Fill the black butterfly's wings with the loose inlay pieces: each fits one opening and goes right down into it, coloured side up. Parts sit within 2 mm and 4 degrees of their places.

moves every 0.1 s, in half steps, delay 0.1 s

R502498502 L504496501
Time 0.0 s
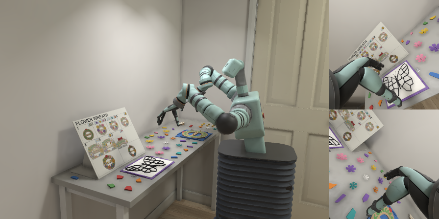C511 R536593692500600500404500529081t513490603i518589604m503590605e573536758 L502594605500600500596500471081t513510603i518411604m503411605e563575539

R504498501
R506500499496502497500
R511504495489504492500e501504506
R518508490481506489500e503504507
R524508485476510484500e505504511
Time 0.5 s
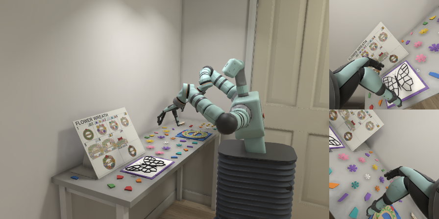C511 R538594691504600495405506531081t513490603i518589604m503590605e574536759 L502594605500600500596500471081t513510603i518411604m503411605e563575539

R529510480469512477500e504510515
R534508475462518472500e505512519
R541504467454524467500e507512519
R546498460449530460500e509512523
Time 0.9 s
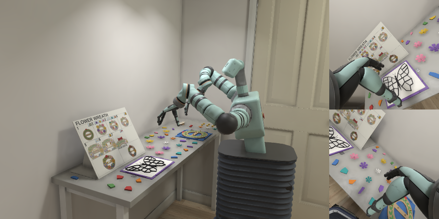C511 R545597685519593468413531538081t513490603i518589604m503590605e575538762 L502594605500600500596500471081t513510603i518411604m503411605e563575539

R545486454442536453500e510514526
R544470450437544449500e512516526
R536454449432554440500e516518531
R523436449429560433500e514522530
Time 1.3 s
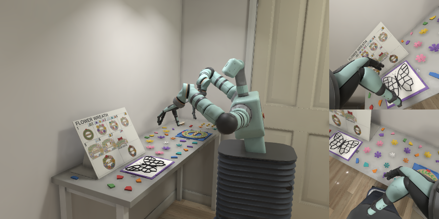C511 R555592672530559425444575536081t513490603i518589604m503590605e578540768 L503594605500600500596500471081t513510603i518411604m503411605e563575539

R506420454426568425500e518520533
R486410468425574417500e520520531
R464404485424578410500e522524533
R441406506423582404500e523524534
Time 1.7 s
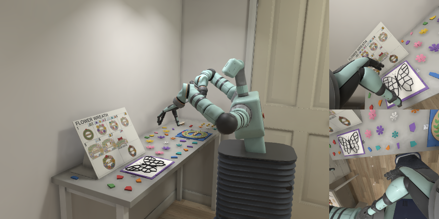C511 R553572662497498400509600498081t513490603i518589604m503590605e583543774 L503594605500600500596500471081t513510603i518411604m503411605e563576539

R421416529424582398500e524522532
R408432553424584396500
R402456577424584394500
R403482597424582394500
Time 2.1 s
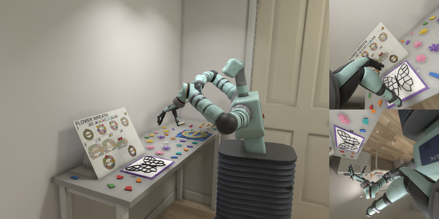C511 R532555671427479435549551429081t513490603i518589604m503590605e589547780 L503594605500600500596500471081t513510603i518411604m503411605e563575539

R412508611426582397500
R428534619427582401500e527520524
R451554620433580406500e525522522
R473566615438578410500e527514520
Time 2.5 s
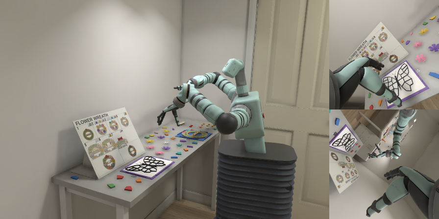C511 R513561697405529490503476403081t513490603i518589604m503590605e595551786 L502594605500600500596500471081t513510603i518411604m503411605e564575539

R495574606443576417500e524512516
R514576597448572424500e524510514 L502496500
R531576583456566429500e521510511
R540568570463560436500e519506509
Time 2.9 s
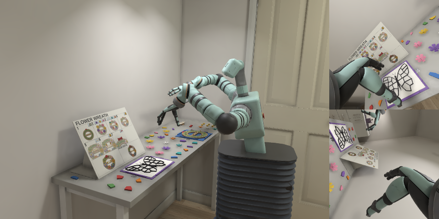C511 R513580720441580510434459436081t513490603i518589604m503590605e601553789 L502594605500600500596500471081t513510603i518411604m503411605e563575539

R546558557470554443500e517506508
R548548547477548450500e513504506
R545540537482540459500e510504503
R540530528487532466500e508504503
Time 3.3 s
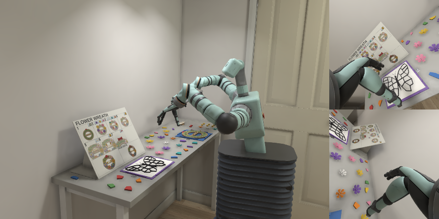C511 R524594732481598506405483475081t513490603i518589604m503590605e605554791 L502594605500600500596500471081t513510603i518411604m503411605e564575539

R536522519490526472500e506502503
R526512514495518481500e502500500
R515504508497510490500
hold
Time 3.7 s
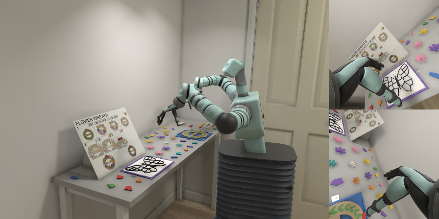C511 R531598736499600500400499493081t513490603i518589604m503590605e607554791 L502594605500600500596500471081t513510603i518411604m503411605e563575539

hold
R502498500
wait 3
R504496499
R504494499
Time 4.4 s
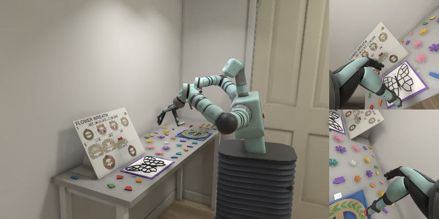C511 R532599736500600500400500493081t513490603i518589604m503590605e607554791 L502594605500600500596500471081t513510603i518411604m503411605e563575539

R504494501
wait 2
R502498500
Ri499500500m500496500
Ri498500500m500476497
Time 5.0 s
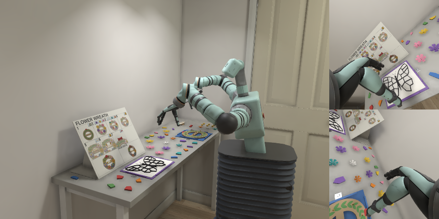C511 R532598736500600500400500493081t513490603i518589604m503589605e607554791 L502594605500600500596500471081t513510603i518411604m503411605e563575539

Ri496500500m501455480
Ri496500500m501454466
Rm501471462
Rm500489478
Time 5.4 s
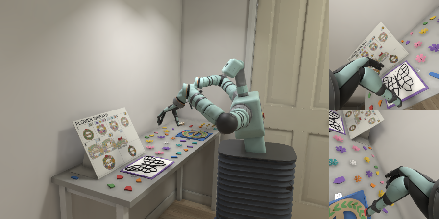C511 R532598736500600500400500493062t513490603i514589604m504539575e607554791 L502594605500600500596500471081t513510603i518411604m503411605e563575539

hold
Rm501500495
hold
Li499500500m500504500
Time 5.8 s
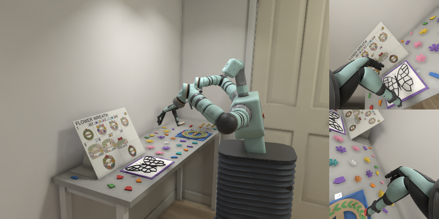C511 R532598736500600500400500493060t513489603i513588604m505537563e607554791 L502594605500600500596500471081t513510603i518411604m503411605e563575539

Li498500500m500524497
Li496500500m501545480
Li496500500m501546466
Lm501528462
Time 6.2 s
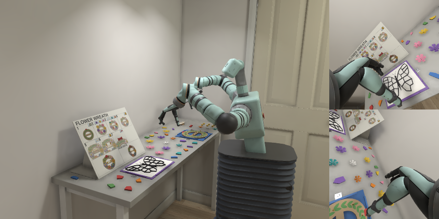C511 R532598736500600500400500493060t513489603i513588604m506537562e607554791 L502594605500600500596500471066t513510603i515411604m504453588e563575539

Lm500510478
hold
Lm501501495
R502498502t500502501i500497501 L504498503t500498501i500502501m501501496
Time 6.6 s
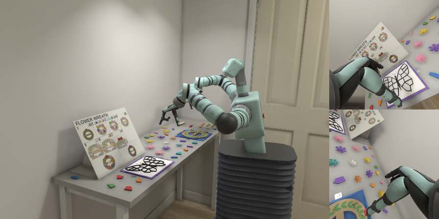C511 R532598736500600500400500493060t513489603i513588604m506537562e607554791 L502594605500600500596500471060t513510603i513412604m505463565e563575539

R498510514t500507501i500492501 L510506516500510500500t500493501i500508501
R492524529t500512501i500488501 L520518533500522500500t500489501i500512501
R482546552t500512501i500489500 L532536561500536500500t500488501i500512500
R473564573 L540552585500550500500i500511500e478494511
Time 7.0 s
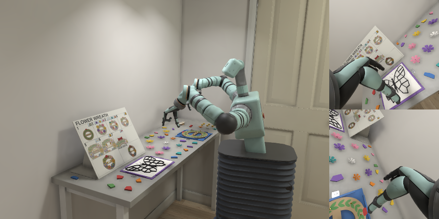C511 R529604742500600500400500493045t513499605i513575606m506537562e609558793 L506599612500600500590500456045t513501605i513424606m505464562e562575540

R472574583t500506499i500494499 L545556593500558500500t500494499i500511500e467496516
R472576583t500503498i500490499 L545558593502560500500t500496498i500512500e451520521
R470574581t500507499i500489500 L545558593502558500500t500493499i500511500e431568533
R470572581t500510500i500488500 L547558596502560500500t500490500i500505500
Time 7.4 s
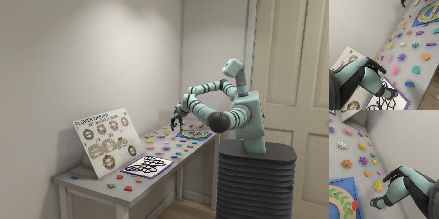C511 R522621760500600500400500493032t513506604i513565605m506537562e611565795 L516612633500600499562499422030t513493604i513438606m505464562e552580545

R470572583t500511500i500495500 L547560598502560498500t500489500i500505500
R470568581t500511500i500495500 L547558598502560498500t500489500
R476560569t500501500i500496500 L549558598502560500500t500498500i500505499
R482548552t501513497i502483495m500500499 L549556596502560500500t501486497i502518495m500500498
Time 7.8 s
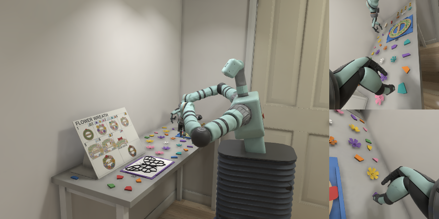C511 R516637777501600500400501493017t513518605i513558605m506537562e608572796 L525626654500600499522499402016t513482605i513443605m505464562e536601561

R489530533t500502500i500499500m499500500 L549550598502560500500t500498500i499500500m500499500e459582605
R493516517t500508498i500494498 L547544598502560500500t500491498i500506498e466570612
R499506506t501517495i502488495m500500498 L541542581502550500500t499502501i498491502m500500501e478554596
R502500500500500500500t499499501i499505501m500500501 L530542559502538500500i499495501e492544570
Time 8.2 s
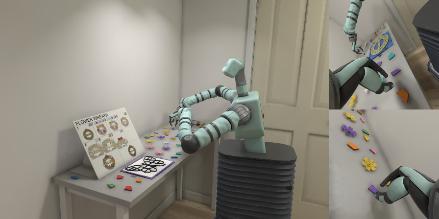C511 R514643783500600500400500493003t513527603i514548603m505537562e606575796 L535637675500600499479499402007t513475603i513449604m506463562e528615583

L519532535502524500500e502532545
R501494496m500500501 L512518518502512500500
L505508507i500499500
hold
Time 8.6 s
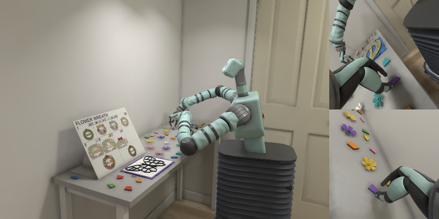C511 R514642783500600500400500493012t512522605i513556605m505537562e606575796 L538642680500600500467500405012t513478604i512444605m506463562e529620589

L502498498
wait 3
R501496496 L503496496
L503494496
R501496496
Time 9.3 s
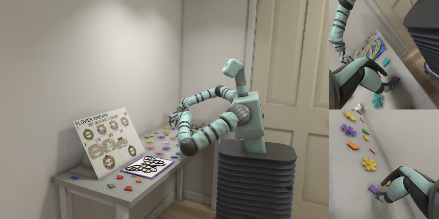C511 R514642782500600500400500493013t512521605i513556605m505537562e606575796 L538642680500600500468500405012t513478604i513443605m506463562e529620589

hold
hold
R503504496 L501506496
R503514496 L501516496500502500500
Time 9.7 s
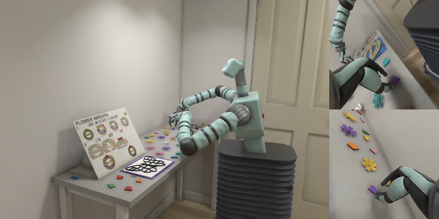C511 R514643782500600500400500493013t512521605i513556605m505537562e606576795 L538643680500600500468500405012t513478604i513443605m506463562e529620589

R503520496500498500500 L500520498
R502518498 L500520498
R502514498 L500516498
R501508496 L502510498
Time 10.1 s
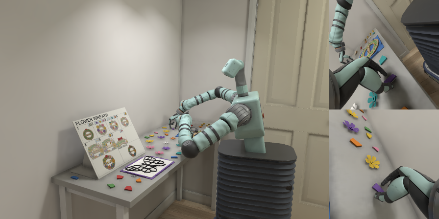C511 R514648782500600499400500493013t512521605i513556605m505537562e605578795 L538648680500600500467500406012t513478604i513443605m506463562e531623588

R501502496 L502504498
R502498498
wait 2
R500500498
hold
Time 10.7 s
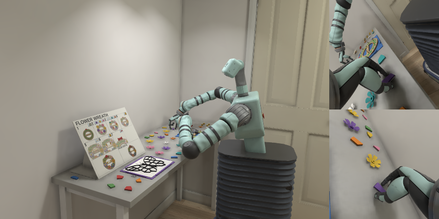C511 R514648782500600500400500493013t512521605i513556605m505537562e605578795 L538648680500600500467500406012t513478604i513443605m506463562e531623588

R502500498
Rt501501499
Ri500501500
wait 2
Rt500499501 L502498498
Ri499501501 L502500498
L500500498
Rt500503500i500498500
Rt500508498i501493498m500500498
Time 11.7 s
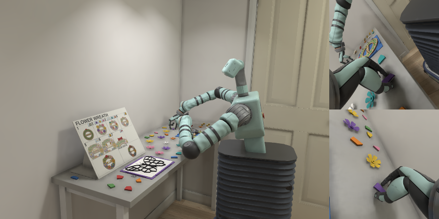C511 R514648782500600499400500493013t513521605i513556606m505537562e605578795 L538649679500600500467500406012t512478604i513443605m506463562e532623588

Rt500506498i501494498m500500497
Rt500504499i500496499 Lt500497500i500502500
Rt500501500m500500497 L500498498t500495500i500504500
R502496498
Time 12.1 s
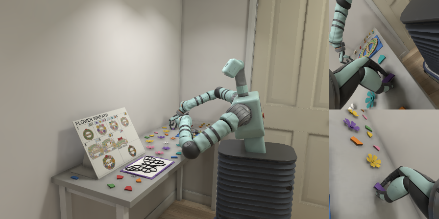C511 R514649782500600499400500493005t513527603i513552604m505537559e605578795 L538648679500600500467500406011t513478604i513444605m506463562e531623588

Lt500495500i500504500
R500496498 Lt500496500i501505500
L502498498t500499500i500501500
Lt500496499i500504499m500500499
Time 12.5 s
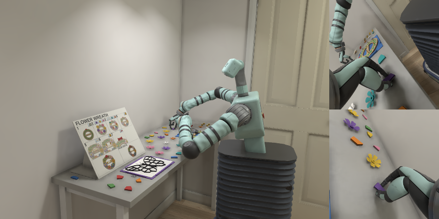C511 R514649782500600500400500493005t513527604i513552604m505537558e605578795 L538648679500600500467500406005t513473605i513448605m506464562e531623588

L502498498m500500497
Lt501495499i501504499
Lm500500497
Lm500500498
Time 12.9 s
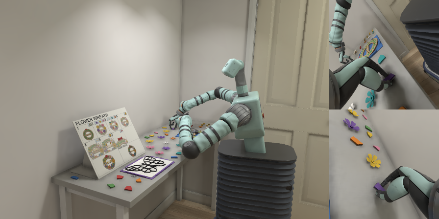C511 R514648782500600500400500493005t513527604i513552604m505537557e605578795 L538648680500600500467500406003t513472604i513449605m506463559e531623588

Lm500500498
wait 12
Rt500504499i501497499m500500499
Rm500500498
hold
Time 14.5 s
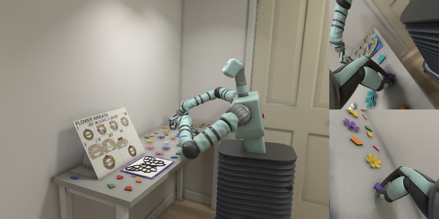C511 R514648782500600500400500493004t513528604i514551604m505537557e605578795 L538648680500600500467500406003t513472604i513449605m506463558e531623588

Rm500500498
hold
hold
R503476496m500500499 L502480498
R503454490 L499458496
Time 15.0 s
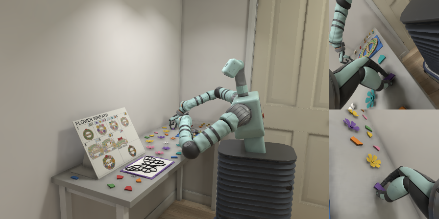C511 R514647782500600499400500493004t513528603i514551604m505537555e605577795 L538647680500600500467500406003t513472604i513449605m506463558e531622588

R503438462502502500500 L478440481
R504434430 L457434464e483454475
R504456404500504500500 L443456445e498466459
R504484389500506500500 L437482430e514478445
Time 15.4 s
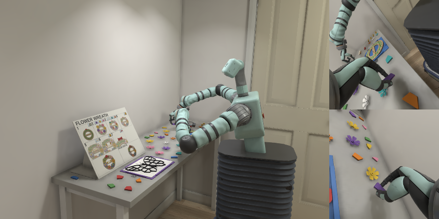C511 R514635768500600500400500495004t513528603i514551604m505537554e605572795 L529635672500600500467500406003t513472604i513449605m506463557e528613582

R504496385500506500500 L445494417e525482437
R504496385498504500500 L458498413e530482434
R506498386498504500500 L473500421e531484442
R506498388500504500500 L485498435e527486455
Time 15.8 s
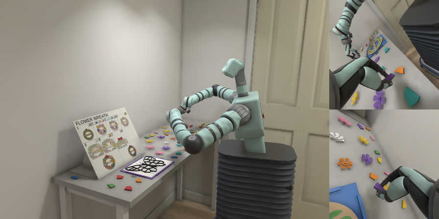C511 R515635743500600500400500498004t513528603i514551604m505537554e594574791 L519635655500600501467501406003t513472604i513449605m506463557e534609568

R506496388500506500500t501503499 L492496456e518490472
R506498388498506500500 L497498477
R506498388498504500500i500497500 L499500490
R506498388500504500500e419502432
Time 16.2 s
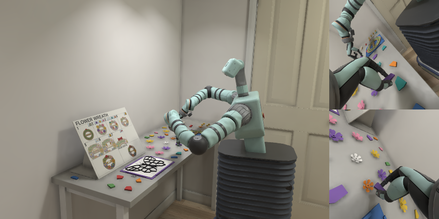C511 R516635718500600500400500502004t513528603i514551604m505537554e577576781 L518635648500600500467500406003t513472604i513449605m506463557e537608563

R508496388500506500500 L502496500
R508496390500506500500t500503500i500496499
R505496406500504502500t500504500i500495499
R506498428
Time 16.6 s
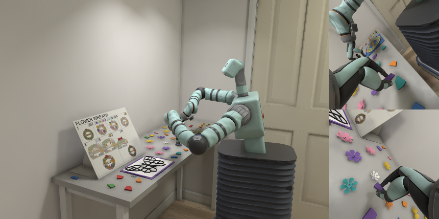C511 R516635695500600500400500506004t513528604i513551605m505537554e562576764 L518635648500600500467500406003t513472604i513449605m506463557e537608563

R505498454t500505499
R503496476498502500500t500506498i501494498
R503496490
hold
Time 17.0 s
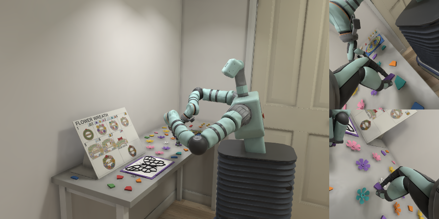C511 R517635688500600500400500508003t513528604i513551605m505537554e558576757 L518635648500600500467500406003t513472604i513449605m506463557e537608563

hold
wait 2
R502498502
R503498505 L504498503
R503498505
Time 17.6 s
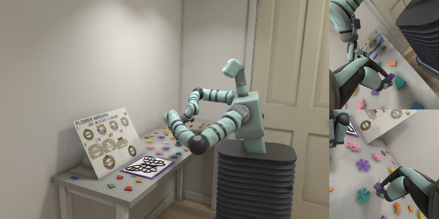C511 R517635688500600500400500508003t513528604i513551605m505537554e558576758 L518635648500600500467500406003t513472604i513449605m506463557e537608563

hold
L502496502
hold
B500502499
B501508498
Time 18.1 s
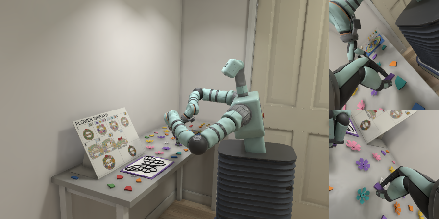C511 R517636688500600500400500508003t513528604i513551605m505537554e558576758 L518635648500600500467500406003t513472604i513449605m506463557e537608563

B503518495
R501498496502500500500 B505528492
B507537490
B509545487
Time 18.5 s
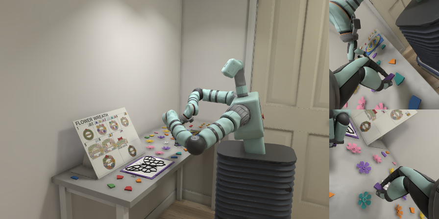C511 R514636682500600500400500509003t513528604i513551605m505537554e555576749 L514635643500600500465500406003t513472604i513449605m506463557e529608555

B510552485
R500496498 B510558484
B511562483
B512564482
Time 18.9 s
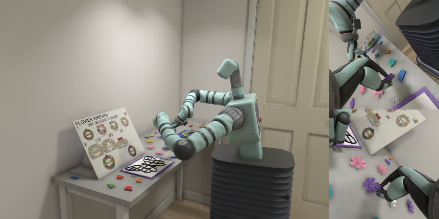C511 R503635666500600500401500514003t513528604i513551605m505537554e548576730 L501635627500600500461500408003t513472604i513449605m506463557e512608538

B512565481
B512565481
B512563482
B511559484
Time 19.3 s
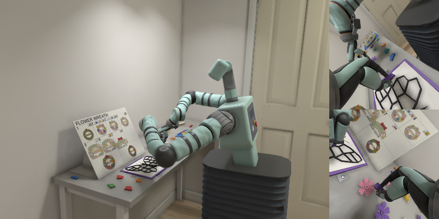C511 R489635647500600500402500520003t513528604i513551605m505537554e538576709 L485635608500600500455500411003t513472604i513449605m506463557e492608519

B510554485
B509547486
B507539489
B505531492
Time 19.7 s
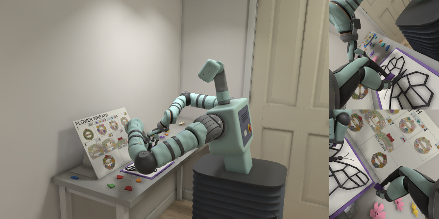C511 R478635633500600500403500524003t513528604i513551605m505537554e530576694 L472635594500600500451500413003t513472604i513449605m506463557e476608506

B504521494
B502511496
hold
hold
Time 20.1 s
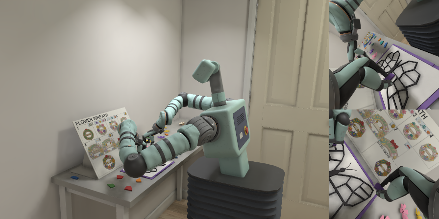C511 R474636629500600500403500526003t513528604i513551605m505537554e528576690 L468635590500600500450500413003t513472604i513449605m506463557e471608503

L504496501
hold
hold
hold
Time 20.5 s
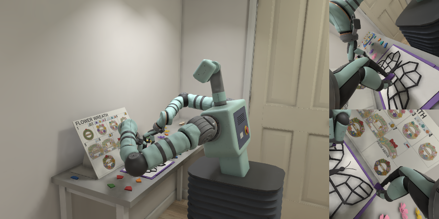C511 R474635629500600500403500526003t513528604i513551605m505537554e528576690 L468635590500600500450500413003t513472604i513449605m506463557e471608503

hold
hold
R507504491
R511512479
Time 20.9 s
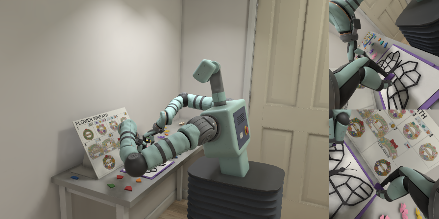C511 R474636629500600500403500526003t513528604i513551605m505537554e527576689 L468635590500600500450500413003t513472604i513449605m506463557e471608503

R512522471
R514530472
R511524479
R508514489498498500500
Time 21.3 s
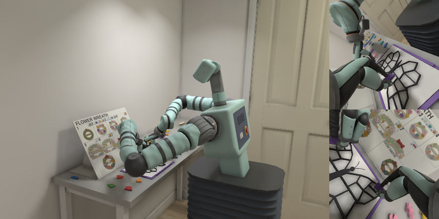C511 R477642623500600500403500526003t513528604i513551605m505537554e524580685 L468635590500600500450500413003t513472604i513449605m506463557e471608503

hold
hold
hold
R502500500500498502500
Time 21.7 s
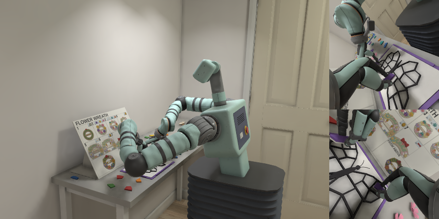C511 R477643622500600500403500525003t513528604i513551605m505537554e524581685 L468635590500600500450500413003t513472604i513449605m506463557e471608503

R502502502500496502500
R503506505500496500500
R504508503
R502506500
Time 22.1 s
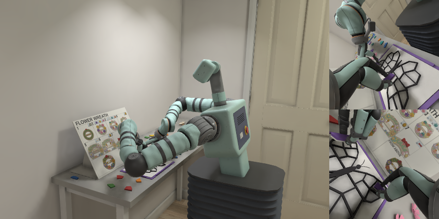C511 R477644622500600500403500523003t513528604i513551605m505537554e525582686 L468635590500600500450500413003t513472604i513449605m506463557e471608503

R502504500
hold
hold
hold
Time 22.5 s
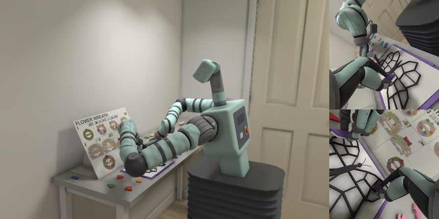C511 R477646622500600500403500522003t513528604i513551605m505537554e525583686 L468635590500600500450500413003t513472604i513449605m506463557e471608503

Rt500503499i501497499
Rt500501500i500499500
Rt500499500i500501500
Rt500498500i500502500
hold
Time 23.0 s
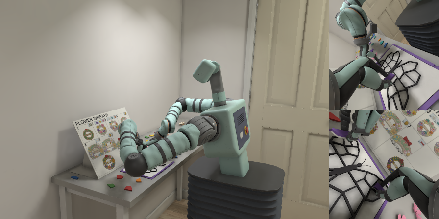C511 R477646622500600500403500523005t513527604i513552605m505537554e525583686 L468635590500600500450500413003t513472604i513449605m506463557e471608503

hold
Rt500499500m500500502
Rt500498500i499501500m500499504
Rm500500503
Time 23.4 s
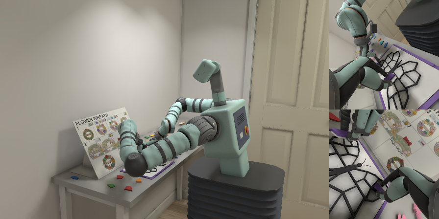C511 R477646622500600500403500523007t513526604i513553605m505537556e525583686 L468635590500600500450500413003t513472604i513449605m506463557e471608503

Ri499501500m500500502
Rm500500502
R502486500t500493500i500507500 L494498499500506500500
R504468503t500490500i500510500m500500502 L479498495500518500500
R513454522500498500500m500500502 L473498494500536500500
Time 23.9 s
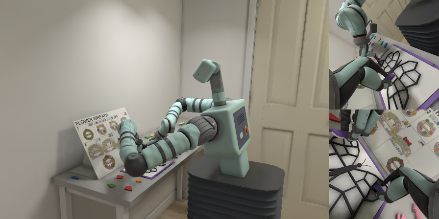C511 R477644622500600500403500522013t513521604i513557605m505536559e525581686 L466635590500600500447500415003t513472604i513449605m506463557e471608504

R529450555500496500500 L475496494500558500500
R541462581500494500500m500500503 L482496495500572502500
R547480598500494500500 L488496496500576502500
R542494605500492500500 L493496495498576500500
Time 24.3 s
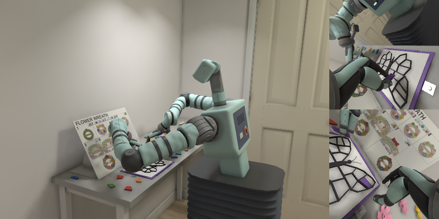C511 R483635635499600499402499519023t513515604i513564605m505536561e539576701 L461636588500600501415500448003t513472604i513449605m506463557e465605514

R527498609502492498500 L495496495498578502500
R504498602502492498500 L495498495500572502500
R478498586500492500500 L496502497500562500500e478450541
R459496573500492500500 L498508498500556502500e475396537
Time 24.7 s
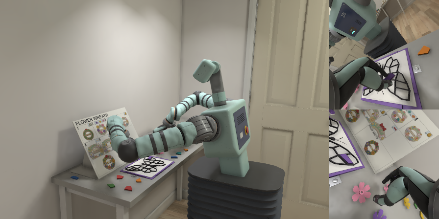C511 R486635658500600500401500513023t513514604i513564605m505536562e557575712 L459636587500600501400500501003t513472604i513449605m506463557e460597524

R439496560500492500500 L495514493500556502500e480392538
R425496546500492500500 L495518491500558502500e489426547
R412500536502494500500 L499520494500558500500e494468546
R401500528502494502500 L499518494500552500500e497496536
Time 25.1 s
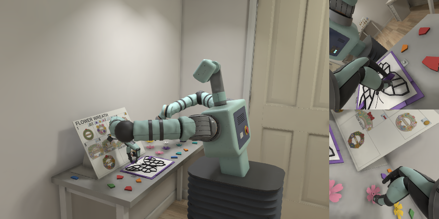C511 R472635671501600500400501507023t513514604i513564605m505536562e553576711 L458640586500600500410500544003t513472604i513449605m506463557e457580532

R412512520502494502500 L499514494500540500500
R434528513502496502500 L501506496500524502500
R461530507 L502502498500512502500
R480520501500498502500
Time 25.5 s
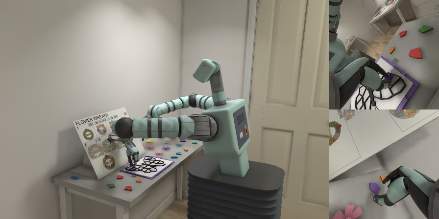C511 R454640676501600500400501503023t513514604i513564605m505536562e544581705 L458643586500600500425500566003t513472604i513449605m506463557e457581535

R492510499
hold
hold
hold
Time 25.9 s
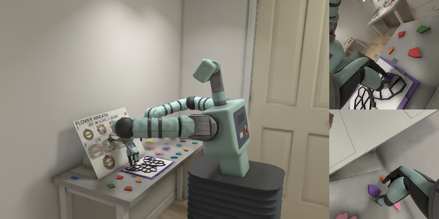C511 R452642676500600500400500502023t513514604i513564605m505536562e543583704 L458643586500600500425500566003t513472604i513449605m506463557e457581535

hold
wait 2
R501498496
hold
R503496496
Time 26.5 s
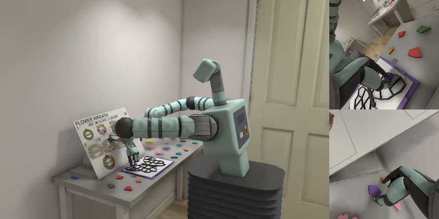C511 R452642675500600500400500502023t513514604i513564605m505536562e543583704 L458643586500600500425500566003t513472604i513449605m506463557e457581535

hold
hold
R502506500 L502500500500502500500
R502514500 L500502500
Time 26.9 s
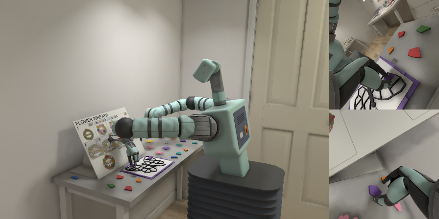C511 R452643675500600500400500502023t513514604i513564605m505536562e543583704 L458643586500600500425500567003t513472604i513449605m506463557e457581535

R504518501 L500506500500502500500
R504518499 L502506500
R502514498 L502506500
R502510500 L502504500
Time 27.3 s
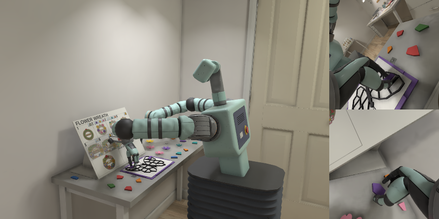C511 R452647675500600500400500502023t513514604i513564605m505536562e542586704 L457645586500600500426500567003t513472604i513449605m506463557e457582536

hold
hold
hold
Rt500505500i500496500 Lt501498500i500502500
L502498498t501500500i500501500
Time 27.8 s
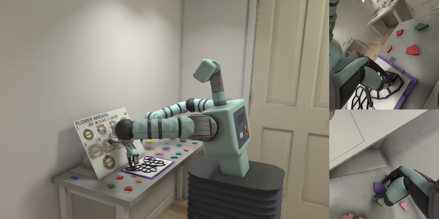C511 R452648675500600500400500502023t513514604i513564605m505536562e542586704 L457645586500600500426500567003t513472605i513449605m506463557e457583536

Ri500496500 Lt500501500i500499500
Rt500503500i500496500 Lt500502500i500498500
Rt500503500i500496500 Lt499502500i500497500
Ri500496500 Lt500502500
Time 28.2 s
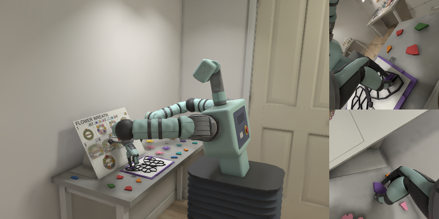C511 R452648676500600500400500502016t513519604i513559605m505536562e542586704 L457646586500600500426500567006t514473605i513447606m506463557e457583536

Rt500503500i500499500 Lt500503500m500500502
Rt500502500i500497500m500500499 Lt500502500
Rm500500498 Lm500499503
Rt500503499i500495499m500500497 Lm500500502
Rt500504499i501495499
Rm500500498 Li499500500m499500502
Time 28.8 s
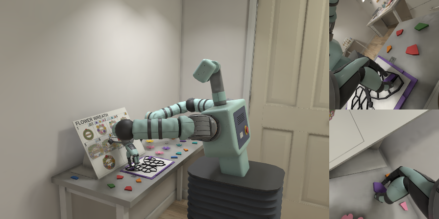C511 R452648676500600500400500502014t513520604i512558605m506536560e542586704 L457646586500600500426500567009t513476605i513445606m506463560e457583536

Rm500500498
hold
Lm500500501
hold
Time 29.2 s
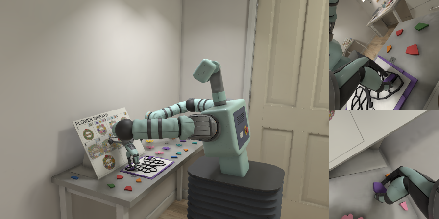C511 R452648676500600500400500502014t513520604i513557605m506536558e542586704 L457646586500600500426500567010t513476605i512445606m505463562e457583536

hold
hold
L500496498
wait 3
R505476497 L504476499t499505500i500496500
R513452496500496500500e503470507 L511456493500498500500t499510500i500490500
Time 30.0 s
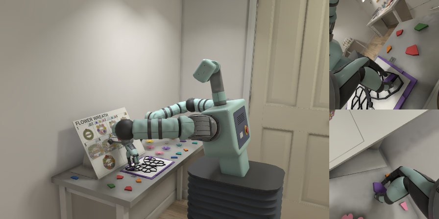C511 R452648675500600500400500502014t513520604i513557605m506536558e543585704 L457645586500600500426500567010t513476605i512445606m505463562e457581536

R542438486500482500500 L540452477500492500500t499514500i500487500e502458474
R577438473500468500500 L572456460500488500500e506450454
R601458460500458500500 L594470449500484500500e512464443
R612484451500450498500 L605488442498478498500e515488437
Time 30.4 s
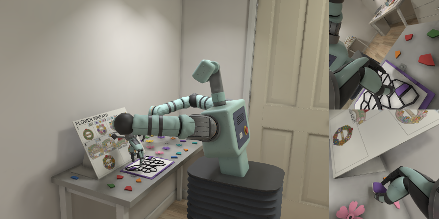C511 R463636671499600500401499485014t513520604i513557605m506536558e553577711 L468636580499600501422499562029t512489605i513432606m505463563e459572525

R611496443498444498500 L608498439498476498500t501501500
R604500434498440498500 L602500440498472498500
R592500420498438498500 L580498449499458496500
R578500404499434496500 L550498463501448496500
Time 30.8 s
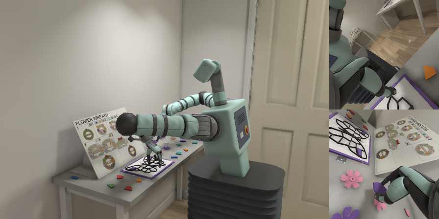C511 R487635658499600501416499446014t513520604i513557605m506536558e564576715 L490635567498600500411499545031t513491605i512431606m505463563e464571509

R556498391501434496500 L484498496500450498500
R533498381500434498500 L421498531500458498500
R511500378498436498500 L392498547500466498500
R495498376498440498500t501504500i500496499 L392500549500474500500
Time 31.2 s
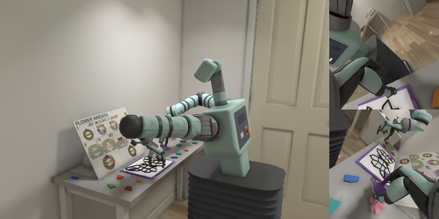C511 R497635634500600501452501412014t513520604i513557605m506536558e550580709 L482635569500600500401500511031t513491605i512431606m505463563e465572506

R488496375498446500500 L409498544500480502500
R482500382498450502500 L430496535502486502500e482506542
R485518409498462500500 L456496522502490502500e488502531
R488536440498476500500 L478496513
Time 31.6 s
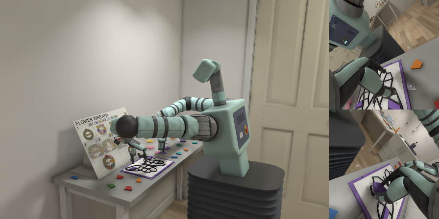C511 R493637608500600501490501401014t513520605i513557605m506536558e529586692 L464635577501600500400501497031t513491605i512431606m505463563e462573514

R495532465500486502500 L491496507500498502500
R500520484500492502500 L499496504
R501508494
hold
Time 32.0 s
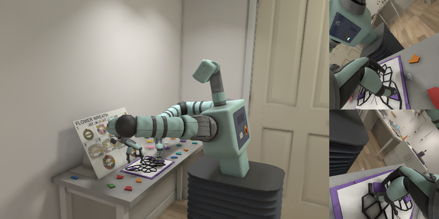C511 R492643601501600501500501400014t513520605i513557605m506536558e526590686 L461635578500600500400500496031t513491605i512431606m505463563e461573515

hold
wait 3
R504498503
L504496503
R502496502
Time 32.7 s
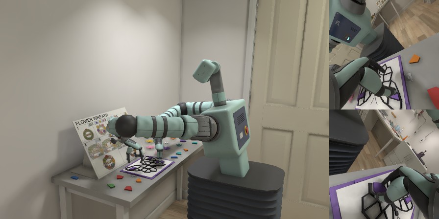C511 R492643601500600500500500400014t513520605i513557605m506536558e526590687 L461635578500600500400500496031t513491605i512431606m505463563e461573515

hold
hold
R504500499500498500500
R504504499500496500500
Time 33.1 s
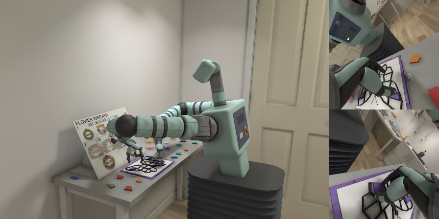C511 R491643602500600500500500400014t513520605i513557605m506536558e526590686 L462635579500600500400500496031t513491605i512431606m505463563e461573515

R502506500500496500500
R502506500
R502506500
R504504501
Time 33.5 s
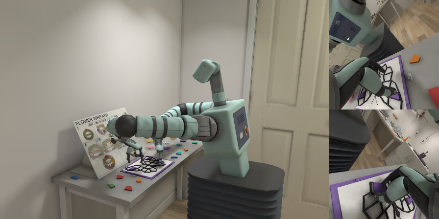C511 R491645601500600500502500400014t513520605i513557605m506536558e526592686 L462635579500600500400500496031t513491605i512431606m505463563e461573515

hold
R502498500
hold
hold
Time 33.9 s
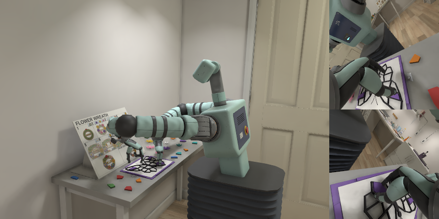C511 R491646601500600500502500400014t513520605i513557605m506536558e526592686 L462635579500600500400500496031t513491605i512431606m505463563e461573515

Rt500504499i501497500
Rt500501500i500499500
Rt500499500i500501500
Rt500498500
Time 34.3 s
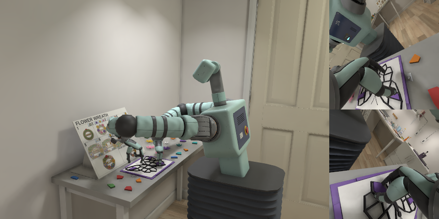C511 R491646601500600500502500400015t513520605i513558605m506536558e526592686 L462635579500600500400500496031t513491605i512431606m505463563e461573515

Rt500498500i500502500
Rt500497500i500503500
hold
Rm500500502
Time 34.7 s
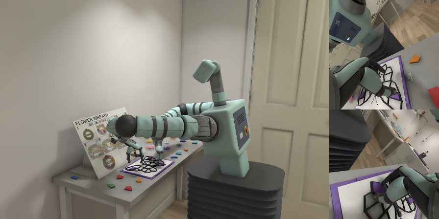C511 R491646601500600500502500400018t513517605i513560605m506536558e526592686 L462635579500600500400500496031t513491605i512431606m505463563e461573515

Ri500501500m500500503
Rm500500504
hold
hold
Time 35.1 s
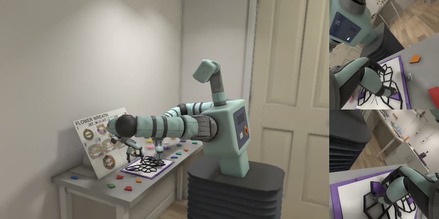C511 R491646601500600500502500400020t513516605i513562605m506536561e526592686 L462635579500600500400500496031t513491605i512431606m505463563e461573515

R504476501t500496500i500505500 L516498514
R509456509500496500500 L534498533
R527452540500486500500t500496500 L553496554
R546456573500474500500 L568496572
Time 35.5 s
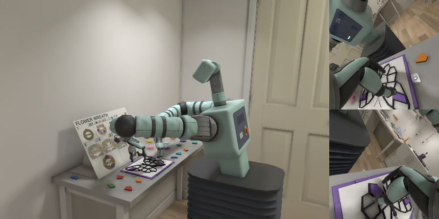C511 R494639605500600501507501400026t513513605i513566605m506536562e528588690 L468635585500600500400500496031t513491605i512431606m505463563e460574519

R557472595500468500500e557484565 L577496582e484508566
R560490604500466500500 L579498582e488508573
R562498604500464498500 L580498580e491510578
R564498602500462498500 L578498578
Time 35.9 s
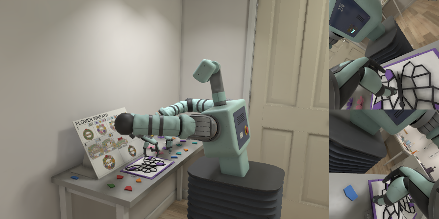C511 R506635627499600500531500405027t513512605i513567605m506536562e542586704 L485635603500600499400500496031t513491605i512431606m505463563e457576535

R562498602500462498500 L578496578
R562498604503464496500 L578496580
R562498604502464498500 L578498580
R562498602502464498500 L574502575e520508590
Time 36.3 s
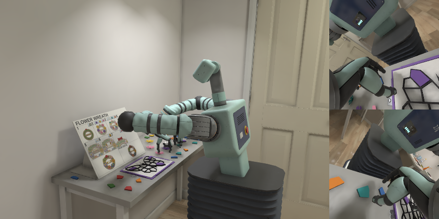C511 R520635650499600499556500417027t513512605i513567605m506536562e560583714 L502635621500600499400500496031t513491605i512431606m505463563e459578555

R562498602503462496500 L558518559
R562498602502462498500 L539534538
R562500602502464498500 L521530521
R560498602503464496500 L511518510
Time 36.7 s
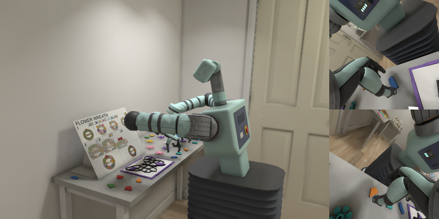C511 R533635673498600499576501436027t513512605i513567605m506536562e577578718 L511641631500600499400500496031t513491605i512431606m505463563e462582567

R561498600503464496500
R559502597502464498500 L502500498
R548518577502472498500
R533532551502480498500
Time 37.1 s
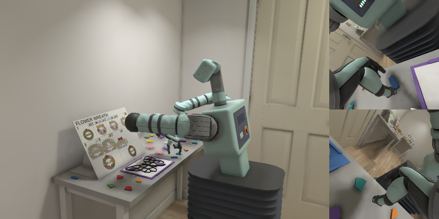C511 R545637693499600499590500456027t513512605i513567605m506536562e590574718 L512642632500600500400500496031t513491605i512431606m505463563e462583568

R520530529502488498500
R512518516502494498500
R505506505
hold
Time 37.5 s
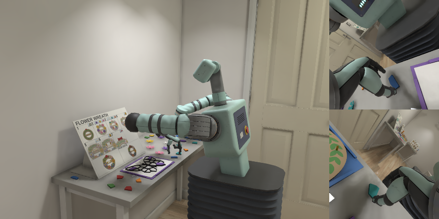C511 R548642698500600500592500461027t513512605i513567605m506536562e592575718 L512642632500600500400500496031t513491605i512431606m505463563e462583568

hold
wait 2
R501498496 L499498496
R499498494
hold
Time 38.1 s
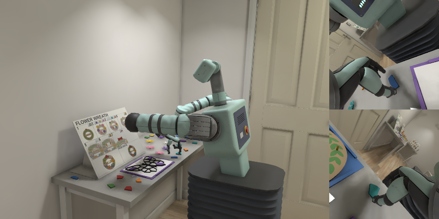C511 R548643697500600500592500461027t513512605i513567605m506536562e591576718 L511642632500600500400500496031t513491605i512431606m505463563e462583567

hold
hold
R500504498 L500506498
R500512498 L500516498
R500518498500498500500 L502520498
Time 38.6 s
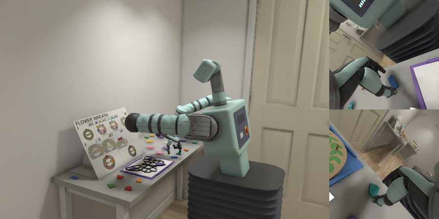C511 R548644697500600500592500461027t513512605i513567605m506536562e591577719 L511644632500600500400500496031t513491605i512431606m505463563e462584568

R500518498 L502518498
R500512498 L500514498
R500508498 L500508498
L503502496
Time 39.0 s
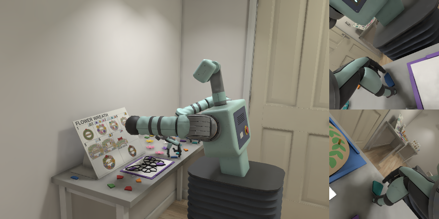C511 R547648697500600500593500462027t513512605i513567605m506536562e590579719 L511648632500600500400500496031t513491605i512431606m505463563e463587568

hold
R502496498 L500498498
hold
hold
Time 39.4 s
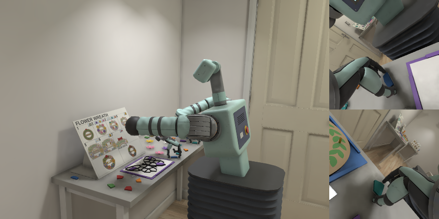C511 R548648697500600500593500462027t513512605i513567605m506536562e590579719 L511649632500600500400500496031t513491605i512431606m505463563e463587568

hold
Rt500507500i500495500 Lt500496500i500505500
hold
Ri500495500 Lt500495500
Rt500501500i500499500 Lt500496500i500505500
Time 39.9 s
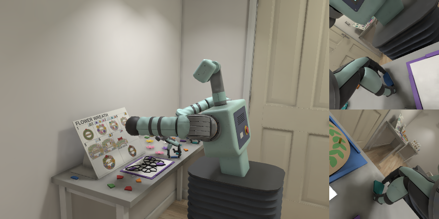C511 R548648697500600500593500462019t513518605i513562605m506536562e590579719 L511648632500600500400500496025t513487605i513435606m505463563e463587568

Rt500504499i500496499m500500499 Lt500496500
Rm500500498 Lt500498499i500504499
Ri500496499m500500497 Lt500496499i501505499m500500498
Lm500500497
Rm500500498 Lt500495499i500505499
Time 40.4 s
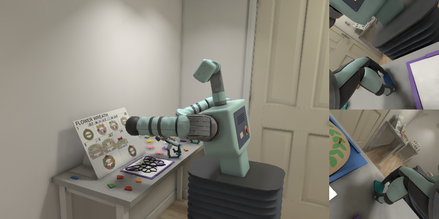C511 R548648697500600500593500462018t513519604i512561605m506536560e590579719 L511649632500600500400500496022t513486604i513438605m505463562e463587568

Rm500500498 Lm500500497
hold
Lt500496500m500500498
hold
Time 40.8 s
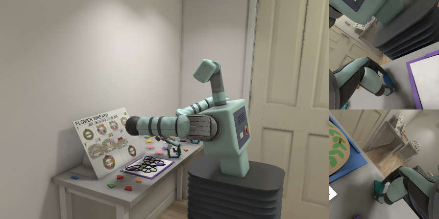C511 R548648697500600500593500462018t513518604i512561605m506536558e590579719 L511649632500600500400500496022t513485604i512439605m505463558e463587568

R501486496 L501486496
R499464494500502500500 L501468496
R485446476500512500500 L486450488500490500500e489462478
R465436447500528500500 L462434470500472500500
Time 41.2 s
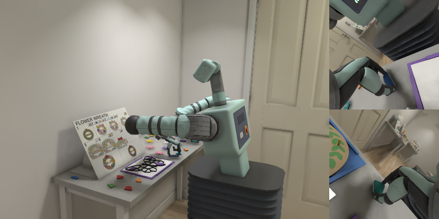C511 R547643696500600500592500460018t513518604i512561605m506536557e590576719 L511644631500600500400500495022t513486605i512439605m505463558e462582566

R447448420500540500500 L438442455500456500500
R435474404500548500500e438506497 L419472444500446500500
R430492397500554500500 L412494439500440500500
R428498397500556502500 L410498439500438500500
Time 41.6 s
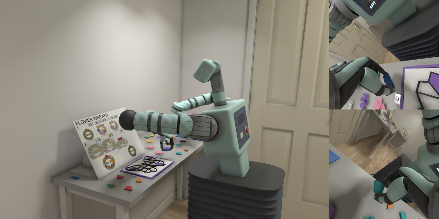C511 R535635679500600501575500434018t513518604i512561605m506536557e578576718 L496635622500600500408500460022t513486605i512439605m505463557e457575542

R430498397498556502500 L412498437500440500500
R430498395498556502500 L414498437500440500500e516480403
R430498395499556504500 L412498439498438500500
R430498395499556504500 L412496439500438500500
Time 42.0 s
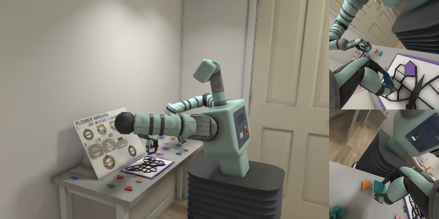C511 R519635656501600501541501409018t513518604i512561605m506536557e564582715 L476635608500600500437500422022t513486605i512439605m505463557e460571519

R428498395497556504500 L419498444500444500500
R428498397497556504500e426510465 L434498454500454500500
R430498397497556504500e423500459 L454498469500468502500
R430498397497556504500 L473496480498480502500
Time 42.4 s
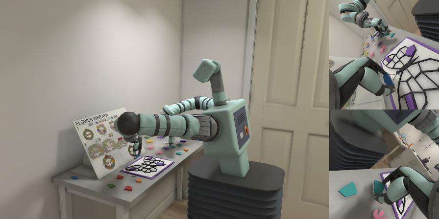C511 R503635633501600501500501400018t513518604i512561605m506536557e547583707 L459635597501600501472501404022t513486605i512439605m505463557e465569507

R430498397497554504500 L487496490500490500500
R432498395499554504500
R440508409499548504500 L502496500500500502500
R457530435497536504500
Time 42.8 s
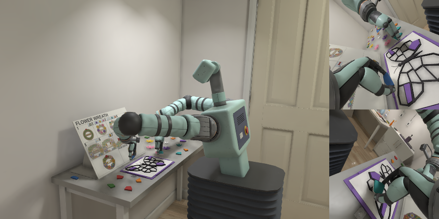C511 R487636611502600501461502408018t513518604i512561605m506536557e530580693 L456635595500600501478501402022t513486605i512439605m505463557e466568505

R475538460497524504500
R489526480499512504500
R495514491499506504500
hold
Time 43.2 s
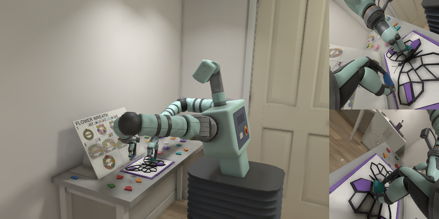C511 R481642603501600501448501415018t513518604i512561605m506536557e525584687 L456635595500600500478500402022t513486605i512439605m505463557e466568506

hold
hold
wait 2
R504498503 L506496503
hold
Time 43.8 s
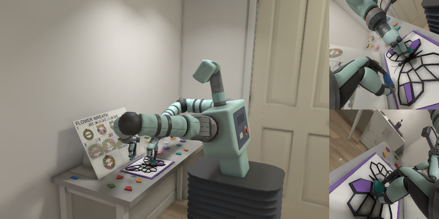C511 R481643603500600500447500415018t513518604i512561605m506536557e526584687 L456635595500600500478500402022t513486605i512439605m505463557e466568506

L504498503
hold
hold
R504500501
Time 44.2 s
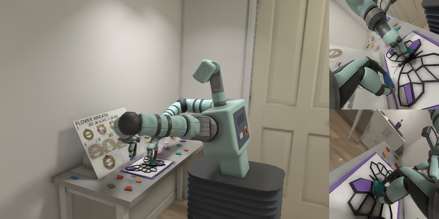C511 R481643603500600500447500415018t513518604i512561605m506536557e526584687 L456635595500600500478500402022t513486605i512439605m505463557e466568506

R504502503
R504504503500498500500
R504506501
R504506501
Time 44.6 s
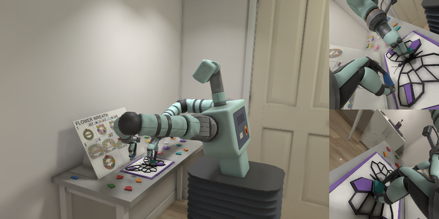C511 R482644603500600500448500415018t513518604i512561605m506536557e526585687 L456635595500600500478500402022t513486605i512439605m505463557e466568506

R502504500
R502502500
hold
hold
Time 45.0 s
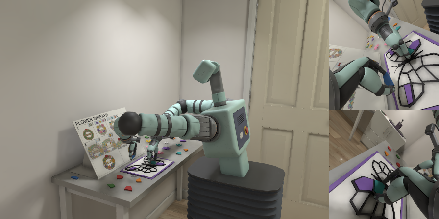C511 R482646603500600500448500415018t513518604i512561605m506536557e526586687 L456635595500600500478500402022t513486605i512439605m505463557e466568506

Rt500503500
Rt500501500i500499500
Rt500499500i500501500
Rt500499500i500502500
Rt500498500i500503500
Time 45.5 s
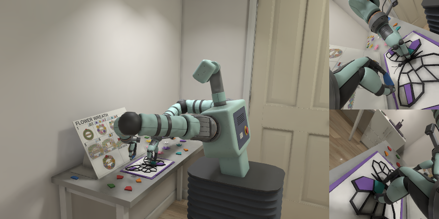C511 R482646603500600500448500415019t513517604i512562605m506536557e526586687 L456635595500600500478500402022t513486605i512439605m505463557e466568506

hold
hold
hold
Ri500501500
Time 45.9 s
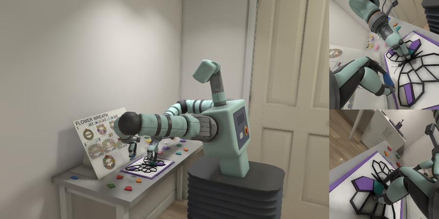C511 R482646603500600500448500415022t513516604i512564605m506536557e526586687 L456635595500600500478500402022t513486605i512439605m505463557e466568506

hold
Ri500501500
Ri500501500
hold
R504494501
R504476503500502500500
R504456513500504500500t500499500i500499501m500500502
R513450550500516500500m500500503
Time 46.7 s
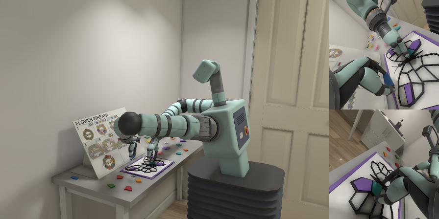C511 R482641604500600500446500416022t513516604i512565605m506536558e527583689 L456635595500600500478500402022t513486605i512439605m505463557e466568506

R520456590500532500500m500500504 L506496503
R524474615500540500500 L514496518
R525490625500542500500 L523496538500502500500e485494534
R520498626500542500500m500500501 L536496562500504500500e476498557
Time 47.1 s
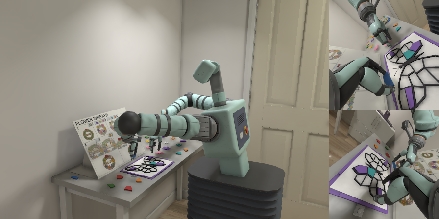C511 R486635627499600500425499434022t512515604i512564606m506536561e543576704 L459635599500600501478501403022t513486605i512439605m505463557e464568509

R516498626500544500500 L547496581498506500500e471502575
R512500627500544498500 L550500588e473502587
R510496627502544498500 L549502584502504500500e481498590
R506500626502544498500 L541522564502504500500e485514575
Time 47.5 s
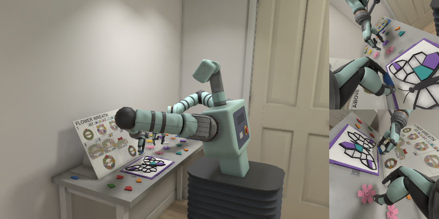C511 R488635656500600500408499462022t512515604i512564606m506536562e563574714 L469636618501600500474500403022t513486605i512439605m505463557e459567527

R498498625502544500500 L528536542
R490498624502544500500 L515532524502502500500
R484498623500544500500 L508518511
R481496622500544500500
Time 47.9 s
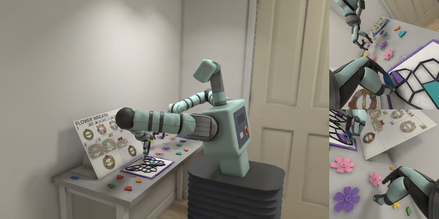C511 R487635684500600499400500494022t512515604i512564606m506536562e574572717 L473643625501600500472500404022t513486605i512439605m505463557e457571535

R477496622502544500500
R471496621502544500500
R467496621502544500500
R463496618502544500500
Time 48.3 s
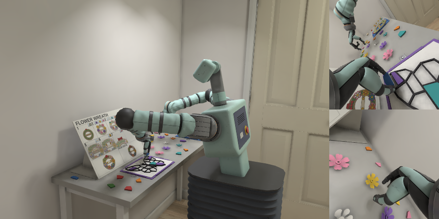C511 R480635711500600499404500528022t512515604i512564606m506536562e574573717 L473643625500600500472500404022t513486605i512439605m505463557e457571535

R464500612502542500500e455510492
R469516591504534501500 L502498498
R479530564504524501500
R487528535504514503500
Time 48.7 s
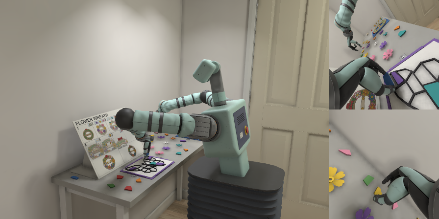C511 R474639732501600499414501551022t512515604i512563606m506536562e566576716 L473643625500600500472500404022t513486605i512439605m505463557e457571536

R494518515502508502500
R497508504502504500500
hold
R500496498
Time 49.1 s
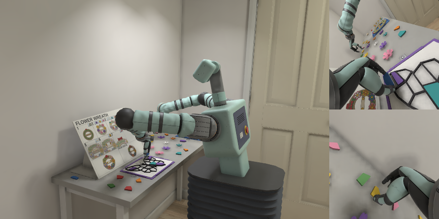C511 R473642734500600500416500554022t512515604i512563606m506536562e564578715 L473643625500600500472500404022t513486605i512439605m505463557e457571535

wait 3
R501496496 L501498496
R501496494
hold
hold
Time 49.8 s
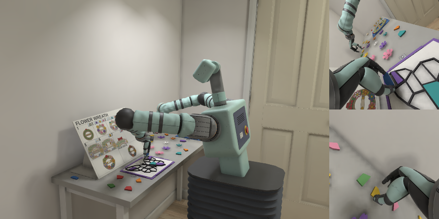C511 R473642734500600500416500554022t512515604i512563606m506536562e564578715 L473643625500600500472500404022t513486605i512439605m505463557e457571535

hold
R502504498 L502500498
R503514496 L504502501500502500500
R503518496 L504504501
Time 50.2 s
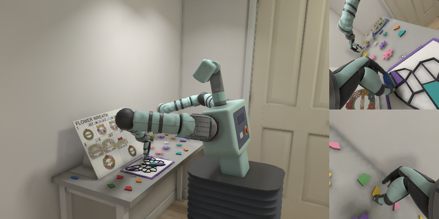C511 R473644734500600500416500554022t512515604i512563606m506536562e564579715 L473643625500600500472500404022t513486605i512439605m505463557e457572536

R502518498 L502506498
R502514498 L502506498
R502508498 L502504498
L502502498
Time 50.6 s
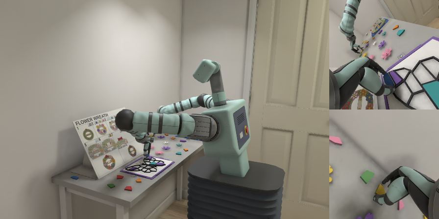C511 R473648734500600500416500554022t512515604i512563606m506536562e564581715 L473645625501600500471500404022t513486605i512439605m505463557e457573536

R503498496
R501498496
hold
Rt500503500i500496500 Li501503500
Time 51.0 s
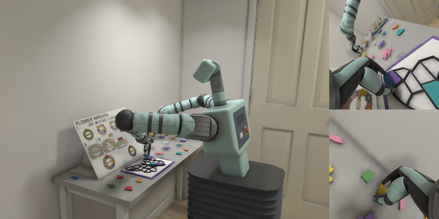C511 R473648734500600500416500554022t512515604i512563606m506536562e564581715 L473645625500600500471500404022t513486605i512439605m505463557e457573536

R502496498t500505500i500494500 Lt500499500i500501500
Rt500505500i500493500 Lt500501500i500499500
Rt500505500 Lt500502500i500499500
Rt500501500 Lt500502500i500498500
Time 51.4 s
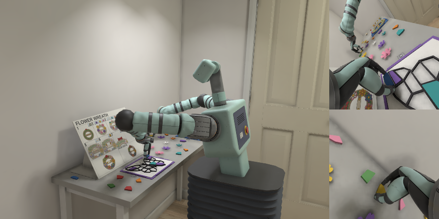C511 R473648734500600500416500554015t513519605i512558606m506536562e564581715 L473645625500600500471500404024t513487605i512437605m505463557e457573536

Rt500503499i501494498m500500499 Lt500503500i500498500
Rm500500498 Li500497500
Rt500505499i501494499m500500497 Lt500501500i500497500m500500502
Rt501506499 Lm500500504
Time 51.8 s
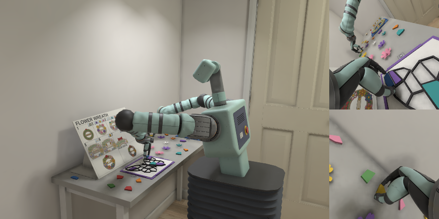C511 R473648734500600500416500554015t512519604i513556605m506536560e564581715 L473645625500600500471500404028t513489605i512435605m505463558e457573536

Rm500500498
Rm500500498 Lm500500503
hold
Lt500499500
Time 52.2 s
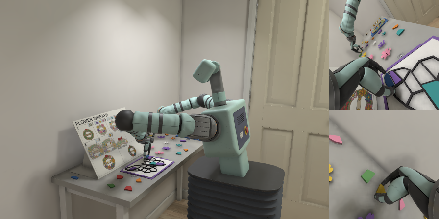C511 R473648734500600500416500554014t513519604i513556606m506536558e564581715 L473645625500600500471500404028t513489605i512434605m505463562e457573536

L502496498
L502486498
L504478499
L515484508
L525492520
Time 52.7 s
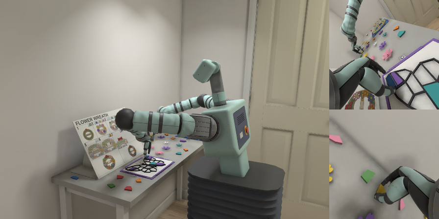C511 R473648734500600500416500554014t513519604i513556606m506536557e564581715 L474643626500600500471500404028t513488605i512433605m505463562e457571537

L525498522
L522500517
L513504510
L506506503
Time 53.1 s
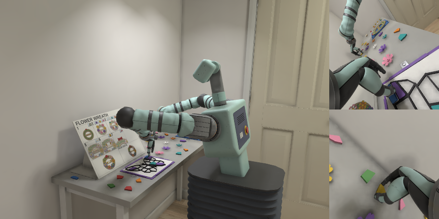C511 R473648734500600500416500554014t513519604i513556606m506536557e564581715 L478643630500600500471500404028t513488605i512433605m505463562e457571542

L500504498
L496500497
L496498499
L498498500
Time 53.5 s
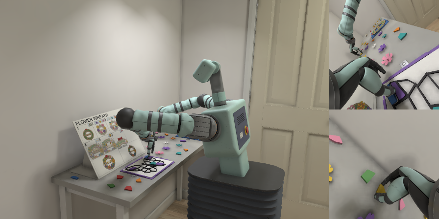C511 R473648734500600500416500554014t513519604i513556606m506536557e564581715 L478644630500600500472500404028t513488605i512433605m505463562e457572542

L500496500
L500496498
hold
hold
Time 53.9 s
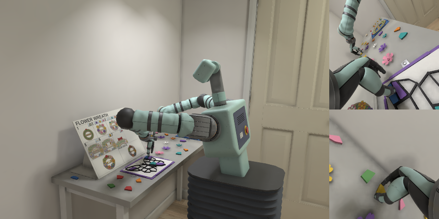C511 R473648734500600500416500554014t513519604i513556606m506536557e564581715 L477644631500600500471500404028t513488605i512433605m505463562e457572542

hold
R503476496 L503476496t500502500i500498500
R504454488500496500500 L503448494
R514438462500486500500 L502414484500498500500e507450477
R522434430500476500500 L503388476500494500500e513434465
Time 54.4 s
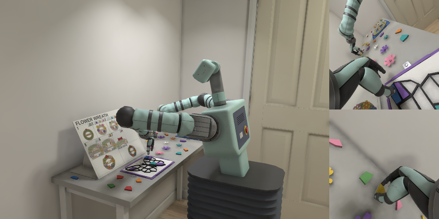C511 R473642732500600500415500552014t513519604i513556606m506536557e567577716 L477637630500600500472500404029t513490605i512432605m505463562e458565539

R530456405500468500500 L504378472500494500500e518432460
R534484392498462500500 L502376470500494500500
R530496387498460500500 L500376472500494500500
R528498387498458498500e508494501 L500376472498494498500
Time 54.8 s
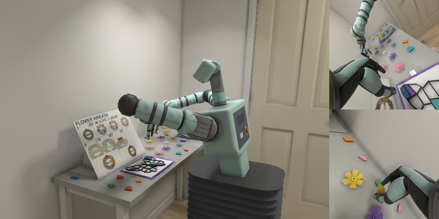C511 R480635711499600501404499529014t513519604i513556606m506536557e574573717 L477610624500600501477501403030t513490605i512432605m505463562e463551529

R525500384498458498500e498496500 L500376472498494498500
R523498382498458500500e486498496 L502376470500494500500
R519496381498458500500 L503376466500494500500
R515498381498458500500 L502384458498490500500
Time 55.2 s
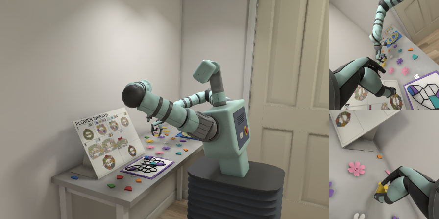C511 R484635686499600501400499498014t513519604i513556606m506536557e573571717 L477584618500600501481501402030t513490605i512432605m505463562e470541521

R511500380498458498500 L499408435498486500500
R505498381500458498500 L496434415500480500500
R499498383500458500500 L491466394500474498500
R495496382498458500500 L487486379498470498500
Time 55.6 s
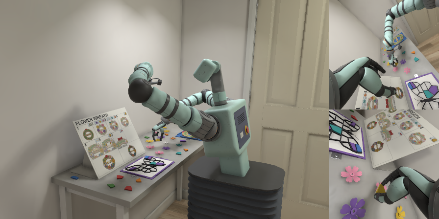C511 R486635661500600501406500467014t513519604i513556606m506536557e561574714 L477566603500600501494501400030t513490605i512432605m505463562e478540504

R491496381498458500500 L479496376498466500500
R488498385498460500500 L471498379498464500500
R484496387498460500500e416508450 L456498385498462500500
R482496388498460502500e417506442 L440496395498458500500
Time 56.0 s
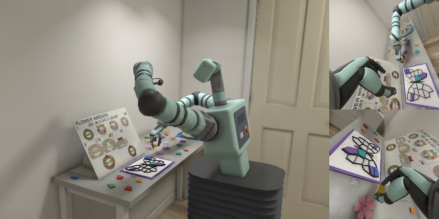C511 R483635635500600500421501439014t513519604i513556606m506536557e543576705 L471566576500600501520501402030t513490605i512432605m505463562e491550484

R480498388500460502500e421512434 L420496412496456499500
R479502394500462500500 L405498428496456499500
R483520419498470500500 L392498450498458500500
R490536446498480502500 L385498469498460502500
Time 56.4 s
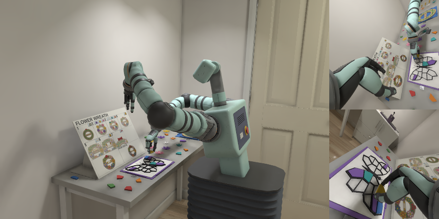C511 R478636611501600501442501419014t513519604i513556606m506536557e528580690 L451566557501600501550500414030t513490605i512432605m505463562e494553480

R496534471498490502500 L381498487498460502500
R500520488500496502500 L379496499498462502500e455474546
R501506496500498502500 L378496507497466504500e451470558
L383504512499468504500
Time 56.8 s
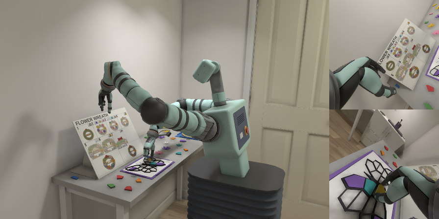C511 R477643604500600500448500414014t513519604i513556606m506536557e525584686 L425566555502600501572499431030t513490605i512432605m505463562e485548490

L408546511499474504500
L434588509499482504500
L457610506499488504500
L471616506499492504500
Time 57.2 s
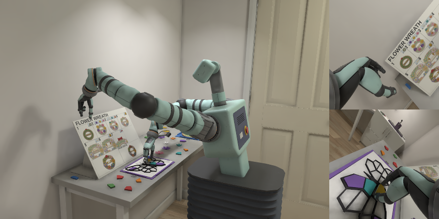C511 R477643604500600500449500414014t513519604i513556606m506536557e525585686 L406579557502600500583499444030t513490605i512432605m505463562e478551495

L475618507499494504500
L475620507500494502500e478524515
L477620505500494502500e475524521
L477622505500494502500
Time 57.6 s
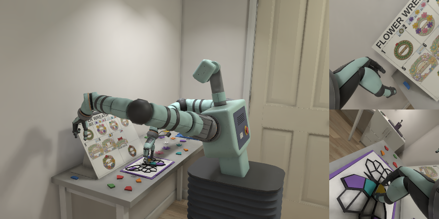C511 R477643604500600500448500414014t513519604i513556606m506536557e525584686 L400605559501600500585499448030t513490605i512432605m505463562e474556498

L475622505500492502500
L477616505500494502500
L481602503500496502500
L486580502502496502500
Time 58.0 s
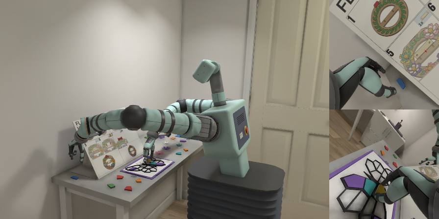C511 R477643604500600500448500414014t513519604i513556606m506536557e525585686 L394632560501600500587499452030t513490605i512432605m505463562e468565504

L492552503502496502500
L498528502
hold
L504500501
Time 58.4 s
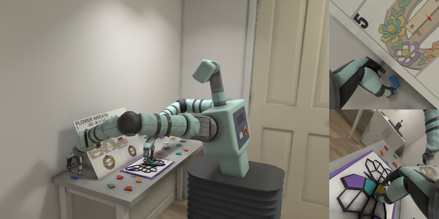C511 R477643604500600500449500414014t513519604i513556606m506536557e525584686 L392642560500600500588500453030t513490605i512432605m505463562e466568506

hold
hold
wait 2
R504498501 L504496503
R506498503 L504494503
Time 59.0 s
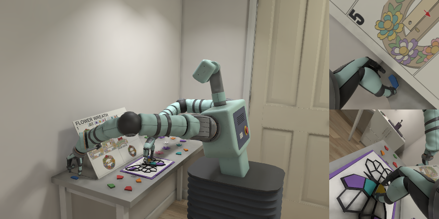C511 R477643604500600500449500414014t513519604i513556606m506536557e525585686 L392642560500600500588500453030t513490605i512432605m505463562e466568506

L504494503
hold
hold
R502498500
L504502501
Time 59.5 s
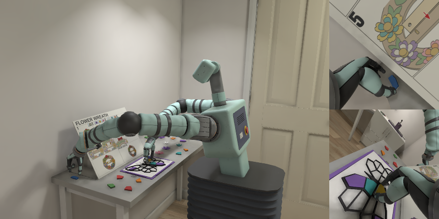C511 R477643605500600500449500414014t513519604i513556606m506536557e525585687 L392642560500600500588500453030t513490605i512432605m505463562e466568506

R502500500500498500500 L504510501
R502504498 L502516500e492506515
R502508498 L502518502
R502508500 L504514503
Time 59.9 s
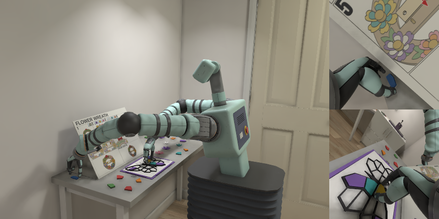C511 R477644604500600500449500414014t513519604i513556606m506536557e525586686 L392646560500600500588500453030t513490605i512432605m505463562e465569508

R504506501 L504512501
L504504501
L504500501
R502500500
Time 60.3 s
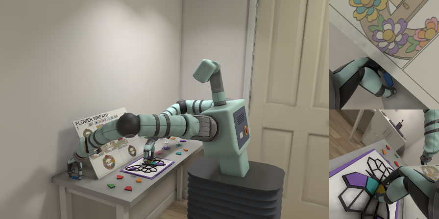C511 R477645604500600500449500414014t513519604i513556606m506536557e525586686 L392648560500600500588500453030t513490605i512432605m505463562e464570508

hold
hold
R502498500
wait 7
Rt500503499i500497499 Lt500496500i500504500
Rt500501500i500499500 Lt500495500i500505500
Rt500499500i500501500 Lt500495500i500505500
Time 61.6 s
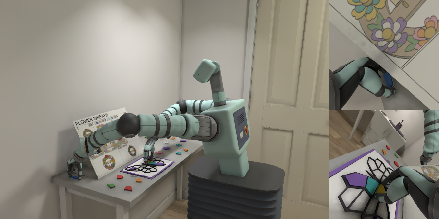C511 R477645604500600500449500414015t513519604i513556605m506536557e525586686 L392649560500600500588500453028t513489605i512433605m505463562e464570508

Rt500499500i500502500 Lt500495500i500505500
Rt500498500i500503500 Lt500499500i500502500
Rt500498500i500503500 Lt500496499i501504499m500500499
Rt500497500i500504500 Lm500500497
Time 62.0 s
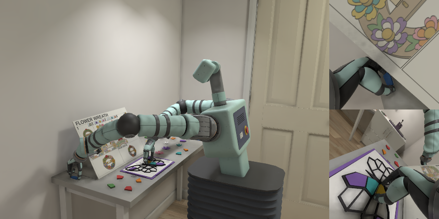C511 R477645604500600500449500414017t513517604i513557605m506536557e525586686 L392649560500600500588500453023t513485605i512437605m505463562e464570508

Rt500499500i500505500 Lt500496499
Rt500501500 Li500504500m500500497
Ri500503500 Lm500500498
hold
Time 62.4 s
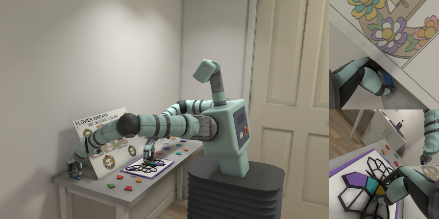C511 R477645604500600500449500414020t513516604i513561605m506536557e525586686 L392649560500600500588500453022t513485604i513437605m505463559e464570508

Lm500500499
hold
Ri500501501
hold
R504492501 L504490501
R504476503 L506474501
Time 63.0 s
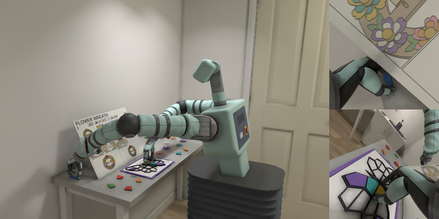C511 R477645604500600500449500414020t513517604i513562606m506536557e525586686 L392648560500600500588500453022t513485604i513438605m505463558e464570508

R509460509i500501500m500500502 L513454494
R529454540500504500500m500500503 L540436477
R544456573500510500500i500500499m500500504 L570434462
R554472589500512500500 L592458450498498498500
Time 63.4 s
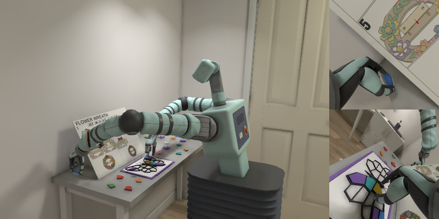C511 R482636613500600500446500416020t513517604i513562606m506536560e532579695 L399637555499600500588501453022t513485604i513438605m505463558e471563498

R555490599500512500500 L601486444
R548498604500512498500 L605498444500500498500
R541500607500512498500 L608500449
R535500610500514498500m499500501 L613500460500498498500
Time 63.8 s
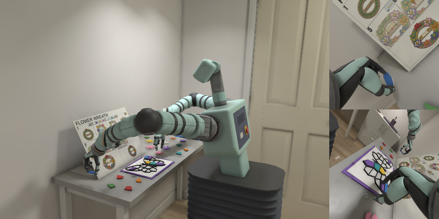C511 R492635635499600500438499421020t513517604i513562605m506536562e552577710 L422635543499600500589501454022t513485604i513438605m505463558e488560481

R524498613500514498500 L617498474500496498500
R508498612500514498500 L615498502501496496500
R494500614502514498500 L605498531499494496500
R478500612502514498500 L581500558498494498500
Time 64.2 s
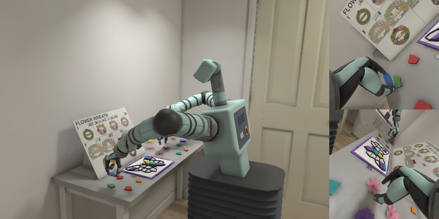C511 R494635660500600500430500428020t513517604i513562605m505536562e569576716 L446635543499600500591501458022t513485604i513438605m505463558e500559474

R467498604500514500500 L554500572500494498500t501496500
R461498589500514500500 L531500567500494498500
R459498577502512500500 L520500555500496498500e441488548
R455496574502510500500 L516498561500496498500e429464571
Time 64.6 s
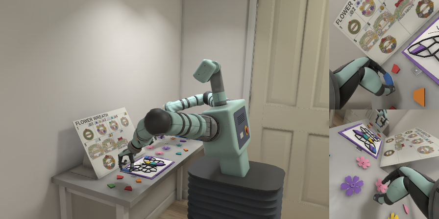C511 R485636680500600499424500435020t513517604i513562605m505536562e571577717 L454636557501600500592500462022t513485604i513438605m505463558e489560481

R444496581502512500500 L514492589500494500500e406450610
R440498582502512500500 L511494609498492502500e400468631
R448498569502510502500 L509498619500492500500e413486641
R461498549502508502500 L509498610502494500500e438486635
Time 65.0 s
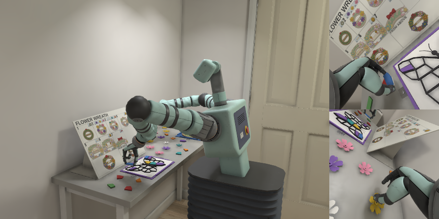C511 R473636698500600499419500442020t513517604i513562605m505536562e563580715 L456635579500600499594499467022t513485604i513438605m505463558e469552508

R478496527 L507496590502496500500
R490494511 L505494563502496500500
L503494537
L501498518
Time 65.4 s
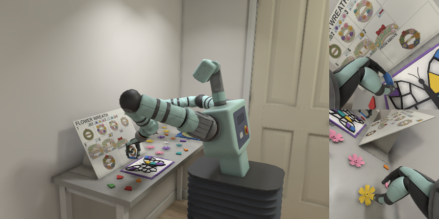C511 R469635702500600500418500443020t513517604i513562605m505536562e560581713 L457635595500600500595500470022t513485604i513438605m505463558e464550526

L501498506
hold
hold
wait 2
R501496496 L501498496
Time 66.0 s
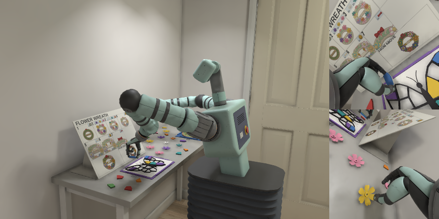C511 R469635702500600500418500443020t513517604i513562605m505536562e560581713 L456635596500600500595500469022t513485604i513438605m505463558e464550527

hold
hold
hold
B500498502
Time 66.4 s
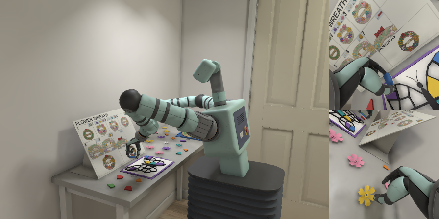C511 R469635701500600500418500443020t513517604i513562605m505536562e560581713 L456635595500600500595500469022t513485604i513438605m505463558e464550527

B498491507
B495481515
B493470523
L507494505 B492460530
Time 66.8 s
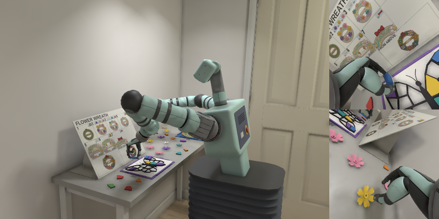C511 R469635701500600500420500440020t513517604i513562605m505536562e559581719 L459636595501600501596500473022t513485604i513438605m505463558e471550528

B491452536
B489445541
B488441545
B488438548
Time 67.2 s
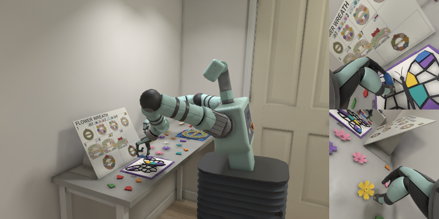C511 R469635706500600500427500432020t513517604i513562605m505536562e557581734 L472635599500600500599500484022t513485604i513438605m505463558e493550534

B488436549
B488437548
B489440545
B489444542
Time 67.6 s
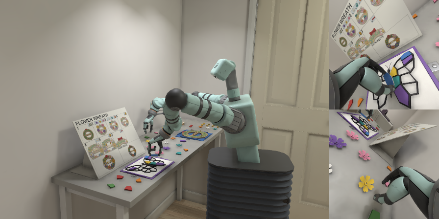C511 R469635711500600500438500421020t513517604i513562605m505536562e551582751 L488635606500600500600500499022t513485604i513438605m505463558e517550544

B490451537
B492460531
B494469524
B495479516
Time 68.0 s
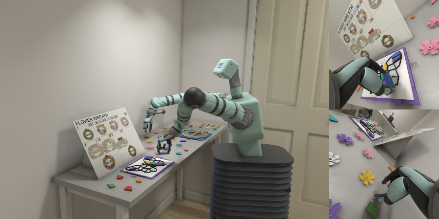C511 R468635715500600500447500415020t513517604i513562605m505536562e546581761 L498635612500600500600500509022t513485604i513438605m505463558e533550552

B497490508
hold
hold
hold
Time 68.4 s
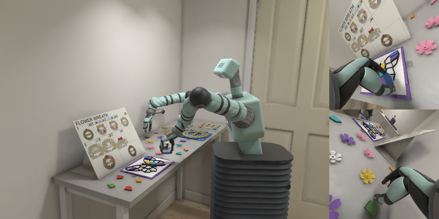C511 R468635715500600500449500414020t513517604i513562605m505536562e545581763 L500635613500600500599500512022t513485604i513438605m505463558e535550553

hold
hold
hold
hold
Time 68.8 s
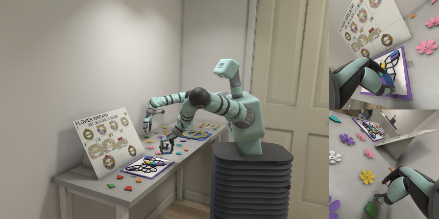C511 R468635715500600500449500414020t513517604i513562605m505536562e545581763 L500635613500600500599500512022t513485604i513438605m505463558e535550554

hold
R502498516 L481498489500490500500
R499502534 L459498476500480500500
R492518539500502500500 L429496462500466500500
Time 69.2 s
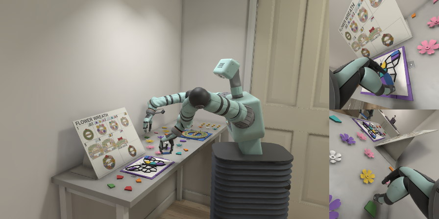C511 R468636718500600500449500414020t513517604i513562605m505536562e546582764 L497635611500600500599500517022t513485604i513438605m505463558e535551554

R489532537 L404496450500454500500
R488530525 L393498444500450502500
R494516511 L391498442500450502500
R499504504 L391496440498448502500
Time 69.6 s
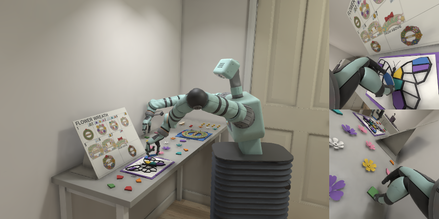C511 R465642724500600500448500415020t513517604i513562605m505536562e545586763 L475636600501600501587499549022t513485604i513438605m505463558e531553558

L399498443498450502500e464526553
L421518456500462502500
L446536470499474504500
L470534482499484504500
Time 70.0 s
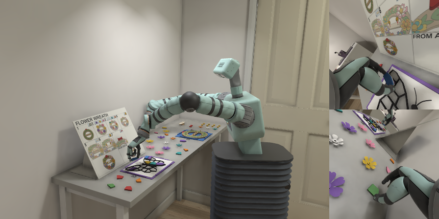C511 R465642725500600500448500415020t513517604i513562605m505536562e545586763 L455639590501600501567499574022t513485604i513438605m505463558e524561568

L485520490500492502500
hold
hold
hold
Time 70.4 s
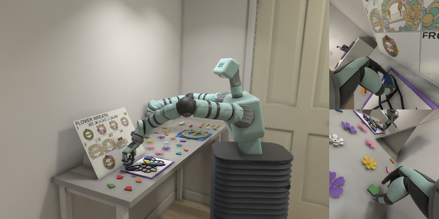C511 R465642725500600500448500415020t513517604i513562605m505536562e545586763 L452643588500600501563499578022t513485604i513438605m505463558e523563569

L502498498
R502498498
R505506497 L506500499500502500500
R505514497 L510502499500504500500t499496500
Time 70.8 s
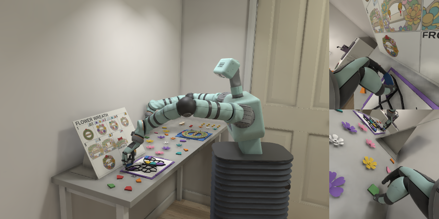C511 R465643725500600500448500415020t513517604i513562605m505536562e545587763 L452643588500600500563500578022t513485604i513438605m505463558e523563569

R505516497 L508504499
R505516497 L504506499
R504514499 L502506498
R502510498 L502502498
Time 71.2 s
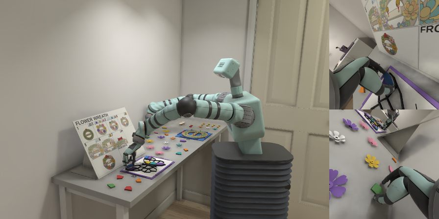C511 R466647724500600500448500415020t513517604i513562605m505536562e545589762 L453645588500600500564500577022t512485605i513438605m505463558e523564568

hold
L504498499
R504496501
hold
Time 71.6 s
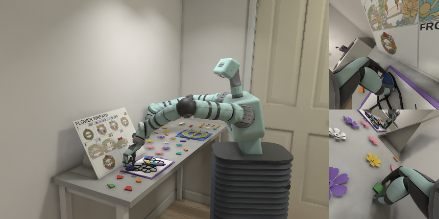C511 R465648724500600500448500415020t513517604i513562605m505536562e545589762 L453646588500600500564500577022t512485605i513438605m505463558e523564568

hold
hold
Rt500505500i500496500 Lt500498500i500502500
Lt500501500i500501500
Rt500505500i500496500 Li500499500
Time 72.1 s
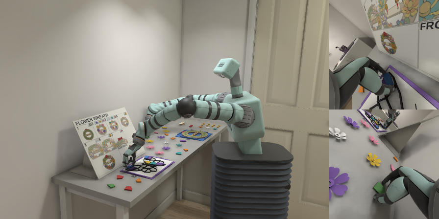C511 R466648724500600500448500415016t513520604i513560605m505536562e545589762 L453646588500600500564499577023t512485605i512437605m505463558e523564568

Rt500504500i500496500 Lt500502500i500498500
Rt500504500i500496500 Lt500502500i500497500
Ri500496500 Lt500503500i500497500
Rt500501500i500498500 Lm500500501
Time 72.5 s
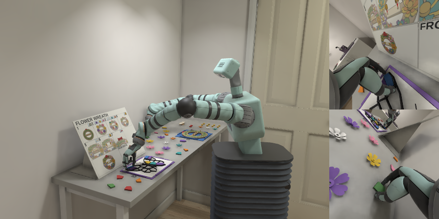C511 R466648724500600500448500415011t513523605i513557605m505536562e545589762 L453646588500600500564499577027t512488605i512434605m505463558e523564568

Rt500503499i500497499m500500498 Lm500500503
Rt500505499i500495499m501500497 Lm500500504
hold
Rm500500497 Lt501500500m500500502
hold
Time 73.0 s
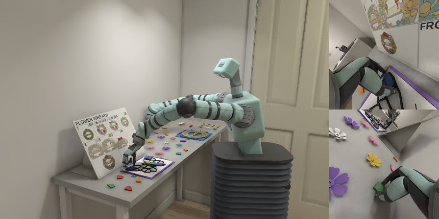C511 R466648724500600500448500415010t513524605i513556605m505536559e545589762 L453646588500600500564499577028t512489605i512434605m505463562e523564568

Lm500500501
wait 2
L502486500
L503478496
L501482482
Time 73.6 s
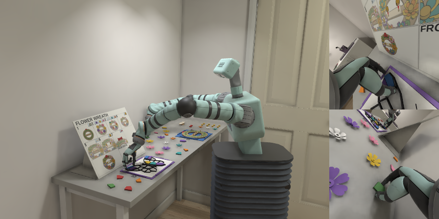C511 R466648724500600500448500415010t513524605i513556605m505536558e545589762 L453643588500600500564500577028t513489605i512434605m505463562e523563568

L497490467
L497496465
L498500471
L498504484
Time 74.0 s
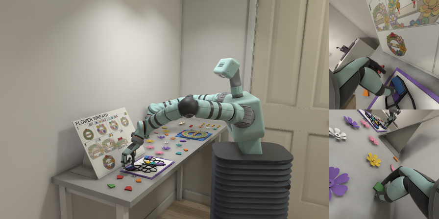C511 R466648724500600500448500415010t513524605i513556605m505536558e545589762 L452643581500600501564499577028t513489605i512434605m505463562e525564564

L501508494
L500506502
L495500505
L495496505
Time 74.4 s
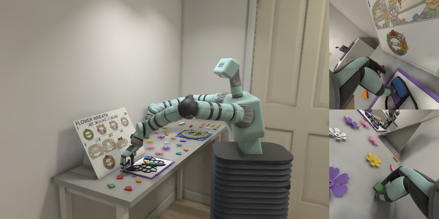C511 R466648724500600500448500415010t513524605i513556605m505536558e545589762 L451645581500600500564499577028t513489605i512434605m505463562e524565565

L497496504
hold
hold
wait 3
R502478498 L504476501500502500500t500499500
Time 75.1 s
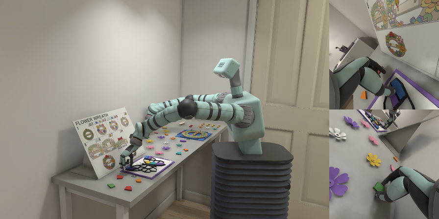C511 R466648724500600500448500415010t513524605i513556605m505536558e545589762 L450645582500600500564499577028t513489605i512434605m505463562e524565566

R503458492500502500500 L512458504500510500500
R512440471500512500500 L533456511500532500500e525464465
R520432444500522500500 L555460522500554500500e538460447
R525454421500532500500e498448500 L565474527500566500500
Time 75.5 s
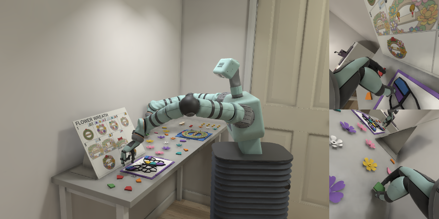C511 R467639720500600500443500418010t513524605i513556605m505536558e547582765 L455637584500600500577500564027t513488605i512434605m505463562e530557558

R527482407500538500500 L567490528500568500500
R528494405500538500500 L567500528502568498500
R525498409498536500500 L564502529502570498500
R525498411498536500500 L564500529500570500500
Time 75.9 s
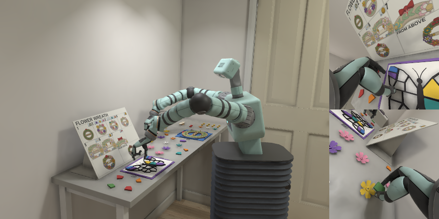C511 R472635700500600501423500437010t513524605i513556605m505536558e543572761 L469635590500600500598500518027t513488605i512434605m505463562e540556545

R526496415500536500500 L566498530500570500500
R525494425500532502500 L568498530502570498500
R521496436500528502500 L566498530502568498500e527492482
R514498458500518500500 L555498526500558498500e518488490
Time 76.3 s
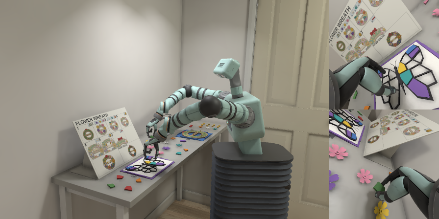C511 R477635682500600500409500458010t513524605i513556605m505536558e537570751 L483635596499600500594501466027t513488605i512434605m505463562e548556537

R507498477498510500500 L544498520500546498500
L530498514500532498500
L517498508502518500500
L509498505
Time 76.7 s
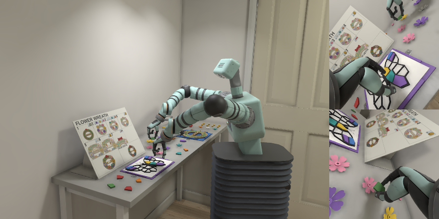C511 R478635677500600500407500464010t513524605i513556605m505536558e535570749 L491635600499600500579500439027t513488605i512434605m505463562e551555536

hold
hold
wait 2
L504498503
R504498503 L503498505
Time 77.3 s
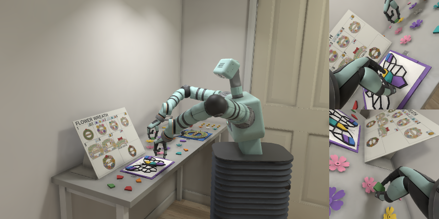C511 R478635677500600500407500464010t513524605i513556605m505536558e535570749 L492635600499600500578501438027t513488605i512434605m505463562e551555535

hold
hold
hold
B500501499
B499506496
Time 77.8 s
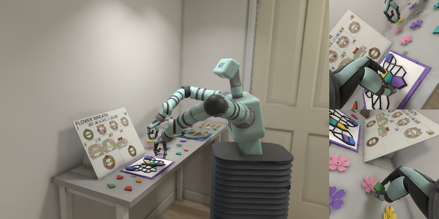C511 R479635678500600500407500464010t513524605i513556605m505536558e535570749 L492635601500600500578501438027t513488605i512434605m505463562e550555536

R502496500 B498512491
Rt499504499m500501499 L503498496500500500500 B498519486
B497526481
B496532477
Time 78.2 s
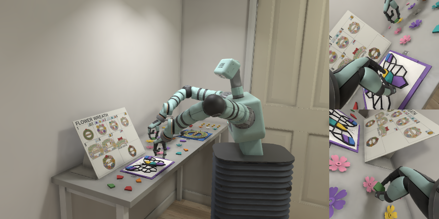C511 R480635677500600499405500467010t512524605i513556605m505537557e540570745 L491635599500600500576500435027t513488605i512434605m505463562e546555531

B496537473
B496543469
B495548465
B494553461
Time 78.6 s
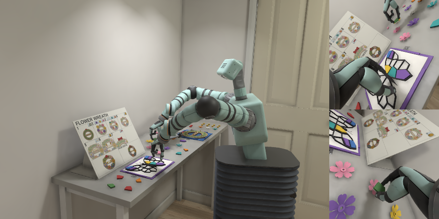C511 R483635671500600499403500476010t512524604i513556605m505537557e550570733 L487635593500600500570500429027t513488605i512434605m505463562e535555520

B494558458
B494561456
B494564454
B494567451
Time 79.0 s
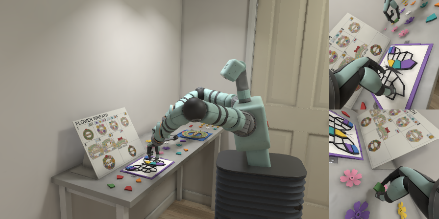C511 R488635663500600500401500489010t512524604i513556605m505537557e562570715 L481635585500600500560500420027t513488605i512434605m505463562e519555505

B494569449
B494570449
B494571449
B494571448
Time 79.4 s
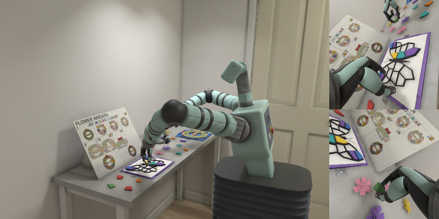C511 R491635653500600500400500505010t512524604i513556605m505537557e573570692 L472635577500600500547500412027t513488605i512434605m505463562e497555492

B494570449
B494570449
B494568450
B494566452
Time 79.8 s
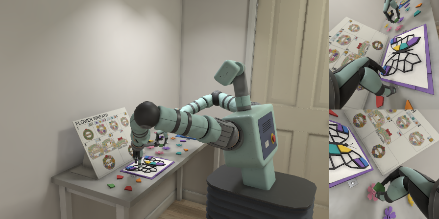C511 R493635642500600500402500520010t512524604i513556605m505537557e580570668 L462636570500600500532500405027t513488605i512434605m505463562e474555483

Rt502504499 B494563455
B494559457
L504496501 B495555460
B495551463
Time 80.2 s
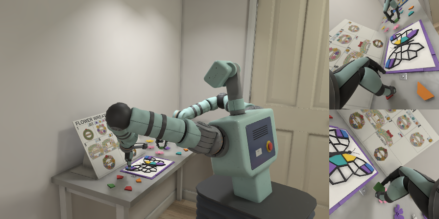C511 R493635632500600500406500534010t513524604i513556605m505537557e583570647 L453636565500600500519500402027t513488605i512434605m505463562e453555477

B495546466
B496541470
B497535475
B497529479
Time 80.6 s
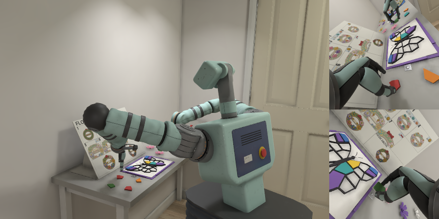C511 R492635625500600500410500543010t513524604i513556605m505537557e584570632 L446635562500600500509500400027t513488605i512434605m505463562e438555475

B497523483
Rt499504499 B498516488
B499509493
B499504497
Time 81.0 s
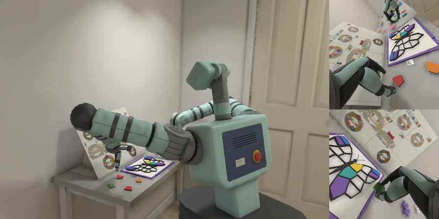C511 R492635622500600500412500547010t513524604i513556605m505537557e584570626 L442635562500600500504500400027t513488605i512434605m505463562e431555475

hold
hold
hold
R501496496
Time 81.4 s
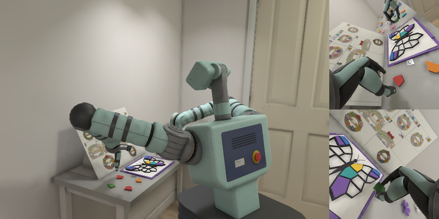C511 R492635622500600500412500547010t512524604i513556605m505537557e583570626 L442635562500600500504500400027t513488605i512434605m505463562e431555475

R494496487
R485498476
R475506460
R469516449500498500500
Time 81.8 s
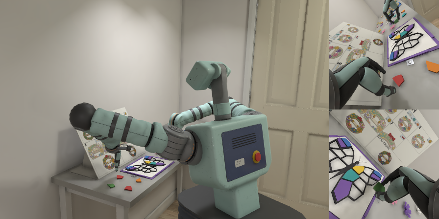C511 R489636618500600500412500547010t512524604i513556605m505537557e579571625 L442635562500600500504500400027t513488605i512434605m505463562e431555475

R474526456
R482530469
R490520482
R495510489
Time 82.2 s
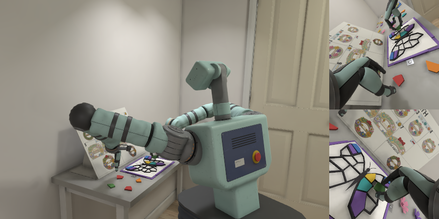C511 R484642610500600500411500547010t512524604i513556605m505537557e572575623 L442636562500600500504500400027t513488605i512434605m505463562e431555475

hold
hold
hold
R510498501500502500500
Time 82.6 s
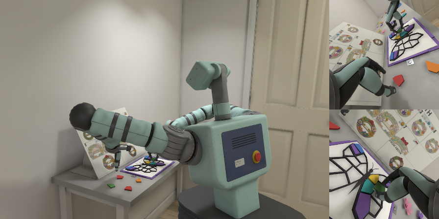C511 R483643609500600500412500547010t512524604i513556605m505537557e571576623 L442635562500600500504500400027t513488605i512434605m505463562e431555475

R516498504500506500500
R515500506500506500500
R513502506500506500500
R510506503
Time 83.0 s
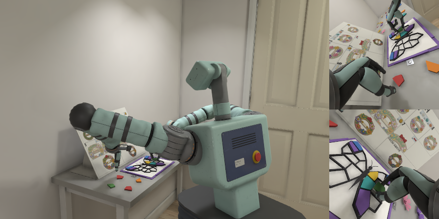C511 R486644610500600500414500550010t512524604i513556605m505537557e573576624 L442635562500600500504500400027t513488605i512434605m505463562e431555475

R504508501
R502506500
R502504498
hold
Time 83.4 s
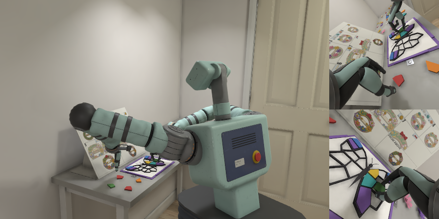C511 R486646611500600500414500551010t512524604i513556605m505537557e573578624 L442635562500600500504500400027t513488605i512434605m505463562e431555475

hold
hold
Rt500502500i500498500
Rt500499500i500499500
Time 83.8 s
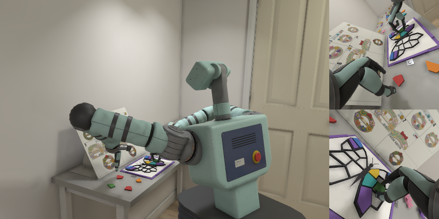C511 R486646611500600500414500551011t512524604i513556605m505537557e573578624 L442635562500600500504500400027t513488605i512434605m505463562e431555475

Ri500501500
Rt500498500i500502500
Rt500498500i500503500
Rt500497500i500503500
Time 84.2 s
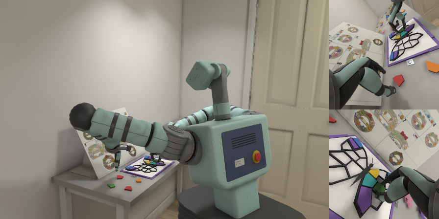C511 R486646611500600500414500551014t512522605i513558606m505537557e573578624 L442635562500600500504500400027t513488605i512434605m505463562e431555475

Rm500500502
Rt501498500m500499503
Rm500499503
Ri500499500m500499503
Rm500500502
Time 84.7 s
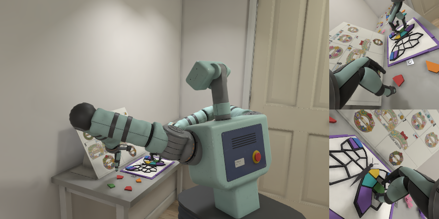C511 R486646611500600500414500551016t513519604i513560606m505536561e573578624 L442635562500600500504500400027t513488605i512434605m505463562e431555475

hold
Rm500501501
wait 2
R502478500t500495500i500505500m500500501 L504506503
R507460505500504500500t500493500i500507500 L503516505
R527450524500520500500 L503522505
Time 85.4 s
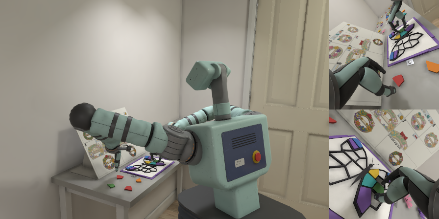C511 R486643611500600500414500551020t513517605i513562606m505537562e574575624 L442637562500600500504500400027t513488605i512434605m505463562e431556476

R548452549500538500500e532458505 L503524505500502500500
R561468565500550500500 L503518505
R570486575500558500500 L504508503
R576496579500562498500 L504502501
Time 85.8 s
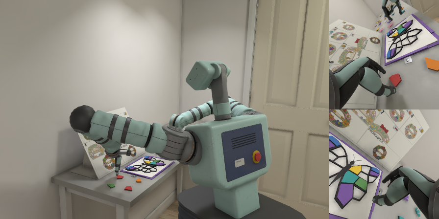C511 R497635622499600500433500574027t513513604i513567606m505536563e583568625 L442642563500600500503500400027t513488605i512434605m505463562e430558479

R576498579502562498500
R574498579502562498500
R570502575500560500500
R556518559500546500500
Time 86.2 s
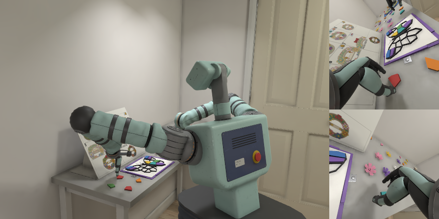C511 R512635640500600500474500596027t513512604i513567606m505536563e591566626 L443642563500600500503500400027t513488605i512434605m505463562e430559479

R539534540502530498500
R523530523502518498500
R513518510502510498500e490506501
R508508503
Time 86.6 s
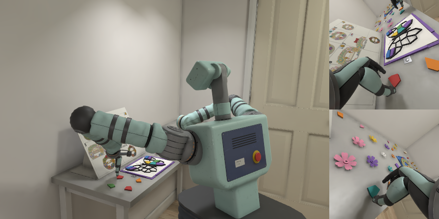C511 R520642648500600500494500600027t513512604i513567606m505536563e591569626 L443642563500600500503500400027t513488605i512434605m505463562e430559479

R502498500500502500500
R502496498
hold
hold
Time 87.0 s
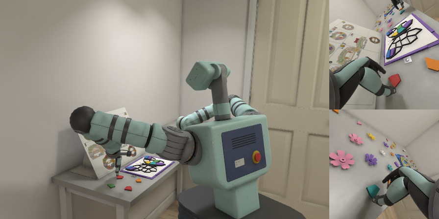C511 R520642648500600500496500600027t513512604i513567606m505536563e591569626 L443642563500600500503500400027t513488605i512434605m505463562e430559479

R500506498 L502506500
R500514498 L502516502
R502518498 L502520502
R502520498 L502518500
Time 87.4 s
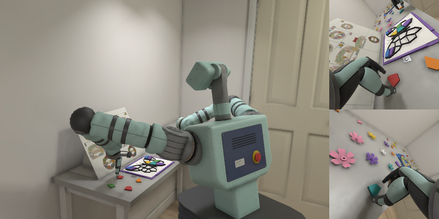C511 R520645648500600500496500600027t513512604i513567606m505536563e590570627 L443645564500600500503500400027t513488605i512434605m505463562e429561480

R502514498 L502514498
R502508498 L502510498
hold
R502500498
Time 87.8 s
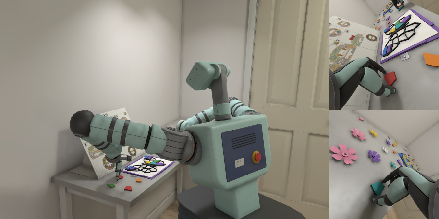C511 R520648648500600500496500600027t513512604i513567606m505536563e589572627 L443648564500600500503500400027t513488605i512434605m505463562e429563481

R502498498500502500500
hold
hold
hold
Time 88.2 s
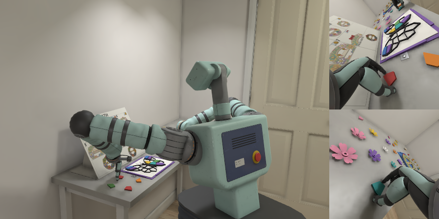C511 R520648648500600500497500600027t513512604i513567606m505536563e589572627 L443648564500600500503500400027t513488605i512434605m505463562e429563481

hold
R500496498
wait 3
Rt500506500i500495500 Lt500495500i500505500
hold
Ri500494500 Lt500495500i500505500
Rt500501500 Lt500495500i500505500
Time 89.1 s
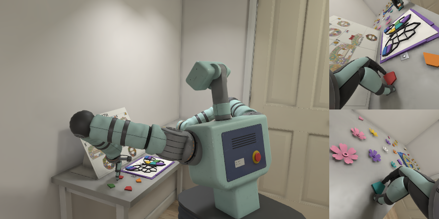C511 R520648648500600500497500600019t513517605i513562606m505536563e589572627 L443648564500600500503500400020t513484605i513438605m505463562e429563481

Rt500504499i500494499m500500498 Lt500496499
Rm500500497 Lt500495499i501505499m500500498
Rt500505499 Lt500495499i501505499m500500497
Rm500500497
Lm500500497
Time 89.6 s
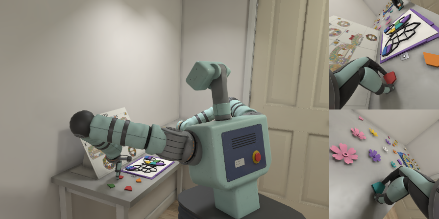C511 R520648648500600500497500600018t513518604i512560605m505537560e589572627 L443648564500600500503500400018t513482605i513440605m505463560e429563481

Rm500500498
hold
R500486498 L502486498500498500500
R498466498500498500500 L504468501500496500500
R486448488500480502500 L509450507498480500500
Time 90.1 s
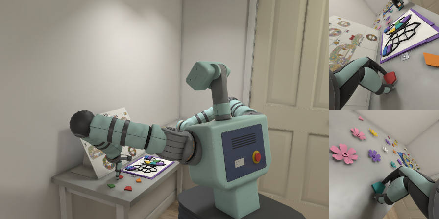C511 R520646648500600500496500600018t513518604i512560605m505537558e590570627 L443647564500600500504500400018t513482605i513440605m505463558e429561480

R465436475500454500500 L518438519498454500500
R450446467500436500500 L524446528500436500500e506484543
R445472464500430500500 L526472530500428502500e508484572
R445492464500428500500 L526490530500432502500
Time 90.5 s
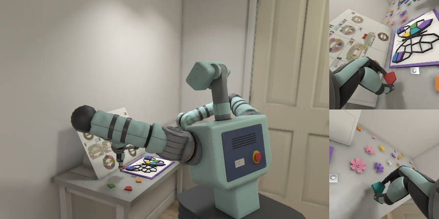C511 R511635642500600500460500592018t513518604i512560605m505537558e591567626 L446636568501600500540499408018t513482605i513440605m505463558e431557488

R445500462498428502500 L521496525500442502500
R447500458498428502500e488512500 L516496516500458502500
R450496454500428502500 L511496510500474502500
R454496451500428502500 L506498503500488502500
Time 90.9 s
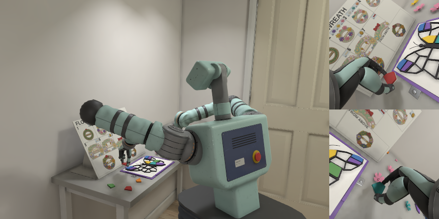C511 R499635634501600500418500558018t512518604i512560605m505537558e589570626 L450635574500600500572500430018t513482605i513440605m505463558e434556500

R457498449500426500500 L502498498500496500500
R459498448500426500500
R461498446498428502500
R463498444498428502500
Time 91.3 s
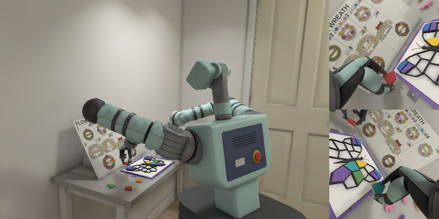C511 R489635623501600501400501506018t512518604i512560605m505537558e583574626 L450635574500600500574500433018t513482605i513440605m505463558e434556501

R468498441498428500500 Lt502495499m500500499
R473498437498428500500
R475498436500428502500
R477500434500428502500
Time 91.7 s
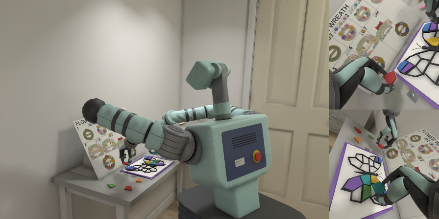C511 R482635610500600500412500452018t512518604i512560605m505537558e572582623 L450635574500600500574500433017t514481604i513440605m505463557e434556501

R479500434500428500500
R482510441500436500500
R485530449500448500500
R491536464500462500500 Lt499496499
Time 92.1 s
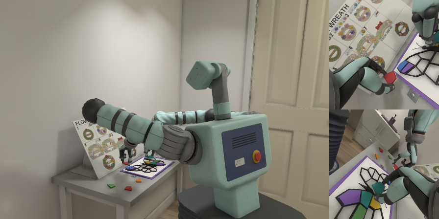C511 R477638597500600500447500415018t512518604i512560605m505537558e558589617 L450635574500600500574500433017t514481604i513440605m505463557e434556501

R495524479500478500500
R500512488500490500500
hold
R504498499502500500500
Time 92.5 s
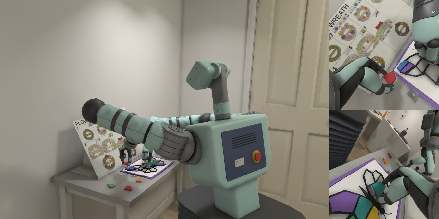C511 R476643592500600499460500408018t512518604i512560605m505537558e555592614 L450635574500600500574500433017t513482604i513440605m505463557e434555501

hold
hold
R502498500
R502502500
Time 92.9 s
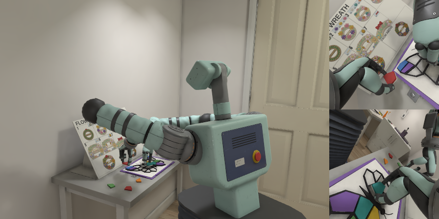C511 R476643593500600500460500408018t512518604i512560605m505537558e555592614 L450635574500600500574500433017t513482604i513440605m505463557e434556501

R502506498
R502506498
R502504498
R502504500
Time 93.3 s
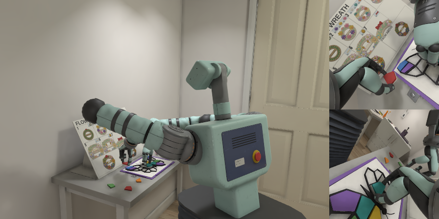C511 R476645592500600500460500408018t512518604i512560605m505537558e555593613 L450635574500600500574500433017t513482604i513440605m505463557e434556501

hold
hold
hold
Rt500503500i501497500
Rt500501500i500499500
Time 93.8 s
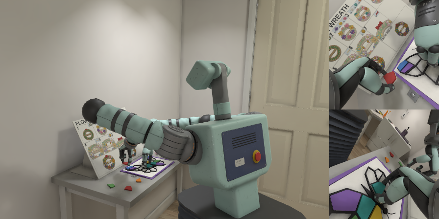C511 R476646593500600500460500408018t513518604i512560605m505537558e555594613 L450635574500600500574500433017t513482604i513440605m505463557e434556501

Rt500499500i500501500
Rt500498500i500501500
Rt500498500i500502500
Rt500497500i500503500
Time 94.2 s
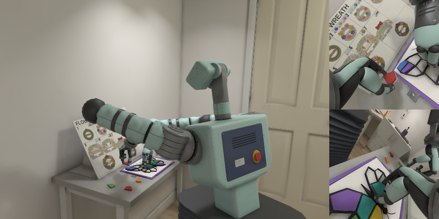C511 R476646593500600500460500408020t512517604i513562606m505537558e555594613 L450635574500600500574500433017t513482604i513440605m505463557e434556501

Rt500497500
Rt500497500
hold
Rt500498500
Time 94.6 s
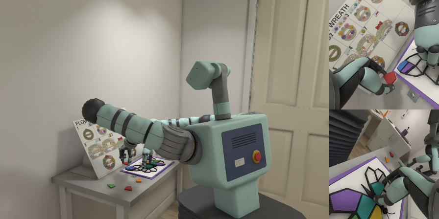C511 R475646593500600500460500408025t512513604i512565606m505537558e555594613 L450635574500600500574500433017t513482604i513440605m505463557e434556501

hold
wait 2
R506476501t500501500i500498499m500500505e499484504 L512498516
R511454508500502500500t501504500i501494499m500500504e508472513 L521498535500498500500
R533450537500514500500t501505500m500500501e538472530 L532500557500496500500
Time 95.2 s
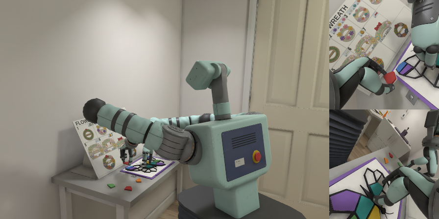C511 R476641593500600501460501409023t512514604i513562605m505536561e556590615 L452636577500600499574499433017t513482604i513440605m505463557e435556505

R557456569500528500500t500502500i500499500m500500502e571476542 L540506570502496502500
R572472589498534500500t500502500i500499500m500500501e589484541 L538520562502496502500
R577490596498536500500t500503500i500498500m500500499e592492533 L527532540
R577496596500538500500t500501500i500500501m500500501e591494527 L515528520
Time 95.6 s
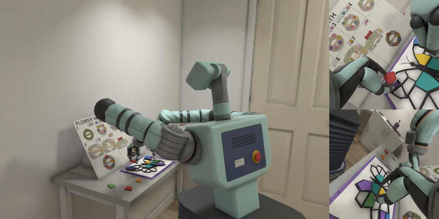C511 R490635612500600500439500421018t513518604i513559605m505536561e575586624 L459640591500600499576500435017t513482604i513440605m505463557e441560520

R575496596500538500500i500502500e586494518 L507516509
R575498596500538500500 L502506502
R577498596500538498500
R577498596500538498500
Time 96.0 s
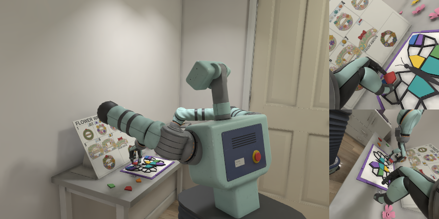C511 R507635634500600500418500443018t513518604i513561605m505536563e594584627 L460643592500600500576500435017t513482604i513440605m505463557e442562522

R575496596500538500500
R575498596500538500500e549492497
R574500593500538498500
R558516573502530498500
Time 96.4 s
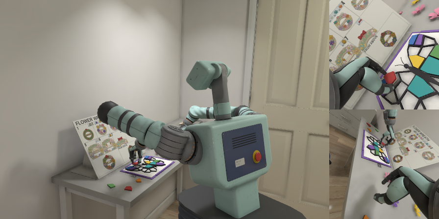C511 R524636655500600499405500469018t513518604i513561605m505536563e607583626 L460643592500600500576500435017t513482604i513440605m505463557e442562522

R540532548502520500500
R524530528502512500500
R512518514500506498500
R504506503
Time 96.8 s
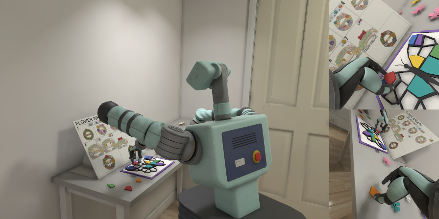C511 R530642664500600500402500479018t513518604i513561605m505536563e609586626 L460643592500600500576500435017t513482604i513440605m505463557e442562522

R501500496502502500500
hold
hold
hold
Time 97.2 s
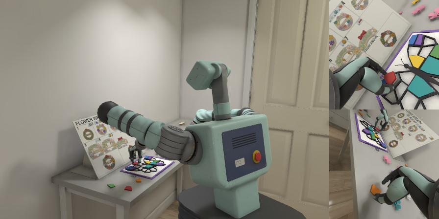C511 R531643663500600500402500480018t513518604i513561605m505536563e610586626 L460643592500600500576500435017t513482604i513440605m505463557e442562522

hold
R499496496 L498496498
R497494495 L497496495
hold
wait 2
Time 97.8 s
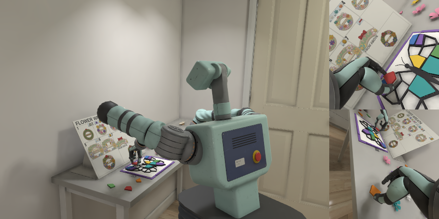C511 R530642663500600500402500480018t513518604i513561605m505536563e609586626 L460643592500600500576500435017t513482604i513440605m505463557e442562522

R503506496 L502500500
R503514496 L504502501500502500500
R500518498 L502504500
R500518498 L500506500500502500500
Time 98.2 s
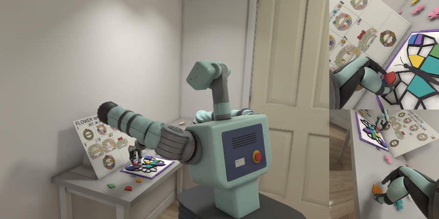C511 R530645663500600500402500480018t513518604i513561605m505536563e609587626 L460644592500600500576500435017t513482604i513440605m505463557e442562522

R501514496 L500506498
R501508496 L501504496
hold
R500498498
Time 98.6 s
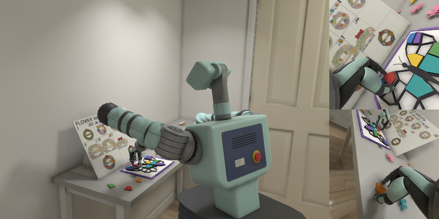C511 R530648663500600500402500480018t513518604i513561605m505536563e609589626 L460645592500600500575500434017t513482604i513440605m505463557e442563523

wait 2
Rt500503500i500499500m500500499 Lt500497500
Rt500504500i500498500m500500498 Lt500499500i500501500
Rm500500497 Lt500501500i500499500
Rt500503500i500497500m500500497 Lt500501500i500498500
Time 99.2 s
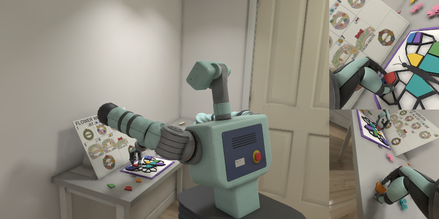C511 R530648663500600500402500480015t513520604i513560605m505536561e609589626 L460645592500600500575500434018t513482604i513440605m505463557e442563523

Rt500503500i500497500 Lt500502500i500498500
Rm500500498 Lt500502500i500498500
Rt500503500i500498500 Li500498500m500500501
Ri500498500 Li500498500m500500503
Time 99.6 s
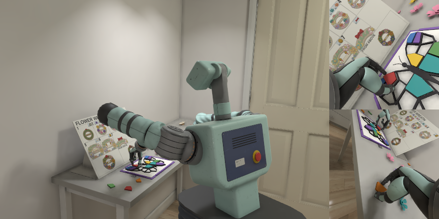C511 R530648663500600500402500480011t513523604i513557605m505536558e609589626 L460645592500600500575500434022t513484604i513437605m505463557e442563523

Rt500503499i500498500 Lt500501500m500500504
Ri500497500m500501499 Lm500500504
Rt500503499
hold
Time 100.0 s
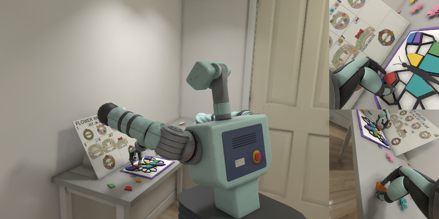C511 R530648663500600500402500480010t513524604i513556605m505537557e609589626 L460645592500600500575500434023t513485604i513436605m505463562e442563523

Ri500497499
hold
hold
L500486498
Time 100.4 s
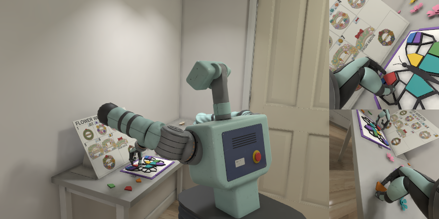C511 R530648663500600500402500480010t513524604i513556605m505537557e609589626 L460645592500600500575500434023t513485604i513436605m505463562e442563523

L498476498
L486480498
L474490500
L472496500
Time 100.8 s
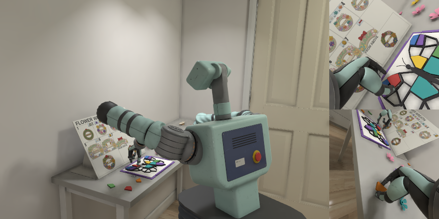C511 R531648663500600500402500480010t513524604i513556605m505537557e609589626 L457642593500600500575500434023t513485604i513436605m505463562e441562521

L478500499
L488506498
L496508497
L502504500
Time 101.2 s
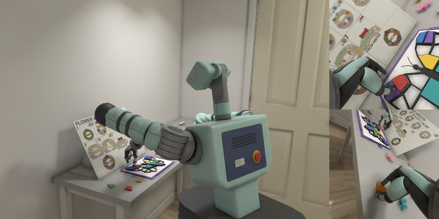C511 R530648663500600500402500480010t513524604i513556605m505537557e609589626 L454644593500600500575500434023t513485604i513436605m505463562e440563520

L503500505
L503498505
L504498503
hold
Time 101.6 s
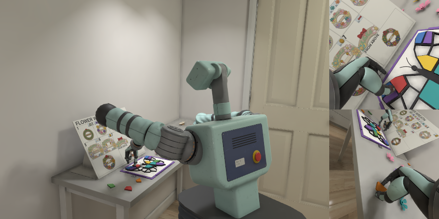C511 R530648663500600500402500480010t513524604i513556605m505537557e609589626 L455644594500600499575500434023t513485604i513436605m505463562e441564521

L500496498
hold
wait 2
R497474495500502500500 L499480496500502500500
R491452491 L495462493500506500500
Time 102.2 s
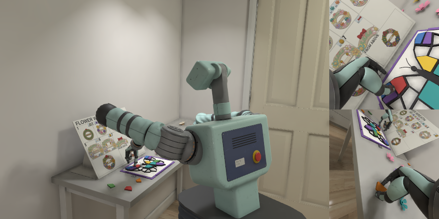C511 R530647663500600500402500481010t513524604i513556605m505537557e609588626 L455643594500600499575500434023t513485604i513436605m505463562e440563520

R466438469500508500500e489464505 L481456479500526500500
R435436446500516500500e479458505 L467460463500548500500
R415456431500520500500e463468507 L466474453502558498500
R406484420500522500500 L475490450500562498500e471498417
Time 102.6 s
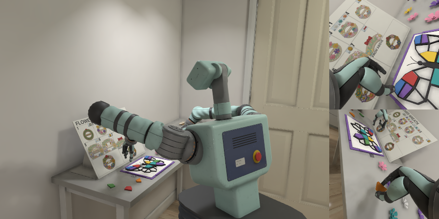C511 R518635653500600500400500491010t513524604i513556605m505537557e606580627 L449635588499600500551500414023t513485604i513436605m505463562e434560505

R409496416500524500500 L489498450500562498500
R414496411500524500500 L503498450500560498500
R423496404500524502500 L511498453500552500500
R430496399500524502500 L514498462500540500500
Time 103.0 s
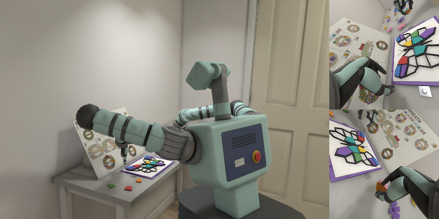C511 R498635634500600500400500509010t513524604i513556605m505537557e593574627 L448635578499600500510500400023t513485604i513436605m505463562e430559490

R437496392500524502500 L512498473500526498500
R445498389500526500500 L508498485500516498500
R454498386500526500500 L505498493
R462496382500524502500
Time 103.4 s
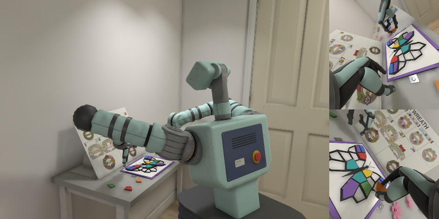C511 R485635610501600500404501527010t513524604i513556605m505537557e576572624 L450635574500600501496501400023t513485604i513436605m505463562e430559486

R469496380500524502500
R474502383500524502500
R481520406500518502500
R489534436500512500500
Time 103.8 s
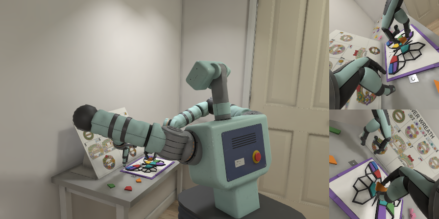C511 R479637585500600501410499543010t513524604i513556605m505537557e559572617 L450635574500600500496500400023t513485604i513436605m505463562e430559486

R497532463498508500500 L504498501
R501520482
R501506492
hold
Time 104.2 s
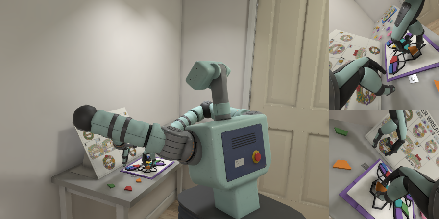C511 R478643580500600500411500546010t513524604i513556605m505537557e554576615 L450635574500600500496500400023t513485604i513436605m505463562e430559486

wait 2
R504498501
hold
L506496501
hold
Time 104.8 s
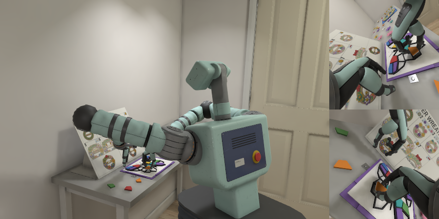C511 R478643580500600500411500546010t513524604i513556605m505537557e554576615 L450635574500600500496500400023t513485604i513436605m505463562e430559486

hold
hold
R500500498
R501502496500498500500
R501504496
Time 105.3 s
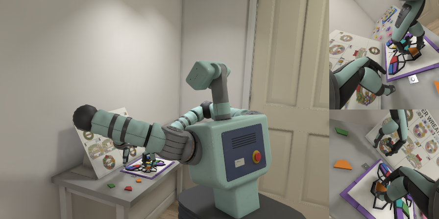C511 R478643580500600500411500545010t513524604i513556605m505537557e554576615 L450635574500600500496500400023t513485604i513436605m505463562e430559487

R502506498
R502506500
R502506500
hold
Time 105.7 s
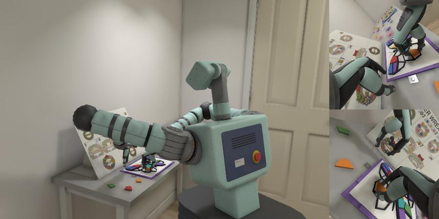C511 R477645580500600500411500545010t513524604i513556605m505537557e554578615 L450635574500600500496500400023t513485604i513436605m505463562e430559487

hold
hold
hold
hold
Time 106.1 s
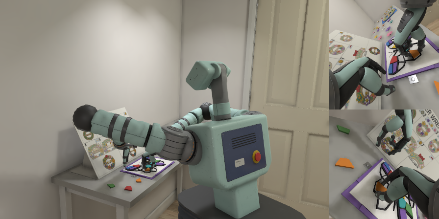C511 R477646580500600500411500545010t513524604i513556605m505537557e554578615 L450635574500600500496500400023t513485604i513436605m505463562e430559487

R506496501
hold
R504498501
hold
hold
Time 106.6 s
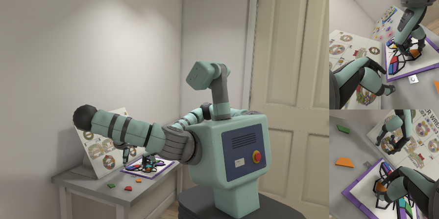C511 R478646580500600500411500545010t513524604i513556605m505537557e554578615 L450635574500600500496500400023t513485604i513436605m505463562e430559487

Rt499502500
Rt500501500i500499500
Rt500499500i500501500
Ri500502500
Rt500499500
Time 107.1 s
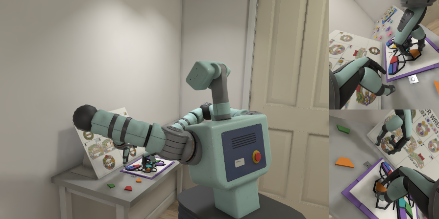C511 R478646580500600500411500545011t513523604i513557605m505537557e554578615 L450635574500600500496500400023t513485604i513436605m505463562e430559487

hold
Rt500498500m500500501
Rt500497500m500500503
Ri500501500m500499504
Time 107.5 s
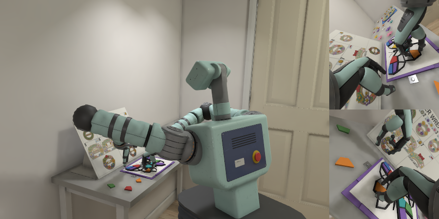C511 R478646580500600500411500545013t513522604i513558605m505537557e554578615 L450635574500600500496500400023t513485604i513436605m505463562e430559487

Rm500500502
Rm500500502
R504496501t500499500m500500502
R504488501
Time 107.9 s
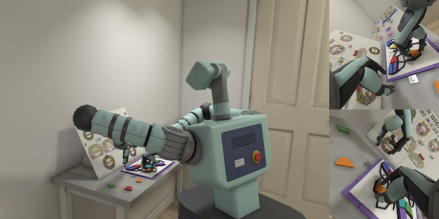C511 R478646580500600500411500545015t513520604i513559605m505537561e554578615 L450635574500600500496500400023t513485604i513436605m505463562e430559487

R504482499
R511486493
R520492491
R519498493
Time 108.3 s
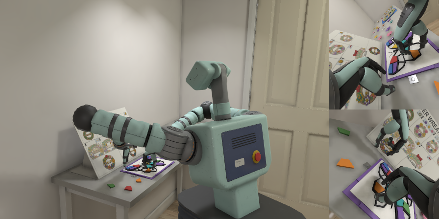C511 R480643579500600500411500545015t512520604i513559605m505536562e555576615 L450635574500600500496500400023t513485604i513436605m505463562e430559486

R517500492
hold
hold
R502500498
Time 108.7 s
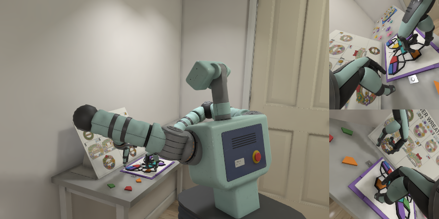C511 R482644578500600500411500545016t512520604i513559605m505536562e556576616 L450635574500600500496500400023t513485604i513436605m505463562e430559487

R502502498
R504502501
R504502501
hold
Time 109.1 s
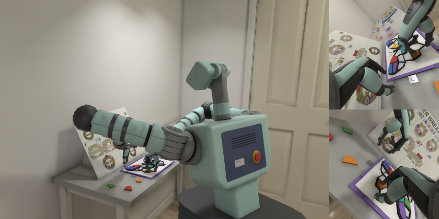C511 R482645578500600500411500545015t512520604i513559605m505536562e556577616 L450635574500600500496500400023t513485604i513436605m505463562e430559487

R502498498
hold
hold
Ri499500501
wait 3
R502482500t500499500i500502500e500482500
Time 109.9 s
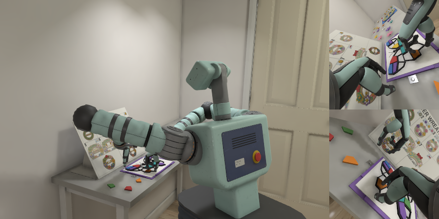C511 R482645578500600500411500545015t512520604i512559606m505536562e556577616 L450635574500600500496500400023t513485604i513436605m505463562e430559487

R501462506500498500500
R491452535500488500500
R481456566500476500500
R476472585500468500500
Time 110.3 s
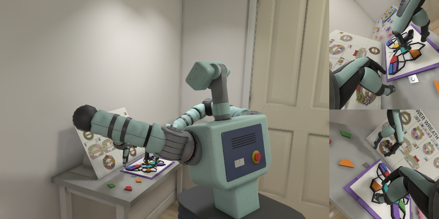C511 R480637583500600500408500539017t512519604i512560606m505536562e561571618 L450635574500600501496501400023t513485604i513436605m505463562e430559486

R475490593500466500500i500499500 L504498501
R476496583500470502500
R481496566502478502500
R488496541502486502500
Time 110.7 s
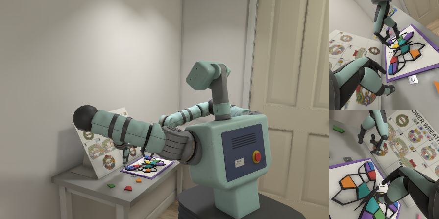C511 R474635602500600499401500517017t512519604i512560606m505536562e566574621 L450635574500600500496500400023t513485604i513436605m505463562e430559486

R495496520500492500500
R501498508500496500500
hold
hold
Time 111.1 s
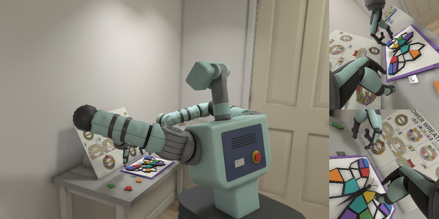C511 R473635607500600500401500511017t512519604i512560606m505536562e566575621 L450635574500600500496500400023t513485604i513436605m505463562e430559486

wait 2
R502496498
B502498499
B507494496
B511489494
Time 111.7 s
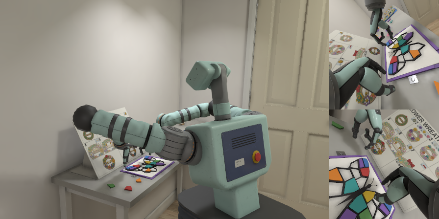C511 R473635607500600500401500511017t512519604i512560606m505536562e567575623 L451635575500600501496501400023t513485604i513436605m505463562e430559489

B516483491
B520479489
B524475487
B528470484
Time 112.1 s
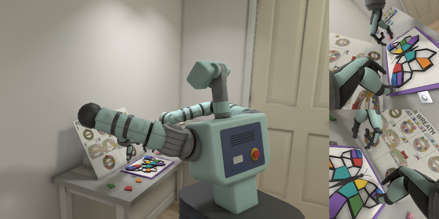C511 R478635622500600500401500514017t512519604i512560606m505536562e573575635 L455635589500600500493500400023t513485604i513436605m505463562e432559506

B532466482
B536463480
B539460479
B541457477
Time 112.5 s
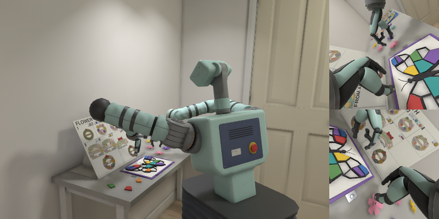C511 R489635647500600500402500520017t512519604i512560606m505536562e585575657 L464635617500600500487501401023t513485604i513436605m505463562e437559536

B543454476
B545452475
B547450473
B548449473
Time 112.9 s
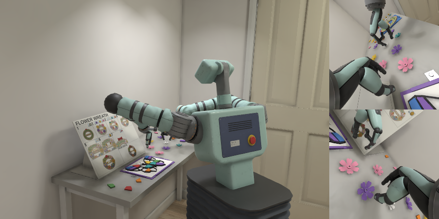C511 R505635680500600500404500527017t512519604i512560606m505536562e603575683 L478635652500600500480500402023t513485604i513436605m505463562e445559574

B548449473
B549448472
B549448472
B548449473
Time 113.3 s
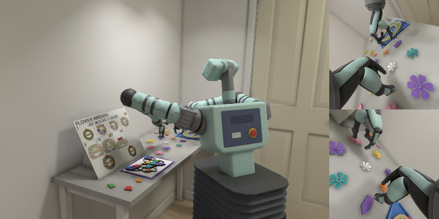C511 R527635716500600500407500535017t512519604i512560606m505536562e624575710 L497635690500600500471500404023t513485604i513436605m505463562e458559615

B547450474
B546451475
B544454475
B541456476
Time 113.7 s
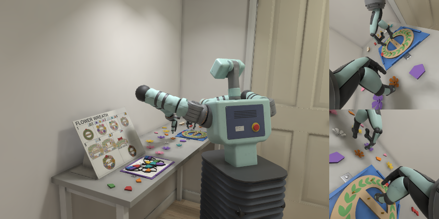C511 R550635748500600500410500543017t512519604i512560606m505536562e647575734 L519635724500600500464500407023t513485604i513436605m505463562e473559652

B539459478
B536462480
B533466482
B529470484
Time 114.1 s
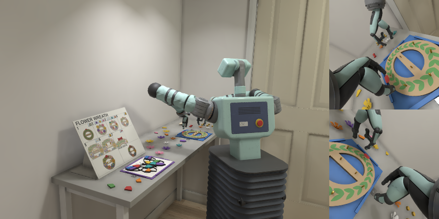C511 R571635773500600500413500549017t512519604i512560606m505536562e665575751 L538635751500600500458500409023t513485604i513436605m505463562e487559681

B525474486
B521478488
B517482491
B513487493
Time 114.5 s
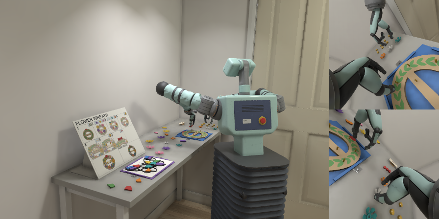C511 R585635787500600500415500552017t512519604i512560606m505536562e677575761 L551635767500600500454500411023t513485604i513436605m505463562e496559698

B508492496
L499498496500500500500
hold
hold
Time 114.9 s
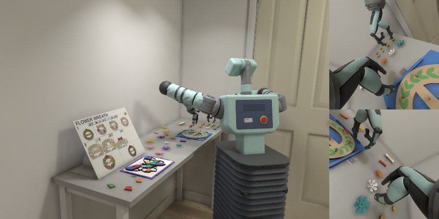C511 R589635791500600500415500553017t512519604i512560606m505536562e680575763 L555635771500600500453500412023t513485604i513436605m505463562e498559701

hold
hold
hold
hold
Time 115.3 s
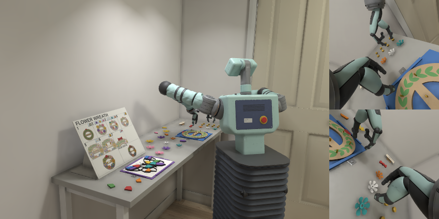C511 R589635791500600500415500553017t512519604i512560606m505536562e679575763 L554635771500600500453500412023t513485604i513436605m505463562e498559701

hold
L481496503
L458496510502502502500
L427496518505504507500
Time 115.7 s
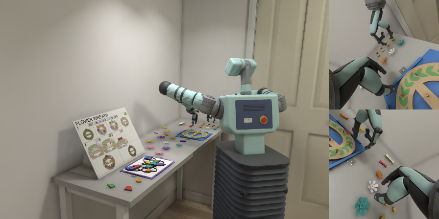C511 R589635791500600500415500553017t512519604i512560606m505536562e679575763 L551635772500600500453500412023t513485604i513436605m505463562e497559700

L401496526508506511500
L391496529510508516500
L391496529512506518500
L393498529511506520500
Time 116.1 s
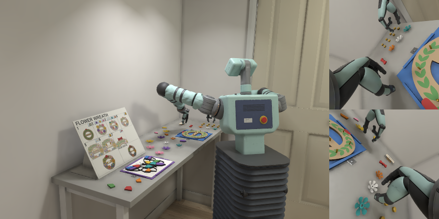C511 R588635791500600500415500553017t512519604i512560606m505536562e679575763 L529635778491599506448501414023t513485604i513436605m505463562e494561694

L393498529513506522500
L393496529515506524500
L397500526516506527500e497518504
L418518521513506522500
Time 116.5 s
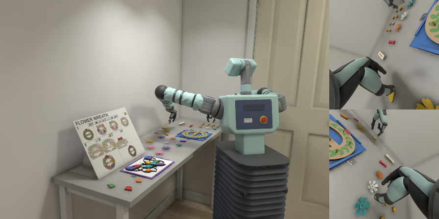C511 R588635791500600500415500553017t512519604i512560606m505536562e679575763 L504635785476596517444501417023t513485604i513436605m505463562e492566692

L445534514510504516500
L471530508507502511500
L486516502503500507500
L498506500
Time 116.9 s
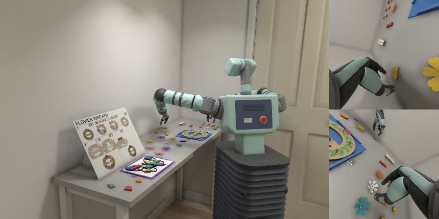C511 R588635791500600500415500553017t512519604i512560606m505536562e679575763 L493642789468592523442500418023t513485604i513436605m505463562e492571693

hold
hold
hold
L502496498
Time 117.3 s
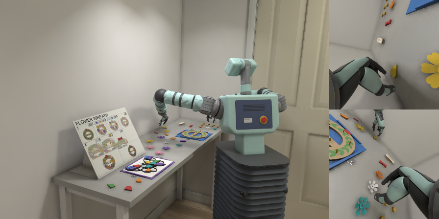C511 R588635791500600500415500553017t512519604i512560606m505536562e679575763 L492642789467591523442500418023t513485604i513436605m505463562e492571694

hold
L510498503500502502500
L515502508500504502500
L517508508500504500500
L515512508
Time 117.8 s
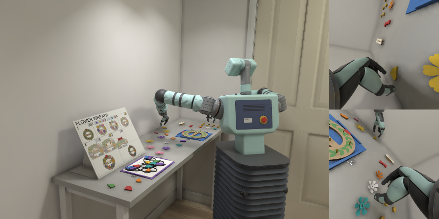C511 R588635791500600500415500553017t512519604i512560606m505536562e679575763 L494644791467591524441500420023t513485604i513436605m505463562e493572696

L511514506502502500500
L506514501
L504510499
L504506499
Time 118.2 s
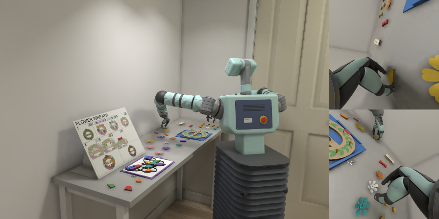C511 R588635791500600500415500553017t512519604i512560606m505536562e679575763 L495648792468591525440500420023t513485604i513436605m505463562e493574697

L504502499
hold
L503496496
hold
hold
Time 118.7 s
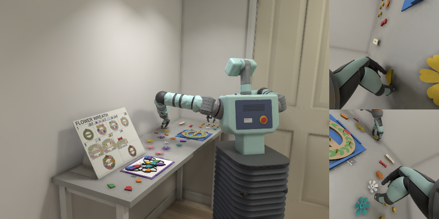C511 R588635791500600500415500553017t512519604i512560606m505536562e679575763 L496649792467591525440500420023t513485604i513436605m505463562e493575697

hold
hold
L504494499
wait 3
Lt500495500i500505500
hold
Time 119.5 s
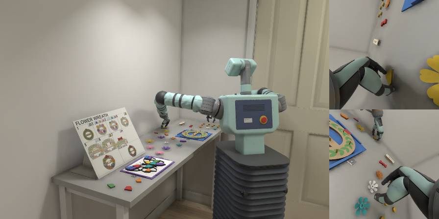C511 R588635791500600500415500553017t512519604i512560606m505536562e679575763 L496648792467591525440500420023t513485604i513436605m505463562e493575697

Li500505500
Lt500496500i500505500
Lt499500500i500501500
Lt500496499i500504499m500500499
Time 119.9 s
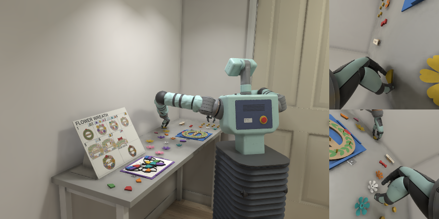C511 R588635791500600500415500553017t512519604i512560606m505536562e679575763 L496648792467591525440500420015t513480604i513442606m505463562e493575697

Lm500500498
Li500505499m500500497
hold
Lm500500498
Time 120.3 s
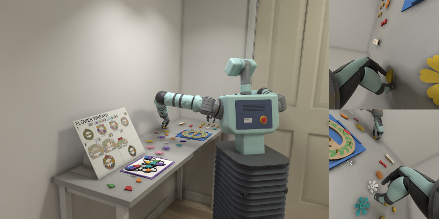C511 R588635791500600500415500553017t512519604i512560606m505536562e679575763 L496648792467591525440500420014t513480604i513443605m505463559e493575697

Lt500496500m500500498
L503484496i500503500
L503466496
L508448483499490492500
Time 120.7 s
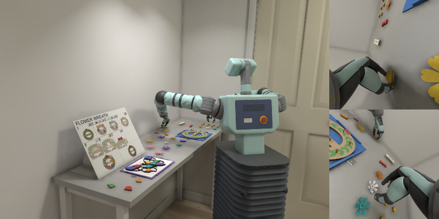C511 R588635791500600500415500553017t512519604i512560606m505536562e679575763 L496645791467591525440500420014t513479605i512443606m505463557e493573696

L514432458497472479500e493442465
L517440438496460473500
L520468428494454471500
L521490424494450471500
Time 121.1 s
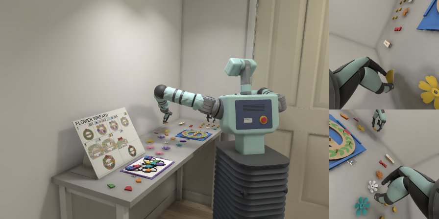C511 R589635791500600500415500553017t512519604i512560606m505536562e680575763 L499635780479597515464507407014t513479605i512442606m505463557e491561686

L521498424494448473500
L524500419492444475500
L525498413489440476500
L524498417491444480500
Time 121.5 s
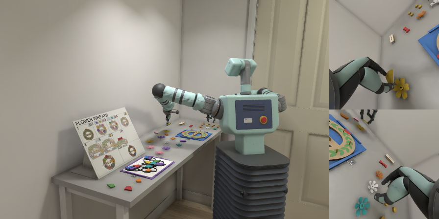C511 R588635791500600500415500553017t512519604i512560606m505536562e679575763 L503635762494600504507505400014t513479605i512442606m505463557e488560672

L520498428494450487500
L516498446495464493500
L511498467496478497500
L507498483498488500500
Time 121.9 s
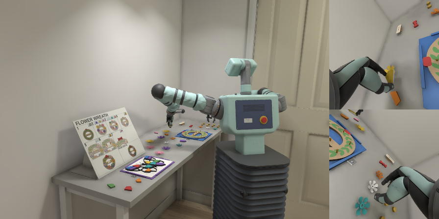C511 R589635791500600500415500553017t512519604i512560606m505536562e679575763 L507635750500600501535501406014t513479605i512442606m505463557e488560665

L505496493498496500500
hold
L502496498
hold
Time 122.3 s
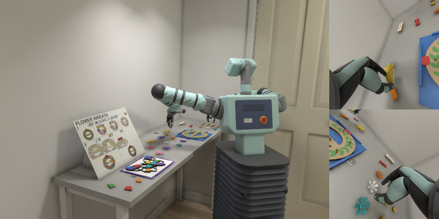C511 R588635791500600500415500553017t512519604i512560606m505536562e679575763 L507635749500600500537500407014t513479605i512442606m505463557e488560664

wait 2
B501499505
B502497515
B503494526
B504492535
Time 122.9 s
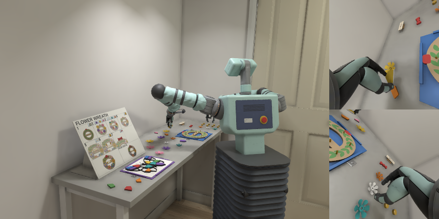C511 R585635790500600500414500550017t512519604i512560606m505536562e676575767 L505635746500600500540500408014t513479605i512442606m505463557e489560660

B506491544
B507489553
B508487561
B509486567
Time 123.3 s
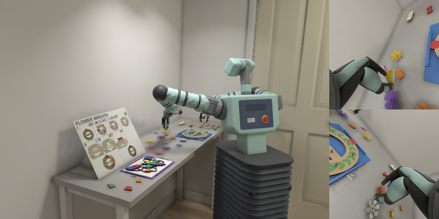C511 R569635787500600500407500537017t512519604i512560606m505536562e661575778 L496635731500600500553500415014t513479605i512442606m505463557e493560642

B509485572
B510484576
B510484578
B510484578
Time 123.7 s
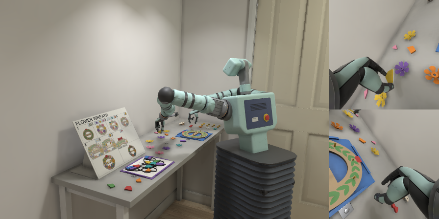C511 R545635777500600500401500516017t512519604i512560606m505536562e636575789 L487635707500600500570500429014t513479605i512442606m505463557e504560618

B510484577
B510484575
B510485571
B509487566
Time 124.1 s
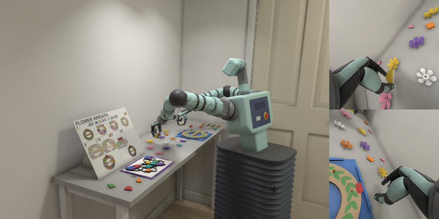C511 R524635761500600500400500492017t512519604i512560606m505536562e610575794 L483635679500600500585500447014t513479605i512442606m505463557e521560598

B508488559
B507489551
B505491543
B504493534
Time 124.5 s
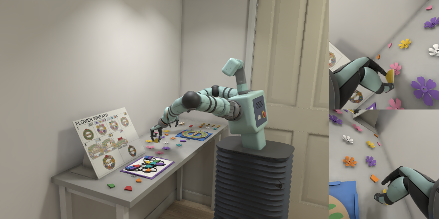C511 R510635747500600500403500475017t512519604i512560606m505536562e591575794 L485635659500600500593500463014t513479605i512442606m505463557e535560586

B503495523
B502497513
hold
hold
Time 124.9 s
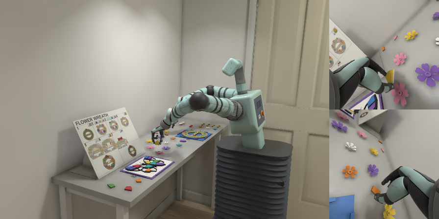C511 R506635741500600500405500469017t512519604i512560606m505536562e585575793 L486635652500600500595500469014t513479605i512442606m505463557e539560583

hold
R495506503 L498496484500488500500
R487516506 L493498465498474498500t499497499i501504499
R481522507 L486498443497458495500
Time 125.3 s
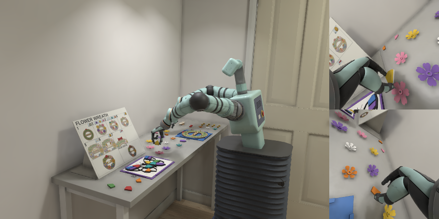C511 R505637742500600500405500469017t512519604i512560606m505536562e585577793 L485635649500600500597500475014t513479605i512442606m505463557e540560582

R477526507 L480498424493442493500
R483520506 L480498416491436491500
R493510505 L478496414488438488500
L478496414484438488500
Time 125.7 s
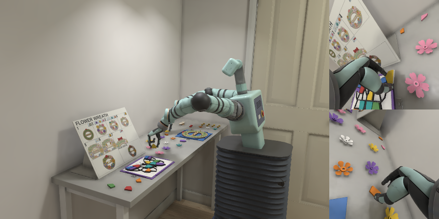C511 R500642743500600500405500469017t512519604i512560606m505536562e583580790 L481635633507600497598493518014t512480604i513443605m505463557e541560581

L478496416482438487500
L477496418480438487500
L477498418478438487500
L477498418474440486500e456502542
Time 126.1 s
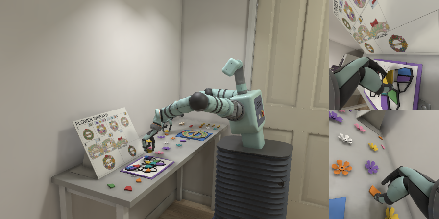C511 R500642743500600500405500469017t512519604i512560606m505536562e583581790 L476635614520597491578489561014t512480604i513443605m505463557e536560586

L479502422472444486500e452502550
L484518439475456490500t501496499
L490536458481470493500
R502496500 L496530473488482496500
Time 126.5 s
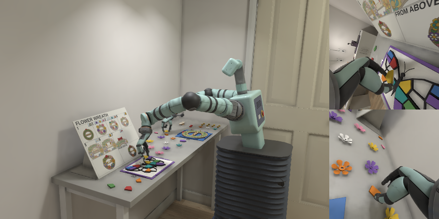C511 R500642743500600500405500469017t512519604i512560606m505536562e583580791 L471639598534593484549497587014t512480604i513443605m505463557e527563595

L500516486492490499500
L501504494
L502498500
hold
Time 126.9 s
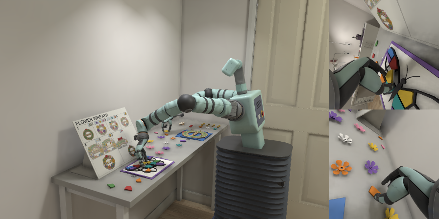C511 R500642743500600500405500469017t512519604i512560606m505536562e583580791 L471643595537591482543500590014t512480604i513443605m505463557e525564597

hold
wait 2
L502496498
hold
hold
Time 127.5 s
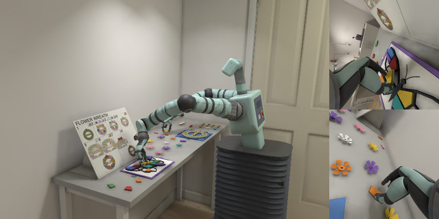C511 R500642743500600500405500469017t512519604i512560606m505536562e583581790 L471643595537591482543500590014t512480604i513443605m505463557e525564597

Lt502496500
hold
hold
R506506501500502500500 L506498503500498500500
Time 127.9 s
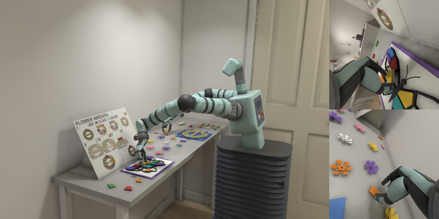C511 R500642743500600500405500469017t512519604i512560606m505536562e583581790 L471643595536591482543500590014t514480605i513443605m505463557e525564597

R508514501 L507500505500496500500
R506518501 L505504505
R506520503 L504506503500498500500
R504514503 L504504501
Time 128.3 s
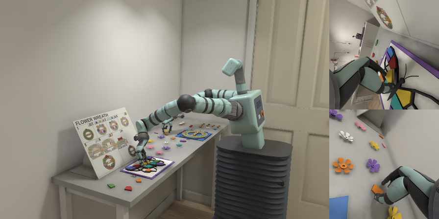C511 R501646743500600500405500470017t512519604i512560606m505536562e583583791 L471644596537591483542500591014t514480605i513443605m505463557e524565598

R504508501 L504502501
hold
hold
R502498500 Lt499496499
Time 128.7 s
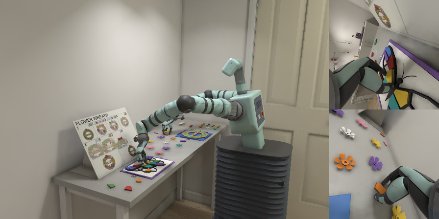C511 R501648743500600500405500470017t512519604i512560606m505536562e583584790 L471645596537591483541500591014t514480605i513443605m505463557e524565598

hold
Rt500502501i500496500 Lt499497499i500502499
Rt500504501i500494500 Lt500499500i500501500
Rt500505500i500494500 Lt501501500i500499500
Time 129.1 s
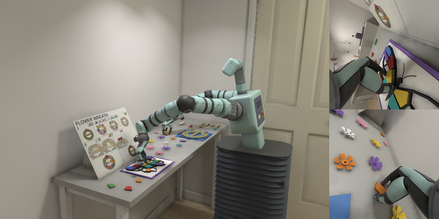C511 R501648743500600500405500470016t512519605i512559606m505536562e583584790 L471645596537591483541500591014t513480604i513443605m505463557e524565598

Rt500506500i500494500 Li500499500
Rt501504499i501495499 Lt501502500i500498500
Rt501505499i501493498m500500498 Lt500503500i500497500
Rt500505499i501493498m500500497 Lt500503500i500497500
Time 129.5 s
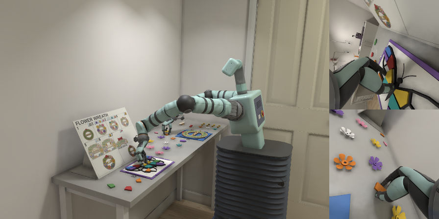C511 R501648743500600500405500470009t513524605i513554606m505536562e583584790 L471645596537591483541500591017t514481605i513441605m505463557e524565598

Lt500503500
Ri501495499m500500497 Lt500501500m500500502
Lm500500503
Lt499500500m500500504
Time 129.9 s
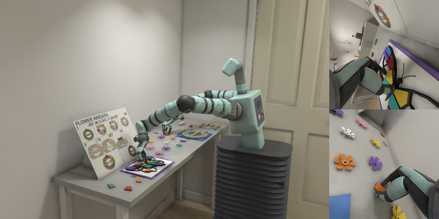C511 R501648743500600500405500470008t512524605i513553605m506537559e583584790 L471645596537591483541500591020t514484605i513438605m505463558e524565598

hold
Lm500500502
Lt500499500
L504486501
L502478502
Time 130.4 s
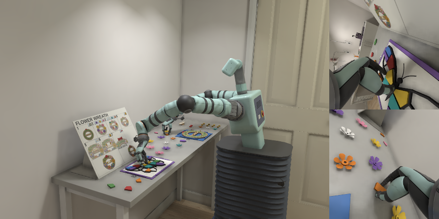C511 R501648743500600500405500470008t512524605i513553606m506537558e583584790 L471645596537591483541500591020t513484605i513438605m505464562e524565597

L495482505
L491490509
L488496510
L491498507
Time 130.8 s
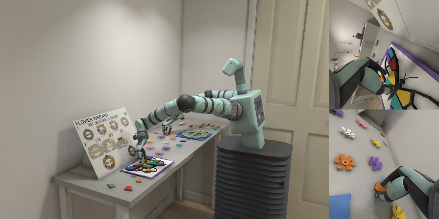C511 R501648743500600500405500470008t512524605i513553606m506537558e583584790 L470643597537591483541500591020t513483605i513438605m505464562e523565599

Rt501505499 L497504504
L502508502
L505504505
L507498505
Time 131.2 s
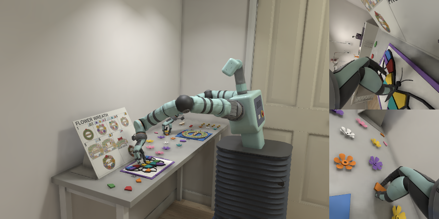C511 R501648743500600500405500470008t513524605i513552606m506537558e583584790 L468645598537591483541500591020t513483605i513438605m505464562e522566600

L507494505
L505494505
hold
L504498503
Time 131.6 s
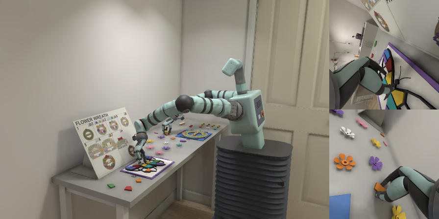C511 R501648743500600500405500470008t513524605i513553606m506537558e583584790 L469644599537591483541500591020t513483605i513438605m505464562e522566600

hold
hold
hold
R504478501 L505474505t500497500i500503500
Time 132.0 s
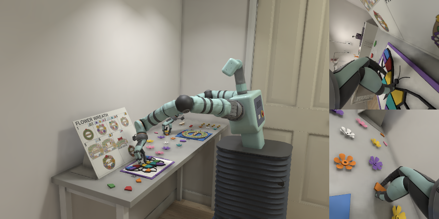C511 R501648743500600500405500470008t513524605i513553606m506537558e583584790 L469645599537591483541500591020t513483605i513438605m505464562e522566600

R508456499500494500500 L508454513502502502500t500495499i500504499m500500498
R525440495500468500500 L523452548505506507500t500499500i500501500m500500501
R542436490500442500500 L538460584509510509500m500500501
R548456491500432500500 L543474607510514512500
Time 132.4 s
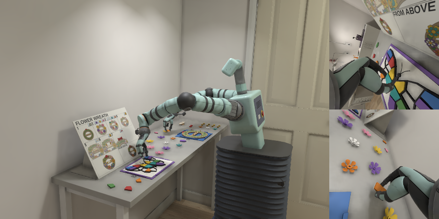C511 R506637742500600501414500449008t513524605i513553606m506537558e586579794 L473636609532594485545499589016t513481604i513440605m505464562e526560597

R548484491500430500500t502506499i500496499 L542490617510516512500
R546496490498428500500 L535496620512516512500
R546498488498428498500 L529498619512516512500
R546498486500430498500 L519496620510516512500
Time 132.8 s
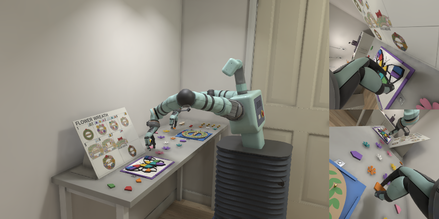C511 R515635740499600501452500412008t514524605i513553606m506537558e589585796 L481635635521597490557497582017t513481605i513440605m505464562e523558603

R548498489500430498500t500505499 L507496622510516512500e465494576
R548498489498430498500t499504499 L493496622510518512500e466496584
R548498489498430498500i501496499 L477496618510518512500
R548496489500428500500t499503499m500500501 L462496614510518512500
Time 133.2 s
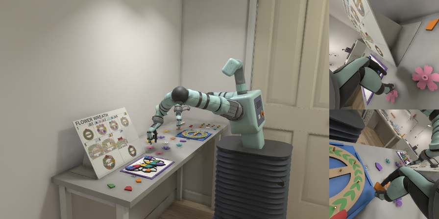C511 R525635737499600500503500400008t513524605i513553606m506537558e587589794 L478635662511599494567497574017t513481605i513440605m505464562e516557620

R546498488500430500500 L448498608508518511500
R540498490500440498500t500504499 L437496602507518511500
R531498492500452498500t500506499e483492479 L430496597507518509500
R521498495500468498500i500495499 L422498592505518509500
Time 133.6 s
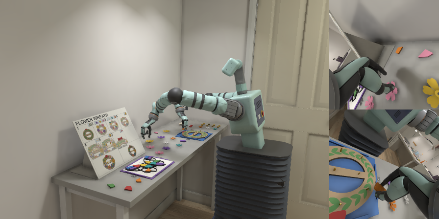C511 R533635735499600500547500412008t513524605i513553606m506537559e584589791 L464635685504600498577498564017t513482605i513440605m505464562e512563638

R515498496500484498500m500500499 L421500586505518509500
L438516566505514507500
R504496501500498500500t500504499 L455532544503510507500
Ri500496499 L474530525
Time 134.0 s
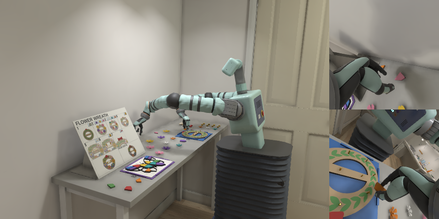C511 R535635735500600500553500415008t513525605i513553606m506537558e583588790 L450639700501600500583499556017t513482605i513440605m505464562e512573654

Rt500503499m500500501 L488518510
Rt500503499i500497499 L495506503
Rt500502499m500500502 L500502498500502502500
hold
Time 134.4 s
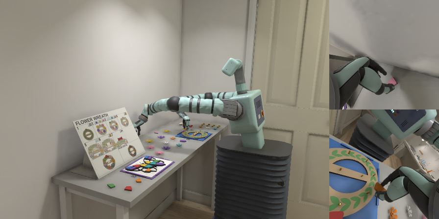C511 R535635735500600500553500415008t513524605i513553606m506537559e583588790 L448642702500600500583500555017t513482605i513440605m505464562e513577657

Rt500505499i501496499 L502496498
Rt500506499i501495499m500500499 L502496498
L504504499
Rm500500498 L504514499500498500500
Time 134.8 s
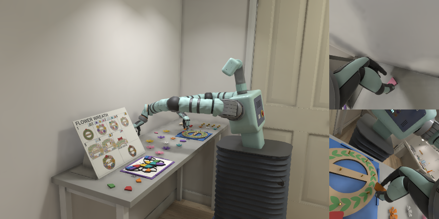C511 R535635735500600500553500415008t513525605i513553606m506537559e583588790 L448643702500600500584500555017t513482605i513440605m505464562e513577657

L502518498
L502518498
L504514499
L504508499
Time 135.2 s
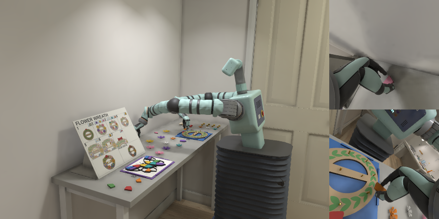C511 R535635735500600500553500415008t513525605i513553606m506537558e583588790 L448648702500600500583500556017t513482605i513440605m505464562e513580658

L502502498
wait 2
Lt500497500i500503500
Lt500495500i500505500
Lt500495500
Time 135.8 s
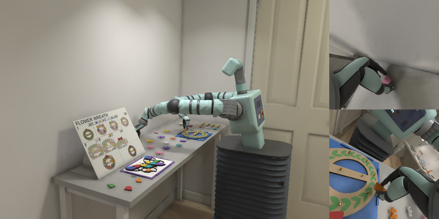C511 R535635735500600500553500415008t513525605i513553606m506537558e583588790 L448648702500600500583500556016t513480605i513441605m505464562e513581659

Lt500495500i500505500
Lt500498499i500502499
Lt500496499i500504499m500500498
Lt500496499i500505499m500500497
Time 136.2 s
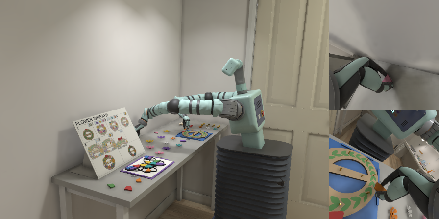C511 R535635735500600500553500415008t513525605i513553606m506537558e583588790 L448648702500600500583500556010t513477604i513445605m505464562e513581659

hold
Lm500500497
Li501503499
hold
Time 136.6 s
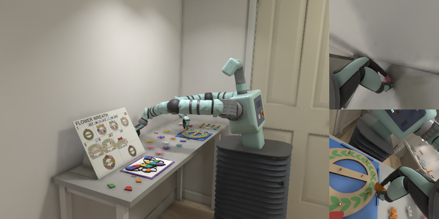C511 R535635735500600500553500415008t513525605i513553606m506537558e583588790 L448648702500600500583500556009t513476604i513446605m506463558e513581659

hold
hold
L504496499
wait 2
L505476497
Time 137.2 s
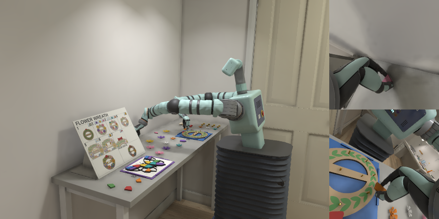C511 R535635735500600500553500415008t513525605i513553606m506537558e583588790 L448648702500600500583500556009t513476604i513446605m506464558e513581659

L510454499502504500500
L534438505502526500500
L559434508500550500500
Rt501505499 L575456511498564500500e496452427
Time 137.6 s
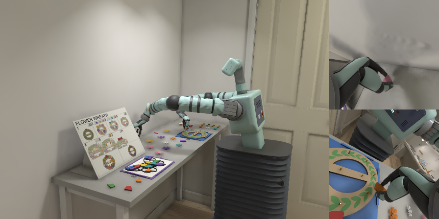C511 R535635735500600500553500415008t513525605i513553606m506537558e583588790 L454637703499600500592501538009t513476604i513446605m506464558e511570648

L581484512498568498500e499474435
R502498500 L579498513500568498500e501492439
L579498515500570498500
L581498514500570498500
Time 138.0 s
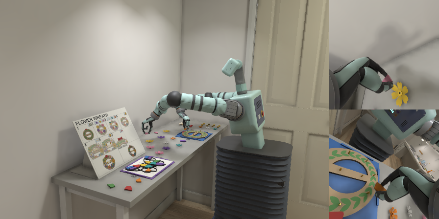C511 R535635735500600500553500415008t513525605i513553606m506537558e583589790 L471635706499600500599501487009t513476604i513446605m506464558e512566633

L581498514500570498500
L579498513500570498500
L579498515500570498500
L581498516500570498500e505500477
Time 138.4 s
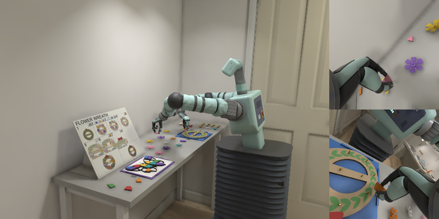C511 R535635735500600500553500415008t513525605i513553606m506537558e583589790 L489635709499600500579501438009t513476604i513446605m506464558e513567623

L579500513500568498500e504498484
L567498512500560498500
L553498510500546498500
L535498507500530498500
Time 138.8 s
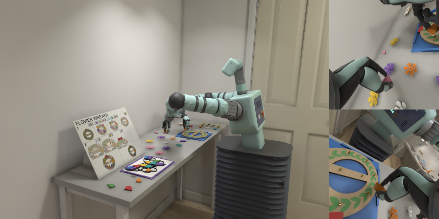C511 R535635735500600500553500415008t513525605i513553606m506537558e583589790 L503635711499600500545501411009t513476604i513446605m506464558e514566620

L522498503500518498500
L512498502500508500500
hold
hold
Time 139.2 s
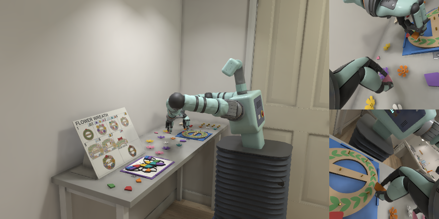C511 R535635735500600500553500415008t513525605i513553606m506537558e583589790 L505635712499600500538500407009t513476604i513446605m506464558e514566620

hold
hold
hold
L502498502
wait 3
B501503504
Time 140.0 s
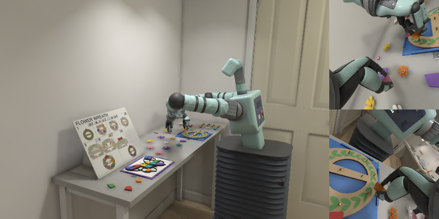C511 R535635735500600500553500415008t513525605i513553606m506537558e583589790 L505635712500600500538500407009t513476604i513446605m506464558e514566621

B503512514
B505525527
B507538540
B509548550
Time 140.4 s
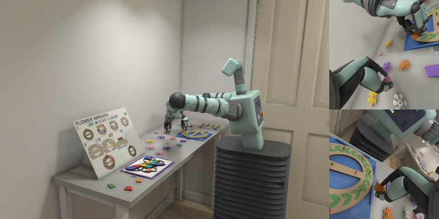C511 R528635724499600499558499419008t513525605i513553606m506537558e567589777 L499635700499600499543500410009t513476604i513446605m506464558e512566603

B510555558
R503496496502500500500 B510558563
R506496501 B510559564
B509557560
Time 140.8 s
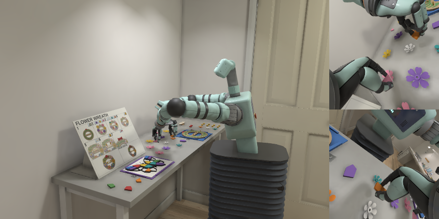C511 R506635682500600500572500430008t513525605i513553606m506537558e535588742 L482636653500600500559500419009t513476604i513446605m506464558e513566561

L506496501 B508551554
B508542545
B506531534
Lt501496499m500500499 B504518520
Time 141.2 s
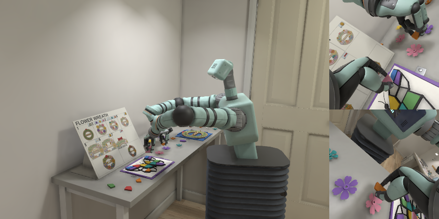C511 R494635644500600501582501442008t513525605i513553606m506537558e516588713 L476636612500600501571501429009t513476604i513446605m506464558e520566530

B502508507
B504510500
B510520498
B515532498
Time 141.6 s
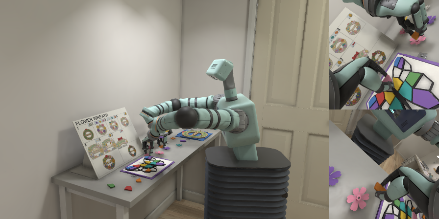C511 R493635639499600499583500444008t513525605i513553606m506537558e512588705 L475635606499600499572500431009t514476604i513445605m506464557e518566522

L494504483502500498500 B520542499
B523550499
B525554499
B525554499
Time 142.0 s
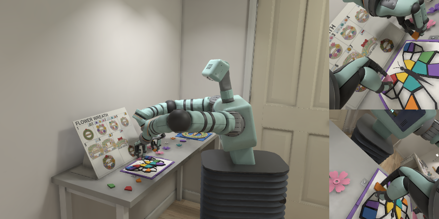C511 R481636618500600500583500444008t513525605i513553606m506537558e501589685 L463636585500600500572500431009t514476604i513445605m506464557e506566502

B524552499
B522547499
B519539500
B514529500
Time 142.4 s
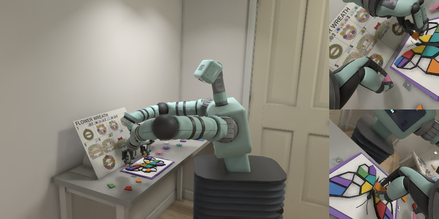C511 R469635597500600500583500444008t513525605i513553606m506537558e490588665 L451636564500600500572500430009t514476604i513445605m506464557e495566483

B508517500
L507494509
hold
hold
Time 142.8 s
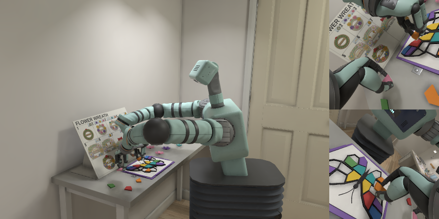C511 R466635592500600500583500444008t513525605i513553606m506537558e488588662 L448635559500600500572500430009t514476604i513445605m506464557e492566479

hold
hold
hold
hold
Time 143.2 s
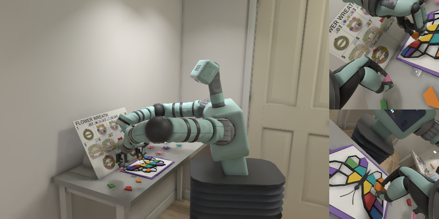C511 R466635592500600500583500444008t513525605i513553606m506537558e488588661 L448636559500600500572500430009t514476604i513445605m506464557e493566478

hold
hold
hold
R504508499
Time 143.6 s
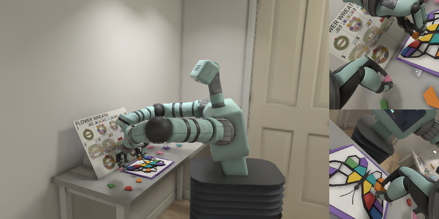C511 R466635592500600500583500444008t513525605i513553606m506537558e488588661 L448635559500600500572500430009t514476604i513445605m506464557e493566478

R507518495500498500500
R509526493
R509528493500498500500
R509520495
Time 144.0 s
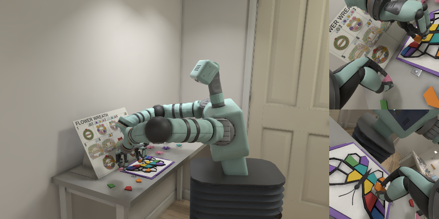C511 R467640591500600500583500445008t513525605i513553606m506537558e488592660 L448635559500600500572500430009t514476604i513445605m506464557e492566478

R507510497500498500500
R504504499
hold
hold
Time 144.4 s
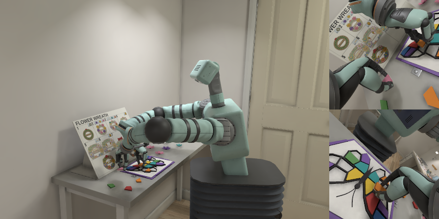C511 R468643590500600500584500446008t513525605i513553606m506537558e488593659 L448635559500600500572500430009t514476604i513445605m506464557e493566478

R502496502
hold
R500496498500498500500
R501498494500496500500
R499500494500494500500
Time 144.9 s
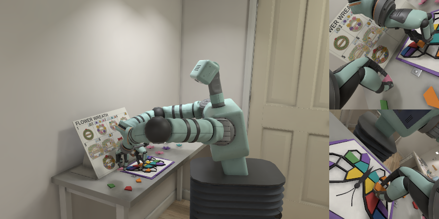C511 R468643589500600500585500447008t513525605i513553606m506537558e488593658 L448635559500600500572500430009t514476604i513445605m506464557e493566478

R499500496
R500500498500498502500
R502502500
R504502501
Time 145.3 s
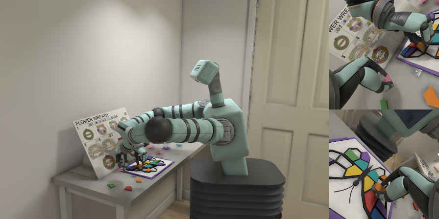C511 R467644588500600500586500449008t513525605i513553606m506537558e488594656 L448635559500600500572500430009t514476604i513445605m506464557e492566478

R502502500
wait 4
Rt500502499i500498499
Rt501500500i500499500
Rt500499500i500501500
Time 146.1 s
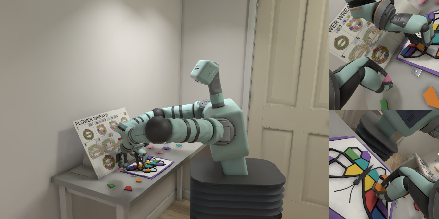C511 R467645588500600500586500449008t513524605i513553606m506537558e488594656 L448635559500600500572500430009t514476604i513445605m506464557e493566478

Rt500498500i500502500
Rt500498500i500502500
Rt500497500i500503500
Ri500504500m500500501
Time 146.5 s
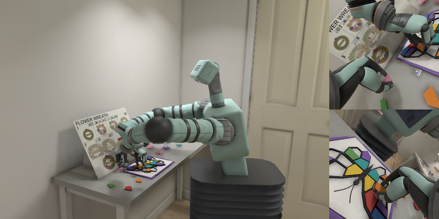C511 R467645588500600500586500449011t513522605i513555606m506537558e488594656 L448635559500600500572500430009t514476604i513445605m506464557e493566478

Rm500500502
Ri500501500m500499503
hold
Rm500500502
hold
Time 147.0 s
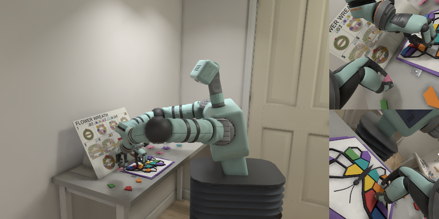C511 R467645588500600500586500449014t513520605i513558606m506536561e488594656 L448635559500600500572500430009t514476604i513445605m506464557e493566478

hold
R505476505t500498500i500502500m499501501 L510496516500504500500
R508456515 L522496531500506500500
R519454549 L535496553500510500500
R532462587500502498500 L544498571500516500500
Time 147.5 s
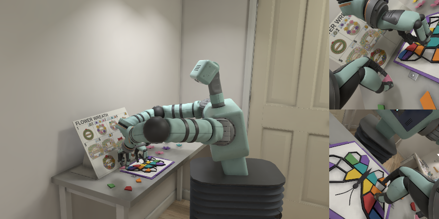C511 R469638593499600500586501448017t513519605i513560606m505537562e488590662 L452635565500600500568500427009t514476604i513445605m506464557e490567482

R539478611500504498500 L550502578500518500500
R540492617500506498500 L546508573500516500500
R540498619500508498500 L535522555500512500500
R538498617500510498500e571484597 L525534536500508500500
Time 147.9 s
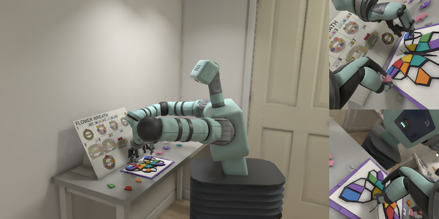C511 R477635618499600500583500444018t513518605i513560606m505537562e500588686 L461638581500600500559500419009t514476604i513445605m506464557e484570492

R536498616500516498500e576478588 L516528518500506500500
R534498618500520498500 L509514509
R531498620502524498500 L506504503
R529498621502530498500 L504498501502500500500
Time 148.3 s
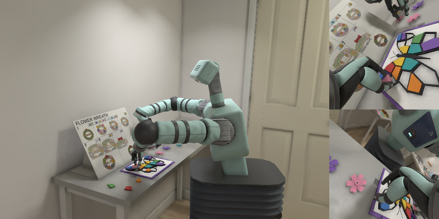C511 R484635644499600500574500432018t513518605i513560606m505537562e520582705 L463643584500600500557500418009t514476604i513445605m506464557e482574495

R525498621500536498500
R521498620500542498500
R517498620502548498500
R514498615502550498500
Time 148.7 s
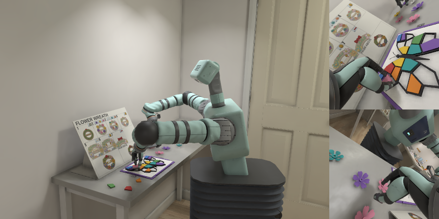C511 R489635671500600499548499412018t513518605i513560606m505537562e541574714 L463643584500600500557500418009t514476604i513445605m506464557e482574494

R509498592502544500500
R506498570502538500500e539500508
R503496563502536500500e535524509
R503498577500544500500e543526508
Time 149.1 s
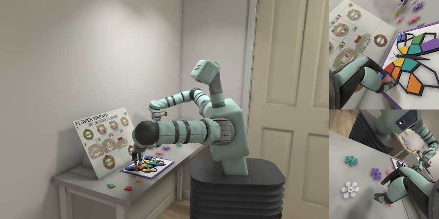C511 R490635689500600500519500402018t513518605i513560606m505537562e552572716 L463643584500600500557500418009t514476604i513445605m506464557e482574494

R503498591500556500500e541526508
R502496601502564500500e540520506
R503496605502572500500e538512503
R499500603502574500500e534524503
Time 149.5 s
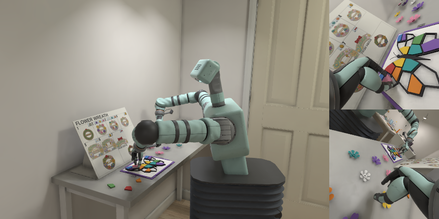C511 R489635712500600499471499404018t513518605i513560606m505537562e562575717 L464643584500600500557500418009t514476604i513445605m506464557e482574494

R494498602502574498500e528544504
R494498600502576498500e521556505 Lt499496499
R494500596502574500500e520554499
R494498582502564500500e508534499
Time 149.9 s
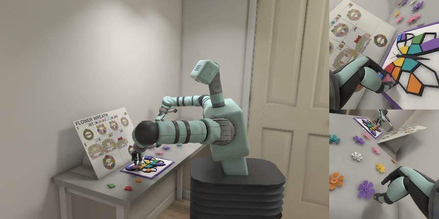C511 R488636735500600499424500435018t513518605i513560606m505537562e567585718 L463643584500600500557500418009t513476604i513445605m506464557e482574494

R495496562502550500500
R496498540502534500500
R497496520502520500500
R501498506502510500500
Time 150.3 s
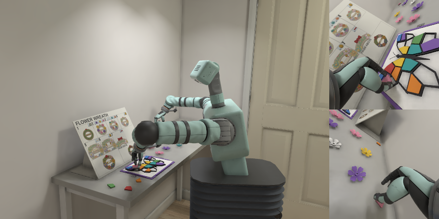C511 R487635745500600499409500459018t513518605i513560606m505537562e568586718 L463643584500600500557500418009t513476604i513445605m506464557e482574494

hold
hold
hold
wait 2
R503496494 L501498496
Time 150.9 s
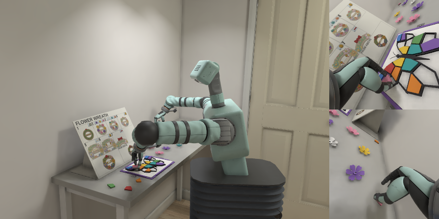C511 R487636745500600500408500460018t513518605i513560606m505537562e568586718 L463643584500600500557500418009t513476604i513445605m506464557e482574494

R501496492
hold
Lt501497499
hold
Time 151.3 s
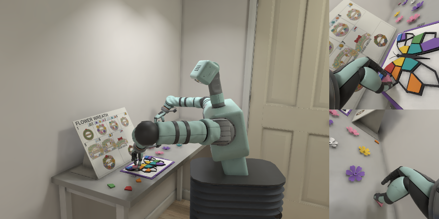C511 R487636745500600500408500460018t513518605i513560606m505537562e568586718 L463643584500600500557500418009t513476604i513445605m506464557e482574494

hold
hold
L502498500500498500500
L502500500
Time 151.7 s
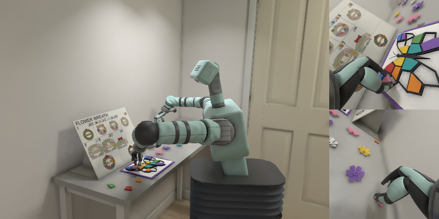C511 R487636745500600500408500460018t513518605i513560606m505537562e568586718 L463643584500600500558500418009t513476604i513445605m506464557e482574494

L502502500
L502502498
L502502498
hold
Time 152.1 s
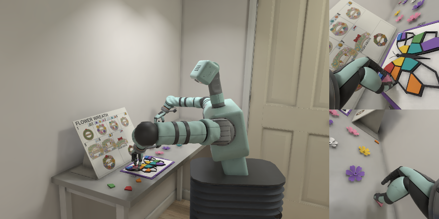C511 R486636745500600500408500460018t513518605i513560606m505537562e568586718 L463644584500600500558500418009t513476604i513445605m506464557e482575494

hold
L502498498
Lt500498500i500502500
Lt500501500i500499500
hold
Lt500502500i500498500
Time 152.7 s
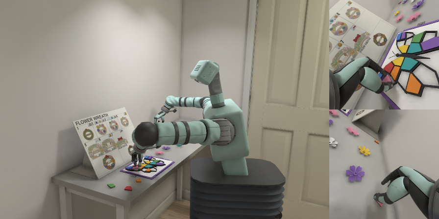C511 R486636745500600500408500460018t513518605i513560606m505537562e568586718 L463644584500600500558500418011t513477604i513444605m506464557e482575494

hold
hold
Lt500501500i500499500m500500502
Lt500502500i500499500m500500504
hold
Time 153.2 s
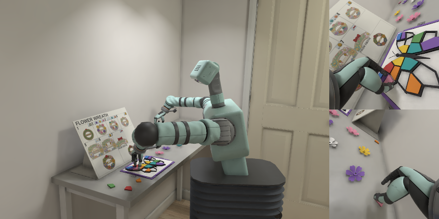C511 R487636745500600500408500460018t513518605i513560606m505537562e568586718 L463644584500600500558500418013t513478604i513443605m506464558e482575494

hold
L502496498m500500502
L502492498
L504488499
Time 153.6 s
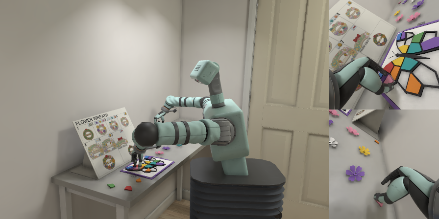C511 R486636745500600500408500460018t513518605i513560606m505537562e568586718 L463644584500600500558500418014t513480604i513442605m506464561e482575494

L515488496
L527492492
L529498492
L523502493i500499500e502498500
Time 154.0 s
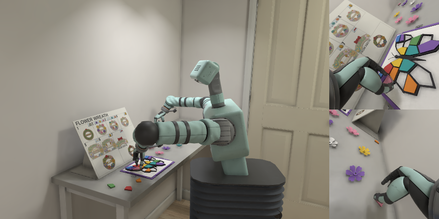C511 R487636745500600500408500460018t513518605i513560606m505537562e568586718 L467643583500600500558500418014t513480604i513442605m506464562e482575493

L513504496
L507506497
L501506496
L495500493
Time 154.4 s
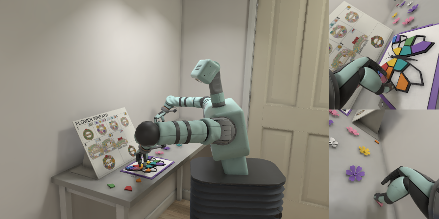C511 R487636745500600500408500460018t513518605i513560606m505537562e568586718 L469644583500600500558500418015t513480604i513441605m506464562e483575493

L495496493
L497496495
hold
hold
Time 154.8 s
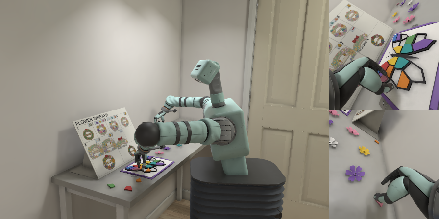C511 R486636745500600500408500460018t513518605i513560606m505537562e568586718 L468644582500600500558500418015t513480604i513441605m506464562e483575492

hold
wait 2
R496494516 L503478494500504500500t500503500i500498500
R487496535500498500500 L507460491500512500500
R482514542502496500500 L515458482500532500500
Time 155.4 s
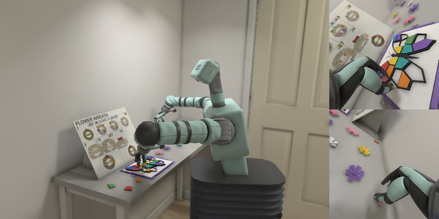C511 R485635747500600499408500460018t513518605i513560606m505537562e563587718 L468641581500600500556500417016t513481604i513440605m506464562e484571491

R482532540 L520464471500554500500
R488528527502498500500 L519476468500562500500
R494516513 L516488470500560500500
R499506504 L515494468500562500500
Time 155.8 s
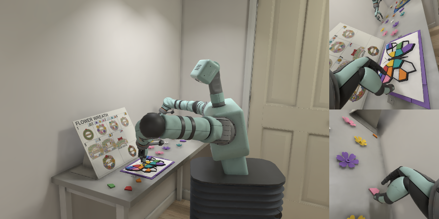C511 R482642755500600499409500458018t513518605i513560606m505537562e552594716 L471635576499600499520500402018t513482604i513439605m506464562e488564485

L513498465500568498500
L509498463500572498500
L503498462500574498500
L497498463500574498500
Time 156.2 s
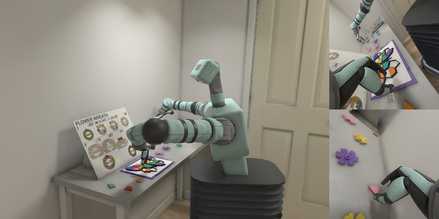C511 R482642756500600500409500458018t513518605i513560606m505537562e552594716 L473635568499600500469499405019t513482604i513439605m506464562e489572482

L493498463500574498500
L487502462500576500500
L483506463498574500500
L484520469498562500500
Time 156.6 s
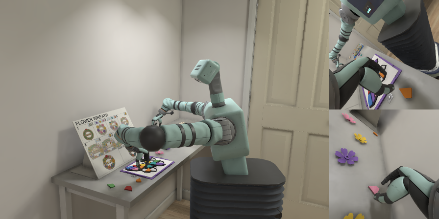C511 R482642756500600500409500458018t513518605i513560606m505537562e552594716 L471636560499600501423500437019t513482604i513439605m506464562e486577487

L485534476498550500500e479518537
L491530480498534500500
L496516487498518500500
L501504494500508502500
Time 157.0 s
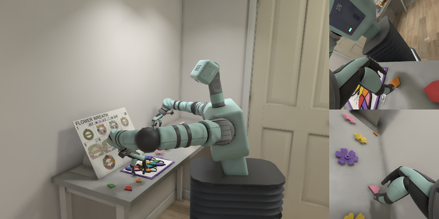C511 R481642756500600500409500458018t513518605i513560606m505537562e552594716 L468642556500600500406500465019t513482604i513439605m506464562e483580492

hold
L502498498500500500500
hold
hold
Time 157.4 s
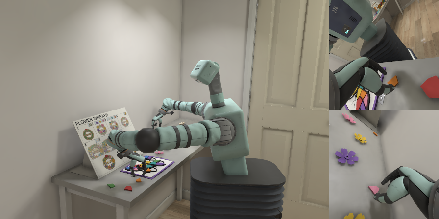C511 R482642756500600500409500458018t513518605i513560606m505537562e552594716 L468642556500600500406500467019t513482604i513439605m506464562e483580492

R501506496 L501506496
R499514494 L501516496
R499516496 L500520498
R499518496 L500518498
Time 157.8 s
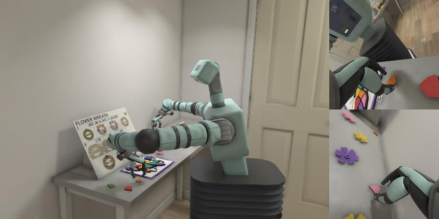C511 R481645755500600500409500458018t513518605i513560606m505537562e552596716 L467645555500600500406500467019t513482604i513439605m506464562e483582492

R501514496 L502514498
R503508496 L504510499
L502504498
hold
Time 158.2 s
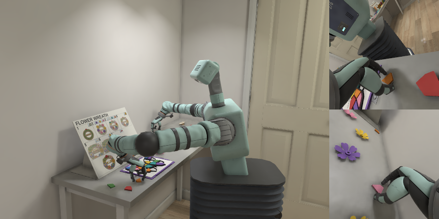C511 R481648755500600500409500458018t513518605i513560606m505537562e551598715 L467648555500600500406500467019t513482604i513439605m506464562e483584492

hold
Rt500504500i500495500 Lt500498500i500503500
Rt500506500i500493500 Lt500496500i500505500
hold
Rt500501500i500496499 Lt500496500i500505500
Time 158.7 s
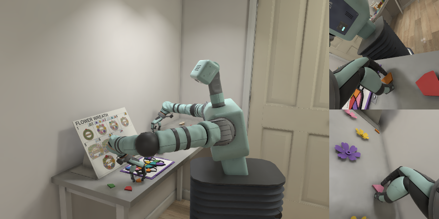C511 R481648755500600500409500458011t513523605i513555606m505537562e551598715 L467648555500600500406500467014t513480604i513443605m506464562e483584492

Rt500505499i500493498m500500499 Lt500497500i500504500
Rm500500497 Lt500497500
Ri500496499 Lt500501500i500501499
Rm500500497 Lt500498500i500504499m500500499
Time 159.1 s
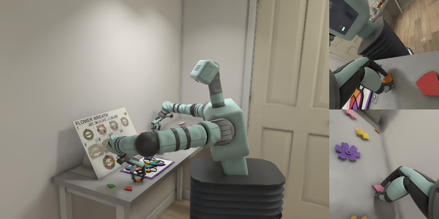C511 R481648755500600500409500458009t513523605i513553605m505537560e551598715 L467648555500600500406500467011t513478604i513445606m506464562e483584492

Lm500500498
Lt500496499m500500497
Lt500495499i500504499
Lm500500498
Lm500500498
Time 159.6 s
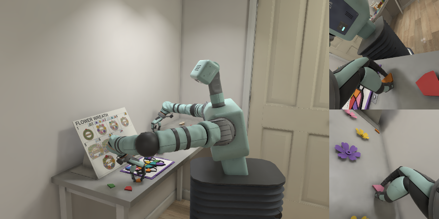C511 R481648755500600500409500458009t513523605i513553605m505537558e551598715 L467648555500600500406500467010t513478604i513447605m506464559e483584492

R502492498 L502494498
R505476497 L504476501500498500500
R510456489500494500500 L505456505500490500500
R529440466500476500500 L516440527500466500500
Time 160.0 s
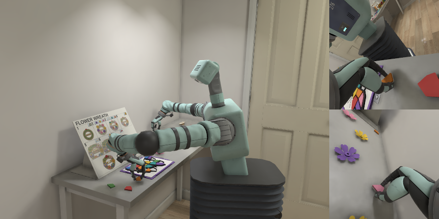C511 R481644755500600500410500456009t513523605i513553605m505537558e553595716 L468644556500600500407500464010t513478604i513447605m506464558e483581491

R547436438498458500500e553474510 L525436548500440500500e511462481
R562456416498442500500e558498504 L530460557500428500500e511472481
R570482403498430500500e559510500 L530486559502424500500e510486485
R569496399498426500500 L528496561502424500500e508486489
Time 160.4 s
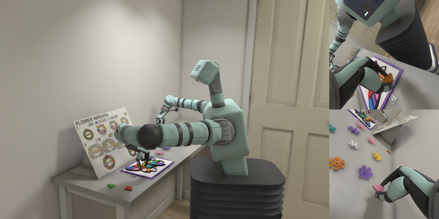C511 R493635738500600501435501424009t513523605i513553605m505537558e567592717 L473635568499600499436499423010t513478604i513447605m506464558e485575487

R563500396498426500500 L528498559502424500500e502476502
R557498395496426497500 L528500557502426500500e496460516
R549496394496426497500 L529498555502430500500e491448533
R535498394496424497500 L525496548504438501500e490450541
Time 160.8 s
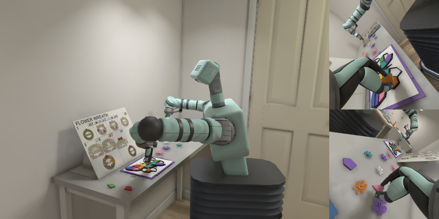C511 R505635715499600501485501401009t513523605i513553605m505537558e575592717 L479636581500600498487498401010t513478604i513447605m506464558e485566491

R525498393496424497500 L524496542504448501500
R516496391496426497500e461476505 L523498538502452500500
R506496390498426500500e443472504 L523498540500450500500
R494496388498426500500e419488501 L524498546500442500500
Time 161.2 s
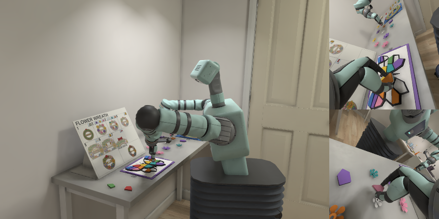C511 R508635692500600501541501409009t513523605i513553605m505537558e568587718 L484635590501600499526499403010t513478604i513447605m506464558e481562501

R484496389496426499500e400492496 L525498552502434502500
R475494395496430501500e387486488 L525496554502432502500
R470494401498436502500e382494479 L527498552502434502500
R464494398498434502500e370498465 L526514546500440502500
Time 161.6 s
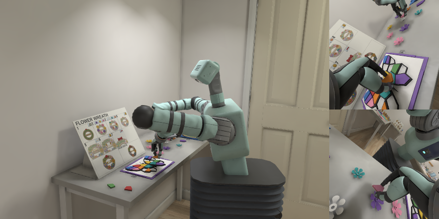C511 R503636669501600501582500443009t513523605i513553605m505537558e544586715 L489636602501600500569499428010t513478604i513447605m506464558e477564521

R457494391498430502500e354492445 L523534540500450502500
R458494399498438502500e366484434 L516536529500464502500
R463494416500450502500e394480436 L510524514500478502500
R474494442500464502500e428482449 L507510505500488502500
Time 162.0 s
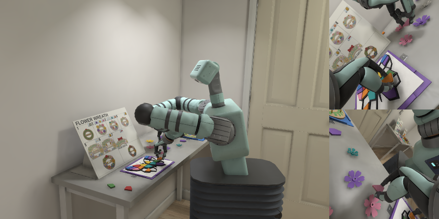C511 R494635648500600501599500485009t513523605i513553605m505537558e516583703 L492643609500600500587499450010t513478604i513447605m506464558e478566539

R487494466498478502500e460488468
R496496485498490502500e480494483
hold
R500498498
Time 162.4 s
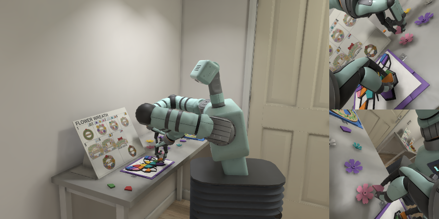C511 R492635644500600500600500496009t513523605i513553605m505537558e511581699 L493643609500600500588500452010t513478604i513447605m506464558e478567541

hold
hold
L502498498
R502496498 L500500500
L500502500
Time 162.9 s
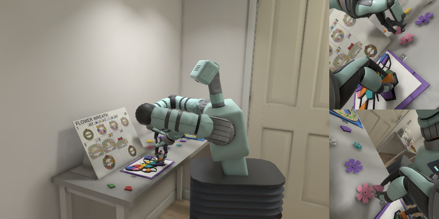C511 R492635644500600500600500496009t513523605i513553605m505537558e511581699 L492643609500600500588500452010t513478604i513447605m506464558e478567541

L502502498
L502502498500498500500
L502502498
hold
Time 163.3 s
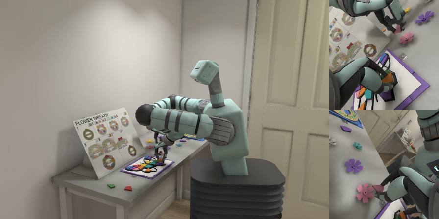C511 R492635644500600500600500496009t513523605i513553605m505537558e511581699 L492644610500600499588500453010t513478604i513447605m506464558e478568541

hold
Lt500496499i501503499
Lt500498500i500501500
Lt500501500i500499500
hold
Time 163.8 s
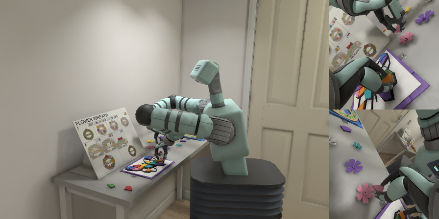C511 R492635644500600500600500496009t513523605i513553605m505537558e511581699 L492644610500600499588500453011t512478604i513446605m506464558e478568541

Lt500502500i500498500
Lt500503500i500498500
Li500498500
Lt500501500i500497500m500500502
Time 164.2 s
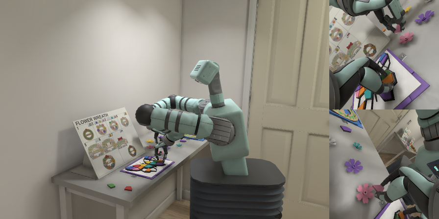C511 R492635644500600500600500496009t513523605i513553605m505537558e511581699 L492644610500600499588500453014t512480604i513444605m506464558e478568541

hold
Lm500500504
Li500499500m500500502
Lm499500502
hold
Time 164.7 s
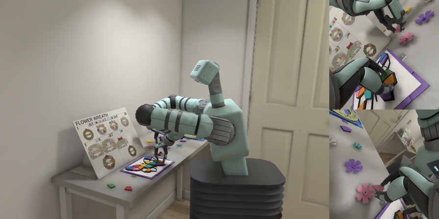C511 R492635644500600500600500496009t513523605i513553605m505537558e511581699 L492644610500600499588500453016t512481604i513441605m505464562e478568541

Lt501501500i500499500
R492496485 L501482496500502500500t501502500i500497500m500500501
R476496468e468498469 L497462492500506500500t500502500
R464498438500498500500e445494444 L480456469500524500500
R459498405500496500500e431492419 L456460441500548500500
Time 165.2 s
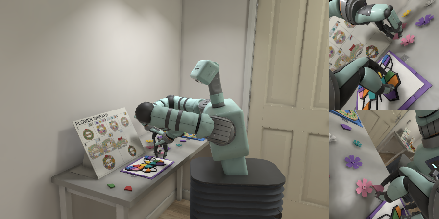C511 R487635637500600500600500496009t513523605i513553605m505537558e504580692 L490638607500600499584500445019t513482604i513438605m505464562e477564534

R467512404e439506421 L444474423500562498500
R486532425 L443490419500566498500
R500536456500498502500 L447496430502562500500
R505524479 L452496439502556500500
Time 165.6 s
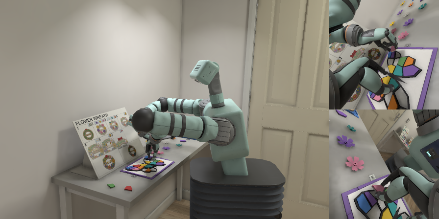C511 R482641621501600501600499498009t513523605i513553605m505537558e495583679 L478636590500600499549499413019t513483604i513438605m505464562e480565502

R505510493 L457496445500550500500
R502502498 L460496452500544500500
L460496454500542500500
L458498452500542500500
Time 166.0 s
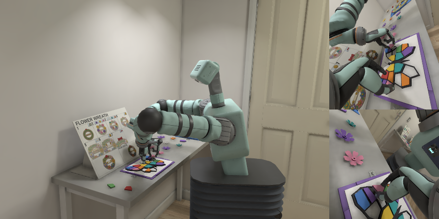C511 R482643620500600500600500498009t513523605i513553605m505537558e494585678 L468635579500600499516499401019t513483604i513438605m505464562e486562491

L456498441500550500500
L447498430500562500500
L443498421500570500500
L439498419500574500500
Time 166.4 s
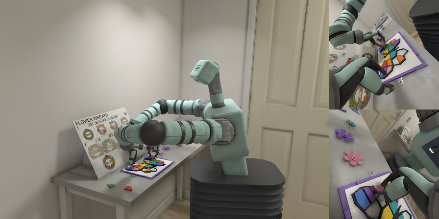C511 R482643619500600500600500498009t513523605i513553605m505537558e494585678 L456635564499600500473500404019t513483604i513438605m505464562e487574484

L437496418500576500500
L437498420498576500500e470544552
L447512432498564500500e472554557
L463532450496546501500e478554553
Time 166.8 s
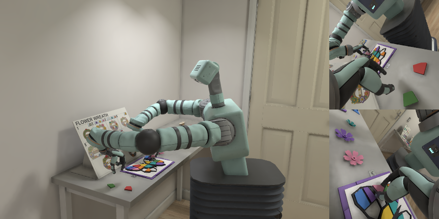C511 R482643620500600500600500498009t513523605i513553605m505537558e494585678 L442636547501600502427502431019t513483604i513438605m505464562e483583492

L478534469496530501500e486542542
L490524482496516501500e492528531
L499512494496508501500e495516520
L502502498
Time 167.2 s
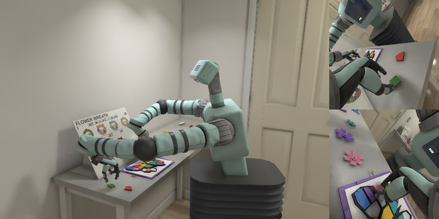C511 R482643619500600500600500498009t513523605i513553605m505537558e494585678 L439642542501600501418501443019t513483604i513438605m505464562e481589497

hold
L502496500
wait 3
R503498505 L504496503
hold
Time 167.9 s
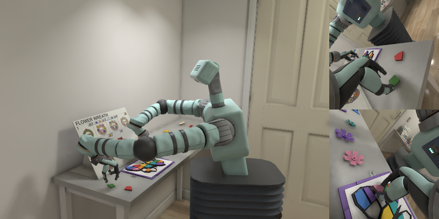C511 R482643620500600500600500498009t513523605i513553605m505537558e495585678 L438642542500600500418500443019t513483604i513438605m505464562e481589497

L504496503
hold
hold
R500498498 L502506498
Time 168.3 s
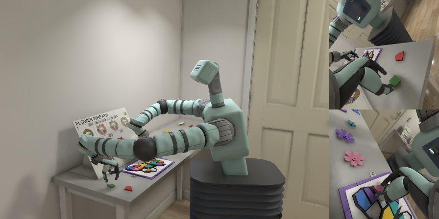C511 R482643620500600500600500498009t513523605i513553605m505537558e495585678 L439642542500600500418500443019t513483604i513438605m505464562e481589497

R501500496 L502514498
R501502496 L502518498
R502504498500498500500 L504520499
R502504500 L504514499
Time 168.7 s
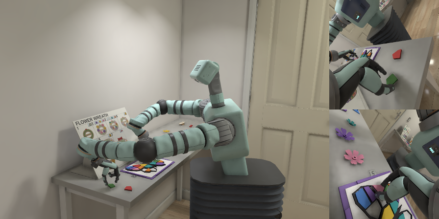C511 R482644619500600500600500499009t513523605i513553605m505537558e494586677 L439647542500600500418500443019t513483604i513438605m505464562e481592498

L504508501
L504504501
R504498501
hold
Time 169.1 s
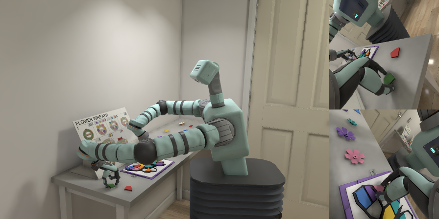C511 R482645619500600500600500499009t513523605i513553605m505537558e494586677 L439648542500600500418500443019t513483604i513438605m505464562e481593498

R502498500 L502496500
hold
Rt500504499i500497499m500500499 Lt500497500i500503500
Rt500501500i500499500 Lt500495500i500505500
Rt500499500i500501500m500500501 Lt500495500
Rt500498500i500501500m500500501 Lt500495500i500505500
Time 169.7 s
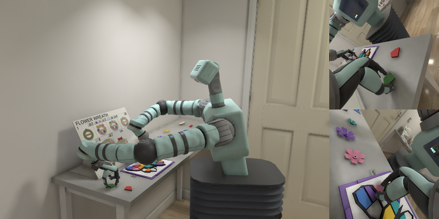C511 R482645619500600500600500499010t513523605i513554605m505537558e494586677 L439648542500600500418500443015t513480604i513441605m505464562e481593498

Rt500498500i500502500 Lt500499500i500501500
Rt500497500i500503500 Lt500497499i500504499m500500498
Rt500497500i500503500 Li500504499
Rt500496500 Lt500496499i500505499m500500497
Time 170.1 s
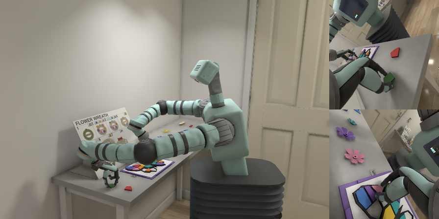C511 R482645619500600500600500499013t513521605i513556605m505537559e494586677 L439648542500600500418500443011t513477604i513444605m505464561e481593498

Li500504499
Rt500499500 Lm500500498
Lm500500498
hold
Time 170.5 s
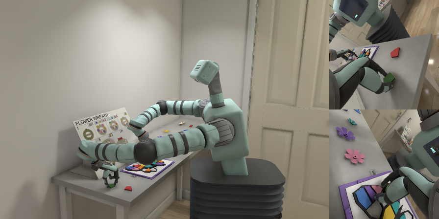C511 R482645619500600500600500499017t512518605i513557605m505537559e494586677 L439648542500600500418500443011t513477604i513445605m505464558e481593498

hold
R502482500500514500500t500499500i500502500m500500501 L504476501500498502500
R503466507500528500500m500500502 L509452507500492502500
R516456531500544500500t500501500i500502500m500499503 L523438525500466500500
R528454559500558500500t500501500 L536436544500440500500
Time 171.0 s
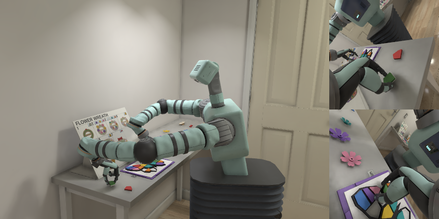C511 R482640621500600500599500484018t512517605i513559605m505537560e498582684 L440642543499600500421499438011t513477604i513445605m505464558e483589493

R537470580500566502500m500500502 L545456553500428500500
R540488590500570502500 L547484555502424498500
R537498594500570500500 L543496553504424499500e529492456
R533498594500570500500 L541498552502424500500
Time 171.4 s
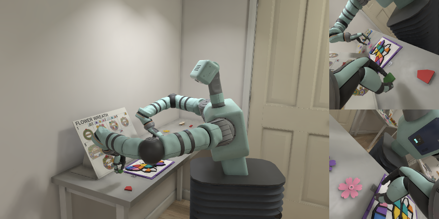C511 R490635638498600500578502438017t513518605i513560605m505537562e521577706 L449635554499600499465499406011t513477604i513445605m505464558e489586481

R529498591500570502500 L543498553502426500500
R526498587501570504500 L543498551502426500500
R518498583501570504500 L542498548504432501500
R507498582499568504500 L538498544504438501500
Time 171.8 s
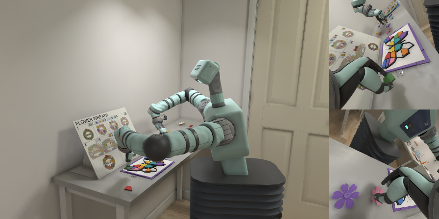C511 R496635658496600502535503406017t513518605i513560605m505537562e548566714 L457635566500600498521498402011t513477604i513445605m505464558e491579478

R491498579499568506500 L536498542502440500500
R473498573501568508500 L535498541500442500500
R447496563501566508500 L536498544502438500500
R420496551501560510500 L536502546502436500500
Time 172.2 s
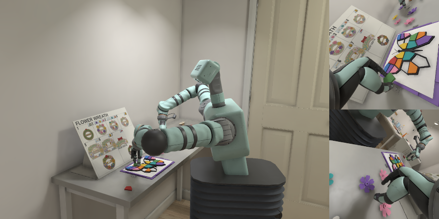C511 R491635676493600504482503402017t513518605i513560605m505537562e559560714 L465636575500600499562499421011t513477604i513445605m505464558e486579486

R401498530501544510500 L531520541502442500500
R389498512503530510500 L526534532500454500500
R385496498503520510500e422542497 L519530521500468500500
R385494488503514510500 L511518510500482502500
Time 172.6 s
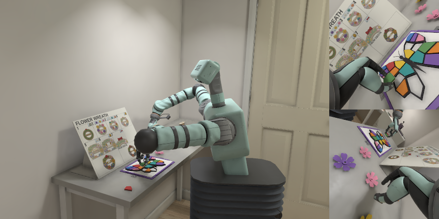C511 R469636683489599507453501412017t513518605i513560605m505537562e547567714 L471641584500600500587500451011t513477604i513445605m505464558e479584500

R386494480505508509500 L506508501500492502500
R392498479505506509500
R414516480
R440532483503500505500
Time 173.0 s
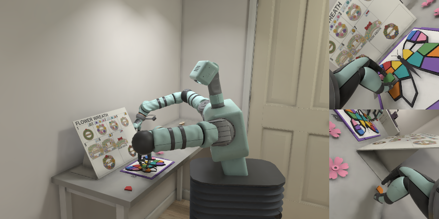C511 R445636680485598509447500415017t513518605i513560605m505537562e530576710 L472643585499600500590501456011t513477604i513445605m505464558e479585502

R464528487503500505500
R481516489
R495506493
hold
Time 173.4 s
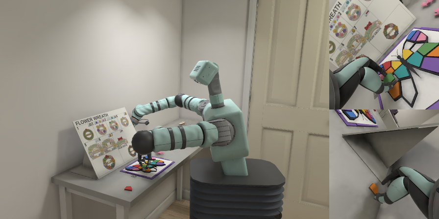C511 R437642679483598510447500415017t513518605i513560605m505537562e525580708 L472643585499600500590501456011t513477604i513445605m505464558e479585502

R501496496
hold
hold
hold
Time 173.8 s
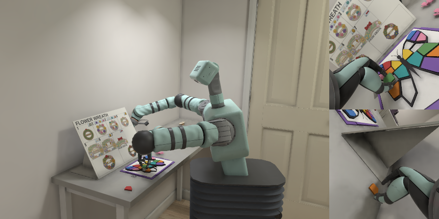C511 R437643679483598511447500415017t513518605i513560605m505537562e524580708 L472643585499600500590500456011t513477604i513445605m505464558e479585502

R503496496
R503494494 L503498496
hold
hold
hold
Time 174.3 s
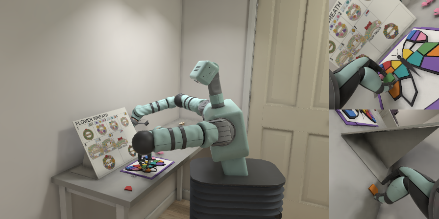C511 R437642678483598511447500415017t513518605i513560605m505537562e524580708 L472643584499600500590501456011t513477604i513445605m505464558e479585501

R500506498 L502498500
R500514498500498500500 L500500502
R500518498 L500502502
R500518498 L502502500
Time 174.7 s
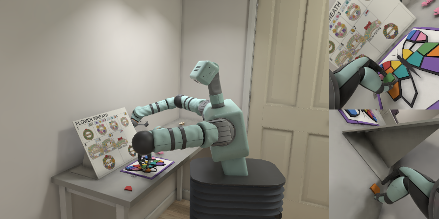C511 R437646678483598510448500415017t513518605i513560605m505537562e524582707 L472644585499600500590500456011t513477604i513445605m505464558e479586502

R500514498 L502502498
R502508498
L502500498
L502498498
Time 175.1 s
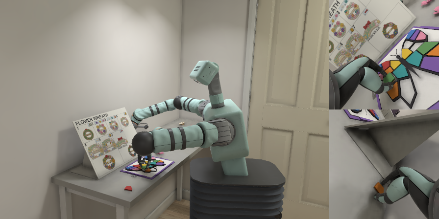C511 R436648678483598510448500415017t513518605i513560605m505537562e523583707 L472644585499600500590500456011t513477604i513445605m505464558e479586502

hold
hold
Rt500503500i500497500 Lt500497500i501502500
Rt500506500i500495500 Lt500499500i500501500
Ri500494500 Lt500501500i500499500
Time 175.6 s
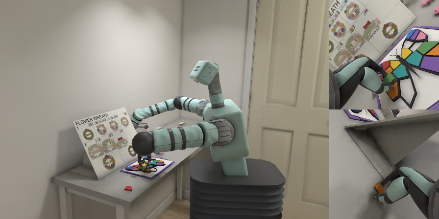C511 R436648678483598510448500415014t513521605i513558606m505537562e523583707 L472644585499600500590500456011t512477604i513444605m505464558e479586502

Rt500505500i500494500 Lt500502500
R502498498t500502499i500497499 Lt500502500i500498500
Rt500504499i500495499m500500498
Rm500500497 Lt500501500m500500501
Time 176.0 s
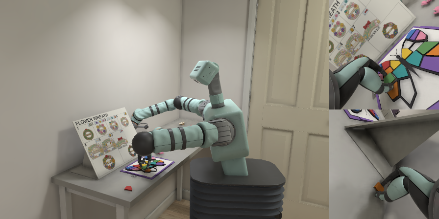C511 R437648678483598510448500415009t513524604i513554605m505537562e523583707 L472644585499600500590501456014t512479604i513443605m505464558e479586502

Rt500504499 Lt500501500i500498500m500500502
Rm500500497 Lt500501500
Ri501496499 Lm500500502
Lm500500502
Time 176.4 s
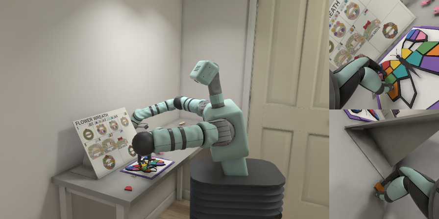C511 R437648678483598510448500415008t513525604i513554606m505537558e523583707 L472644585499600500590501456015t512480604i513441605m505464560e479586502

hold
Lm500500502
hold
L505498497
L507496495
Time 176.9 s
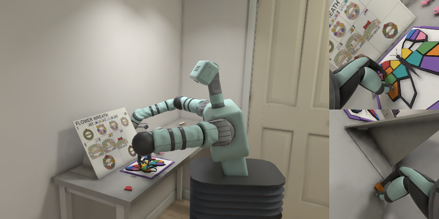C511 R436648678483598510448500415008t513525604i513554605m505537558e523583707 L472644585499600500590501456016t512480604i513440605m505464562e479586502

L507496495
L507498497
L507498497
L507496497
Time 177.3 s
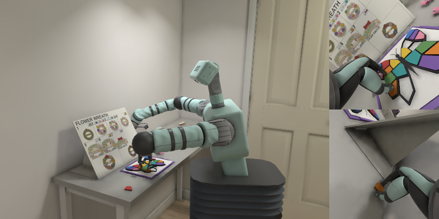C511 R437648678483598510448500415008t513525604i513554605m505537558e523583707 L473644584499600500590501456016t512480604i513440605m505464562e479586502

L507496497
hold
L502498498
hold
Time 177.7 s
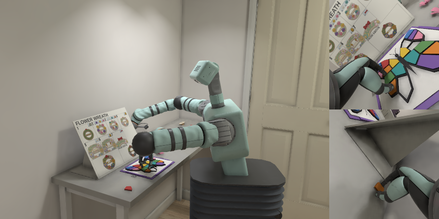C511 R437648678483598510448500415008t513525604i513554605m505537558e523583707 L474644584499600500590501456016t512480604i513440605m505464562e479586502

hold
R504476499499502496500 L502490498502498512500t501504500i500497500
R510452499497504492500 L504480499504500527500t501507500i500493500
R541438498495502491500 L508468503504512541500t500507500
R576436493495500493500e553450524 L505460505501526547500e504498499
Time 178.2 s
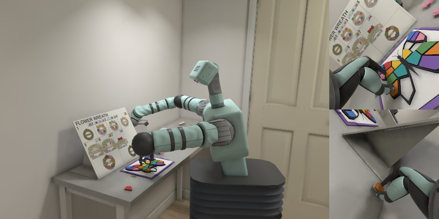C511 R440640678487599508446500416008t513525604i513554605m505537558e526579709 L473641584481598503587518453024t513486604i513435605m505464562e479587502

R603456488497498493500e571448526 L498466500493544537500e510472473
R616482480497498492500 L492478487484558524500t500501500e518448442
R618498468495498491500 L483490461478566511500e534428416
R610498453495498493500 L477496438475568503500
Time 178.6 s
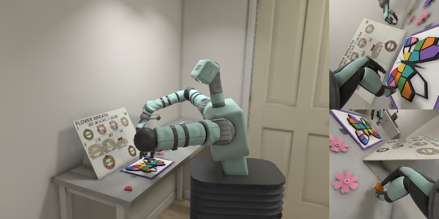C511 R464635674491599506447501415008t513525604i513554605m505537558e544568714 L471636581463593505556526421027t513488604i513433605m505464562e483577492

R597498431495500493500 L475496418476566499500
R583498413495502493500 L477496404476562497500
R557496399495506493500 L484494403480554495500e562396462
R530496391497508493500 L486494411487544494500
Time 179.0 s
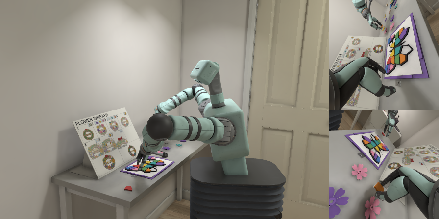C511 R482635656496600504445501417008t513525604i513554605m505537558e550564714 L466636562466594504514510401027t513488604i513433605m505464562e497558476

R506498402497508495500 L485494435490530497500
R493498418496510497500 L484490457494518499500
R491498424496510497500 L491492466496512499500e504452531
R480496412496514497500 L497494465494512499500e508484503
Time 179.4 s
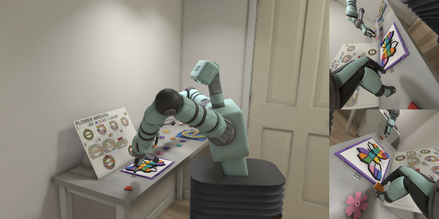C511 R481635637499600502439501421008t513525604i513554605m505537558e536571712 L463635551468594506496505400027t513488604i513433605m505464562e501541482

R468496396496520499500 L499498462492514497500e510498489
R455498389498524500500 L497500449492518497500e513508482
R449496390498530500500 L495498437490524497500e518514472
R445496391498540500500 L493498418488532496500e523520463
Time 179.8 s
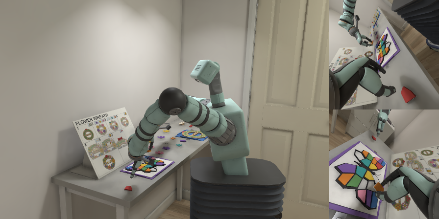C511 R471635614501600501426501433008t513525604i513554605m505537558e511579699 L463635540470595506482500402027t513488604i513433605m505464562e505542477

R442496395498550500500 L495498396486540496500e529530456
R454496415500560502500 L498496385485546494500e527540455
R468498441500568502500 L501496381485548492500e517546464
R488496474499564504500 L506496384486552488500e507538477
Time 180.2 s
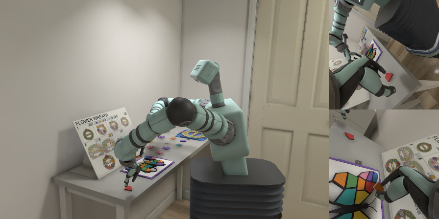C511 R461635595502600500404502471008t513525604i513554605m505537558e493581676 L462636515476597505451492413027t513488604i513433605m505464562e512550466

R506498501501554504500 L513496393484558486500e491530493
R512498514502538502500 L521494426484564484500e475524507
R512498514500524500500 L529494466487566480500e465520515
R508498511500512500500t501504500 L531496508491560480500e458510526
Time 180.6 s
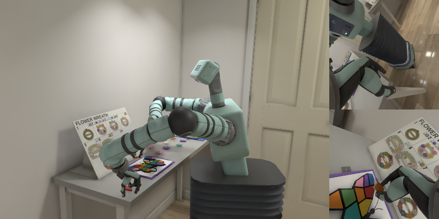C511 R462635595500600500400500501008t513525604i513554605m505537558e490578669 L467635498490600502416493446027t513488604i513433605m505464562e510556466

L526496542494550485500
L520496547495534489500
L513496534497518493500
L507496519501508496500
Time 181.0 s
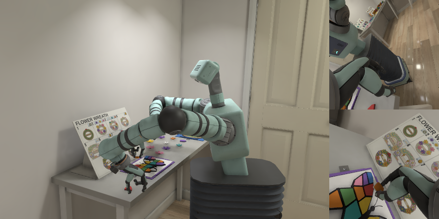C511 R462635596500600500400500503008t513525605i513554605m505537558e490578669 L471635506499600500405499470027t513488604i513433605m505464562e503555471

hold
hold
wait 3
R503498505 L501496504
hold
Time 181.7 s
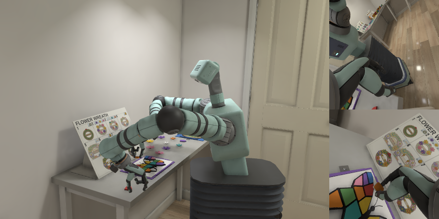C511 R462635596500600500400500503008t513525605i513554605m505537558e490578669 L471635506500600501404500471027t513488604i513433605m505464562e502555472

L503496505
hold
hold
hold
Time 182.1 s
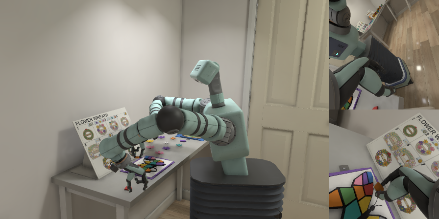C511 R463635596500600500400500503008t513525605i513554605m505537558e490578670 L471635507500600501404500471027t513488604i513433605m505464562e502555472

B499501496
B497505485
B493510470
B490515455
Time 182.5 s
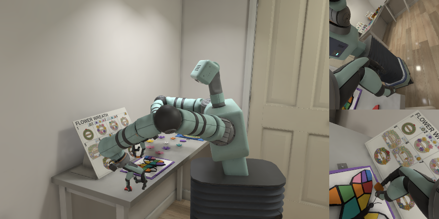C511 R464636600500600500400500507008t513525605i513554605m505537558e496578672 L469635510500600500403500476027t513488604i513433605m505464562e499555473

B488519444
B486522436
B485523433
B486522434
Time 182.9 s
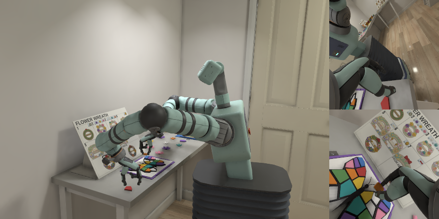C511 R475635611500600500403500526008t513525605i513554605m505537558e519578676 L463635522500600501400500495027t513488604i513433605m505464562e485555481

R502498502 B487520439
B489517448
B492513461
B495508476
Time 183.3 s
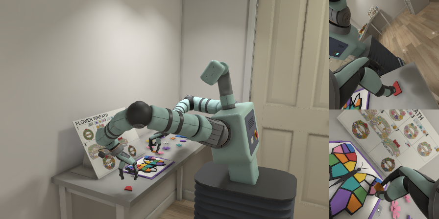C511 R486635620500600500409500541008t513525605i513554605m505537558e540578677 L459635534500600500401500511027t513488604i513433605m505464562e474555490

hold
hold
R490498486507500497500 L504506501 B500500500
R478502471515500494500 L505516497
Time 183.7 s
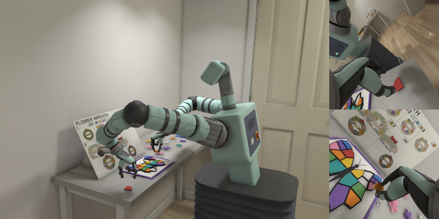C511 R485636620501600502410500543008t513525605i513554605m505537558e540578675 L459636536500600500401500512027t513488604i513433605m505464562e473556491

R473520462521498491500 L501524492
R477536464521498491500 L501526492500498502500
R485530478517500494500 L503518496
R493516491511500495500 L504506501
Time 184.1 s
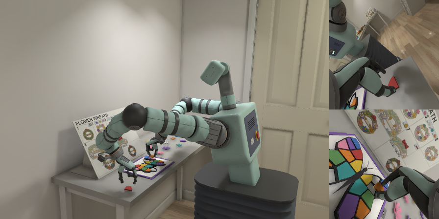C511 R480642613508598517409500542008t513525605i513554605m505537558e530579662 L458642534500600500401500511027t513488604i513433605m505464562e472558491

R499506496 L504500501
hold
hold
hold
hold
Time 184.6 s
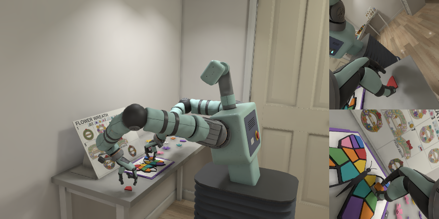C511 R480643612509598518409500542008t513525605i513554605m505537558e528579660 L458642534500600500401500511027t513488604i513433605m505464562e472558491

R504498503 L502506502
R506500503 L501514504
R504502503 L502518502
R502504500 L502518502498502500500
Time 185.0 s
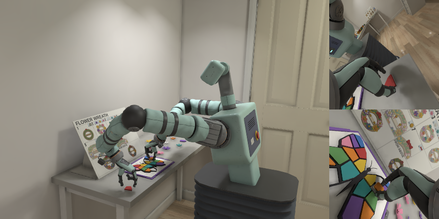C511 R480644613509598518409500542008t513525605i513554605m505537558e529580660 L458646534500600500401500511027t513488604i513433605m505464562e471560492

R504504501 L502514500
R504502501 L502508500500500500500
hold
L504498501
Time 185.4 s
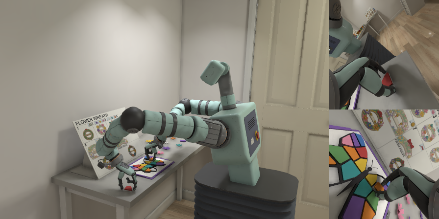C511 R480645613509598518409500542008t513525605i513554605m505537558e529580660 L458648534500600500401500512027t513488604i513433605m505464562e470561493

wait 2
Rt500503499i500497499 Lt500497500i500503500
Rt500501500i500499500 Lt500495500i500505500
Rt500499500i500501500 Lt500495500
Rt500498500i500501500 Lt500495500i500505500
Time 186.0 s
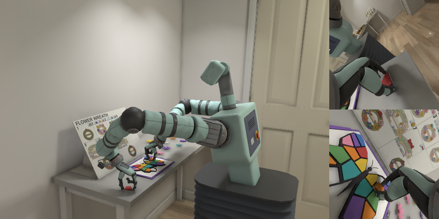C511 R480645613509598518409500542008t513525605i513555606m505537558e529580660 L458648534500600500401500512021t513484604i513437605m505464562e470561493

Rt500497500i500502500 Lt500496500i500504500
Rt500497500i500502500 Lt500498500
Rt500495500i500503500 Lt500497499i500503499m500500498
Lt500496499i500505499
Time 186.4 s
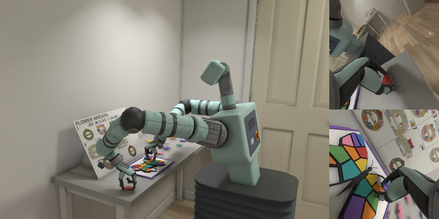C511 R480645613509598518409500542012t512523604i513557606m505537558e529581660 L458648534500600500401500512018t513482605i513439605m505464562e470561493

Rt501495500i500501500 Lm500500497
hold
Lt500496500m500500498
Rt501498501
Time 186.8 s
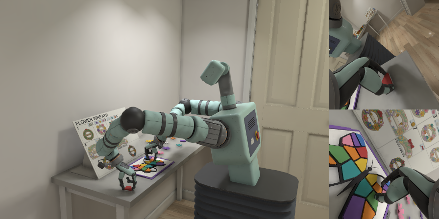C511 R480645613509598518409500542016t513519604i513558606m505537558e529581660 L458648534500600500401500512018t513482604i512440605m505464559e470561493

hold
hold
hold
R504478503500498500500t501496500i500502500m500500501 L504486501508498511500
R508458513500494500500t501492500i500506500m500500502 L506472501517494525500
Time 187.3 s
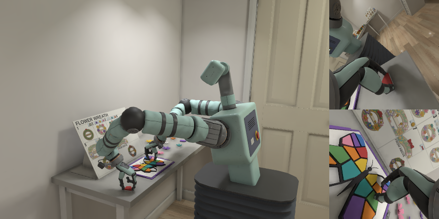C511 R480644613509598518409501542017t513518605i513558606m505537558e529579661 L458648534499600500401499512018t513482605i512440605m505464558e471561491

R526452544496476499500t500495500m500499503 L514448516522484531500
R545460579490458497500t499499499m500500503 L521432539526472530500
R554476603487450494500 L523446566529454522500
R555492611487446494500m500500502 L521472582531438510500
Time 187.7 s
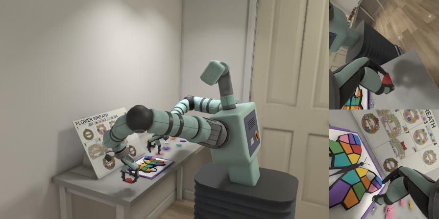C511 R486635625507599515402504520024t513514605i513564606m505536561e547578681 L460637541475596516403476493018t513482605i512440605m505464558e480556478

R555500611488444496500m500500501 L511488578527430496500e500504498
R553500609490444497500 L501496567526428486500e495502505
R552498600490446497500 L492498553525428483500e496508501
R549496594492450499500 L488498539523428483500
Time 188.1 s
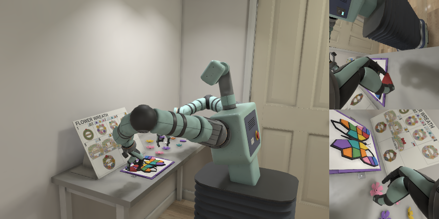C511 R498636648505599510403507478023t513515604i513564606m505536562e579578696 L461635557469593519421486441018t513482605i512440605m505464558e480557477

R546496591492452499500 L482498528523428483500
R546498591492454499500 L477498519523428483500
R547498596492452499500 L474500512521430483500
R547498596494450499500 L473500508516434484500
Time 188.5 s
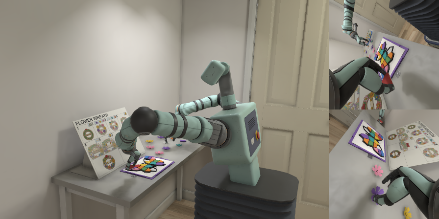C511 R508635668502600506417505444023t513515604i513564606m505536562e596575698 L457635563472594517463506407018t513482605i512440605m505464558e481557476

R541496581494456501500 L481498505512450488500
R533498563496466501500 L490498503509468491500
R529498555498472500500 L490498499507474495500e493464537
R530498557498470498500 L488496496505472495500e495482523
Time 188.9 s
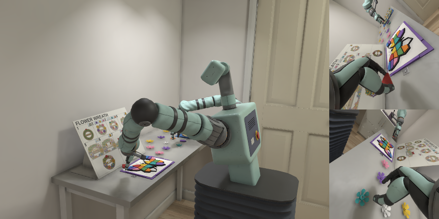C511 R516635685500600502438502422023t513515604i513564606m505536562e600576698 L453635565475595517497517402018t513482605i512440605m505464558e480548482

R540498576498458498500 L484498496505462493500e497494510
R546500591498450500500 L484498500508450487500e494496513
R539518578498458500500 L485498508508438483500e487502520
R529534555500470500500 L490496517509430481500e480510525
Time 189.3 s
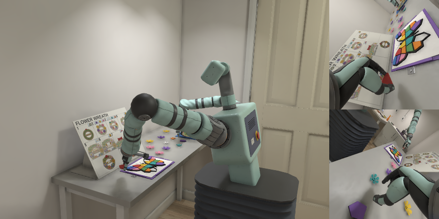C511 R525636702499600500466500406023t513515604i513564606m505536562e596580698 L449635565478596514530521407018t513482605i512440605m505464558e479547485

R518530531500482498500 L505496535507426481500e469514544
R510518514502492498500 L518498555505428480500e459518575
R505508507 L537498582501436480500e454516611
L552496604499446482500
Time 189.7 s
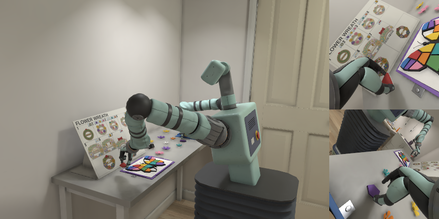C511 R528642708499600500477500403023t513515604i513564606m505536562e593583698 L451635574487599508576515437018t513482605i512440605m505464558e472550500

L561496614498456486500
L561496614497466490500
L561496612495474491500e522490655
L556500605495478491500e533498638
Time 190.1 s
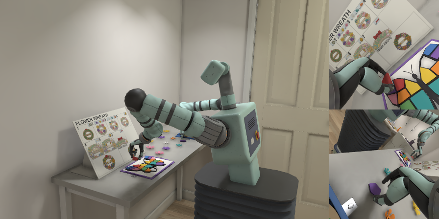C511 R528642709499600500477500403023t513515604i513564606m505536562e593583698 L464635599496600503593505464018t513482605i512440605m505464558e472548535

L545520581497484493500e527518607
L531538555501492496500e519534577
L518532531500496498500e510530546
L510518514
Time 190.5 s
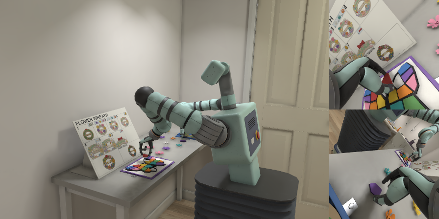C511 R528642709499600500477500403023t513515604i513564606m505536562e593583698 L473641616500600500597500474018t513482605i512440605m505464558e477552553

L505506505
L502498498502500500500
hold
hold
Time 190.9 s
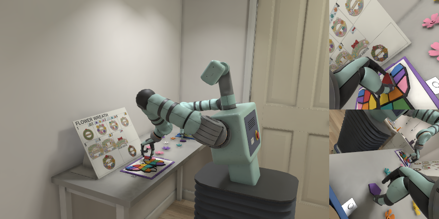C511 R528642709499600500477500403023t513515604i513564606m505536562e593583698 L474643617500600500597500474018t513482605i512440605m505464558e477553555

L500498498
hold
R501496494
hold
R501496496
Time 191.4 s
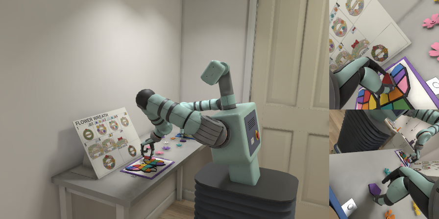C511 R528642708500600500477500403023t513515604i513564606m505536562e593583698 L474643617500600500597500474018t513482605i512440605m505464558e477553555

hold
R501496496
hold
R501500496 L500498498
R503508496 L500498498500502500500
R503516496 L500500500
R503518496 L500502498
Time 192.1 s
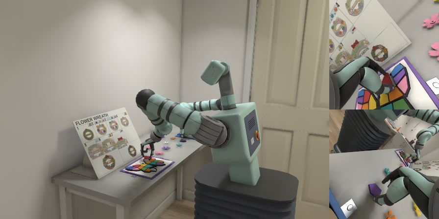C511 R528644708500600500477500403023t513515604i513564606m505536562e593584698 L473643617500600500596500474018t513482605i512440605m505464558e477554555

R501516496500500500500 L500504498
R501510496 L500502498
R503504496 L501500496
hold
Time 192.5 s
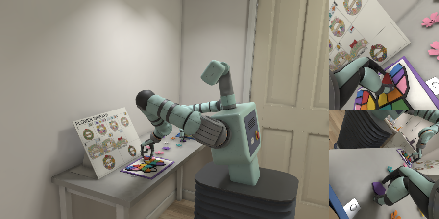C511 R528648708500600500477500403023t513515604i513564606m505536562e593586698 L473644617500600500596500473018t513482605i512440605m505464558e477554555

hold
R500496498
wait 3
L501498496
hold
L501498496
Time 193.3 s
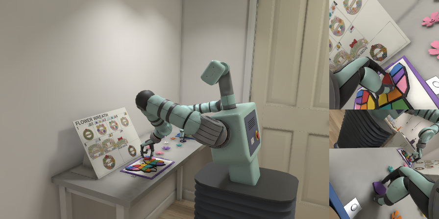C511 R528648708500600500477500403023t513515604i513564606m505536562e593586698 L473645617500600500596500474018t513482605i512440605m505464558e476554555

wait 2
Rt500502500i500496499 Li501503500m500500499
Rt500505500i500494499 Lt500499500i500501500
Ri500495500 Lt500501500i500499500m500500501
Rt500504500i500496500 Lt500502500i500499500m500500501
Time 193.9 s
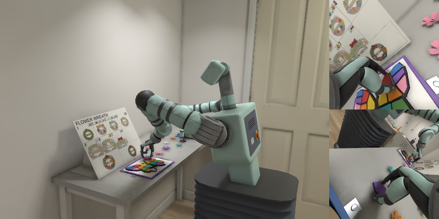C511 R528648708500600500477500403018t513518604i513560605m505536562e593586698 L473645617500600500596500474018t512483605i512439605m505464558e476554555

Rt500504500i500497500 Lt500502500i500498500
Lt500503500i500497500
Rt500501500 Lt500503500
Rt500502499i500497499m500500498 Lm500500502
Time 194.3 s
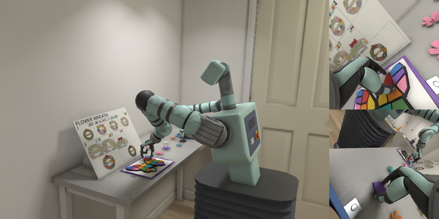C511 R528648708500600500477500403015t513520604i513558605m505536562e593586698 L473645617500600500596500474023t512485605i512437605m505464558e476554555

Rt500503499i500495499m500500497 Lt500501500m500500503
hold
Ri500497500m500500498 Lm500500502
Rm500500498
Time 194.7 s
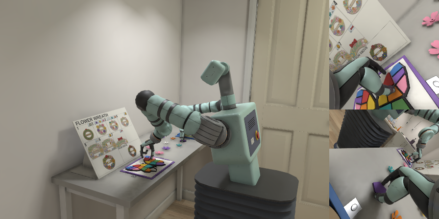C511 R528648708500600500477500403014t513520604i513557605m505536559e593586698 L473645617500600500596500474024t512486605i512436605m505464561e476554555

hold
Rt500504500i500496499 L501496496
L501488496
L500482500
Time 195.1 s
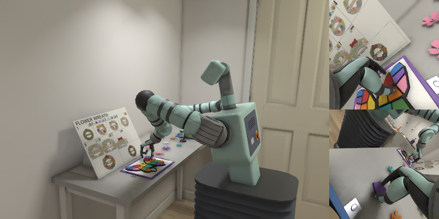C511 R528648708500600500477500403014t513520604i513557605m505536558e593586698 L473644617500600500596500474024t512486605i512436605m505464562e476554554

L494484511
L487492520
L485498520
L488500516
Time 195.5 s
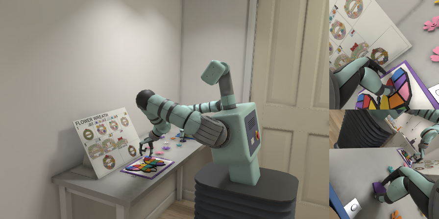C511 R528648708500600500477500403014t513520605i512557605m505536558e593586698 L471642621500600499596500474024t512486605i512436605m505464562e477555555

L495506509
L500510500
L499506494
L495500489
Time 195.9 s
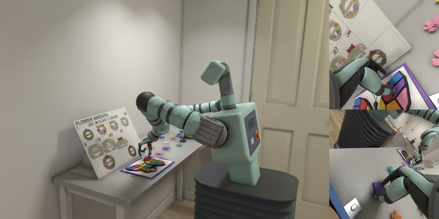C511 R528648708500600500477500403014t513520605i512557605m505536558e593586698 L470644622500600500596500474024t512486605i512436605m505464562e477557556

L495496489
L497496492
hold
L503498496
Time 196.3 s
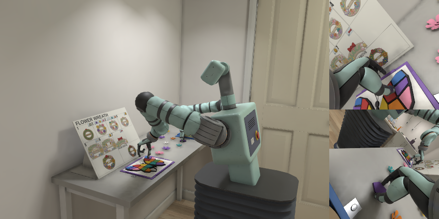C511 R528648708500600500477500403014t513520605i512557605m505536558e593586698 L469644621500600500596500473024t512486605i512436605m505464562e476556555

hold
hold
hold
R501476496 L499478494
R495454489500502500500 L496458485
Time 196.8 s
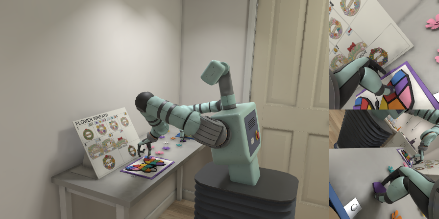C511 R528648708500600500477500403014t513520605i512557605m505536558e593585698 L469644620500600500596500473024t512486605i512436605m505464562e476555554

R479440465500506500500 L482454453
R458436438500510500500 L467456423
R443456419500516500500 L454456411
R434484408500518500500e474498498 L444454409
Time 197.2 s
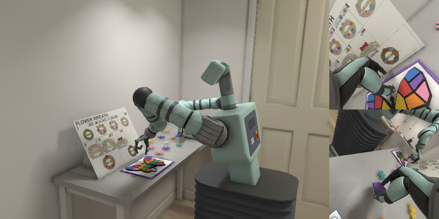C511 R521636699500600501471501404014t513520605i512557605m505536558e593580698 L464634609500600500596500473024t512486605i512436605m505464562e472548538

R435496402498518500500e468504497 L433452420
R437498400498518500500e462508497 L427452431
R442500399500520502500 L433460444
R444498397500520502500 L443468458
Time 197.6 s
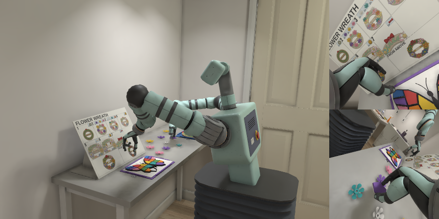C511 R507635678501600501458501409014t513520605i512557605m505536558e585581697 L449625593500600500596500473024t512486605i512436605m505464562e471545518

R446496395500518502500 L461476474
R451498392500518502500 L480486487
R457498391498520502500e441500486 L493492493
R462498387498520502500 Le501496504
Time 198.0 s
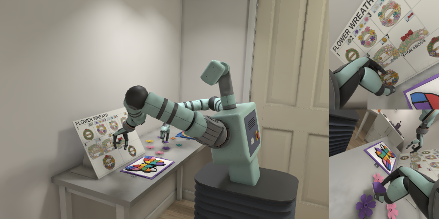C511 R495635655501600501445501416014t513520605i512557605m505536558e574582695 L441621588500600500596500473024t512486605i512436605m505464562e471545513

R466498386500520502500
R472498385500520502500
R476498383500518502500t499504499i501497500
R480496384500518502500
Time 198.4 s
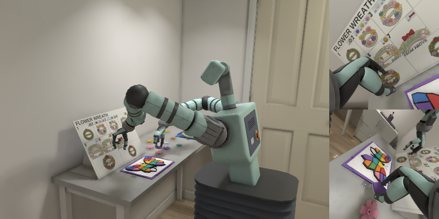C511 R488635630501600500433500426014t513520605i512557605m505536558e559580689 L441621588500600500596500474024t512486605i512436605m505464562e472544514

R484496383500520502500
R487498381500520502500
R491498381500518502500
R494502386500518502500
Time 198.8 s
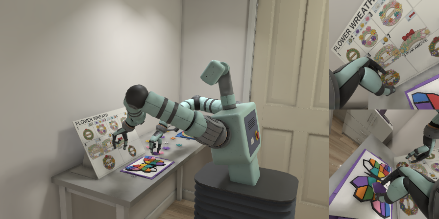C511 R484635604501600500423501436014t511520604i513557606m505536558e542579677 L441621588500600500596500474024t512486605i512436605m505464562e472544514

R497522411500514502500
R499538439500510502500 L502498500
R499534465
R500520484
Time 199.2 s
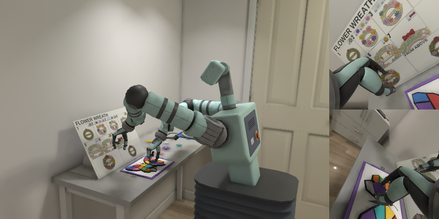C511 R483641587500600500418500443014t511520604i513557606m505536558e533584666 L441621587500600500596500474024t512486605i512436605m505464562e472544514

R503508494
hold
R502498498500502500500
Rt501503499i500496499
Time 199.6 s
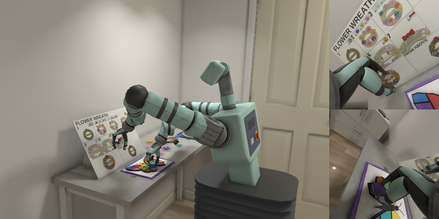C511 R483643586500600500417500444014t511520604i513557606m505536558e532585665 L441621588500600500596500474024t512486605i512436605m505464562e472544514

hold
hold
hold
R504498503 L504496503
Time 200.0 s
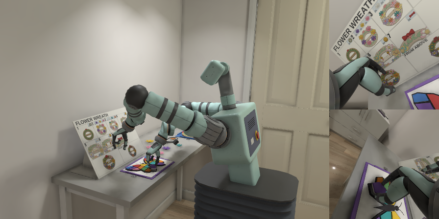C511 R483643585500600500417500444014t512520604i513557605m505536558e532585665 L441621588500600500596500474024t512486605i512436605m505464562e472544514

R505498505
L504496503
hold
hold
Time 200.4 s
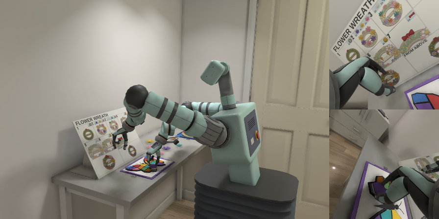C511 R483643586500600500417500444014t512520604i513557605m505536558e532585666 L441621588500600500596500474024t512486605i512436605m505464562e472544514

hold
R503498496
R501500496500502500500
R501502496500504500500
R502502498
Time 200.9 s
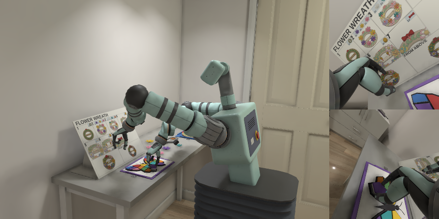C511 R483644585500600500416500445014t512520604i513557605m505536558e532586665 L441621588500600500596500474024t512486605i512436605m505464562e472544514

R504502501
R502502500t502504500
R502500500
hold
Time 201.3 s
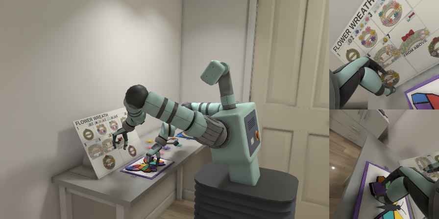C511 R483645585500600500416500446014t513520604i513557605m505536558e532587665 L441621588500600500596500474024t512486605i512436605m505464562e472544514

hold
Rt500503499i500498499
Rt500501500i500499500
Rt500499500i500501500
Rt500498500i500501500
Rt500498500i500502500
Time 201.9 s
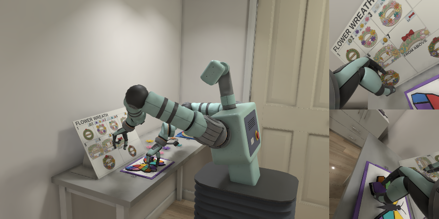C511 R483645585500600500416500446016t513519605i513558605m505536558e532587665 L441621588500600500596500474024t512486605i512436605m505464562e472544514

Rt500497500i500503500
Ri500504500
Rt500499500
Ri500503500
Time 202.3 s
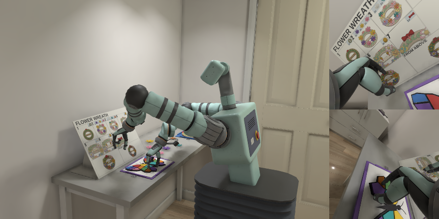C511 R483645585500600500416500446020t513516605i513560605m505536558e532587665 L441621588500600500596500474024t512486605i512436605m505464562e472544514

hold
hold
hold
R504478503t500494500i500508500m500500502 L494494483t500505500i500494500
R505460509t500489500i500515500m500500503 L483488463t500510500i500489500
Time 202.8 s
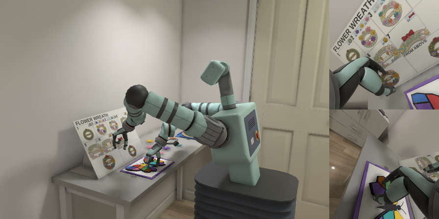C511 R483643586500600500416500446022t513516605i513564605m505536558e532585665 L440621587500600500596500473025t512487605i512435605m505464562e472544513

R515454538t500484500i500516500m500500504 L470482439t500513500i500487500
R524456570i500510500 L463480422
R530462589 L464480426i500495500
R531466597 L472484441500500500500
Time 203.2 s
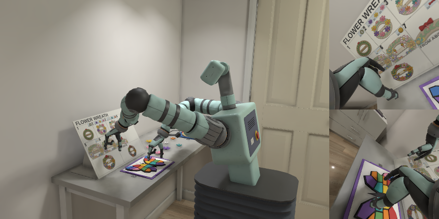C511 R487634599499600500416500446045t513501605i513579605m505536562e541578676 L432617572500600500596500473044t512499605i512422605m505464562e474546498

R532464600 L483490461
R533462598 L491492479
R531460597 L497494492
R531460597
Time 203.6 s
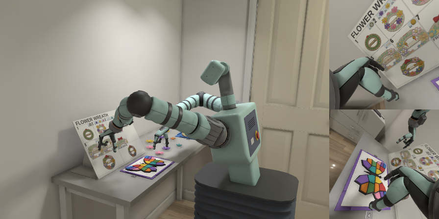C511 R494626620499600500416500446046t513499605i513579605m505536562e560572689 L429616566500600500596500473045t512500605i512421605m505464562e476547492

R533458596
R531460593
R527466581
R521474564
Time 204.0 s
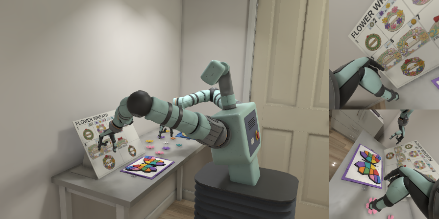C511 R500618640499600500416500446046t513499605i513579605m505536562e579567695 L429616566500600500596500474045t512500605i512421605m505464562e476547492

R514480542
R507488523
R503494508
hold
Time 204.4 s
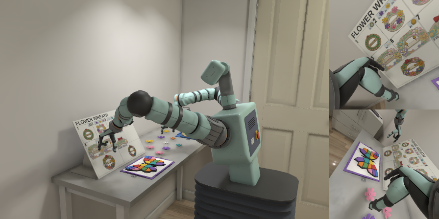C511 R502616646500600500416500446046t513499605i513579605m505536562e584566696 L429616566500600500596500474045t512500605i512421605m505464562e476547492

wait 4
R502498498
L500496498
hold
L502498498
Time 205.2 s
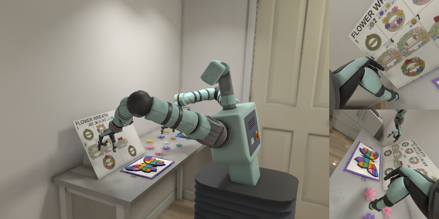C511 R502616646500600500416500446046t513499605i513579605m505536562e584566696 L429616566500600500596500473045t512500605i512421605m505464562e476547492

hold
hold
L502496498
hold
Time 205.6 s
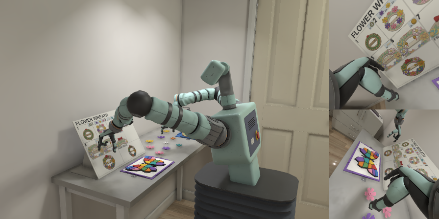C511 R502616646500600500416500446046t513499605i513579605m505536562e584566696 L429616566500600500596500474045t512500605i512421605m505464562e476547492

hold
hold
hold
hold
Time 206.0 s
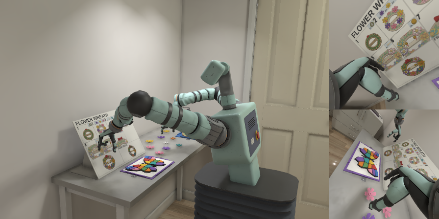C511 R502616646500600500416500446046t513499605i513579605m505536562e584566696 L429616566500600500596500474045t512500605i512421605m505464562e476547492

done
